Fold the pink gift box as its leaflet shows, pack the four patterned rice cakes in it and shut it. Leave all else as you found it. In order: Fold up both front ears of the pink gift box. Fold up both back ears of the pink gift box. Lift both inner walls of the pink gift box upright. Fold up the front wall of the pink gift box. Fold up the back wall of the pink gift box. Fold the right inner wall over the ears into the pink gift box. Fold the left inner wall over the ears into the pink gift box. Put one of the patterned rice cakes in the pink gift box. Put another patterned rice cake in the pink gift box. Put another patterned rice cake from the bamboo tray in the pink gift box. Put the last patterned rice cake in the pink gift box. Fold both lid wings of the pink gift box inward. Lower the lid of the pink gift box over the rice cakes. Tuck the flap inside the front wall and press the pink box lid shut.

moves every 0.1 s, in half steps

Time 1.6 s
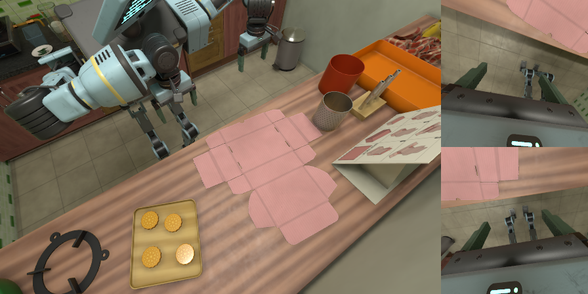C560 R459628359501600500423501437110e392586322 L525631424500600499423500437110e523579501

hold
R500494500e505512496 L500494500e496488500
R498478501e515522493 L500478500e487464501
R498462501e519520494 L498462501e481444502
R500452500499500498500e520508500 L498452501499500498500e481438502
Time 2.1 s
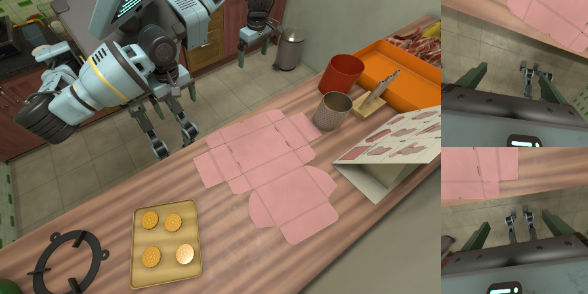C560 R459622359501600500423501437110e395589321 L524625424500600499423500437110e521572502

R501452502e517498503 L500450500e485440500
R500456500e513492505 L502456499e488444499
R502468499e511492506 L502468499501500502500e490448498
R502486499501500502500e508500503 L500486500e494458496
R500500500e508506503
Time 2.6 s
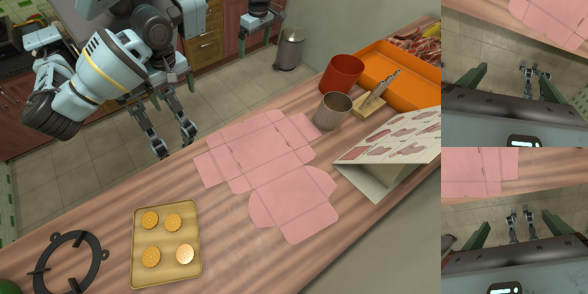C560 R459613359501600500423501437110e398588322 L524616424500600499423500437110e517557501

Re502508499
R500502500 L500500500
L500498500500500500500
hold
B500501499
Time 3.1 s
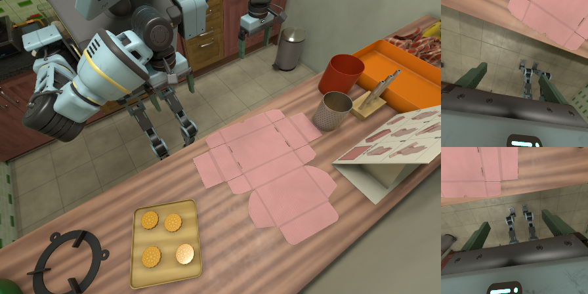C560 R459613359501600500422501437110e398589322 L524617424500600499423500437110e518557501

B501505498
B503510496
L503500501 B505514493
B506519491
B507523489
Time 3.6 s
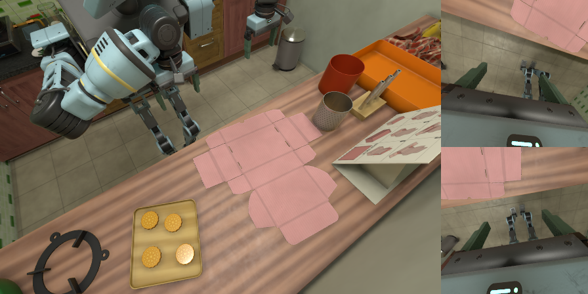C560 R464613360501600500421501439110e402589325 L531617424500600499421500438110e524557501

B508526487
B510529486
B511532485
B511534484
B511536482
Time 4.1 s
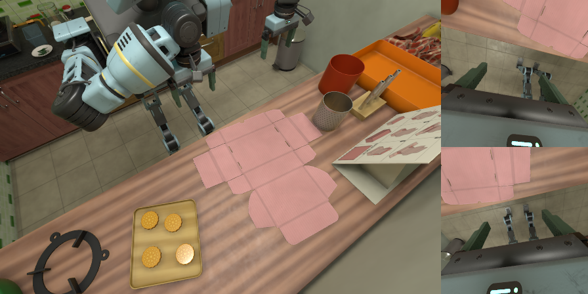C560 R476613363501600500418501443110e411589330 L547617422500600499418500443110e544557500

B512536482
B512536482
B511536483
B511535483
B511533484
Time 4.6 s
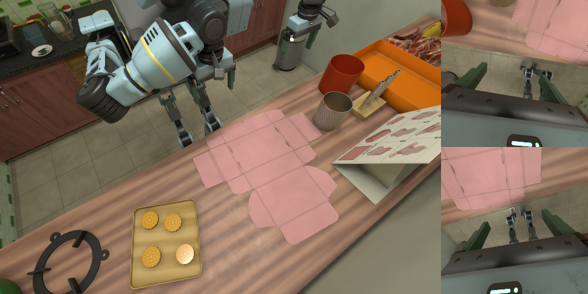C560 R490613365501600500414501449110e423589337 L564617419500600499414500449110e567557497

B510531485
B509528486
B508525488
B507522490
B506518491
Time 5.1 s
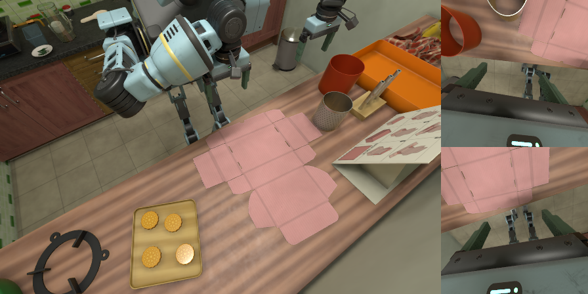C560 R501613366501600500411501454110e433589342 L578617416500600499412499453110e586557493

B504513493
B502508496
hold
hold
hold
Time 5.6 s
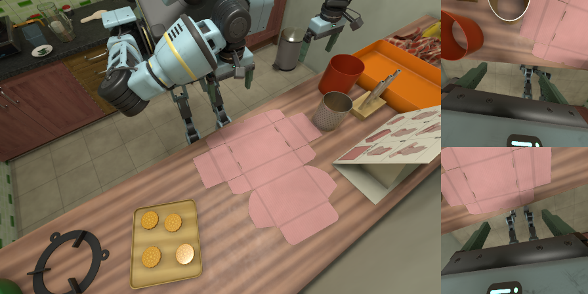C560 R502613366501600500411501454110e435589342 L579617416500600499411500454110e588557492

hold
hold
hold
hold
E499500
E485501
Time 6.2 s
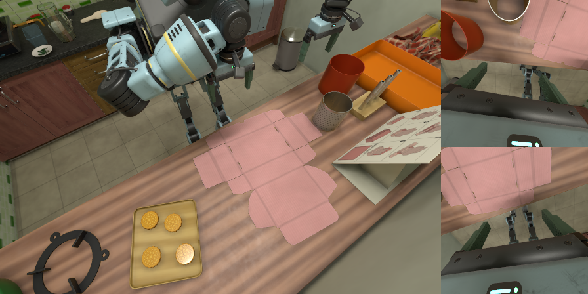C560 R502613366501600500411501454110e435589342 L579617416500600499411500454110e588557492

E458504
E428507
E410508
E413508
E437506
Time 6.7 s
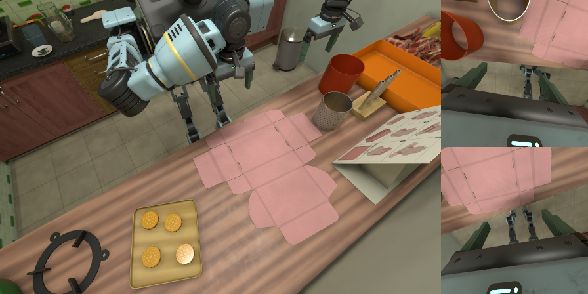C560 R502613366501600500411501454110e435589342 L579617416500600499411500454110e588557492

hold
hold
hold
hold
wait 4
L504500502
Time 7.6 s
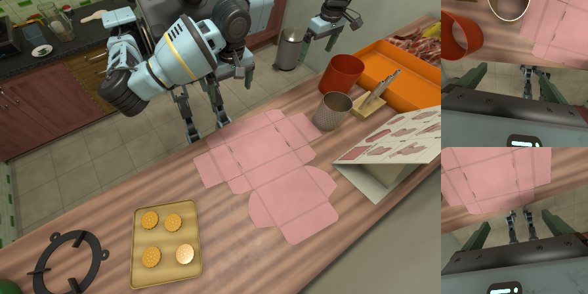C560 R502613366501600500411501454110e435589342 L579617416500600499411500454110e588557492

L506498505500498500500
L509498509497494501500
L512498511497492501500
L515498514497492501500e499506520
L518498518497492501500e496506525
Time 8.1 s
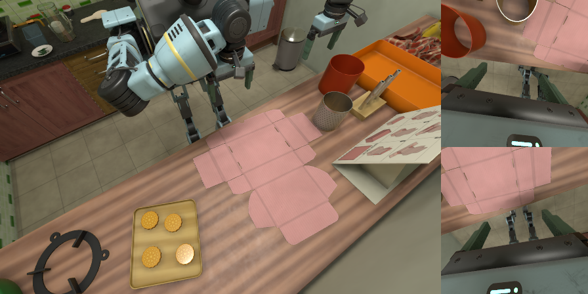C560 R502613366501600500411501454110e435589342 L583616419499600497414498449110e589559496

L519498521496490503500e500514527
L520500522496488503500e501518530
L522500523496488503500e502520530
L521502524495488504500e502524532
L520504523495486506500e502528535
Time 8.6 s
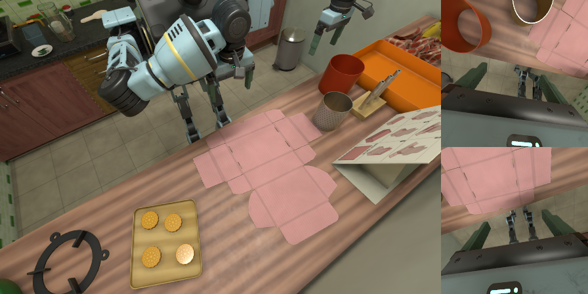C560 R502613366501600500411501454110e435589342 L588616425496600493421492440110e589564505

L519508525495486506500e503534533
L517510524495488506500e504538531
L514512521495490509500e506540528
L512514517495490509500
L508518515495490511500
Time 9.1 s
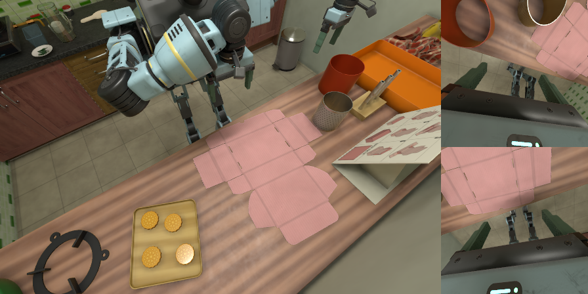C560 R502613366501600500411501454110e435589342 L592620431489598486429483432110e590575514

L504520511495492511500e510552516
L502522505495494511500e513556509
L498522499496496512500e514554503
L494522495497498510500e514550494
L489524490497502510500e515552488
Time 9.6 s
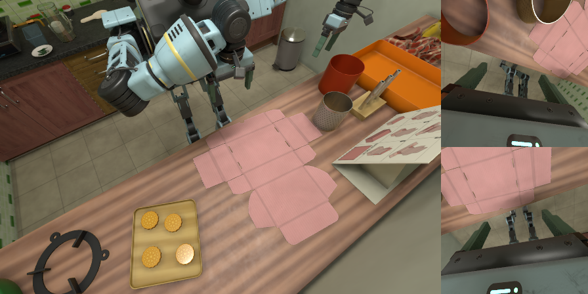C560 R502613366501600500411501454110e435589342 L592626431479596482434472430110e594590516

L486520484497504510500e516550486
L483518480498504508500e518546478
L480516477499506506500e517538471
L477514470500508504500e518536464
L475510469500510504500e519532458
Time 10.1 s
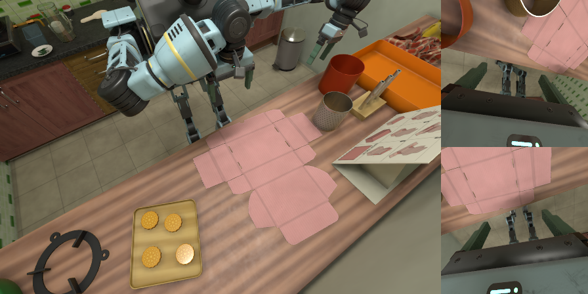C560 R502613366501600500411501454110e435589342 L585630423471594482431467436110e599603506

L475508469501512503500e518526455
L476504468503512499500e517516453
L474500467502512496500e516508452
L475498469503512495500e513500453
L476496472504512493500e511496452
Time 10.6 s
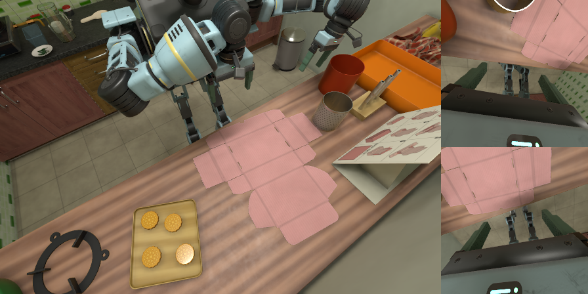C560 R502613366501600500411501454110e435589342 L579631416472595488424470442110e603606496

L478492473505510491500e509488451
L480492474505510491500e507486454
L481490475503510490500e506482458
L484490478504510488500e504478462
L487488482505510487500e503478463
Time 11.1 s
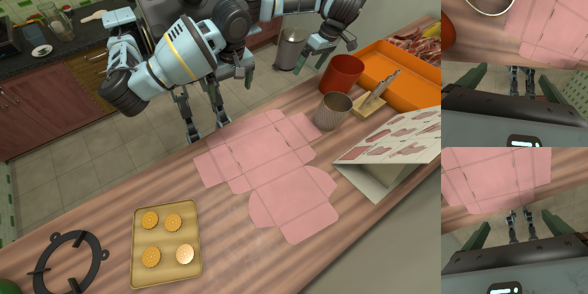C560 R502613366501600500411501454110e435589342 L574628409481598494416481449110e604601483

L488488485505508487500e501474467
L489488486504506488500e501478471
L493488487502504487500e498480472
Re501500498 L494490490502504487500e498478477
L495490493503504490500e496474482
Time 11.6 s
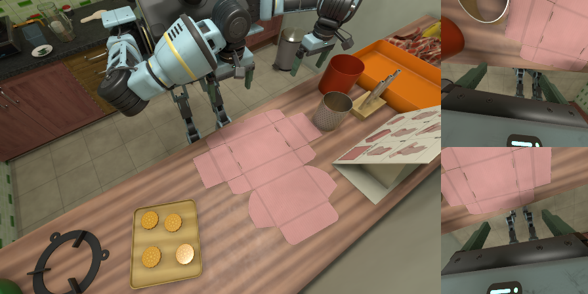C560 R502613366501600500411501454110e435589342 L572625406493600498412493453110e604595475

L496490494503504490500e497482483
L498490495502502492500e497484485
L500494496501502494500e497486492
L499496497500500496500e496486494
L498498499502500496500
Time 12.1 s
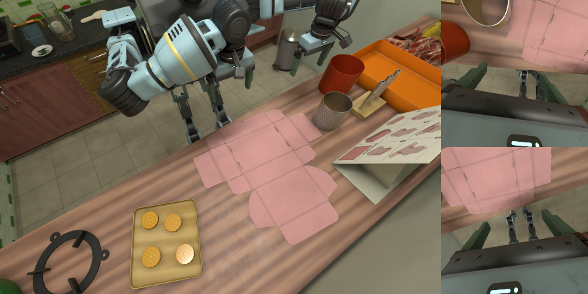C560 R502613366501600500411501454110e435589342 L571623404500600500411499454110e603590472

hold
hold
hold
R488522496500498500460e479496494 L498518499500502500460
R477548493500496500460e456490489 L496540498498504499460
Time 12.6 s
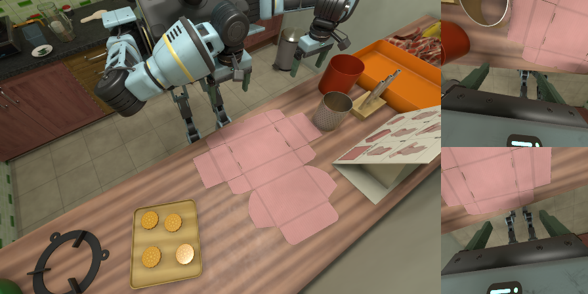C560 R501617365501600500412501453093e433589342 L571626404500600500410500456094e603590471

R463570488500496500460e439486487 L495560497498506499460
R455584486497494501460e436502485 L495574497498508499460
R454594485497492501460e443532484 L495584497498508499460e502520505
R454596485499492502460e447550484 L495586497499508497460e501528503
R452594484500494500460e447552489 L493584496499508497460
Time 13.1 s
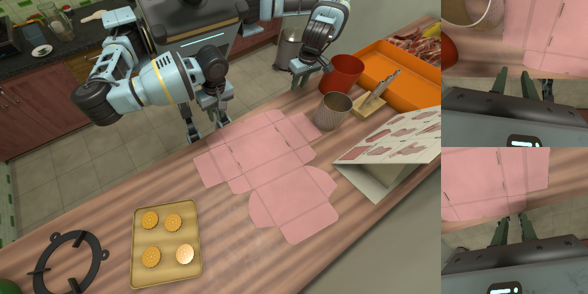C560 R488641361500600498415499448021e417593338 L570648403502600499407501462022e604597473

R451596486499494502472e448554492 L493588496498508499470
R452594484497492501500e448550496 L493584496498508499500
R454594485497492501500e449550499 L495580497498508499500
R457588487500494500500e452550502 L495572497498506499500
R463580488500496500500e462550505 L495564497498504499500
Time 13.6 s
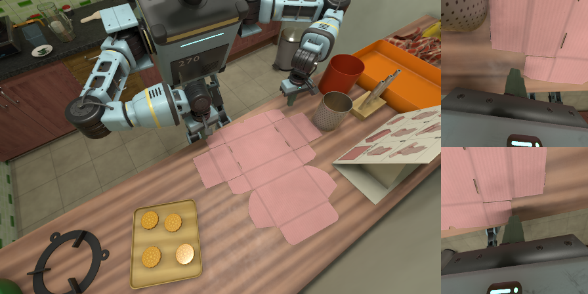C560 R476667357500600497418498443000e403608337 L568670402503600498405502469000e604605471

R475570492497496501500e475544505 L497554496
R488560496 L498544499500502500500
R498544499 L500532500
R501532498 L500524500
R500518500 L500514500
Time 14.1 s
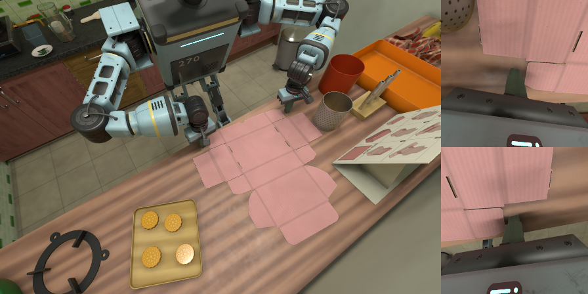C560 R474679356500600496419498441000e400616338 L568679402503600497405502470000e604609469

hold
hold
R508506502 L485504490
R516504504 L471502483
R519504503 L469500482
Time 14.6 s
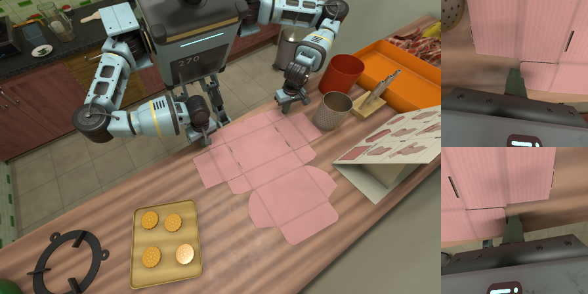C560 R475679357499600496419497441000e401616338 L564679400503600498405503470000e604610466

L481498488498498499500
L490492493485500495500
L492486494471500490500
L489482495470496489500
L488482494472490493500
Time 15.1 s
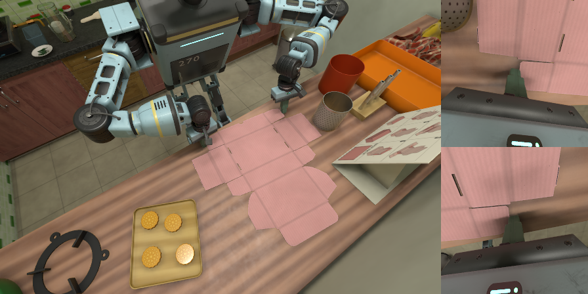C560 R475679357498600496419496442000e402616338 L563676399513597481406506465000e604610468

L486482493479480501500
L481478493489474508500
L476470490495482506500
L468466484499496506500
L448478474503504515500e495488457
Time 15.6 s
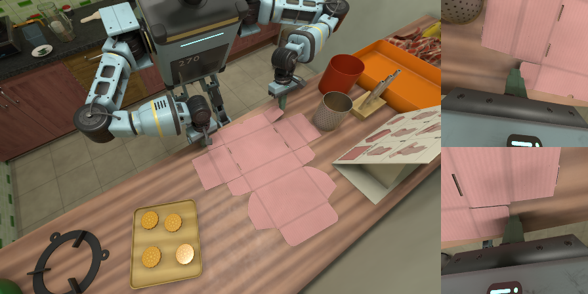C560 R475679357498600496419496442000e402616338 L559668398514596477413501452000e604609467

L427496463509508527500e492496444
L409526454511510535500e485518432
L420544455511504535500e482532439
L447570468508502533500e487542469
L473564482502504528500
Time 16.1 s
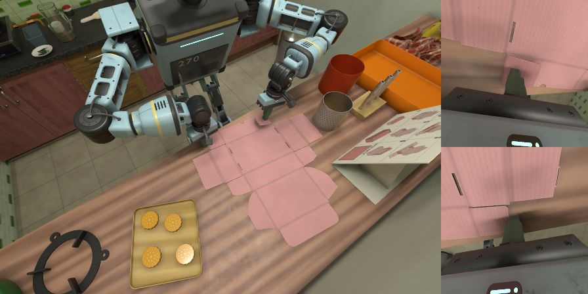C560 R476679357499600497419497441000e402617338 L540677388485598486413480456000e600613453

L491536495499502515500
hold
hold
R507504495
R513502493
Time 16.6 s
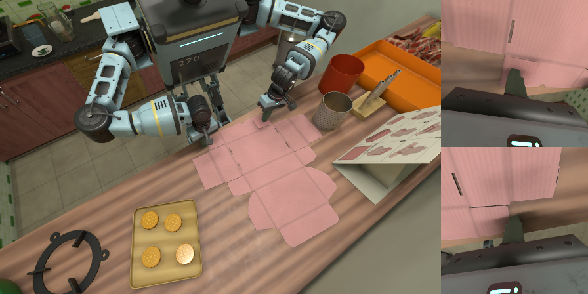C560 R476679357499600496419497441000e403616338 L540678388481597485413476456000e601615454

R517500493
R520498497497500496500
R516494499485500490500
R515486501475500483500
R516480504472504479500
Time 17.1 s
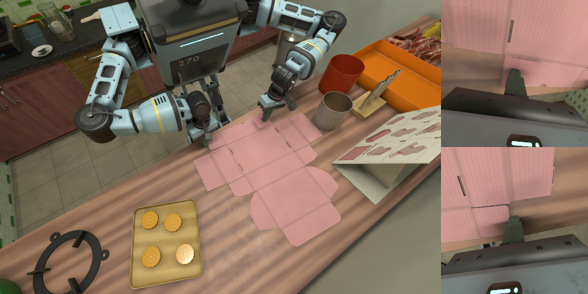C560 R477677356504598483418494443000e403616338 L540678388481597486413477456000e601615454

R517480506477510479500
R518480509488520483500
R521478511500526487500
R527470514503518490500
R538466517505504494500
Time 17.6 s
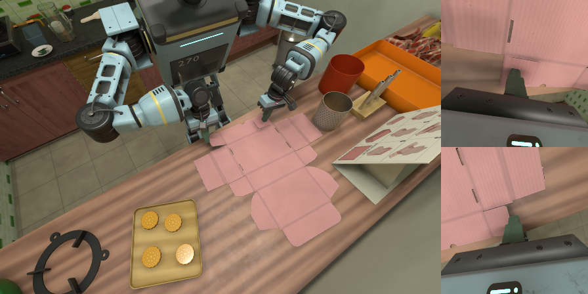C560 R480670358509596474409497459000e405615337 L540678388481597486413477456000e601615454

R562476529515496492500
R583498540526492489500
R597532547535492489500
R587542537534496490500 L499520502501500503500
R554546525530498486500
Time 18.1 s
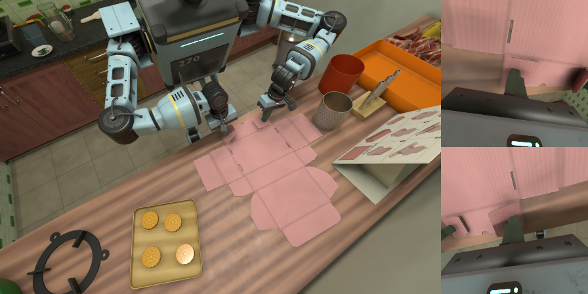C560 R500674368517598499412515456000e418620339 L540678388480597485414475456000e601615454

R527546514523498485500e484536505
R509528505513498491500
R503508499 L500514500
R496482498497500505500 L505484498505500494500
R486454493493500514500 L514452498507502486500
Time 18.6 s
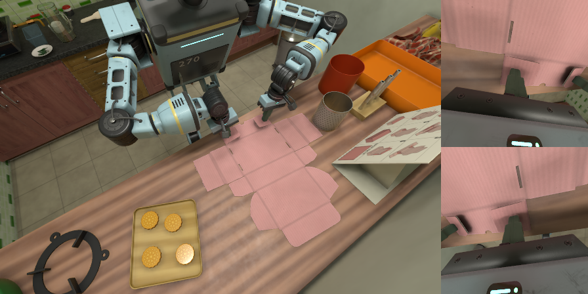C560 R500674368519598506412520456000e416623339 L541675388483598488413479456000e600615453

R460446477491500518500 L541442512507502481500
R432460466491500518500 L568456530510500480500
R425478457494498512500 L579476531507502486500e514472547
R437490452496494507500 L578486515504506493500
R468500434497492505500 L563490469503506495500
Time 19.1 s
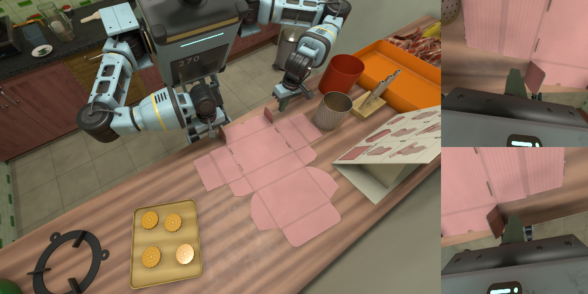C560 R484666357508600500412507453000e406614337 L559666392495600493410493458000e603607461

R501506415497492505500 L544490426503506495500
R520510407497494505500 L533490405502506496500
R527510408497494505500 L532492402502506496500e475490425
R527508411497494505500 L536494406501508494500
R526508410496494503500 L543496412501508494500
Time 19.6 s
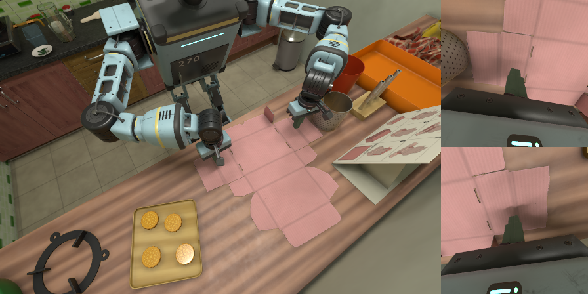C560 R490669332503600499415502447000e410613337 L569663367499600496407497464000e597605444

R526510410496492503500 L558510426500506496500
R527508413496492503500 L572522442500506496500
R526506421496494503500 L575528458501506494500
R524508431496496503500 L571530471500504496500
R517514448496496503500 L555534481500504496500
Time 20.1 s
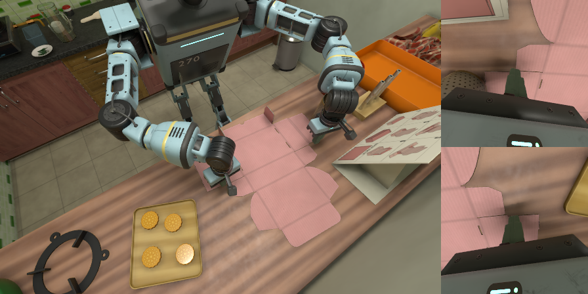C560 R496671310500600497418498442000e422613338 L588670355502600497405501468000e592608433

R512522463 L539536486e490508484
R507526481 L520532492
R504524493 L506526496
R502514501 L498518499
hold
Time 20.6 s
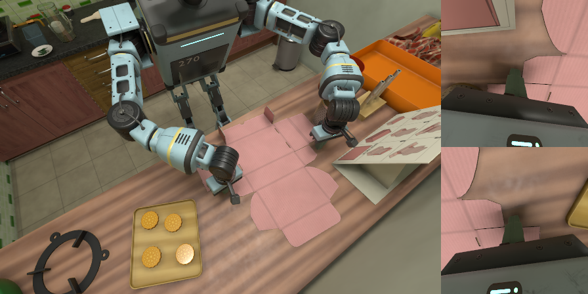C560 R498676307500600496419498442000e427615339 L591676353503600497405502469000e590611431

hold
hold
R509514496500498500500 L502512501
R515524492500496500500 L500524500500498500500
R517520497 L488518494
R514506503 L477504488500498500500
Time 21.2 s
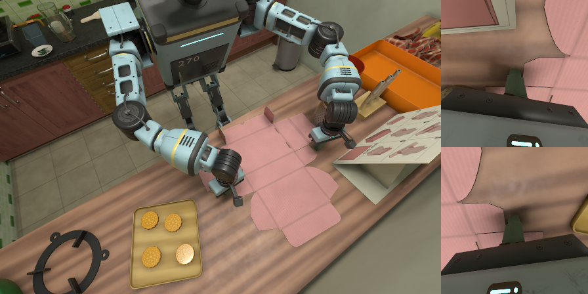C560 R500679306500600496420497441000e430617340 L590679353503600497405502468000e590613430

R512506504 L475502487
R510506503 L483500489498500499500
L490494493488500494500
L492488494474500489500
L490484493470496489500
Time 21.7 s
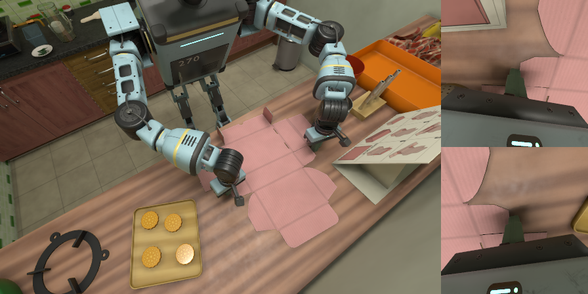C560 R500679306499600496420497441000e431617341 L587678351509599488406505467000e591612433

L488482494472490493500
L486480493480480499500e512488520
L482478491488474505500
L475470487495482506500
L467466481499496506500
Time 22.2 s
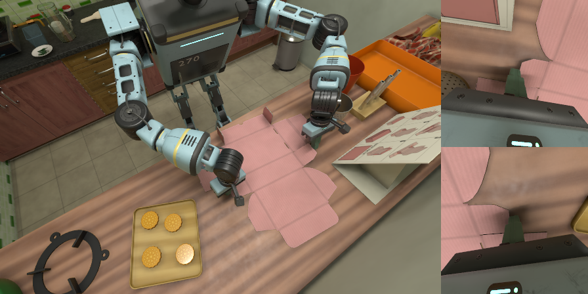C560 R500679306499600496419496441000e431617341 L585671350516596477413502450000e594609437

L447476471503506515500
L426498460506508528500
L410530452511508535500
L423546457512504533500
L447566471509504531500e465540462
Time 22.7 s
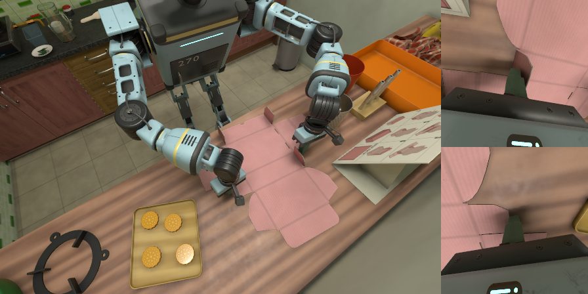C560 R501679306500600496420497441000e431617341 L567671341493598484412486454000e586613426

L473564482503502526500
L494536495499500515500
L498522499
L498522499
hold
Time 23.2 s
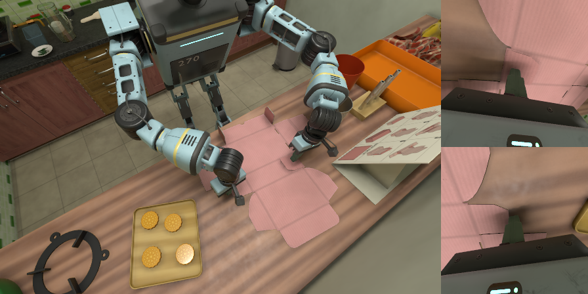C560 R501679306500600496420497441000e431617341 L564677339480597485414475455000e584617424

hold
R505504503
R506504505501502498500
R510502507
R512500506499500497500
R512494506488500494500
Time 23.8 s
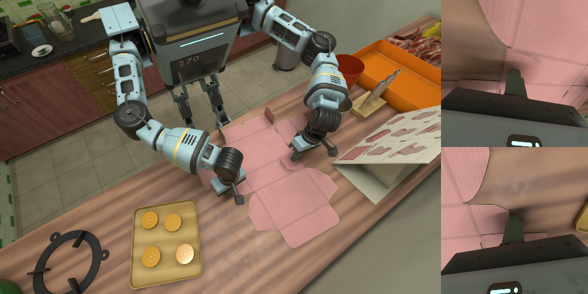C560 R501679307500600493419496442000e431617341 L564677339480597485414476455000e584617424

R513488505476500486500
R515484505473504482500
R516484508478510482500
R517482511490518484500
R520478514502524487500
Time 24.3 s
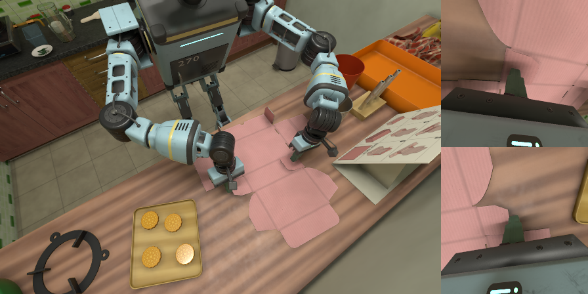C560 R502674307510596474412496453000e422615338 L564677339480597485414476455000e584617424

R528470516504518493500
R537468521505504496500
R561478531515496492500
R584500543528492489500
R600532551535490489500
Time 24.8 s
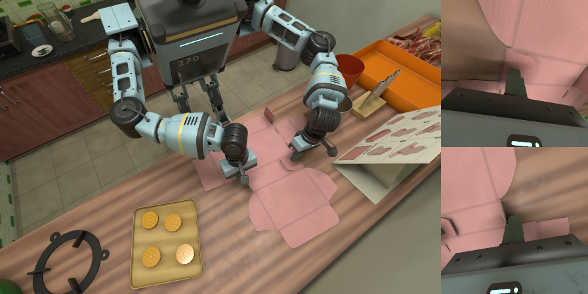C560 R515668315515598487411507455000e430613340 L564677339480597485414476455000e584617424

R586544539534496490500
R558566527531496487500
R530562511523498485500 L496522498502502501500
R500532496512502490500 L489520490500504500500
R480516487505504496500 L477520479501506498500
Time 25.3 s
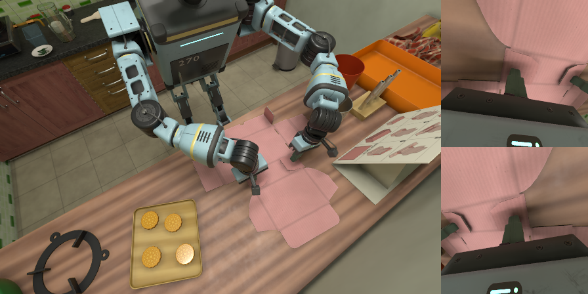C560 R524677319524597507413524457000e441621345 L564677339480597485414476456000e583617423

R460516477502508501500 L460520464500510500500
R447516471501512503500 L448518453500512500500
R440516467499512502500 L441518448499512502500
R439516466500512500500 L441516448499512502500
R442516468502512501500 L444516451499512502500
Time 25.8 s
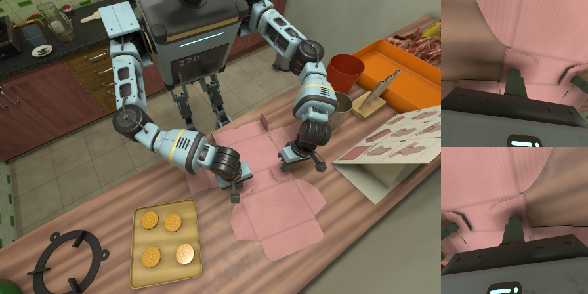C560 R511677312525597505409525466000e428621341 L552677327479597488409476465000e570618411

R447516471501512503500 L447514455499512502500
R455516477 L456514462497510501500
R466516483501506503500 L465514471497506501500
R480516490 L478514482
hold
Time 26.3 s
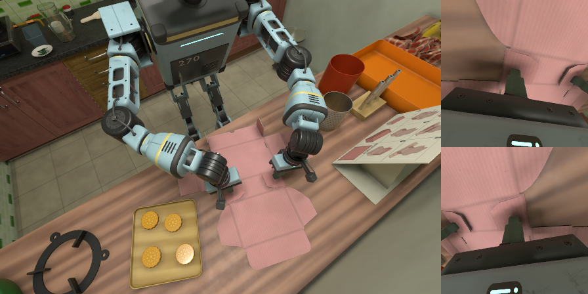C560 R503677308525597504407525471000e420621339 L545677321479597489408476470000e558617404

R495516497499502502500
hold
hold
R495484493499498511500 L498482495501500494500
R488456489495496518500 L510454498505500487500e502460496
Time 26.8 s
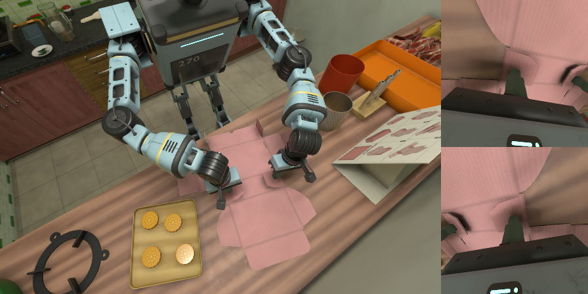C560 R502675307520598503407520471000e420621339 L545675321482598491407480470000e558617403

R462444483493498519500 L545444509505500480500
R429458480495498520500 L574458526505500480500
R413476476496496516500 L586478534505504487500
R410490483499492511500 L586492539505508491500
R405504506501492507500 L574502558505510494500
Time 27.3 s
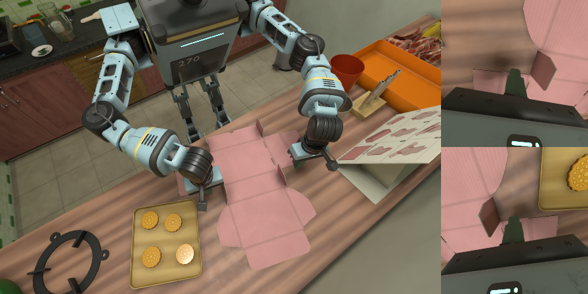C560 R482667303507600500406506466000e411613337 L565667329495600496404494473000e567609408

R402510529501490507500e404496503 L560508580503510495500e588496569
R402512542501490507500 L555512591503510495500e588496578
R408512545501490507500 L552512592505510496500e573498577
R412514541501492507500 L547514584505508496500e559500570
R421512536502492505500 L542514573505508496500
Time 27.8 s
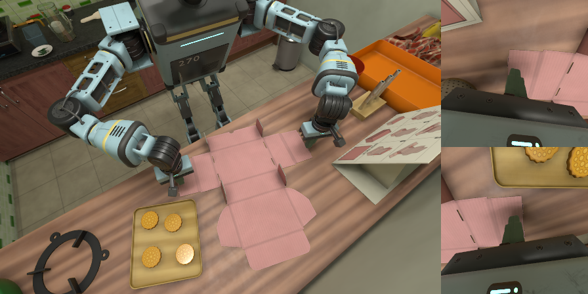C560 R456670313500600499409500458000e386612340 L579670353500600499402500482000e588608428

R436518528502494505500 L534518560504506497500
R452522518500496504500 L529522544504504497500
R471528508 L520528523
R486528502 L510528507
R494518499 L505518503500500500500
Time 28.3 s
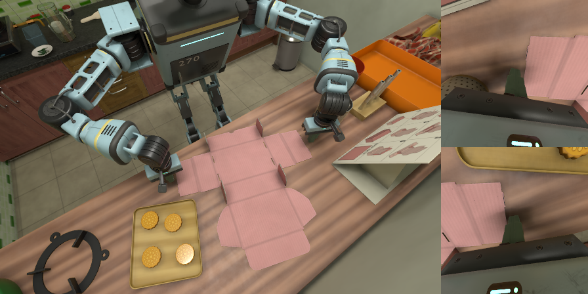C560 R447676317498600500411498455000e376614344 L585676361502600501401502485000e594611437

hold
L500500500
hold
hold
hold
R501512498 L495514497
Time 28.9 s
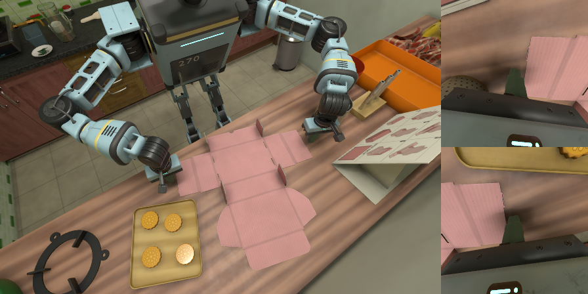C560 R447677316498600499411498455000e376615344 L585677361502600500401502485000e593612436

R504524497500498500500 L490524493
R511518501 L484518492
R519504503 L481504493
R518502505 L481502493
R514500503498500499500 L488500496497500501500
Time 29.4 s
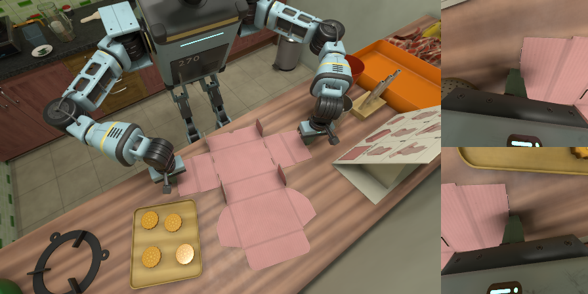C560 R449679317497600499411497455000e378616343 L582679359502600500401502484000e592613435

R510494503485500495500 L491494495486500497500
R511486501472500488500 L491486495472500493500e523488539
R512480504471504486500 L488480496468498493500
R512478506474510485500 L486480497471490496500
R515480505484520487500 L482480495480480503500
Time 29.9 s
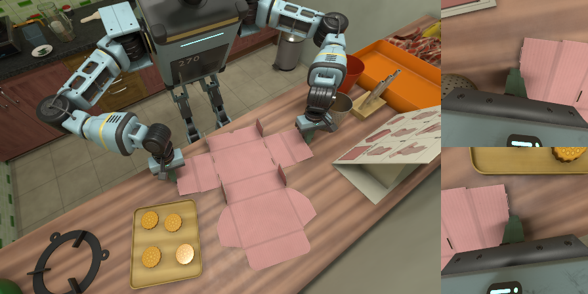C560 R450675317504597477407495462000e372615346 L581675359510597479403505476000e597611443

R517478506496526491500 L480476495490474506500
R525470508496518494500 L475470492495482502500
R531464509491504500500 L470466489494496495500
R538464510490496511500 L463464488498502486500
R539470511493496519500e563482474 L462472487505504482500
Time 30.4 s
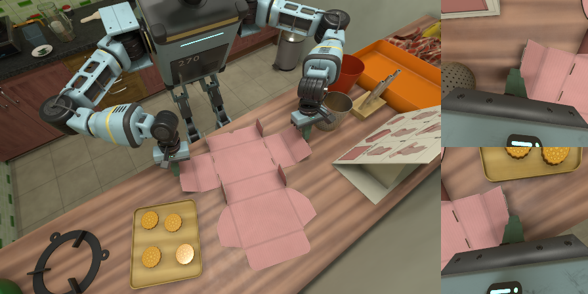C560 R455666319497595470405488472000e378613343 L576666358520595477407512466000e596608442

R528486507496496512500 L473488491504504488500
R514500503499498502500 L488502494
hold
hold
R525502508505498507500 L475502492508502497500
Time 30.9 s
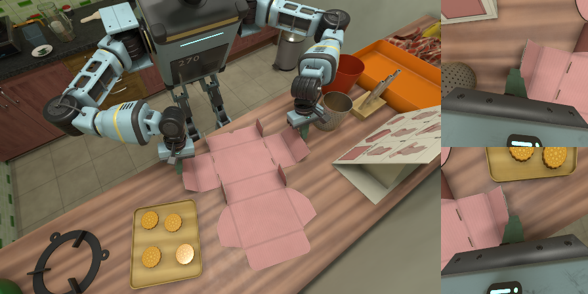C560 R458663320491595470406482471000e386610340 L572663357525595480407518468000e594605436

R546496515509498513500 L455498486516502495500e469486446
R558502518514500512500 L442504482518500500500
R556502517516502504500 L446500479515498505500
R554480518517502488500 L446480482509498518500
R550466516518502478500 L449466485503498529500
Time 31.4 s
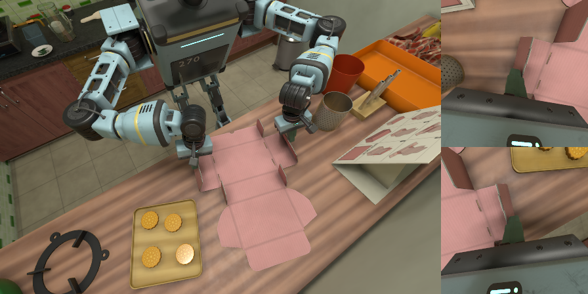C560 R471661324491598483406486470000e399611337 L559661352517598491406514469000e587604425

R556468517517500471500 L446466484496500534500
R563478521516500468500 L438476480494500535500
R565490522515500465500 L435490478493500537500e496514495
R565502522515500465500 L433500477493500537500e496520495
R563512521514500464500 L437510479491500536500e499532502
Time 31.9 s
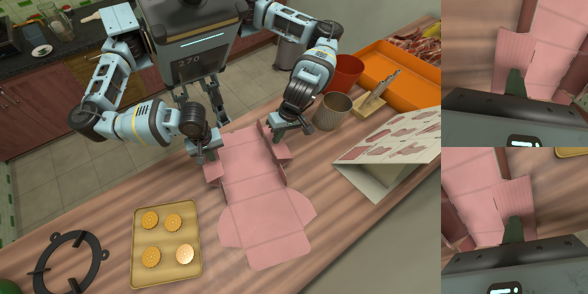C560 R488657330521598498407520470000e400614338 L542657347484598485407480470000e585607424

R558522518513500466500 L442520482489500535500e500544504
R550526516511500465500 L452524484489500535500e504546511
R540524514512500468500 L462522487490500533500e504542513
R517484506508498484500 L483486494497502519500e501508503
R498440499505496503500 L502442501506504501500
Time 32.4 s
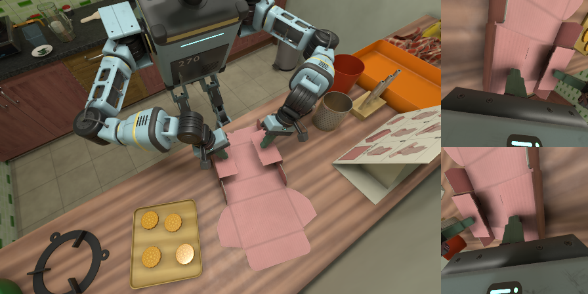C560 R498657333543590507414543472000e398621339 L532657343461590480414456472000e586615425

R490420497504496518500 L509420505515504488500
R492424498503496524500 L509424505518504482500
R495450497503498517500 L506452501511504488500
L503484499
R500500500 L502500501501500498500
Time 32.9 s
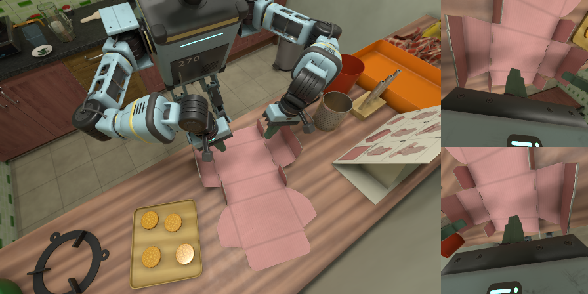C560 R497644333531594510410533471000e405611337 L534644344469594490410467471000e582605420

hold
R501500503500502500540 L501502498500502500540
R498504517501514503540 L497506487496514498540
R497508532504526506540 L493512478494528495540
R495508540503532508540e498492499 L491514473494536495540
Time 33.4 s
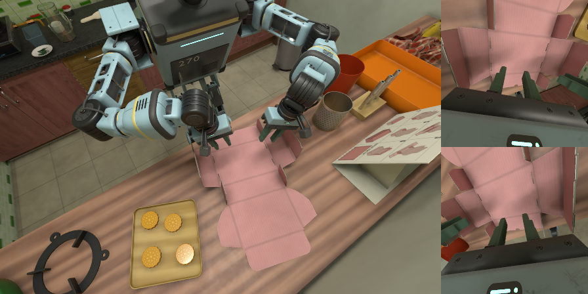C560 R496645338529595508406530484041e405611337 L533645341470595491406469486042e579605417

R496508543503534508531e503492499 L491514473494536495540
R496508543504536506500e504496500 L491514473492536494537
R496508543505536507500e507498499 L493512474492536494500
R497508541505536507500e512498499 L492514476492534494500
R499508542504534506500 L492516476492534494500
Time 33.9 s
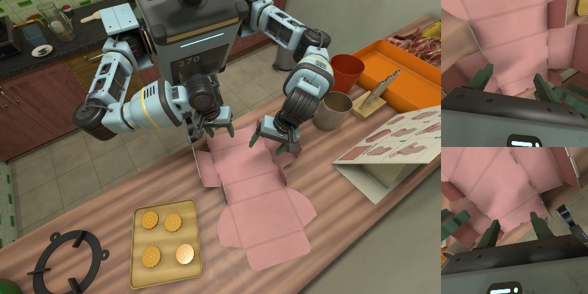C560 R495647350525597502405524518065e407610337 L531649334473596495405474520086e571606410

R496508543504534506500 L493518478492536494500
R496508543505536507500 L493522483492536494500
R496508543505536507500 L493526487492536494500
R497508541503536508500 L496528491492534494500e485504490
R499510542503536508500 L495528493492534494500
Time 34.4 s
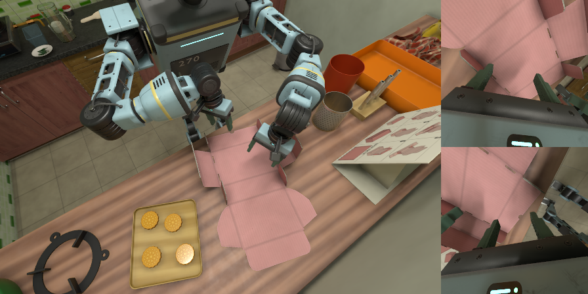C560 R495649361518598498415517550065e412610337 L529656330477597496417482553086e564608406

R498512539505534507500 L495526493492536494500
R496520538505534507500 L495530493492536494500
R494524533504536506500 L496530491492534494500
R495530531504536506500 L495530493494536495500
R497532528505536507500 L495528493495536493500
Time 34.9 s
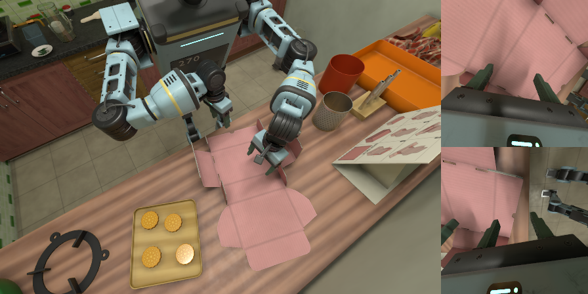C560 R493656371511599498435509576065e419612338 L527664328482598497439491579086e560611404

R499532529505534507500 L494528490492534494500
R497532528504534506500 L494530490492534494500
R496534529503534508500 L495532493492536494500
R496532529503536508500 L495532493492534494500
R497534528505536507500e520516505 L497542496496522495500e490512497
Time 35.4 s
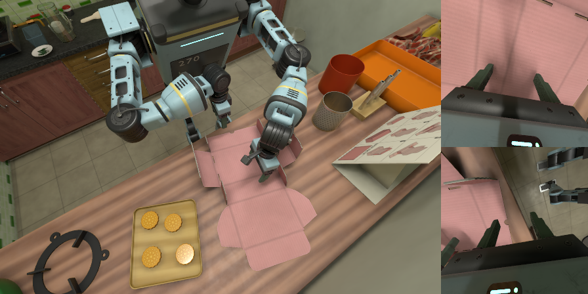C560 R493665379503600499464502593065e425618339 L526673326486599496467500594086e556615402

R497534528505534507500 L499550497498510499500
R497536523504528506500 L499544497
R497538519503520504500 L500532500
R499538511502512501500 L500528500
R501532503
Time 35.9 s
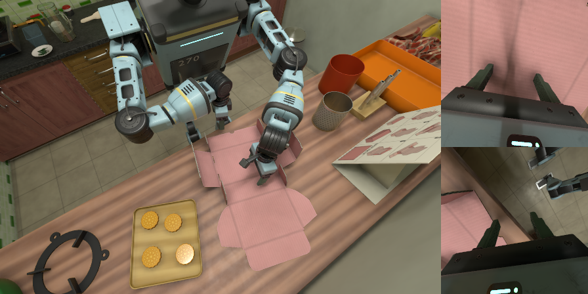C560 R492675384499600502483498599065e428624341 L526678326486599495470500595086e554617402

R501518498
hold
hold
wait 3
R503500495
hold
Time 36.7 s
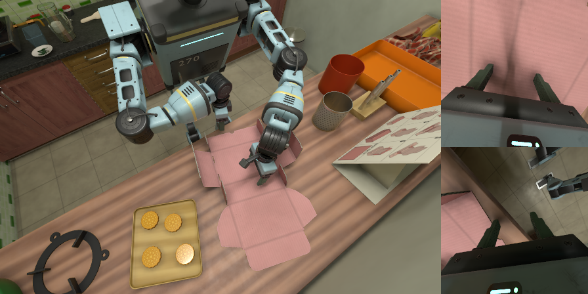C560 R492676384500600502483498599065e427625341 L526678326487599495470500595086e554617402

R503500495
hold
hold
R500514496
R501526494
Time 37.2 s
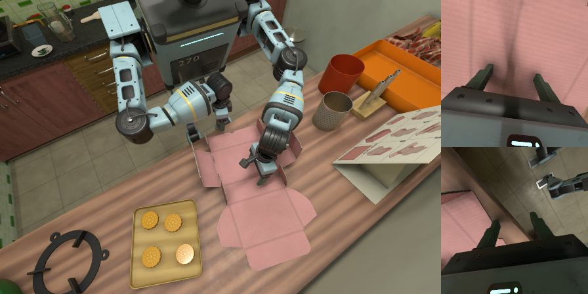C560 R492677384500600502483498599065e427626341 L526678326487599495470500595086e554617402

R505518487
R506504479
R506500479
R505498485501500498500
R507492486503502486500
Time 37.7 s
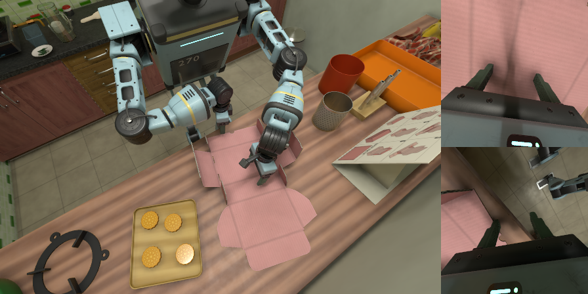C560 R493679382500600503482497598064e426626341 L526678326487599495470500595086e554617402

R507486486507500472500
R505482485507496468500
R505480482504492471500
R502480479497482480500
R502480474488476487500
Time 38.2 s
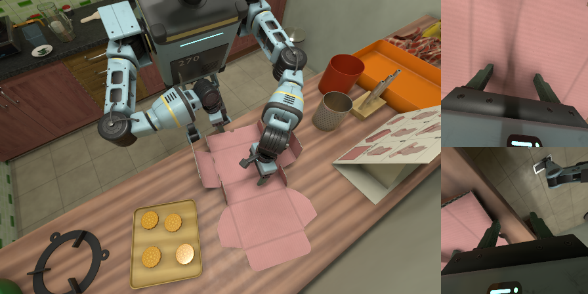C560 R492674380521597509471497596063e411627340 L526678325487599495469500595086e554617402

R507476468476486490500
R515470461465502489500
R523470455462510490500
R524472454464512491500
R520470461472510493500
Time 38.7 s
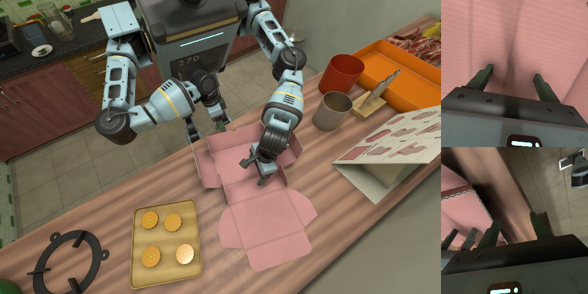C560 R494667373528595484474524594064e415621339 L526678325487599495469500595085e554617402

R514472473483506498500
R508494475
R506528471501500503500
R505546469504500505500e485510499
R506544467507498504500e484510501
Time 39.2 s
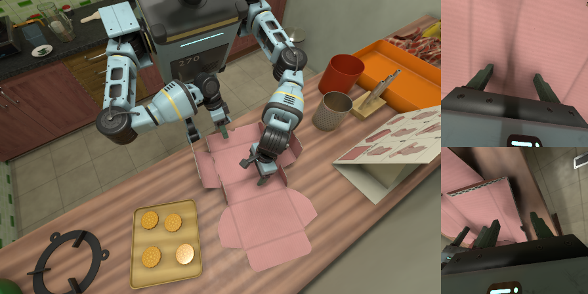C560 R497669366526594478477529593065e416621338 L526678325487599495469500595085e554617402

R509516464508498502500
R513490462508498502500
R515474458506498505500
R515470454504500506477
R512480463504500506500
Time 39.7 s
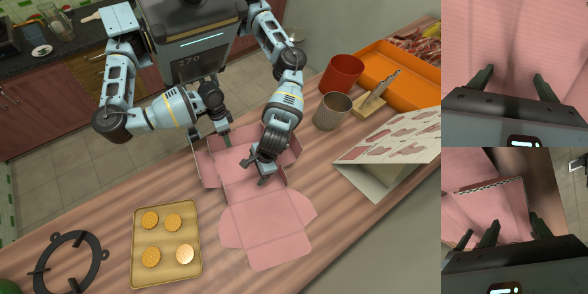C560 R499667356523596484474522594057e414618338 L526678325487599495469500595085e554617402

R508492475505500507460
R505506487512498513460
R504514493518498518472
R502514496520498519500
R502512496519498516500
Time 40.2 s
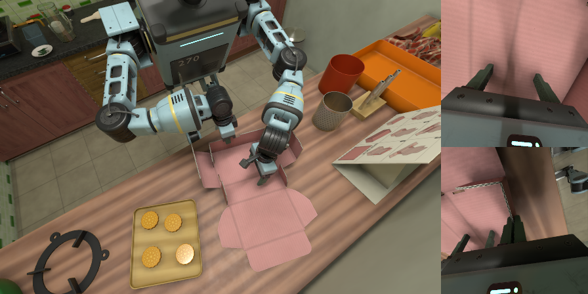C560 R500666354511599498469506595003e419617338 L526678325487599495469500595085e554617402

R501512498
hold
R500512500500502504500
hold
L499524502
L503504499
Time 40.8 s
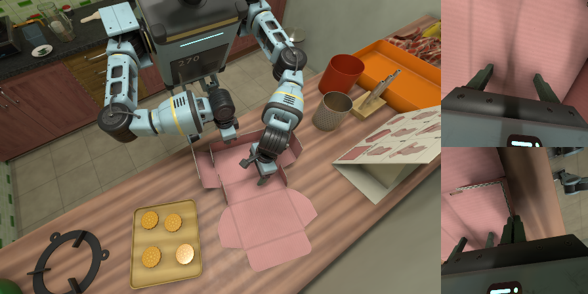C560 R500666354509600502469501595002e420617338 L526678325487599495469500595085e554617402

L512482495500498500500
L537466476496498498500
L563458460492498498500
L577470463490498497500
L584482475488498496500
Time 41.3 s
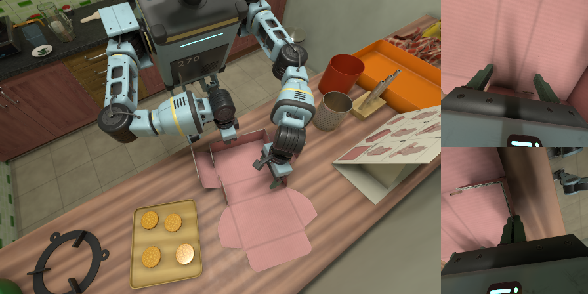C560 R500666354509600502469501595002e420617338 L538670319488599491468505595086e553613401

L574490495490498497500
L555494510494498499500e550490525
L527498518e544494524
L504496522
L493488523503500499500
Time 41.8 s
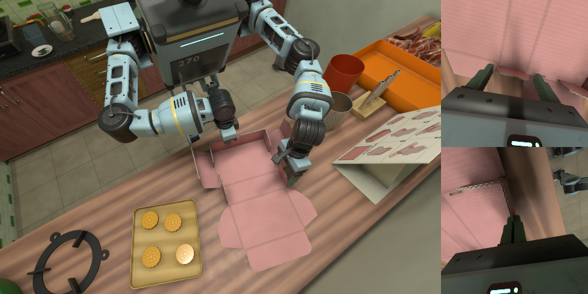C560 R500666354509600502469501595002e420617338 L549668322490598486467510594086e564612406

L493478523504500500500
L490474529507502504500
L490476533507502504500
L490478538508500502500
L489484539508500502500
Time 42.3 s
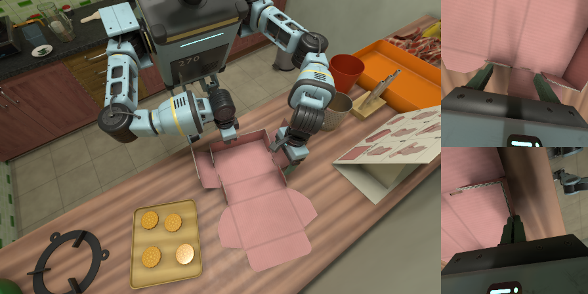C560 R500666354509600502469501595002e420617338 L547661330489599491468505594086e571609410

L488490541507502504500
L487496543507502504500
L485502542e527496523
L487506538
L490508533
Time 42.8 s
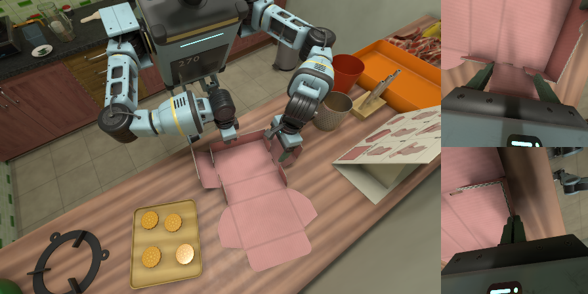C560 R500666354509600502469501595002e420617338 L543660342487599495468501595086e578609417

L490510529
L494512521
L499512515500500500476
L499516511
L499520506
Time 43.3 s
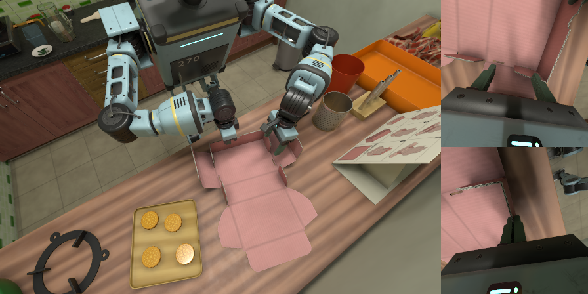C560 R500666353508600502469500595002e420617338 L541661348486599495468500595069e582610420

L504518497
hold
hold
L505494494498502499540
L507474486498502499540
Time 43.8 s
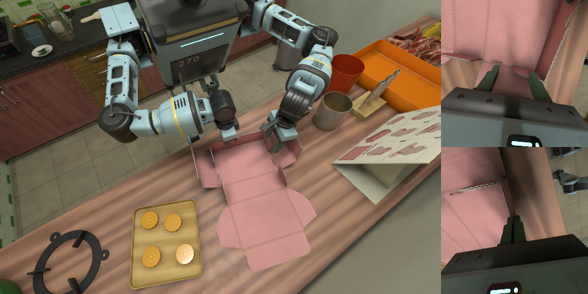C560 R500666353508600503470500595002e420617338 L541661348486599497469499595062e581610420

L514462460496502498540
L520466438498502499532
L523478424
L526492419
L524508427
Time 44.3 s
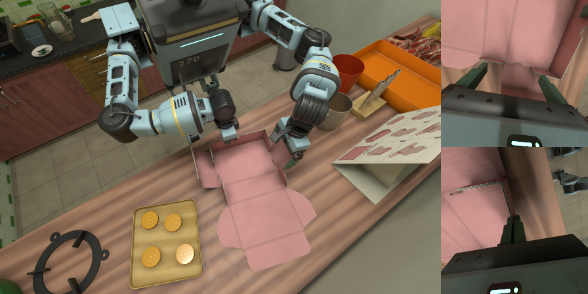C560 R500666354508600502470500595002e420617338 L546654332486599496470499595108e570606409

L520524438
L518536451
L510552471
L505564491
L503560499
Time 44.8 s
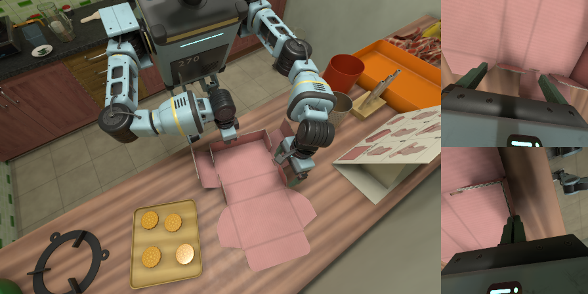C560 R500666354508600502470500595002e420617338 L550665322486599496470500595108e555610401

L500544500
L500524500e502504501
hold
hold
L501502498500500500478
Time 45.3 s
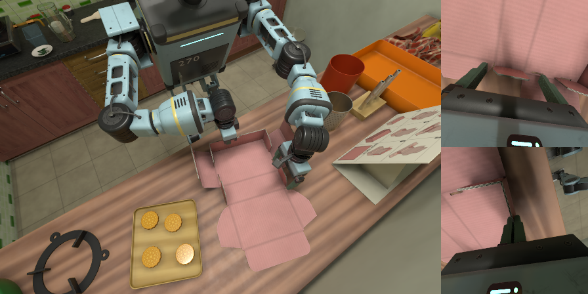C560 R500666354508600502470500595002e420617338 L550670322487599496470500595108e555612401

hold
hold
hold
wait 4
L501502498
hold
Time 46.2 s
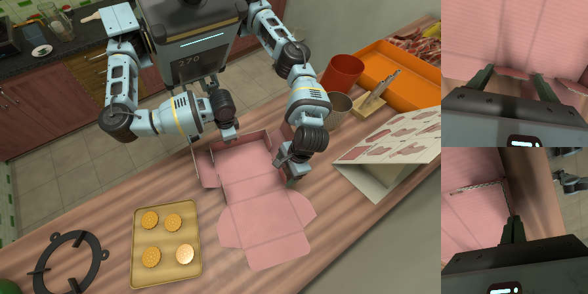C560 R500666354508600502470500595002e420617338 L550671322487599496470500595086e555612401

hold
L496498503
L492494507
L494484512
L494476521
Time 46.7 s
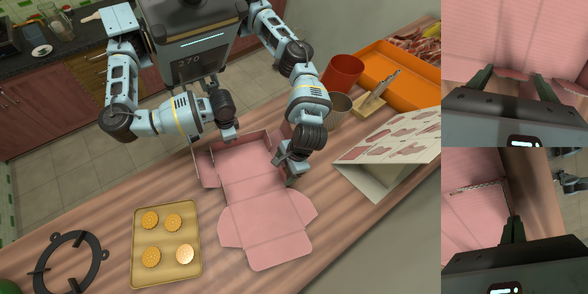C560 R500666354508600503469500595002e420617338 L548669323487599495470501595087e559611403

L494472529
R501512498 L492474534
L489478539
L488482546
L489490548
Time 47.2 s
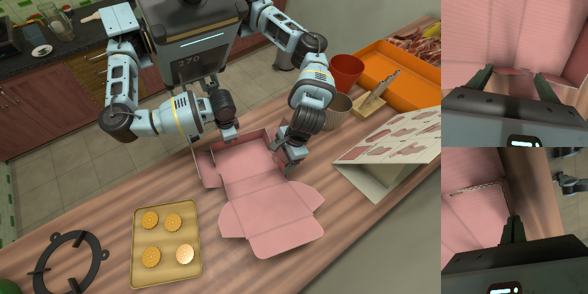C560 R500666354508600503468500595003e420617338 L546661332487599494470502595087e571609410

L488498550
L486504549
L488512546e528502525
L488518541
L491524536
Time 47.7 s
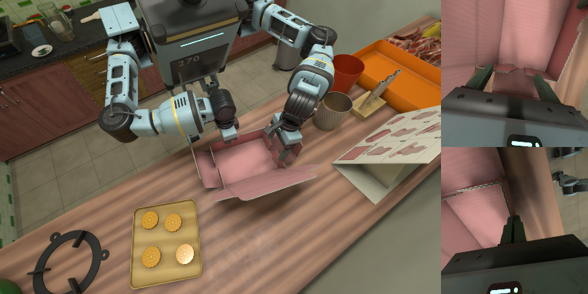C560 R500666354508600503468500595003e420617338 L543659343487599493470503595086e580608418

L495526527
L499528520506500501476
L501530512
L502528505
L502522501
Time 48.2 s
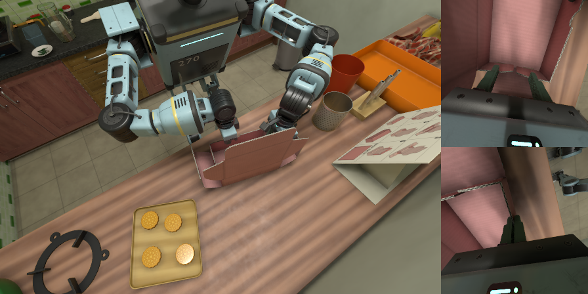C560 R500666354508600503468499595003e420617338 L542662347487599494470502595062e582610420

hold
hold
R501512498498504504522
hold
hold
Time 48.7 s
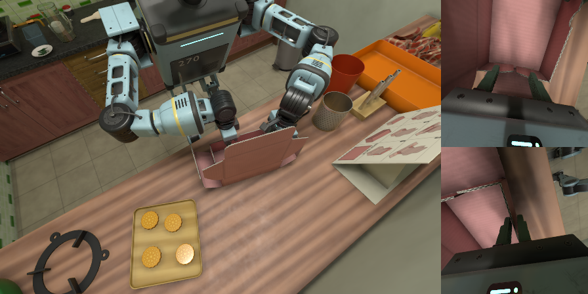C560 R500668354507600503468499595021e421617338 L542662347487599494470502595062e582610420

hold
R501488498
R501466498
R497450492498496499522
R489444481496486498500
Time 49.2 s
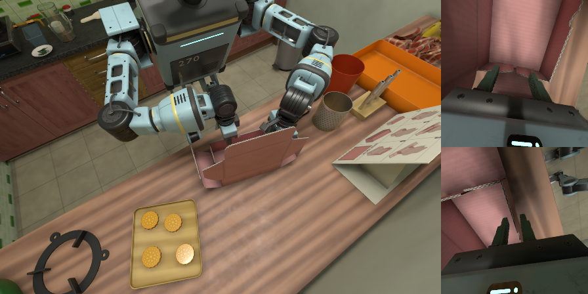C560 R500661353507600502468501595025e421614338 L542662347487599494470502595062e582610420

R480450469496476498500
R473460461495470497500
R471470460492466498500
R472470459492464498500
R472472459493466496500
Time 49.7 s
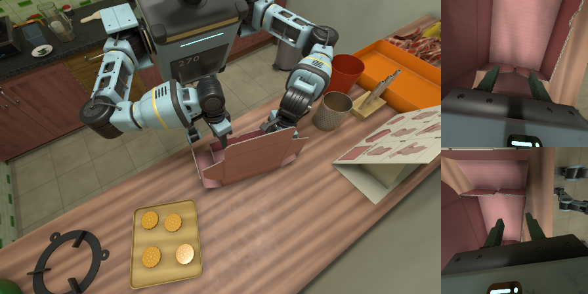C560 R493650344509600497443508581047e412608337 L542662347487599494470502595062e582610420

R470472458493466496500
R470474458492466498500
R469478460492466498500
R464486461492464498500
R459494461493464496500e445492506
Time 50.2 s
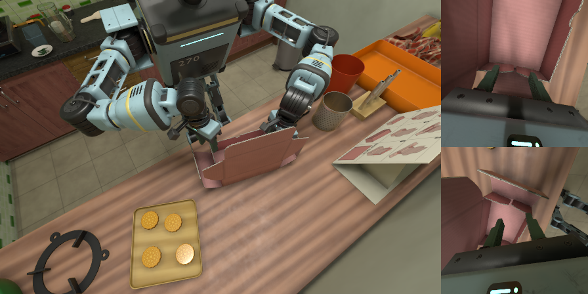C560 R483643334514599493420515557047e400605337 L542662347487599494470502595062e582610420

R456498462493466496500
R456500464492466498500
R456502464492466498500
R456502462493466496500
R456504464493464496500
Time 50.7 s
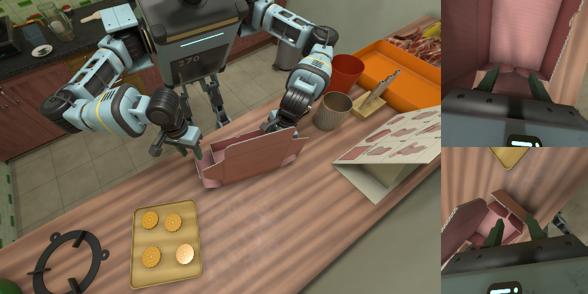C560 R471642324520598491406521527047e385605340 L542662347487599494470502595062e582610420

R457506465493464496500
R465514471492466498500
R478524477492466498500
R492538485493466496500
R504550493493466496500
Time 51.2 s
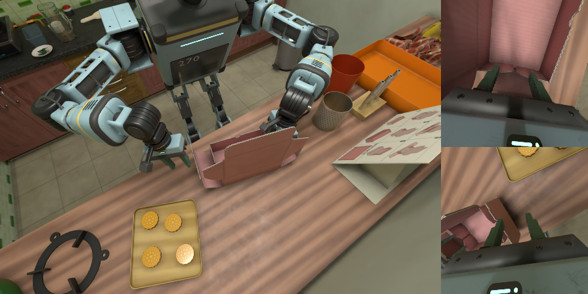C560 R463647317526596491404525493047e376609343 L542662347487599494470502595062e582610420

R510558498492466498500
R513558500492466498500
R510542498495474497500
R505520498
hold
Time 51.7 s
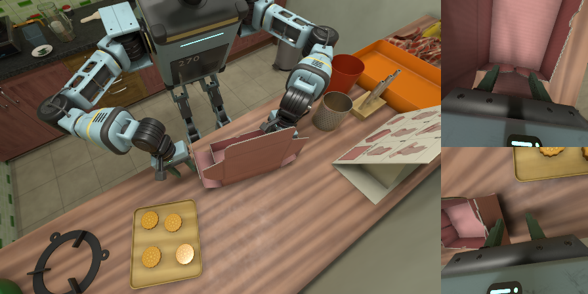C560 R464659317530595492409526468047e375614344 L542662347487599494470502595062e582610420

R503502499500500500500
hold
R507504499501500494508
R520510501502502479500
R538510506503502468517
R555506515505504464500e489516508
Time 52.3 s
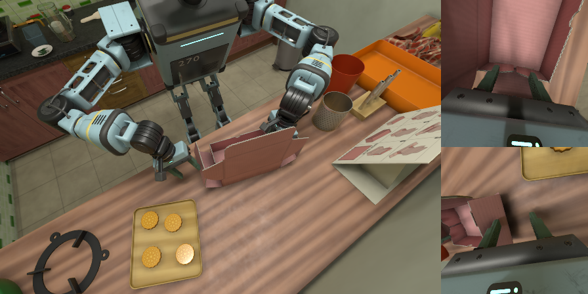C560 R469660318543590493413539469064e372616346 L542662347487599494470502595062e582610420

R568500521502506465508
R571496523499508466500
R570496522496510469504
R566500520490512475500
R561506517488512483500
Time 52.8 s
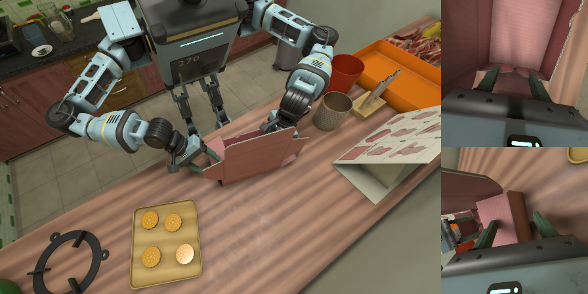C560 R487659325567573486426562474076e375622346 L542662347487599494470502595062e582610420

R553514516487512491500
R539518511485510499496
R526518506484508510500
R513516502483508520495
R509516500482506527500
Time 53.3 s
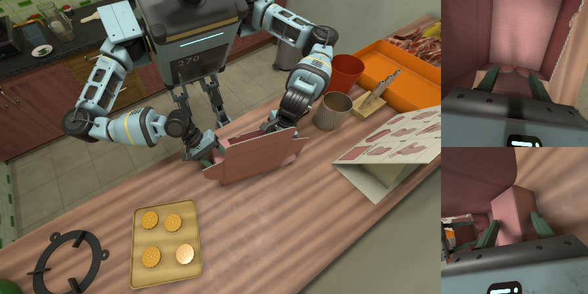C560 R495663328560573467420553471068e387627343 L542662347487599494470502595062e582610420

R509516500481504529495
R505518498480502530500e553488484
R505516498482502531495
R502516496484502532500
R501516498486500531492
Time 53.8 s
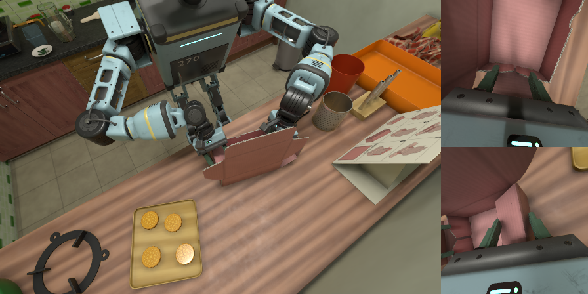C560 R496665328538579453409525468058e399624340 L542662347487599494470502595062e582610420

R497516496490498529500
R497514496494498524490
R492514494495500522500
R494512495496498516490
R489510495497498510490
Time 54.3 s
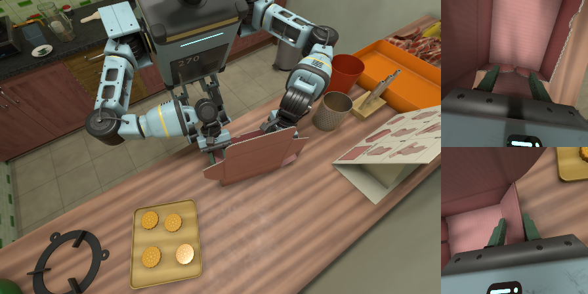C560 R494667327521582446406502467033e407622338 L542662347487599494470502595062e582610420

R489510495500498504490
R486510493502500501490
R486510493502500501490
R486510493503500504490
R488510492502502505490
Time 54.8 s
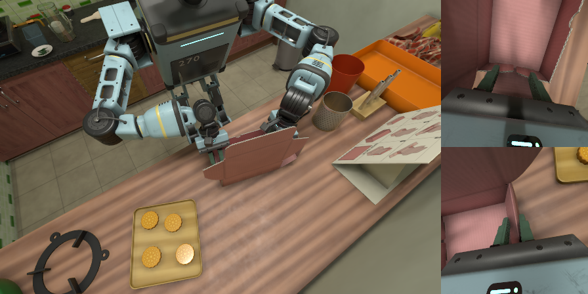C560 R492668326521581446406502465020e405622339 L542662347487599494470502595062e582610420

R488510492502502505490
R490518493503500504508
R492530494
R494540495
R493540496
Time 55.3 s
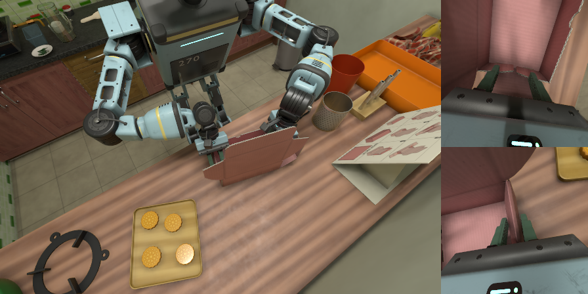C560 R492672326522581446406502465028e405624339 L542662347487599494470502595062e582610420

R489540495502502505494
R488538494
R488542494502502505493
R487544491
R487544491499500506490
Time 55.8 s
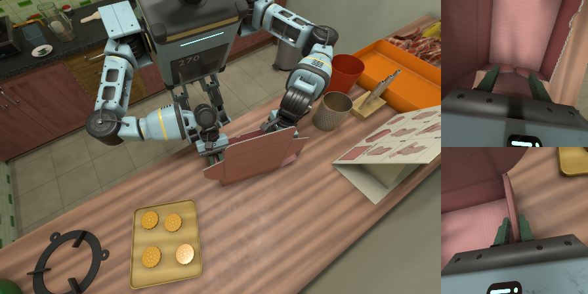C560 R492674326520582446406502467020e405625339 L542662347487599494470502595062e582610420

R485544490497498510490
R487544491496498507492
R487544491497498505492
R488544492497498505506
hold
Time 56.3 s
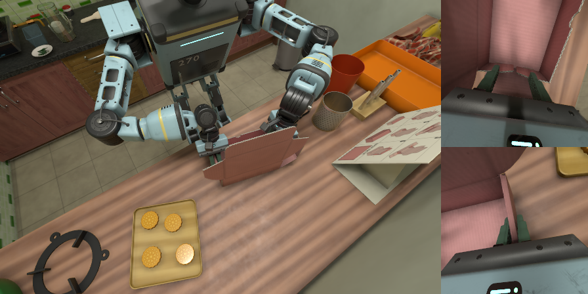C560 R491675326518583447406499467020e406625339 L542662347487599494470502595062e582610420

R491540491
hold
hold
hold
R492534489493500501480
hold
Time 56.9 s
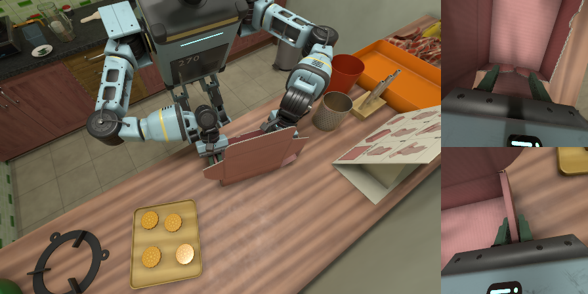C560 R491675326518583448406499466014e406625339 L542662347487599494470502595062e582610420

hold
R496534491
R496534491491498504500
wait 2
R493534492488498510510 L504518500
R492534494486498513500 L508518502
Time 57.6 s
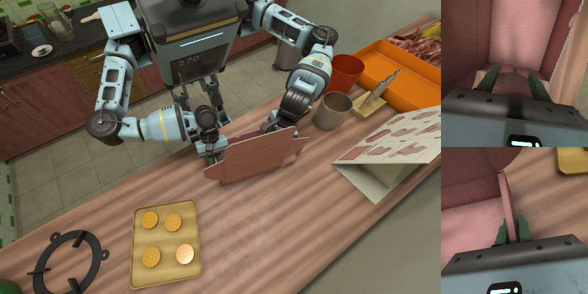C560 R490675326515583447406495466019e407624339 L542662347487599494470502595062e582610420

R494532495487500512500
L504516500
R500524496494500499500 L503496499
R502518496496500496500 L504470500504498502484
R503516495494500495500 L505446498503490504500
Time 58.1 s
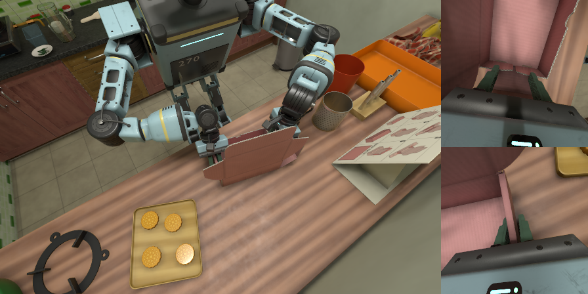C560 R490675326516583447406496466019e406624339 L543657348486599495469500595062e582609420

L508438502501480503500
L512446504502472505500e512468513
L514458503504466506500
L521468504504464506500
L524476506504464506500
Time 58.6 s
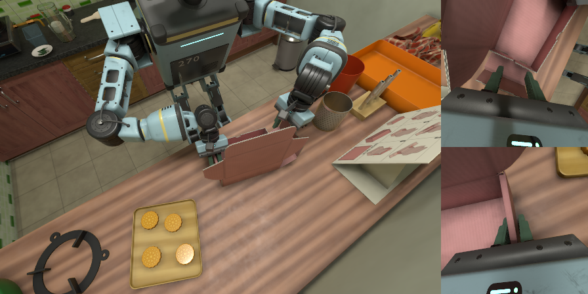C560 R491675326517583446406497466019e406625339 L546644349483598493442496582046e585602423

L532488507504464506500
L539496507501464507500
L541502507501466507500
L543504508504466506500
L543504508504464506500
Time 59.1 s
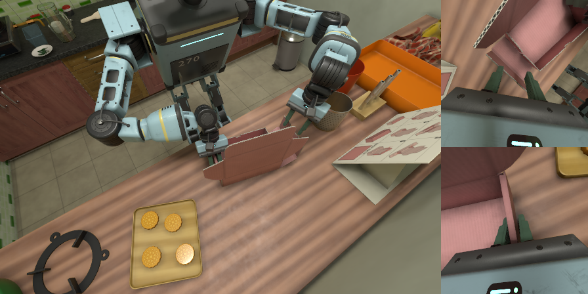C560 R491675326517583446406497465019e406624339 L557643352480597488419490557046e590602430

L543502508504464506500
L543502508502464505500e517496529
L544502507502464505500
L543502508501466507500
L541508507503466508500
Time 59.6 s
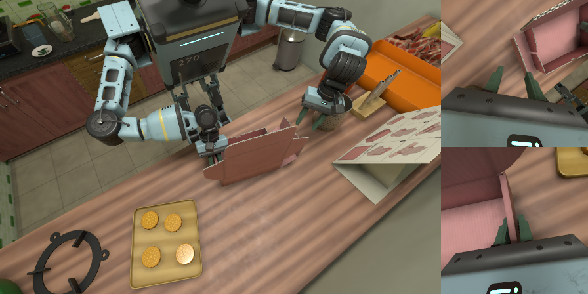C560 R491675326517583446406497465019e406624339 L569643355479596483405484526046e595603438

L534512504504464506500
L523520503504464506500
L510530498502466505500
L502540496502464505500
L496544494504464506500e504512506
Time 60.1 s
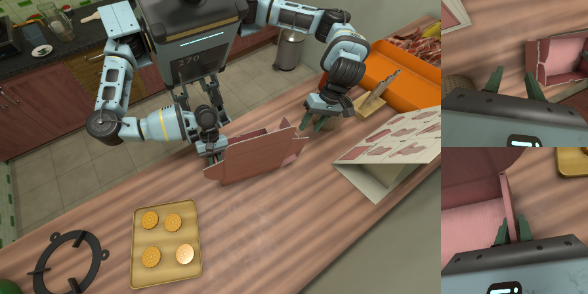C560 R491675326517583446406497465019e406624339 L572650355480596478403478492046e597606443

L495544493503466508500
L495542493501466507500
L495542493502466505500
L496528495503480504500
hold
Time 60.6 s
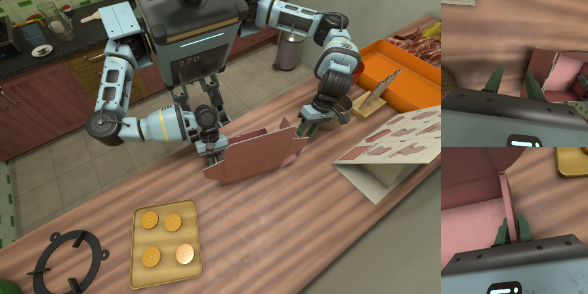C560 R491675326517583446406497465019e406625339 L571659354482595475409474467046e597610443

hold
L487508491492500512508
L470512485484498523518
L454508481481496528500
L438500475480496530526
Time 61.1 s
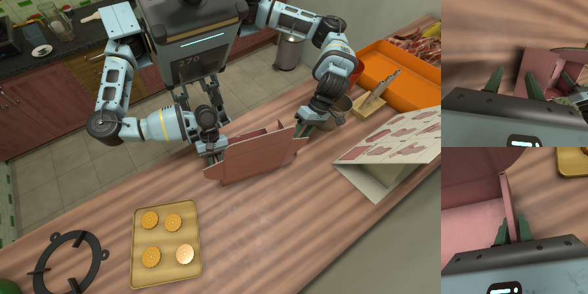C560 R491675326517583446406497465019e406625339 L563660351467587464416455470046e598614446

L430498474478494529500e500522509
L432494475476492526529e500520509
L435496474476490517500
L438504475479486510500
L446510479482486504500
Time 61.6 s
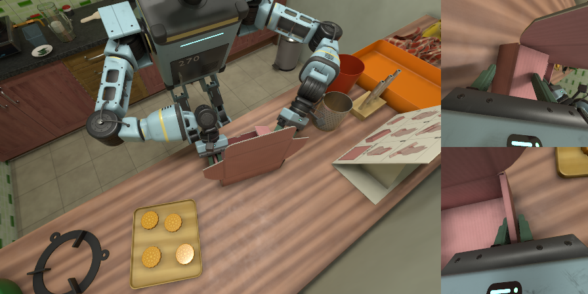C560 R491675326517583446406497465019e406624339 L545659344458571443428436474076e597621447

L457514483486490497496
L471518487491492487500
L482518491496492478495
L489516495501494471500
L489516495503496468495
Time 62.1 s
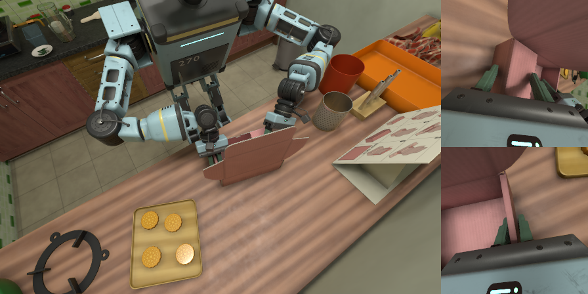C560 R491675326517583446406497465019e406624339 L540663343478574436418450471063e595622443

L494520495505496464500e485486463
L494520495507498465496
L496520495508498466500
L497520496509500469490
L501520498510502471490
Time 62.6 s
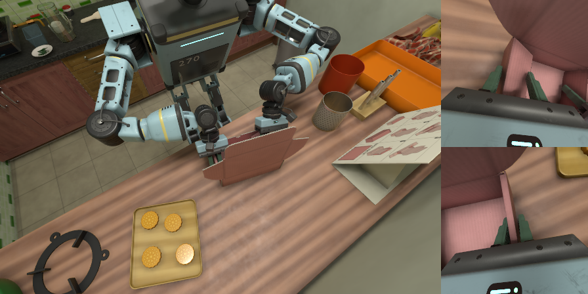C560 R491675326517583446406497465019e406624339 L540666342506580440408482467051e590618432

L498518499510502476490
L503518499510502480500
L501518498507502486490
L506518501506502492490
L504516500505502496490
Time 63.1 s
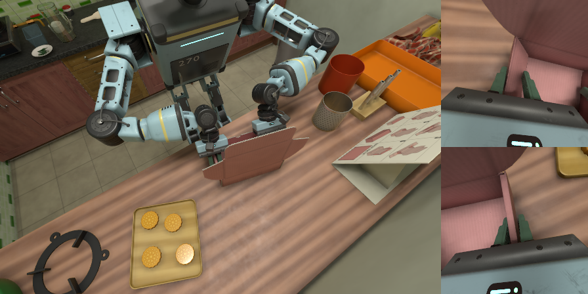C560 R491675326517583446406497465019e406624339 L543667343520581445406500466027e587616427

L510514503503502499490
L510514503502502501490
L510514503504500502490e507496508
L510514503504500502490
L508514502504500500490
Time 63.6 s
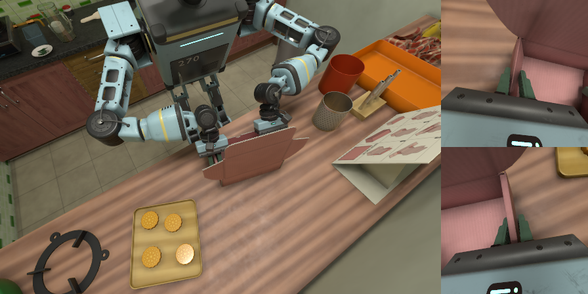C560 R491675326517583446406497465019e406624339 L544667344518581444406499467018e588615429

L508518502503498499508
L504528500
L504536500
L506536501505500498500
L511538501505500498495
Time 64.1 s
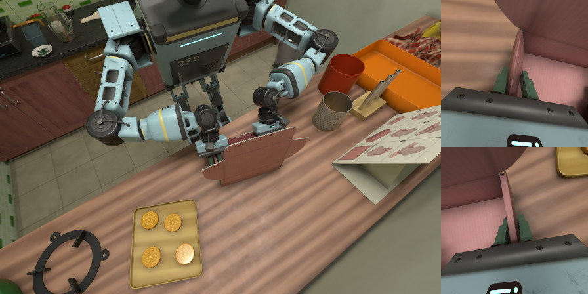C560 R491675326517583446406497465019e406624339 L543673344518581444406499467027e587618428

L513536502
L514540503504498497492
L514544503
L513548502503500499490
L514548503504500497490
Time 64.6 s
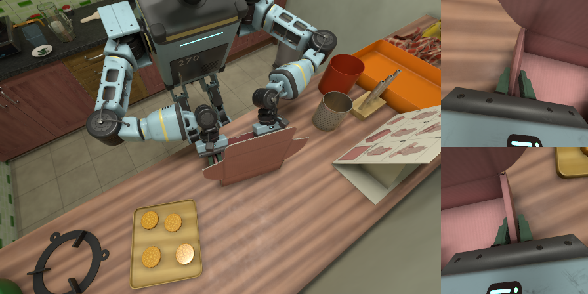C560 R491675326517583446406497465019e406624339 L544673344520581445406500466019e587619428

L514548503505500496490
L514548503503502495490
hold
L511546501503500495504
hold
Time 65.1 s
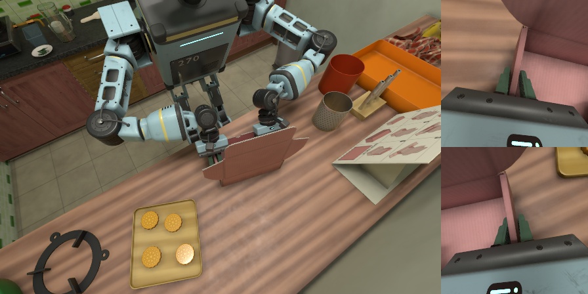C560 R491675326517583446406497465019e406624339 L544675344521583447406502466020e587619428

hold
hold
L510534498
L510534498495500497480
hold
hold
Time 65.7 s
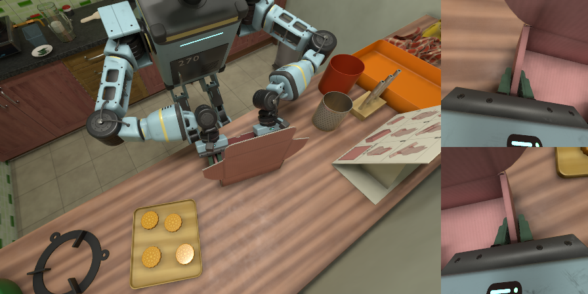C560 R491675326517583446406497466019e406624339 L544675345520583448406502466012e587619428

hold
hold
hold
R500504496499502497507 L507534499499502488509
R502486496499502493500 L509534500500502482500
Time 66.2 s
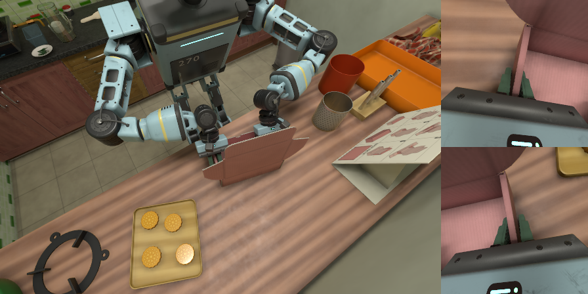C560 R491674326518583447406499466026e405624339 L545675345521583449406504467017e587619428

R503462495
R502442496498502499500 L505530498
R499432497507502504500 L504524497496498498500e499506502
R496428494513500505500 L500514496494498504508
R481442484513498505500 L500500496491498504500
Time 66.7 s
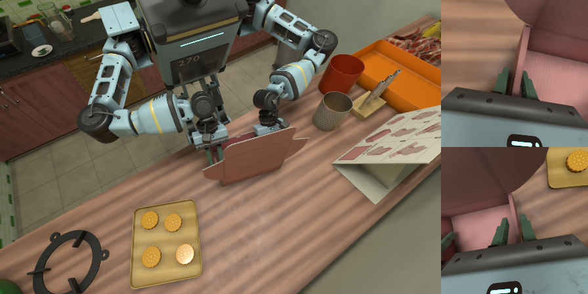C560 R490657325518586451406500466026e405616338 L545675345521583448406503467025e587618428

R460464473511498505500 L499484497493498505500
R443488458511498505500 L501462498494500504500
R433504446512496504500 L503442499497500501500
R429512441512496504500 L502432501506500501500e503456495
R430512440512496504500 L504426502513500505532e500448491
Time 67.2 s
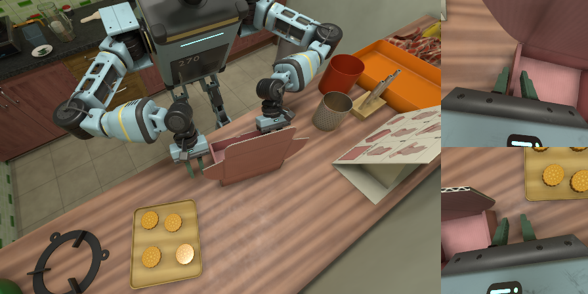C560 R473655312515591461407500463026e390613339 L545661344518584448406500467025e588613429

R432512441511496505500 L518434514513500505500
R431512442511496505540 L536448530512500504500
R432510443512496504540 L554460543512500504500
R436512445512498504540 L564470550512500504500
R442518455509498505534 L567472554512500504500e532480561
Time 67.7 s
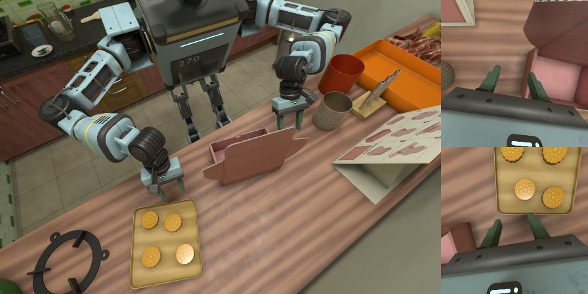C560 R455658296513595472408500460063e378612343 L557648355514590458406500467057e595604438

R452524467505498503500 L568474557512500504500e531478567
R465528480 L569472555512500504500
R478528491 L567472554512500504500
R490520497 L561474549510498503500
L552478542510498503500
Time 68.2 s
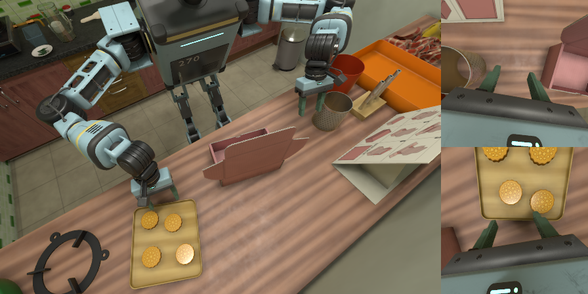C560 R448664292512596473409500460075e374614345 L575640369511594467406500467057e602600455

L544484533508500502500
L532488525506500501500
L518494514
hold
hold
hold
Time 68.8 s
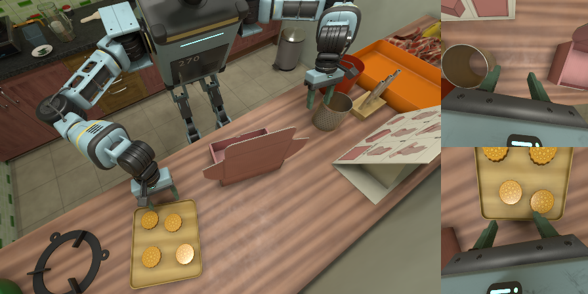C560 R448664292512596473408500460075e374614345 L581638374510595471406500467057e603599461

hold
R501500503
R500500504
hold
hold
hold
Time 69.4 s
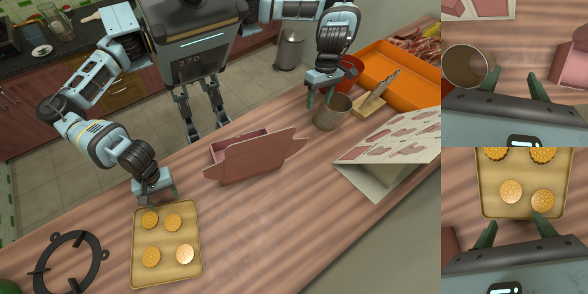C560 R448664293512596473409500460075e374614345 L581638374510595471406500467057e603599461

R500502500 B500498502
B500493506
B500486512
B500479518
B500473523
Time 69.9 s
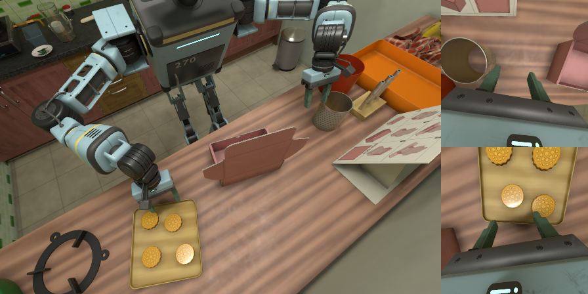C560 R449664289513596474410500456075e373614340 L578638376512595471407500463057e598599463

B501469526
B501468528
B501468528
R500500500 B501470527
B500473524
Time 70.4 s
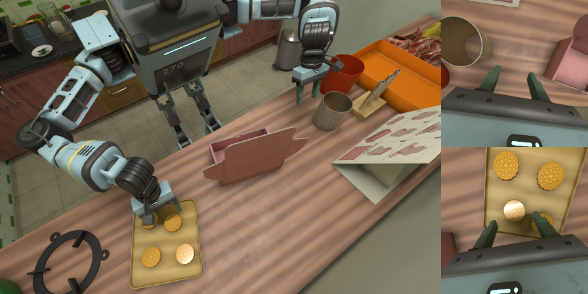C560 R452664281516596475415500447075e371614323 L572638380515595473412500453057e582599469

B500479519
B500485513
B500492507
hold
hold
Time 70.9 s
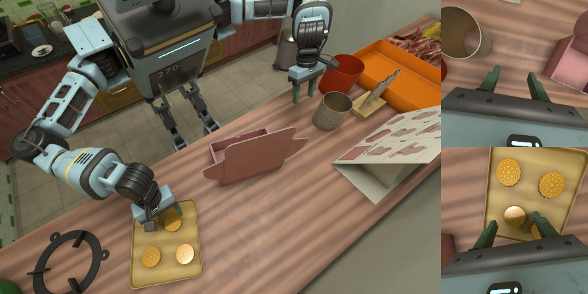C560 R453664278517596476417500444075e371614316 L569638382516595473413500450057e575599471

hold
hold
hold
hold
hold
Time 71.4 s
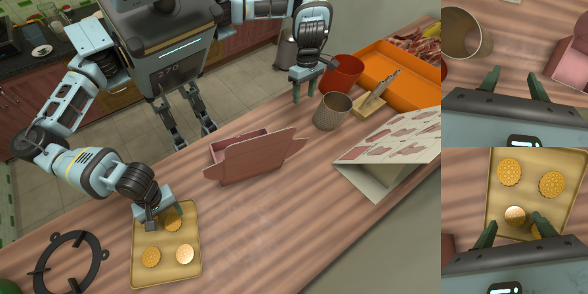C560 R454664278517596476417500444075e371614316 L570638382516595473413500450057e575599471

R503522500
R505542496
R504550495
R502546497
R502538501
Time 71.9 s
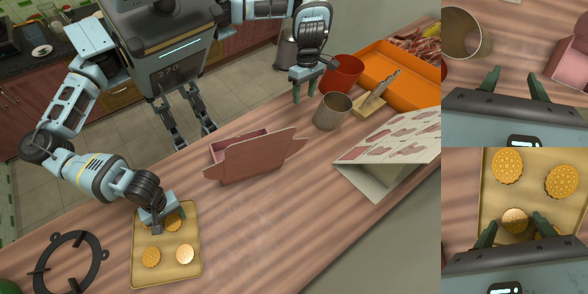C560 R454675277517596476417500444075e372617316 L570638382516595473413500450057e575599471

R500526500
R500512500
R500504500
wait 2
R500502500500500500483
hold
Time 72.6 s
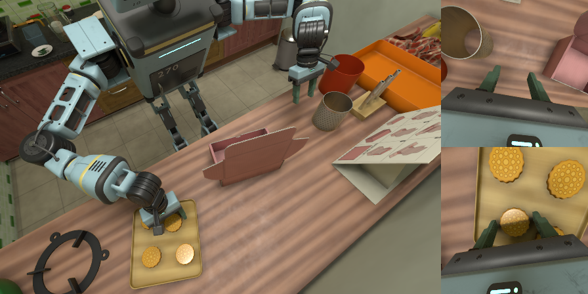C560 R454677277517595476417500444067e372619316 L570638382516595473413500450057e575599471

hold
hold
R500494500
R500478500
R502458504
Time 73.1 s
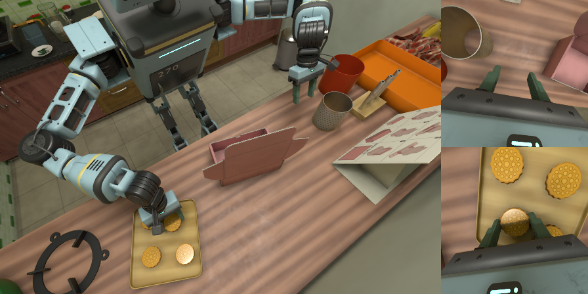C560 R454674278517596476417500444060e372618316 L570638382516595473413500450057e575599471

R503442515500502500500
R511442539
R517456571500504503500
R521468591500508503500
R523474598500508500500
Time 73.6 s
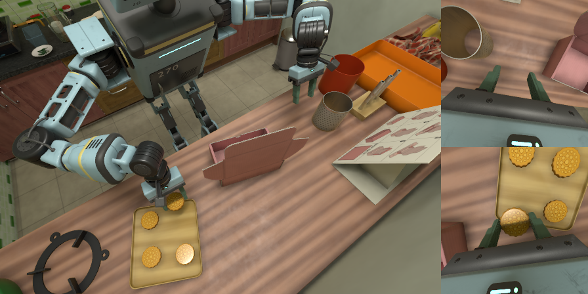C560 R458661295515596475415500448060e373614316 L570638382516595473413500450057e575599471

R523474598500506500500
R524474597500506500500e529488492
R530478596500506500500
R537482594500508500500
R548484592502508501500
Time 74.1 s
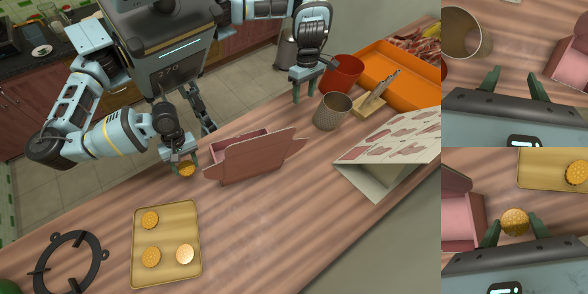C560 R468655324513596474411500454060e389613313 L570638382516595473413500450057e575599471

R558488585502506501500
R566492578500506500500
R574496571501506498500e607486511
R582500560501508498500e603474516
R589500548500508500500e605480525
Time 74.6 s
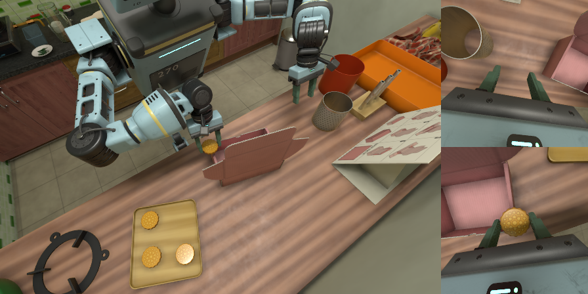C560 R487654341512596473409500460060e412610315 L570638382516595473413500450057e575599471

R597500528500506500500
R601502507500506500500
R601500487501506498500
R598498474500506497500
R584498469498506499500
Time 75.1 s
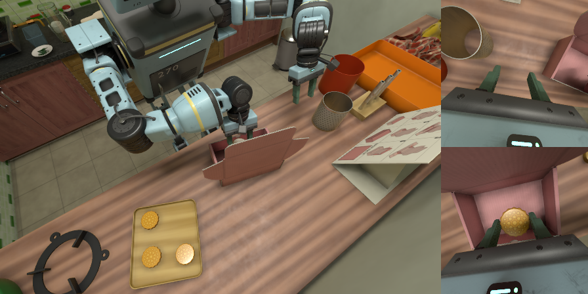C560 R514654340510596473406500466060e436608325 L570638382516595473413500450057e575600471

R566500473
R542500482501502498500
R517500491
R505500496498500499500
hold
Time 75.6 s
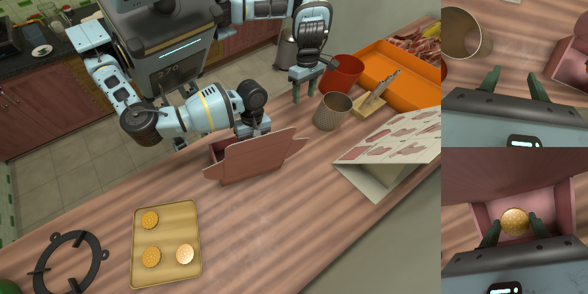C560 R522654337509596472406500467060e443607330 L570638382516595473413500450057e575600471

hold
R514520498
R528542496
R532556494500502500500
R530558490
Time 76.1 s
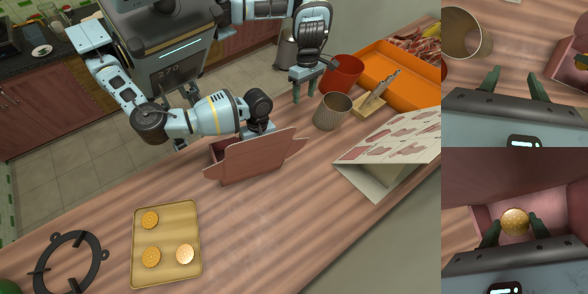C560 R527663336509596472405500468060e447611333 L570638382516595473413500450057e575600471

R520556487
R511550486
R506544489
R503536492
R502528497
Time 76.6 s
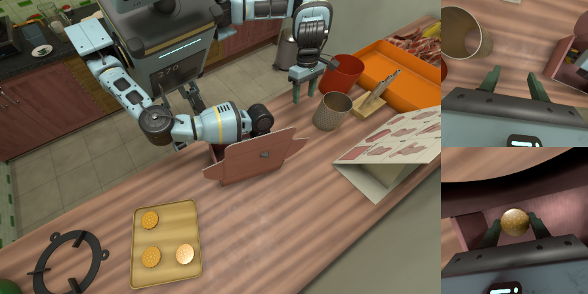C560 R530676333509596472405500468060e449617336 L570638382516595473413500450057e575600471

R498520499500500500513
R498510499
hold
R500502500
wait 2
R499474502
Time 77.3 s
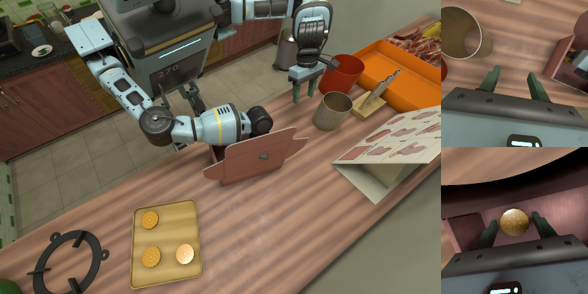C560 R530677333509596472405500468073e449618336 L570638382516595473413500450057e575600471

R499444504
R495416514
R482408524
R457418527
R430440522
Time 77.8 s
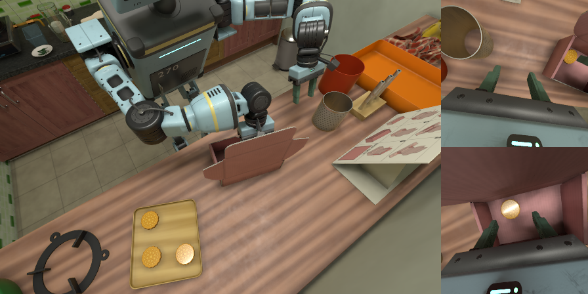C560 R521654339510595472405500468073e442607330 L570638382515595473413500450057e575600471

R408470515
R397494509
R393506499e417514454
R393508489e409518458
R396510471
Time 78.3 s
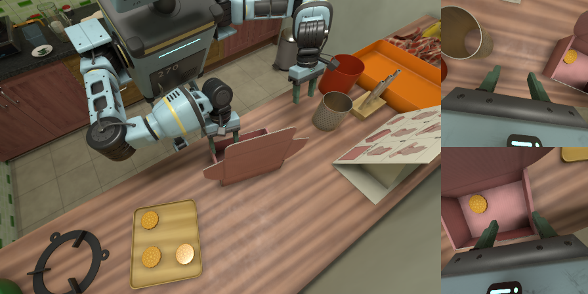C560 R495654338510595472405500468073e424609319 L570638382515595473413500450057e575599472

R403508456
R409508441
R418508432
R423508426
R425506423
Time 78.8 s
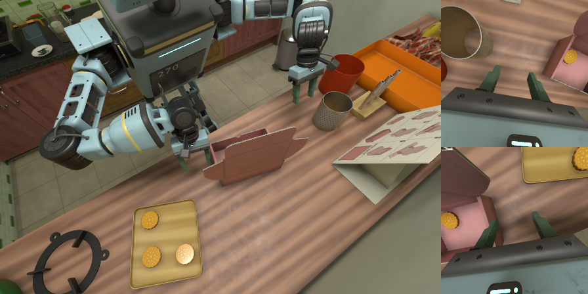C560 R470656318510596472405500468073e390610313 L570638382515595473413500450057e575599472

R429506418
R436506416500500500503
R445504410
R452504405
R460504401
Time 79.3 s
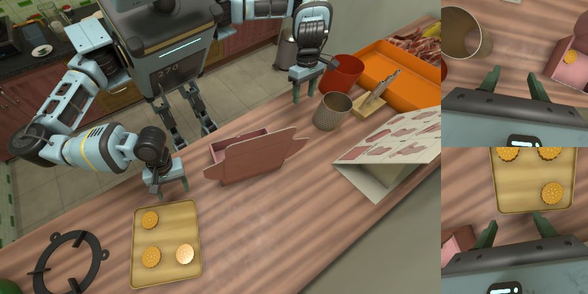C560 R455657292510596472405500468076e373610315 L570638382516595473413500450057e575599472

R467504399
R469504399500500500500
R471504397
R471502397
R471504400e514492495
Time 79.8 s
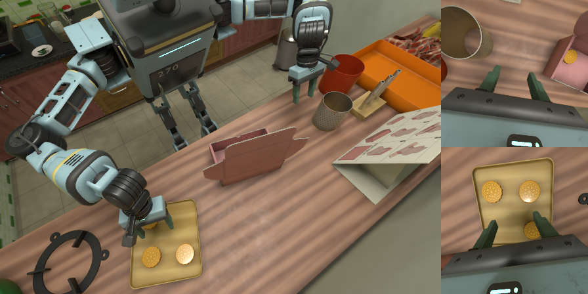C560 R447658267509596473405500468076e372610315 L570638382516595473413500450057e575599472

R472508411
R474512425
R477524455
R482530481
R489520494
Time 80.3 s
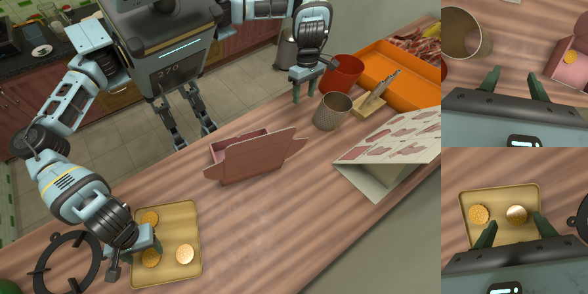C560 R441664253510596472405500468076e374611315 L570638382516595473413500450057e575599471

hold
hold
hold
R500522497
R500544493
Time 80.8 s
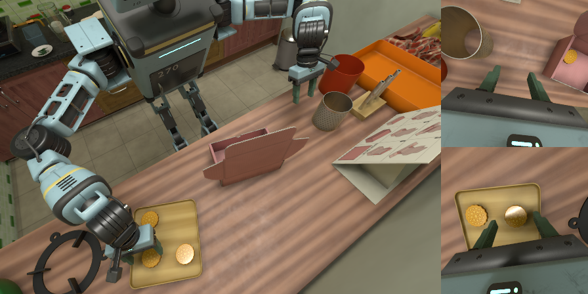C560 R441667252509596472405500468076e374612315 L570638382516595473413500450057e575599471

R500550493
R501544496
R501536498
R500528500
R500514500
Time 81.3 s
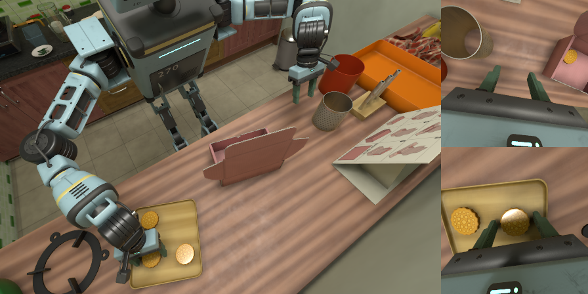C560 R441677251509596472405500468075e376616315 L570638382516595473413500450057e575599471

hold
hold
R500502500500500500483
hold
hold
hold
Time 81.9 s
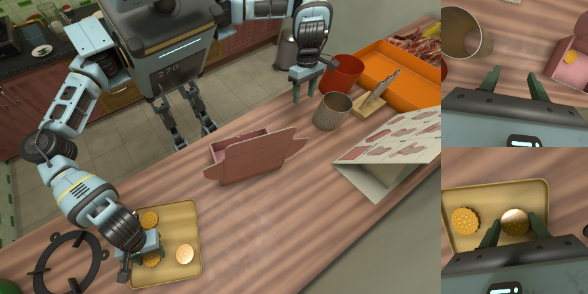C560 R441677252510595472405500468060e376616315 L570638382516595473413500450057e575599471

R498494499
R498480499
R502460504
R503444512
R506442535
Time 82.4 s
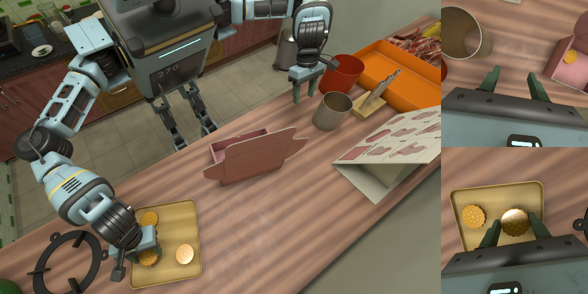C560 R441666255510595472405500468059e373612315 L570638382516595473413500450057e575599471

R512458567
R514470587
R516476595
R516478598
R517478596
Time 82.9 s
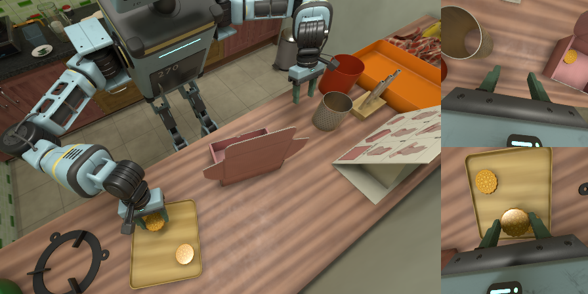C560 R445660278510595471405500468059e366610317 L570638382515595473413500450057e575599471

R519478597
R522480597e504488498
R527482596
R534484594
R542488590
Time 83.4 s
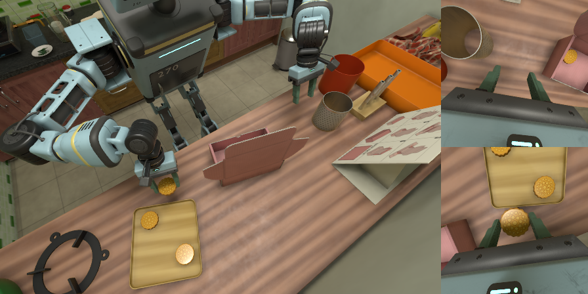C560 R454654307510595472405500468059e372609315 L570638382516595473413500450057e575599471

R549494588
R554496584
R559498581
R566500575e593498493
R573502566
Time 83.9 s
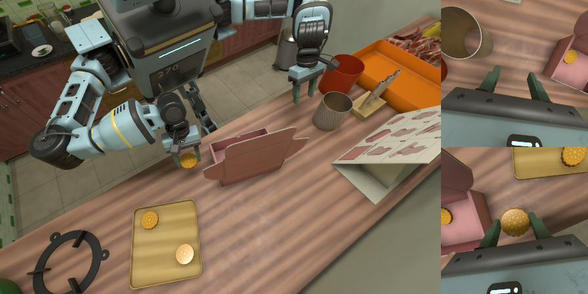C560 R469654327510596472405500468059e390609313 L570638382516595473413500450057e575599471

R582500550
R593500530
R597500508500500500500
R595500494
R583500488
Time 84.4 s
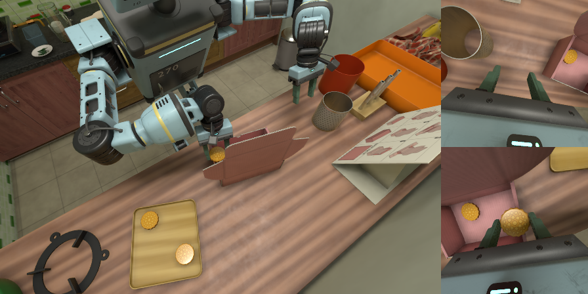C560 R494654331509596472405500468059e416609316 L570638382516595473413500450057e575599471

R567500485
R543500490
R518500496
hold
hold
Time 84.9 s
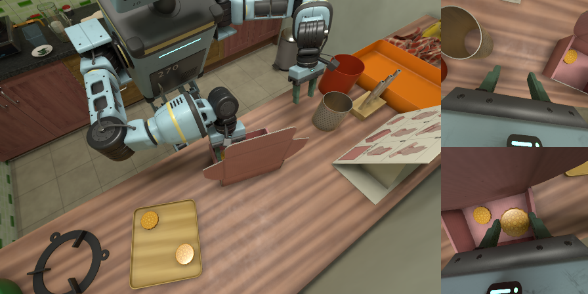C560 R501654330509596472405500468059e424609319 L570638382516595473413500450057e575599471

R514520498
R530542497
R534556496
R529558489
R518556486
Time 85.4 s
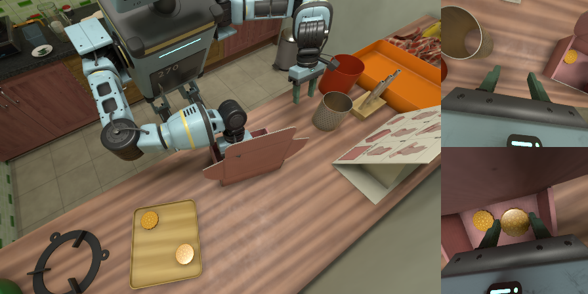C560 R509667328509596472405500468059e429614322 L570638382516595473413500450057e575599471

R510550487
R506544489
R503536492
R501528496
R500520500500498500513
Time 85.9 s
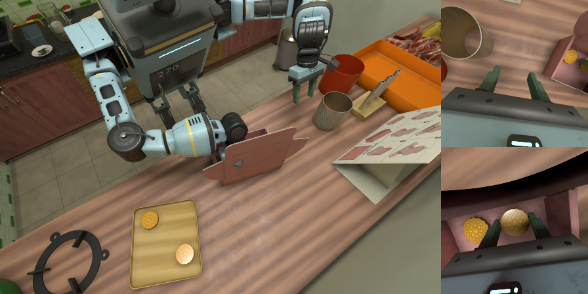C560 R510677326509596472405500468061e430620323 L570638382516595473413500450057e575599471

R500510500
hold
hold
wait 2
R499474502
R496444505
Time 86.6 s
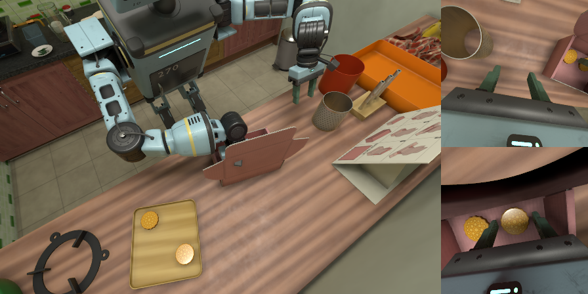C560 R510673326510596472406500467072e429619323 L570638382515595473413500450057e575599471

R493416512
R482406517
R459418501500496500500
R436444479500490500500
R420474456500488500500
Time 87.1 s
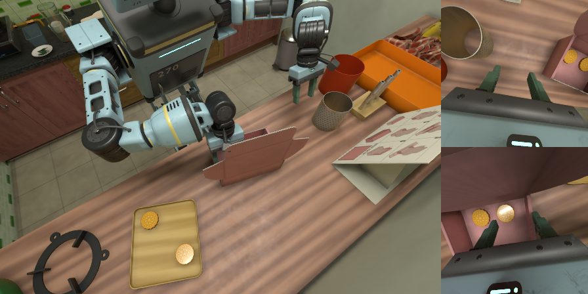C560 R499654325512595472407500462072e421609318 L570638382515595473413500450057e575599472

R413496446502486501500
R407508447502484501500
R405508453500486500500
R401508462500486500500
R400508466502484501500
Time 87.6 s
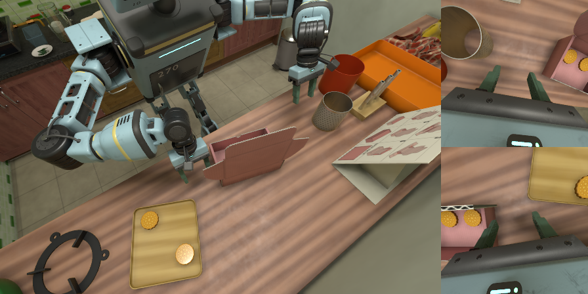C560 R472655312515596475414500450072e391609313 L570638382515595473413500450057e575599472

R402508463502486501500
R406508456500486500503
R414508442500484500500
R422508430502484501500
R432508421502486501500
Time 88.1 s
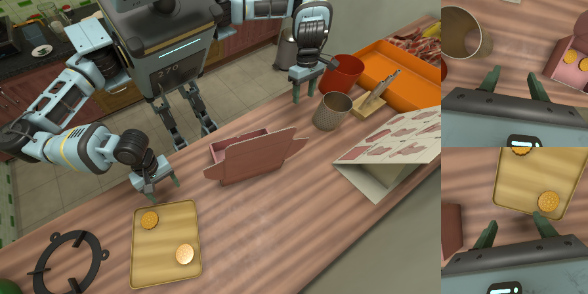C560 R448657296518596478422500437075e363609318 L570638382516595473413500450057e575599472

R442508415500486500500
R448510420500486500500e466492514
R454516435499490502500
R466524459497494500500
R476532482
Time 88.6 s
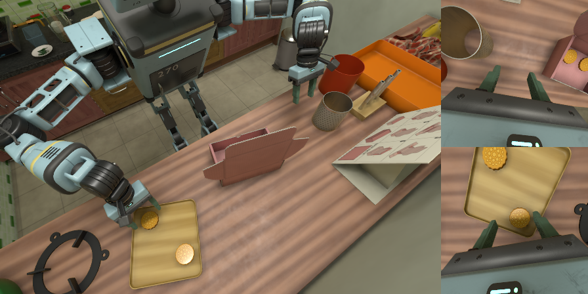C560 R436662279521596479428500430075e354609322 L570638382516595473413500450057e575599472

R488520496500500500500
R496508499
hold
hold
R500520500
R498542499
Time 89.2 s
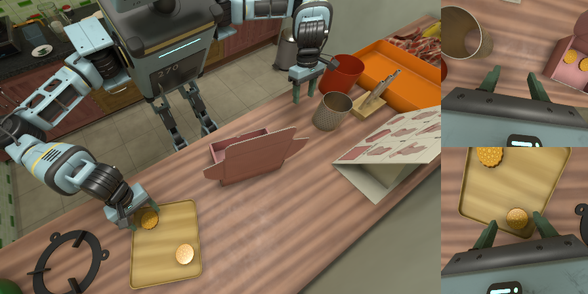C560 R435666279520596479428500430075e353610322 L570638382516595473413500450057e575599471

R497550498
R498546499
R499536502
R500526500
R500514500
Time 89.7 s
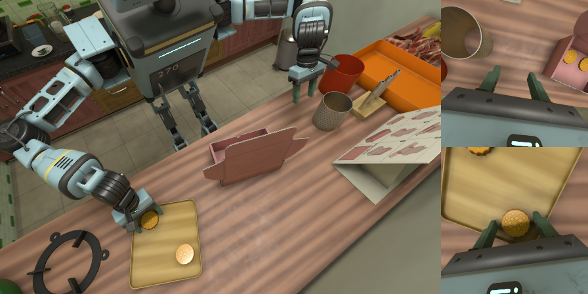C560 R435677279520596479428500430075e354613323 L570638382516595473413500450057e575599471

hold
hold
R500502500500500500483
hold
hold
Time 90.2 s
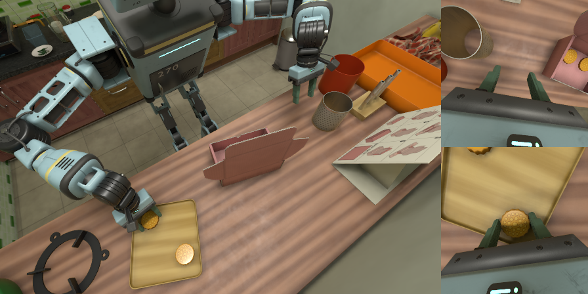C560 R435677279520596479428500430060e354614323 L570638382516595473413500450057e575599471

hold
R498494499
R498478499
R505456504
R510440513500502500500
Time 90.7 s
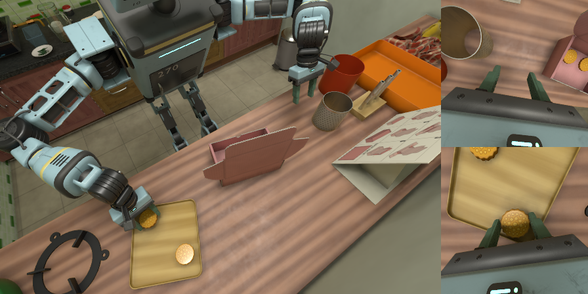C560 R435671280520596479428500431059e354612323 L570638382516595473413500450057e575599471

R522442534500504500500
R539454558500508500500
R551464574500512500500e532488484
R556468581500512500500
R559470581500512500500
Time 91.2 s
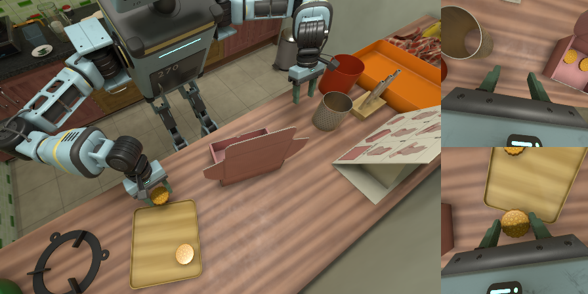C560 R447659298519595477422500437059e359609320 L570638382516595473413500450057e575599471

R563474579500512500500
R571478572502512501500
R579484565502512501500
R586488556500512500500e600494481
R590494546500512500500
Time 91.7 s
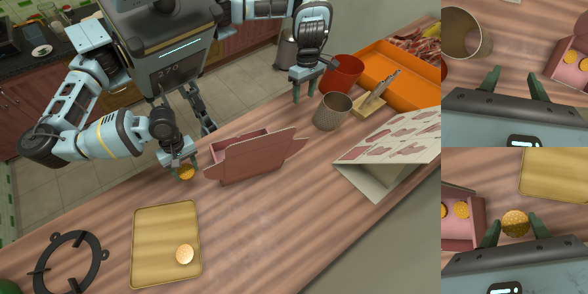C560 R471654317515596475414500448059e388609313 L570638382516595473413500450057e575599471

R593498543500510500500
R596500543500510500500
R596500543500512500500
R592500548498512499500
R588500552498510499500
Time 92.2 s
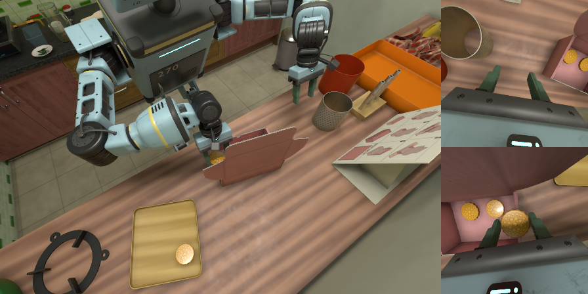C560 R495654328512596473410500457059e413609316 L570638382516595473413500450057e575599471

R586500556500510500500
R583500559501512498500
R579500561500512497500
R570500556498508499500
R556498545500506500500
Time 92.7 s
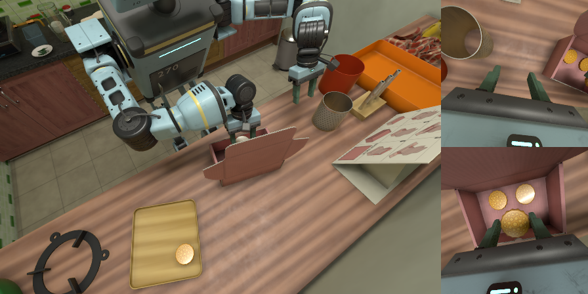C560 R516654344510596472406500466059e438609327 L570638382516595473413500450057e575599471

R535498530500504500500
R514500511
hold
hold
hold
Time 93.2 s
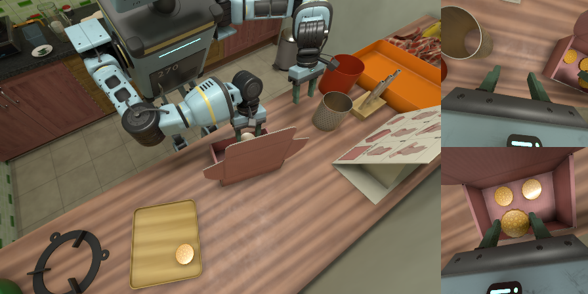C560 R519654347509596472406500467059e443608331 L570638382516595473413500450057e575599471

R513520503
R525542507
R528556506500502500500
R524558505
R515556504
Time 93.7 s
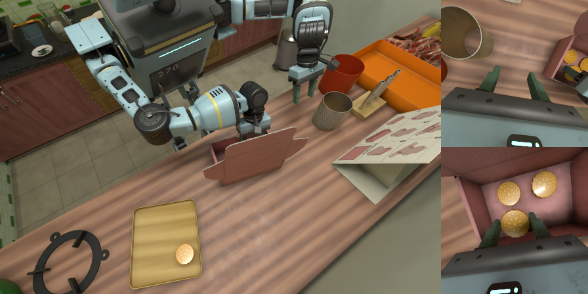C560 R525667348509596472405499468059e448613335 L570638382516595473413500450057e575599472

R504552501
R500544500
R500536500
R500526500
R500520500500500500513
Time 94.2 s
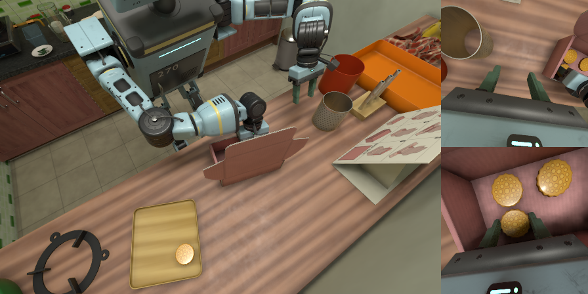C560 R525677348509596472405500468060e448619336 L570638382516595473413500450057e575599471

R500510500
hold
hold
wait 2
R500474500
R500444500
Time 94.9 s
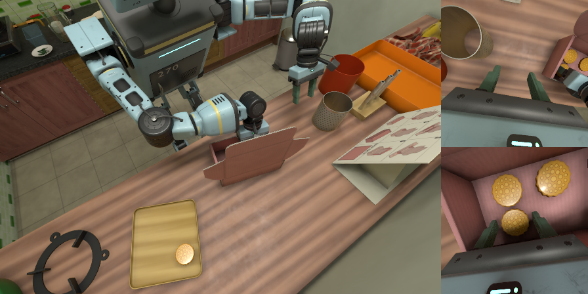C560 R525673348509596472405500468072e448619336 L570638382515595473413500450057e575599471

R498416499
R493402500500500500500
R483398499500504500500
R473400499500508500500
R460404500500512500500e479430481
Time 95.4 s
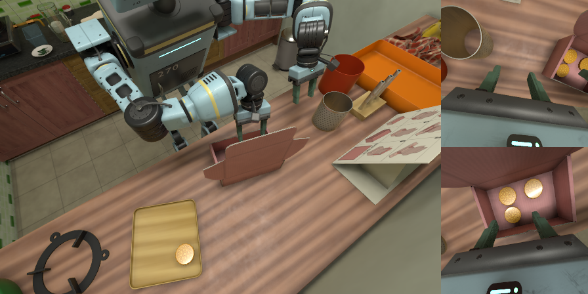C560 R520647348509596472404500471072e446605333 L570638382515595473413500450057e575599472

R447410500500516500500e467406480
R439410501500520500500e459396484
R439410501500520500500e454402490
R438418493500520503500e454414495
R436424481500520503500e442416496
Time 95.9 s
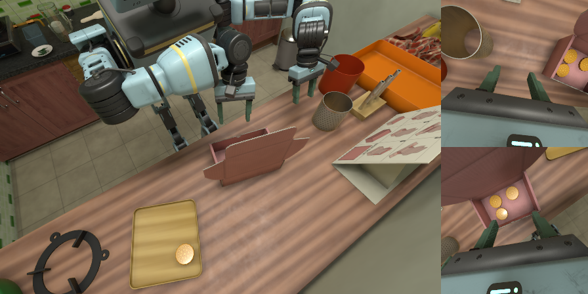C560 R504623347503595470401500489072e435580329 L570638382515595473413500450057e575600472

R432436461502522501500e434440487
R432452441500522500500e428458483
R437474424500522500500e427466484
R443490413502520501500
R446500409502518501500
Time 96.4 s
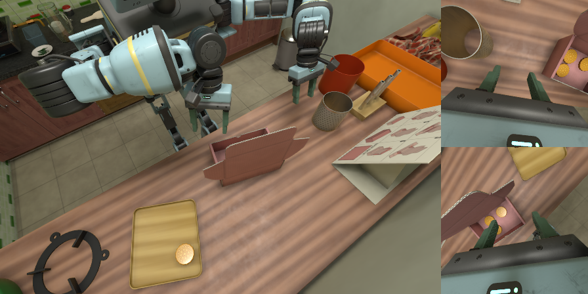C560 R486614328497596471400500509072e415569324 L570638382515595473413500450057e575600471

R450508407500518500503
R455520408499520502500
R462530408499520502500
R474542409500520500500e475524486
R480554411498518499500
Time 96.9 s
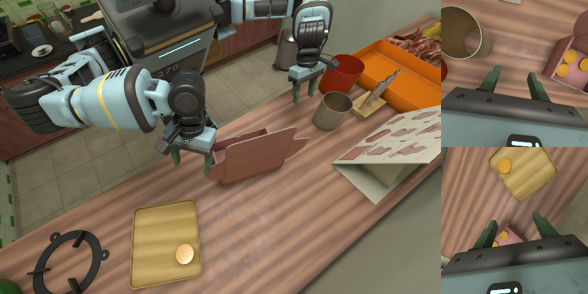C560 R476622302492596472404500527075e404575319 L570638382516595473413500450057e575599472

R484560415498518499500
R489564419500518500500
R490564417499518502500
R492566418497518500500
R491566420498518499500
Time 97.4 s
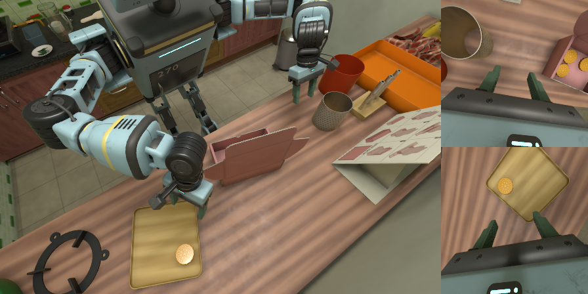C560 R473640279487596474410500544075e406585316 L570638382516595473413500450057e575599472

R491564420500518500500
R492564418500518500500
R492564421498516499500
R491560430498514499500
R490554444498512499500
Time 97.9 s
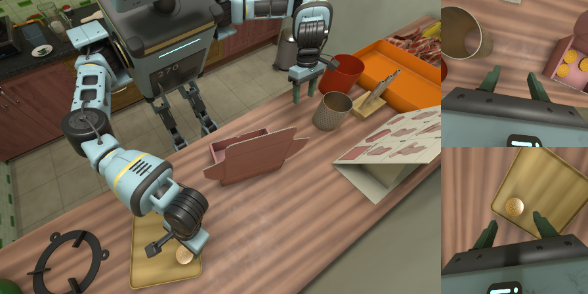C560 R470657258483596477418500558075e416597317 L570638382516595473413500450057e575599471

R488546466
R487538485
R489520494
hold
R502500501
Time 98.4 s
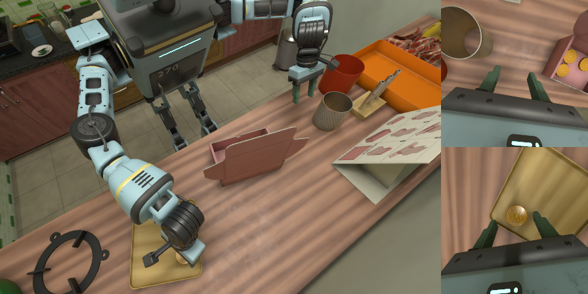C560 R467664255483596476419500559075e418602317 L570638382516595473413500450057e575599471

hold
hold
hold
R495520496
R492542494
R492550494
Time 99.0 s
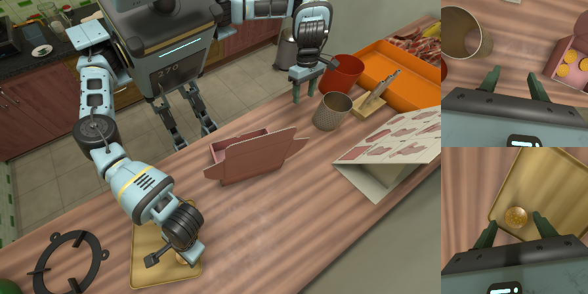C560 R466669254483596476419500559075e418605317 L570638382516595473413500450057e575599472

R495544496
R498536499
R500526500
R500514500
hold
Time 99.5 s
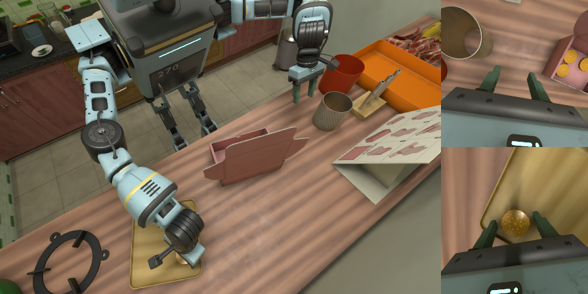C560 R466677254483596476419500559075e419610317 L570638382516595473413500450057e575599472

hold
R500500500500500500483
hold
hold
hold
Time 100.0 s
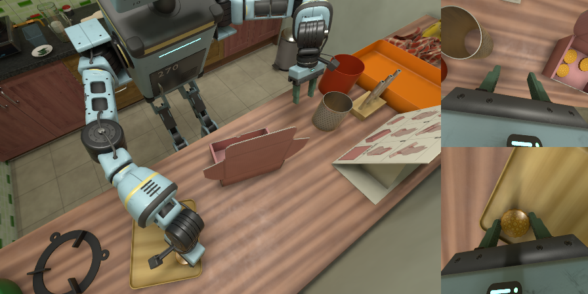C560 R466677254483596476419500559060e419610317 L570638382516595473413500450057e575599471

R500498500
R500484500
R499468502
R500448507
R498434519500498500500
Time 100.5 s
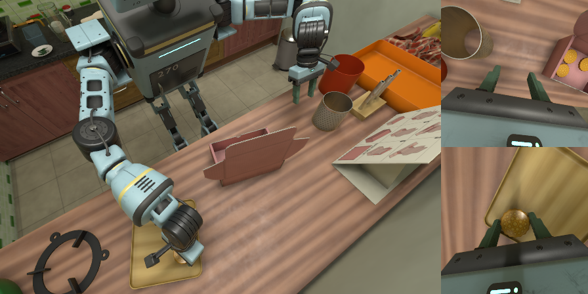C560 R466669255483596476419500558060e416606316 L570638382516595473413500450057e575599471

R497432540500490500500
R491438561502484501500e433444489
R490440576502482501500e432446493
R490440583502480501500
R490438583500480500500
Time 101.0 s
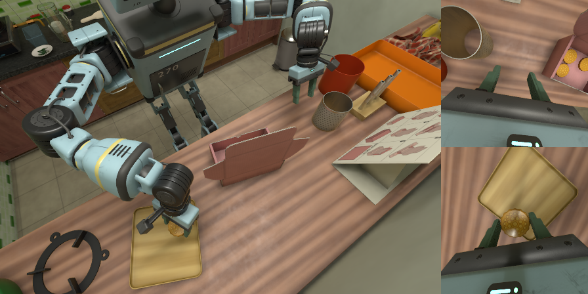C560 R464651274487596473410500544060e400592314 L570638382515595473413500450057e575600471

R491438584500480500500
R496444588502480501500
R502450590502480501500
R508458594502480501500
R516468598503478500500
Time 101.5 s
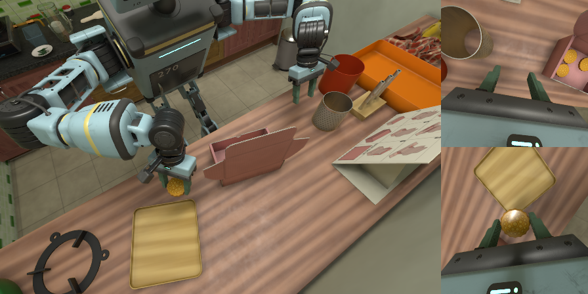C560 R464637298492595471404500526060e391584315 L570638382515595473413500450057e575600471

R525480599503478500500
R532490600502480501500e531478506
R538496599502480501500
R538500599502480501500
R538502599500480500500
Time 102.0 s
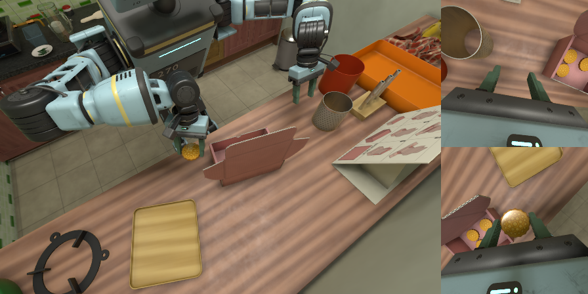C560 R473635326498595470400500507060e399579317 L570638382516595473413500450057e575599471

R537500596500480500500
R540502596503480500500e564482519
R542506593503478500500
R552524567500474500500
R564546531500472500500
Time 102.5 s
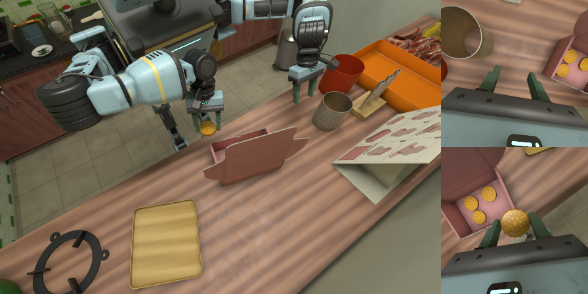C560 R485639348504596471401500485060e417577321 L570638382516595473413500450057e575599471

R563562493500474500500
R556566463501478498500
R542558454501482498500
R532542461500486500500
R520524477
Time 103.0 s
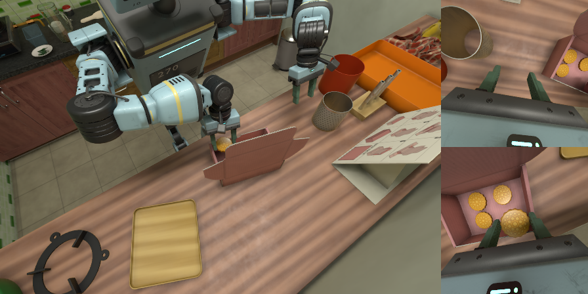C560 R498654340509596472405499468060e425587321 L570638382516595473413500450057e575599471

R507508490
hold
hold
R500500500
hold
R504508501
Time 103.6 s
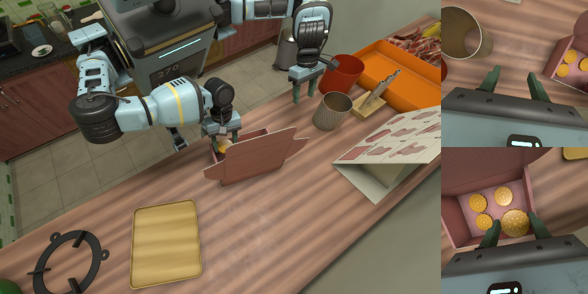C560 R498654340509596472405500468060e425588321 L570638382516595473413500450057e575600471

R516526505
R527546508
R528558506
R522558504e526528509
R512554501e518526506
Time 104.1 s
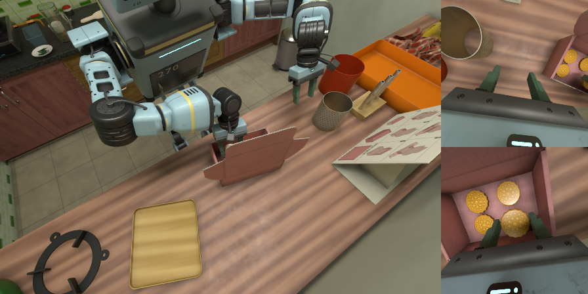C560 R504666341509596472405499468060e432595323 L570638382516595473413500450057e575599471

R503548502e510526503
R500542500e504522501
R500532500
R500526500
R500518500500500500513
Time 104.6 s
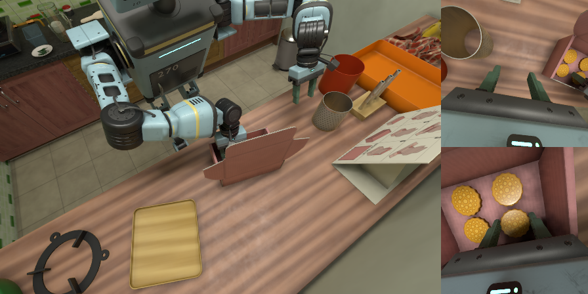C560 R505677341509596472405500468060e434601324 L570638382516595473413500450057e575599471

hold
hold
hold
hold
hold
R500478500
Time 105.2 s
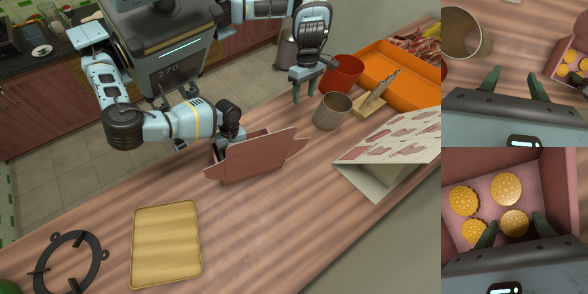C560 R505677341509596472405500468073e434601324 L570638382516595473413500450057e575599471

R500450500
R500424500
R496410499
R488406493500498500500
R481410485499494502500
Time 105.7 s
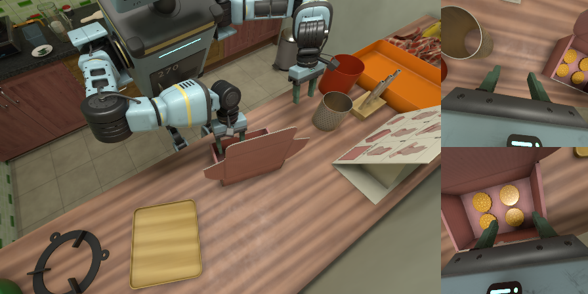C560 R503655340510596472406500467073e430590323 L570638382516595473413500450057e575599471

R463420472499488504500
R448432460498482506500
R440438454498480506500
R440438454498480506500e427466487
R441438455498482506500
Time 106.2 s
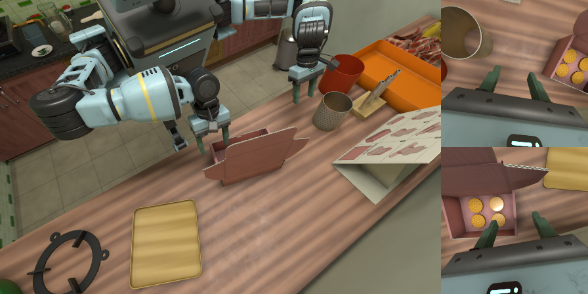C560 R488636329510595471413495451073e412580319 L570638382516595473413500450057e575599472

R442440458498482506486
R446446462498482506500
R456454466496486505500
R465464473498490503500
R475474481500492503500
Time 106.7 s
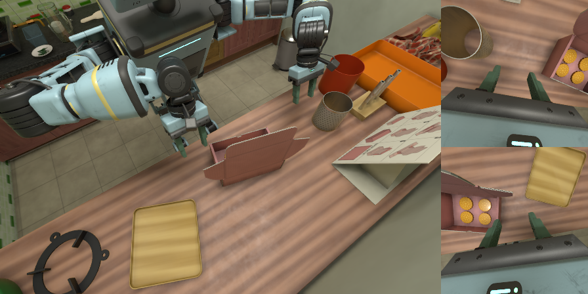C560 R476623320510595471421490440059e396576318 L570638382515595473413500450057e575599472

R487486487
R498496496499500502500
hold
hold
R505502496501496498500 L496490479501510498500
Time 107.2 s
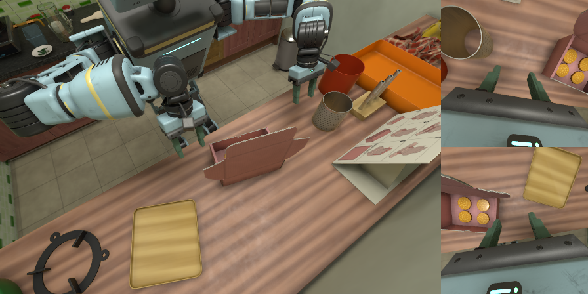C560 R475622319510595471422489439059e394576318 L570638382515595473413500451057e575599472

R510504493502492497500 L490480457502520497500
R514504488502490497500 L486472439502526494500
R518504486501488496500 L486468429502530494500
R520504487501488496500 L486464426502534494500
R520504487502488497500 L484464425502534494500
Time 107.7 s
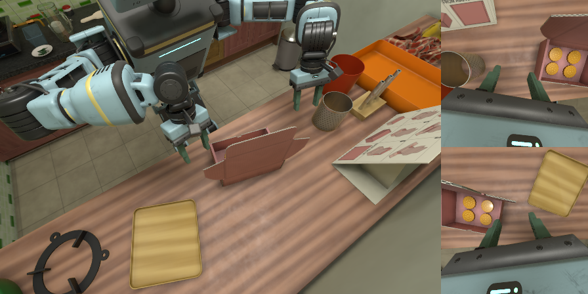C560 R479623316516595474428493431059e395578317 L566629364512595471403506477057e573596455

R520504487504486495500 L484466425503534492500
R521504489502486494500 L483470427502534494500
R519504489501488496500e503502500 L482478431501534498500
R517504491502488497500 L484486435499532502500
R514502491502490497500 L484498442497532508500
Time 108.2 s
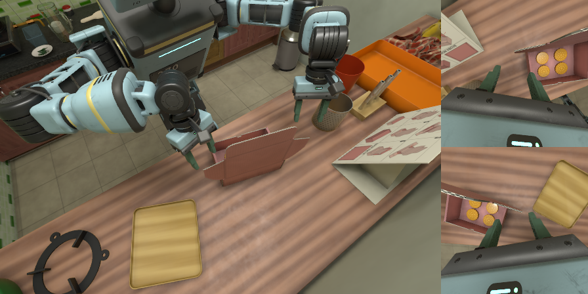C560 R485624313523595479437497422059e396580316 L561623344504595470401507509057e566592436

R514504491502492497500 L483508447497532510500
R513502493501492496500 L484508455498526509500e478500460
R509502494500494497500 L487506465498520506500
L493502482498510503500
R502500501500498500500
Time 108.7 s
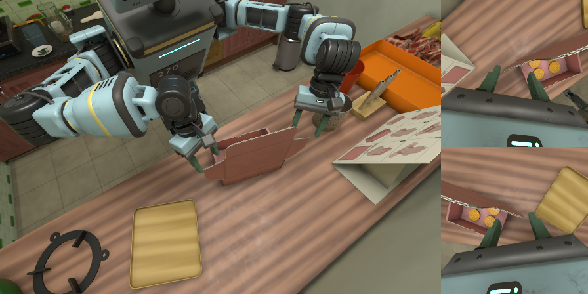C560 R487624311526595480441499419059e396581316 L558625335492595469404501527057e561593427

R502500501 L502500501500500500500
hold
hold
hold
hold
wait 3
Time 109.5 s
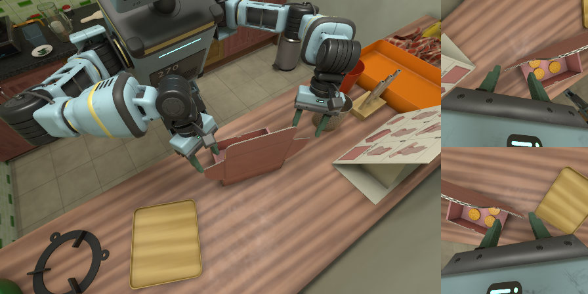C560 R487624311526595480442499419059e397581316 L558625335492595469404501527057e561593427

R504518495 L500516493
R509534492 L498534486
R510538490502502501500 L498540483
R510530493500504500482 L498530486500500500482
R501518508500514500500 L496518505500488500500
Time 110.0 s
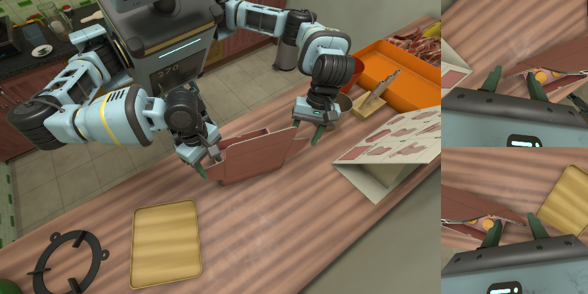C560 R489632309525595480439499421047e398585315 L557632332492595469403501526046e560597425

R493506522500524500471 L491506521500474500471
R493500532502530501500 L486500532503470500500
R499500537505532504490e522482507 L481500531507470500490
R508500536508532506500 L473500525510468500500
R513498535510532507492 L467500520512468501494
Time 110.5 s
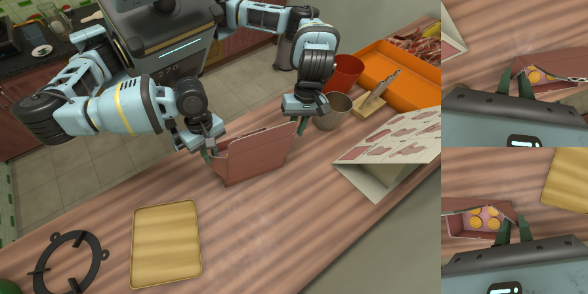C560 R489633319515596479419500441014e403582317 L552633340501596473400501497013e563596429

R522498534511530506500 L460502512513470503500e488486483
R524500528511530506497 L464502508513470503496e485482481
R523500520509532504500 L469500501510470503500
R516500512508532503494 L478500499508468503493
R512500507504530501500 L485498496505468504500
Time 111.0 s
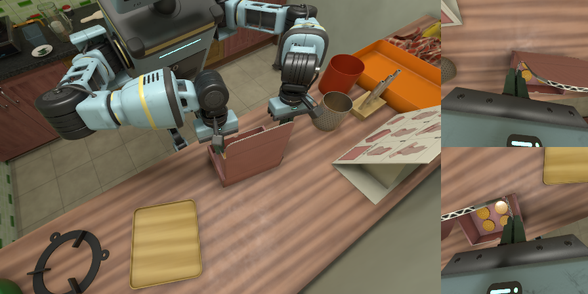C560 R494633324505599484405500470002e416581320 L544633341506599484406500465001e559593424

R509500502501528498500 L488500496502472501500
R504502501500518500500 L494500498500482500500
hold
R500500500 L500500500
hold
R499502502497500500500 L499502502497500500500
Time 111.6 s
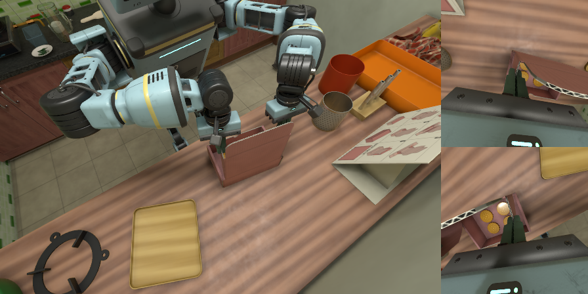C560 R495633325504599484403500478002e417581320 L543633341507599484409500458001e558593423

R495510514484500495500 L496508515485500496500
R491516526470498490500e492480504 L492516527472502491500
R489522531464498490500 L490522533466502489500
R490524530464498490500 L491526531466502489500
R489528527464498490500 L493530530467502490500
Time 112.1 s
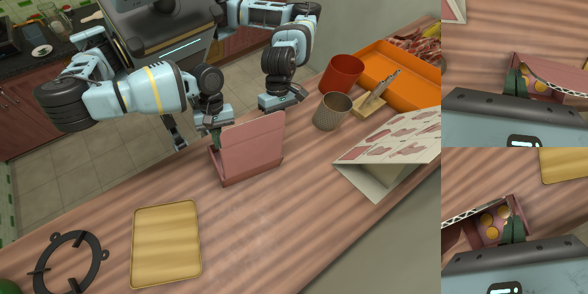C560 R493637332515589456403504475002e417576322 L541637348517588456408498460001e569599441

R491530526466498492500 L492532527467502490500
R491532521466498492500 L493536525469502491500
R493534520466498492500 L495540524469504491500
R494536518466498492500 L494542521469504491500e512540547
R493536515468498493500 L494542518470502493500
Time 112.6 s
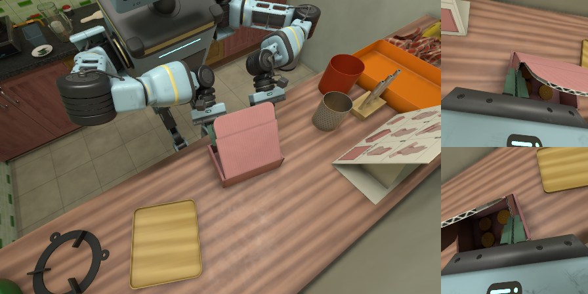C560 R490645337524568431404505472002e427577325 L540644354526567431407498463001e573607453

R495538514466500494500 L496544515470502493500
R494540511466500494500 L497546513470504490500
R497540508468500493500e575518550 L497546510472504491500
R498538506470500493500e577508561 L497544508473502492500
R500524503481500495500e550500543 L498532506485502496500
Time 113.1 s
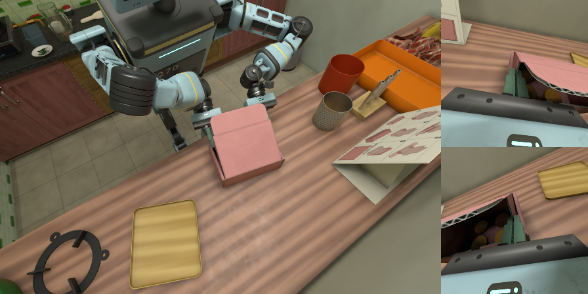C560 R489655341530539413405504469002e446582337 L539654357532537413406497465001e572624462

R501510498e515500514
hold
hold
R501504498 L500510500506502505514
R501508498 L499510502
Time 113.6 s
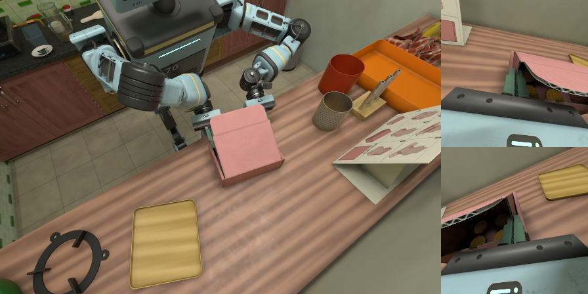C560 R489656341530537412405504469002e449582339 L539655357531536412406497465010e572626463

L496496515
L491488528
L494486534
L504488534503500500500
L525490529516500499500e509458527
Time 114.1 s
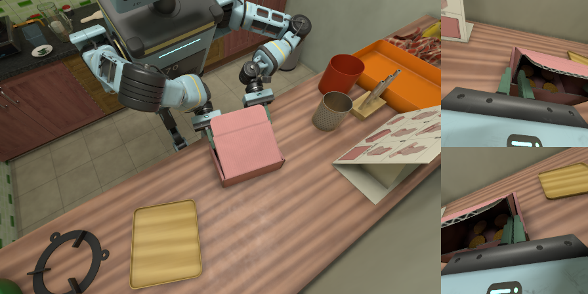C560 R489656341530537412405505469002e449583339 L538653364531538413406497466015e573624469

L542490524531500499536e513440525
L545490517535504497500e510442520
L540492510535508494500
L535492504532514491500
L531492499530518490500
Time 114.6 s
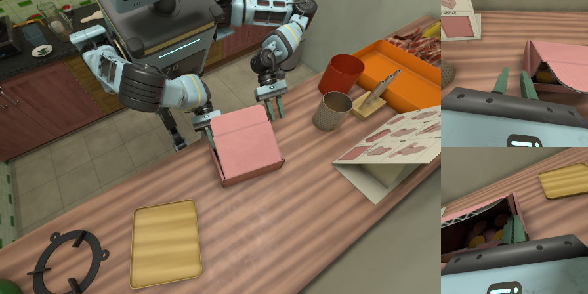C560 R489656341530537412405505469002e449583339 L549650368528561426404511473032e575609473

L531494496531518489500
L528494493531520489500
L520496490529522489500
L515498487526524489500
L507500480526526489500
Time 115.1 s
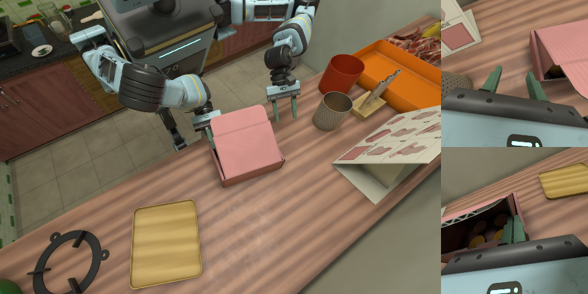C560 R489656341530537412405505469002e449583339 L555649366522577440403525497051e575601469

L503502477524528491500
L499502474522530491500e495478461
L499502474522530491500e493476460
L501500476522528491500
L501502476522528491500
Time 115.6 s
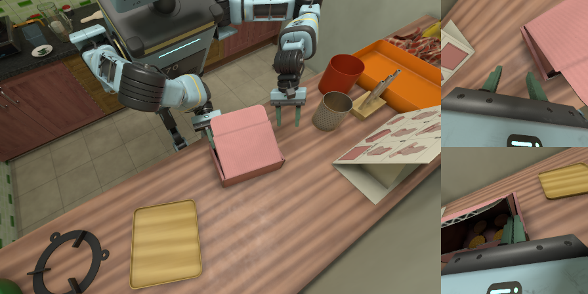C560 R489656341530537412405505469002e449583339 L556649359513588455410530532051e573595455

L501502476522530491500
L501500476522530491500
L501500476520530490500
L498502476520530490500
L497504478520530493500
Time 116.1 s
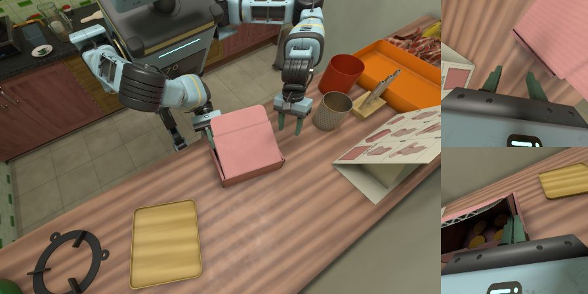C560 R489657341530537412405505469002e449583339 L555649353510594468425528560051e570593445

L494506478520530497500
L490508480519532502500
L489508481518532503500
L489508481516532505500
L486510482516532505500e476502456
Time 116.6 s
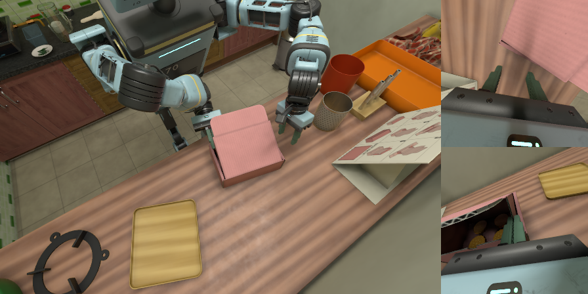C560 R489656341530537412405505469002e449583339 L553651347502599484447514583051e564594432

L482518481518530503500
L480524480517526501500
L479538484517516498500
L481546488512504497500
L488544493507500498500
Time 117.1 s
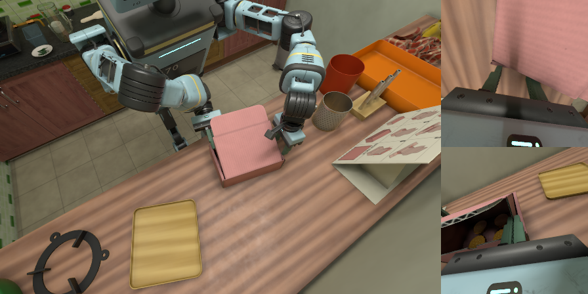C560 R489657341531537412405505469002e449583339 L548659343499600499463500593051e556598420

L495532496
L497532498
hold
hold
hold
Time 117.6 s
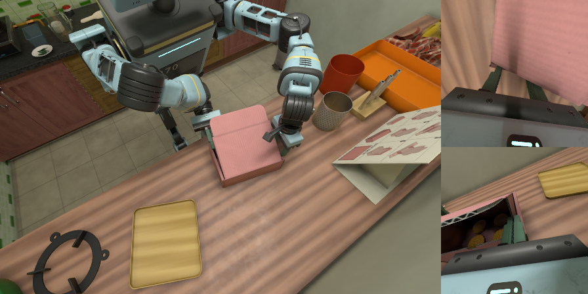C560 R488657341530538412405504469002e448583338 L547660343499600500464500593051e556599419

R504498498
hold
R504502498
R504504498499502502514
R504500498
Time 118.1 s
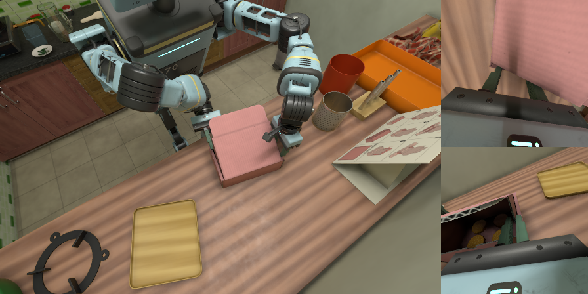C560 R488657341530538412405504470015e448583338 L547660342499600500464500593051e556599419

R503494502
R499490512e511484518
R493488522e517474528 L501530498501498498500
R488488526e515478527
R481488521502498501500e507476520
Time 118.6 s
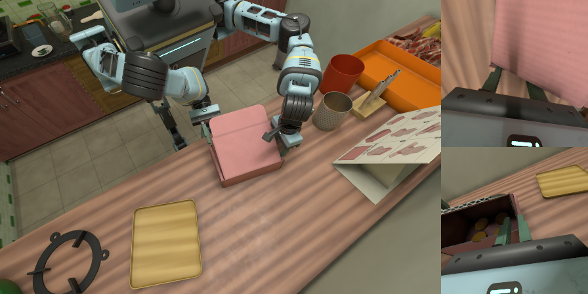C560 R486654346529538412405503469016e451579343 L547660342499600499464500593051e555599419

R469488501511496506500e476464492
R458486483521494511500e438452463
R459470481529494515500
R469452491532496514500
R484432505533498513500
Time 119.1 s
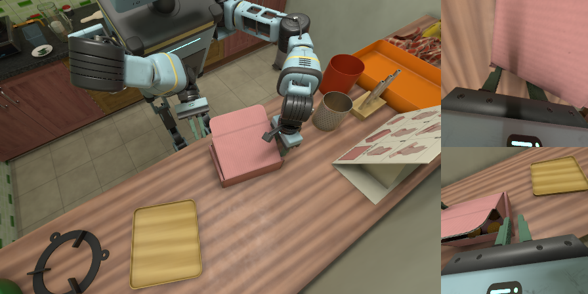C560 R476645345528559425406500465016e434565335 L547660342500600500464500593051e556599419

R490422513535498514500e390464463
R493418515535500514500e398482465
R495420514533500513540e418492475
R509430514533500513540e449502484
R525446514533500513540e485520483
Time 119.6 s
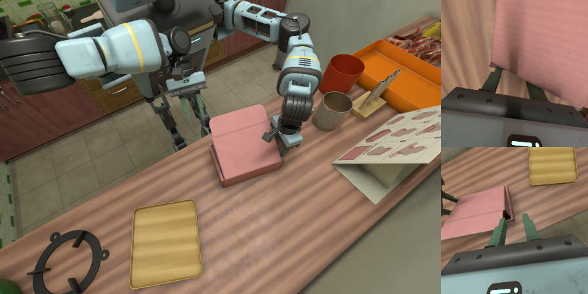C560 R476623350520583448407501464042e410559328 L547660342500600500464500593051e556599419

R551472516533500513540e526528489
R575494517533502513500
R585506517530500513500
R582508518529500512500
R566506513524500508500
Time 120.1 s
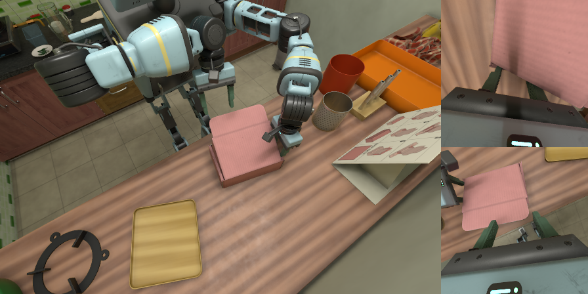C560 R495621356509596474406500465074e423566328 L547660342500600500464500593051e555599419

R550504508518500506500
R529504502510500503500
hold
R502502497
hold
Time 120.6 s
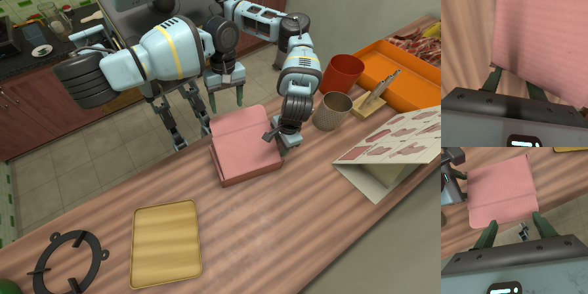C560 R499621357507598481406500465074e428569330 L547660342500600500464500593051e555599419

hold
hold
R503502492
R504502491
hold
R504504495
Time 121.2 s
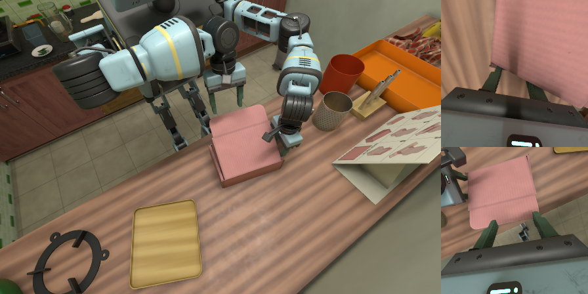C560 R500621357508598480406500465074e428569330 L547660342500600500464500593051e555599419

hold
hold
R512522507506500502500
R519546517509500504500
R516570522509500504500e524530501
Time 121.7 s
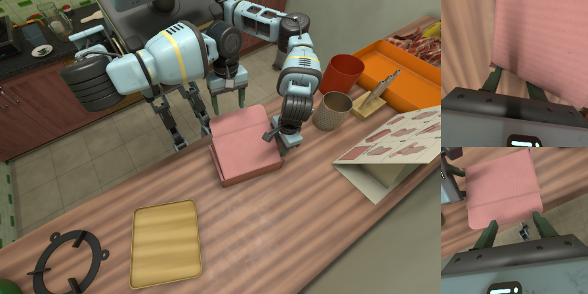C560 R502626359506598484406500465074e431572330 L547660342500600500464500593051e555599419

R507584523506500502500
R499592524504500501500
R497596523
R497600520
R499600514
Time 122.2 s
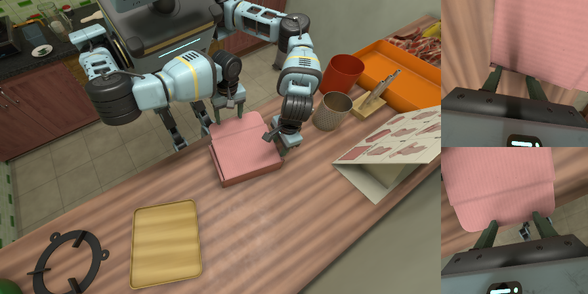C560 R501653367505599487406500465074e438586329 L547660342500600499464500593051e556599419

R501596508e525540504
R504586505e521538506 Le500514500
R506568502 Le498506499
R504558501497500500500
R506546492485500496500
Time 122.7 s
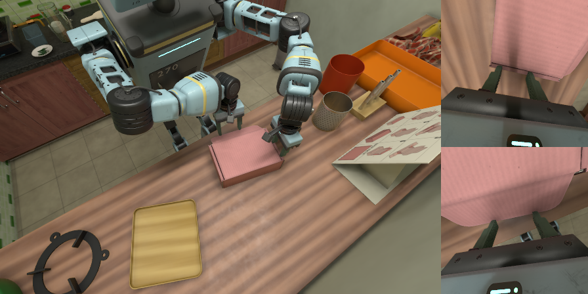C560 R502670369506599486406501465074e441593330 L547660342500600500464500593051e555598419

R509536484473500492500
R509524479467500490500
R509508474466500489500
R511490473472500491500
R512474471478502493500
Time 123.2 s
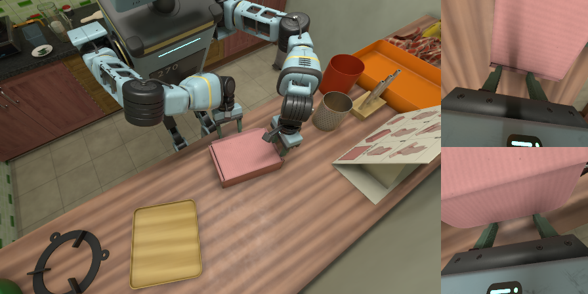C560 R503674365515591461407500464074e448591336 L547660342500600499463500593051e555598419

R513466470486502495500
R514462468
R516458467496500499500
R514456468497500500500
R509456472504502501500
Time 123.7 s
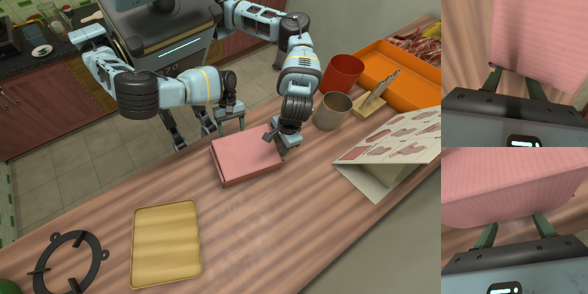C560 R506665359517588455407500464074e446585335 L547660342500600499463500593051e555598419

R506458472512502504500
R502472471521502509500
R499486469530502510500
R497500475534502511500
R496506482533502513500
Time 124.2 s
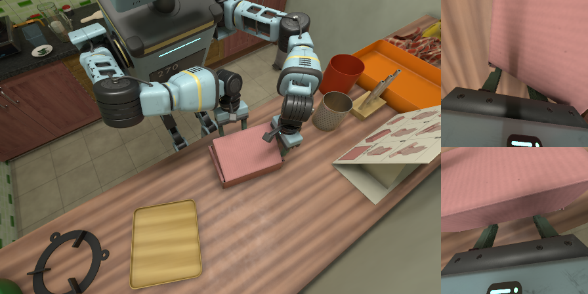C560 R505659354509597478407500465075e436587327 L547660342499600499463500593051e555598419

R499504489521500509500
hold
R500500493
R500500493500502500500
R500502493
R502516491505500504500
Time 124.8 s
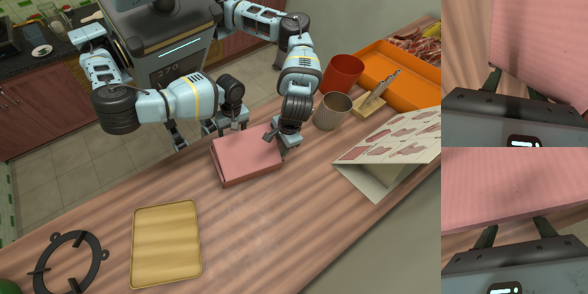C560 R505659353507598484407500464074e435588327 L547660342499600499463500593051e555598419

R499528492509500504500 L503528500
R499524492508500503500 L504508501496502499500
L509482502490502500500
L510444500490500500500
L507412498492500501500
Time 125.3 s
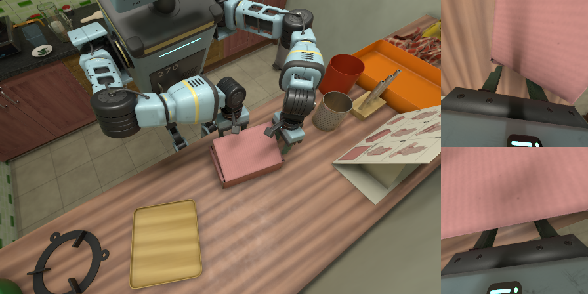C560 R505660353505599489407501464074e434590326 L548654343500600494463505593051e558596422

L496408495e497448508
L487420490
L463458482
L443502479
L454530490
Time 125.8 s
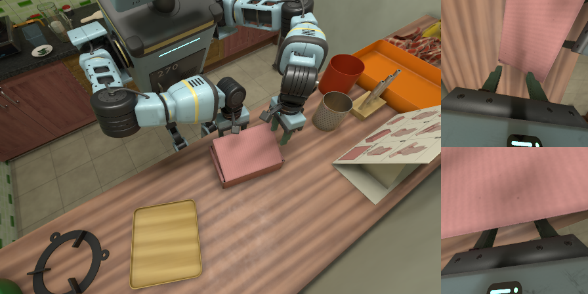C560 R505660353505599488407501464074e435590326 L540639340499600492463507593051e555588420

L478536506
L493536515
L495540516500500500500
L496540512
R499520494 L498536509e508506509
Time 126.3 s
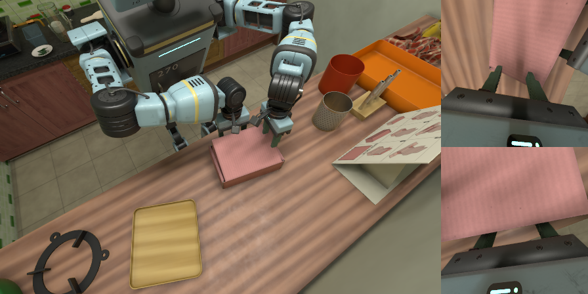C560 R505660353505599489407501464074e435590326 L536647344499600492464507593051e557592422

R497508498 L499526504e505502506
R495496504 L502516501
R485484519490500497500 L500516503
R475474536482500494500e501458511 L499518504
R456470534488500496500e486454505 L498524506
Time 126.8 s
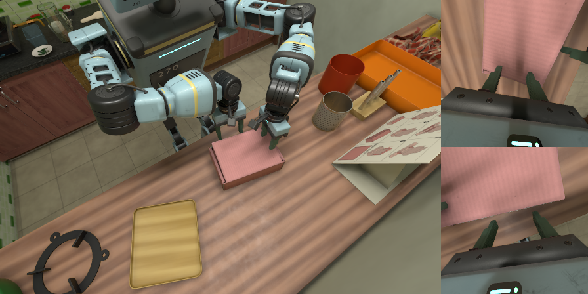C560 R502658358507598482407500464074e435585327 L536652345499600492463507593051e558593423

R439468521e464464490 L498532506
R425466503 L499538502
R417466490 L500538500
R421470485 L500532500
R431472482 L501516498
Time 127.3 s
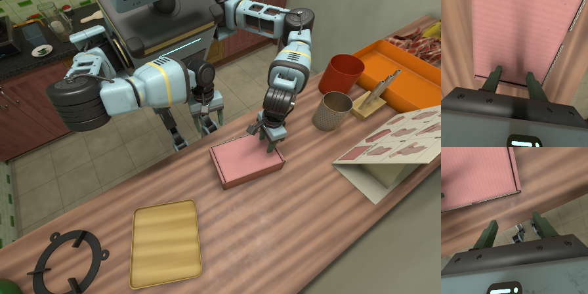C560 R482649359508598480407500464074e419577322 L535660346499600492464507593052e559597423

R443476482 L504494501
R453482482 L510472503
R464486488 L521448509
R475490493 L529438515e510466520
R488494496 L539446522
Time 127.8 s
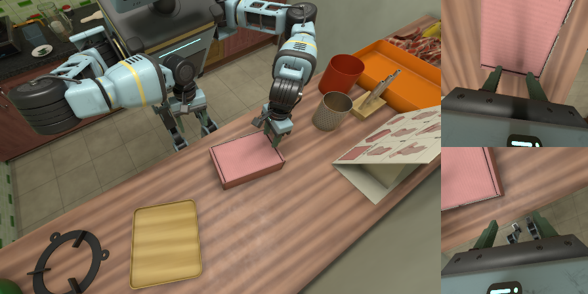C560 R470644355508598481407500464074e405576319 L539651348499600492464507593051e561592426

L543460526
R500502500 L542472524
L535478520
L526484515
L517488511
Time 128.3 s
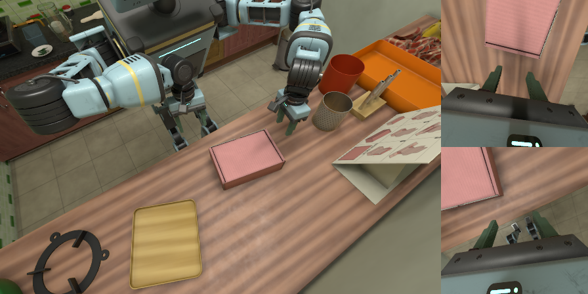C560 R469643355508598481407500464074e405576319 L550643354499600492464507593051e565589434

L509494504
hold
hold
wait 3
R499498502
R498498503
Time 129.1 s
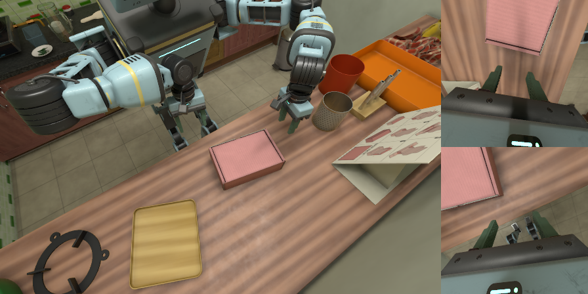C560 R469643355508598481407500464074e405575319 L551642354499600492463507593051e565589435

hold
hold
hold
hold
hold
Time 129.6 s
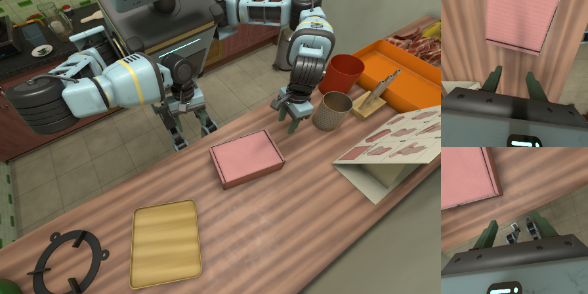C560 R469643355508598481407500464074e405575319 L551642354499600492463507593051e565589435

hold
hold
hold
hold
hold
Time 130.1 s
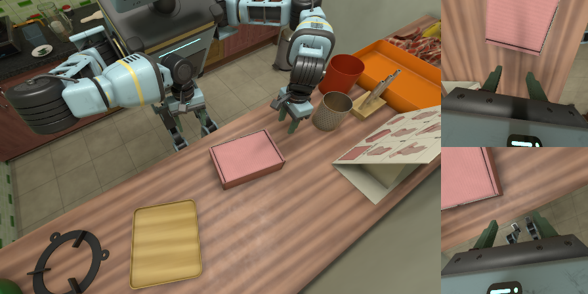C560 R469643355508598481407500464074e405575319 L551642354499600492463507593051e565589435

done
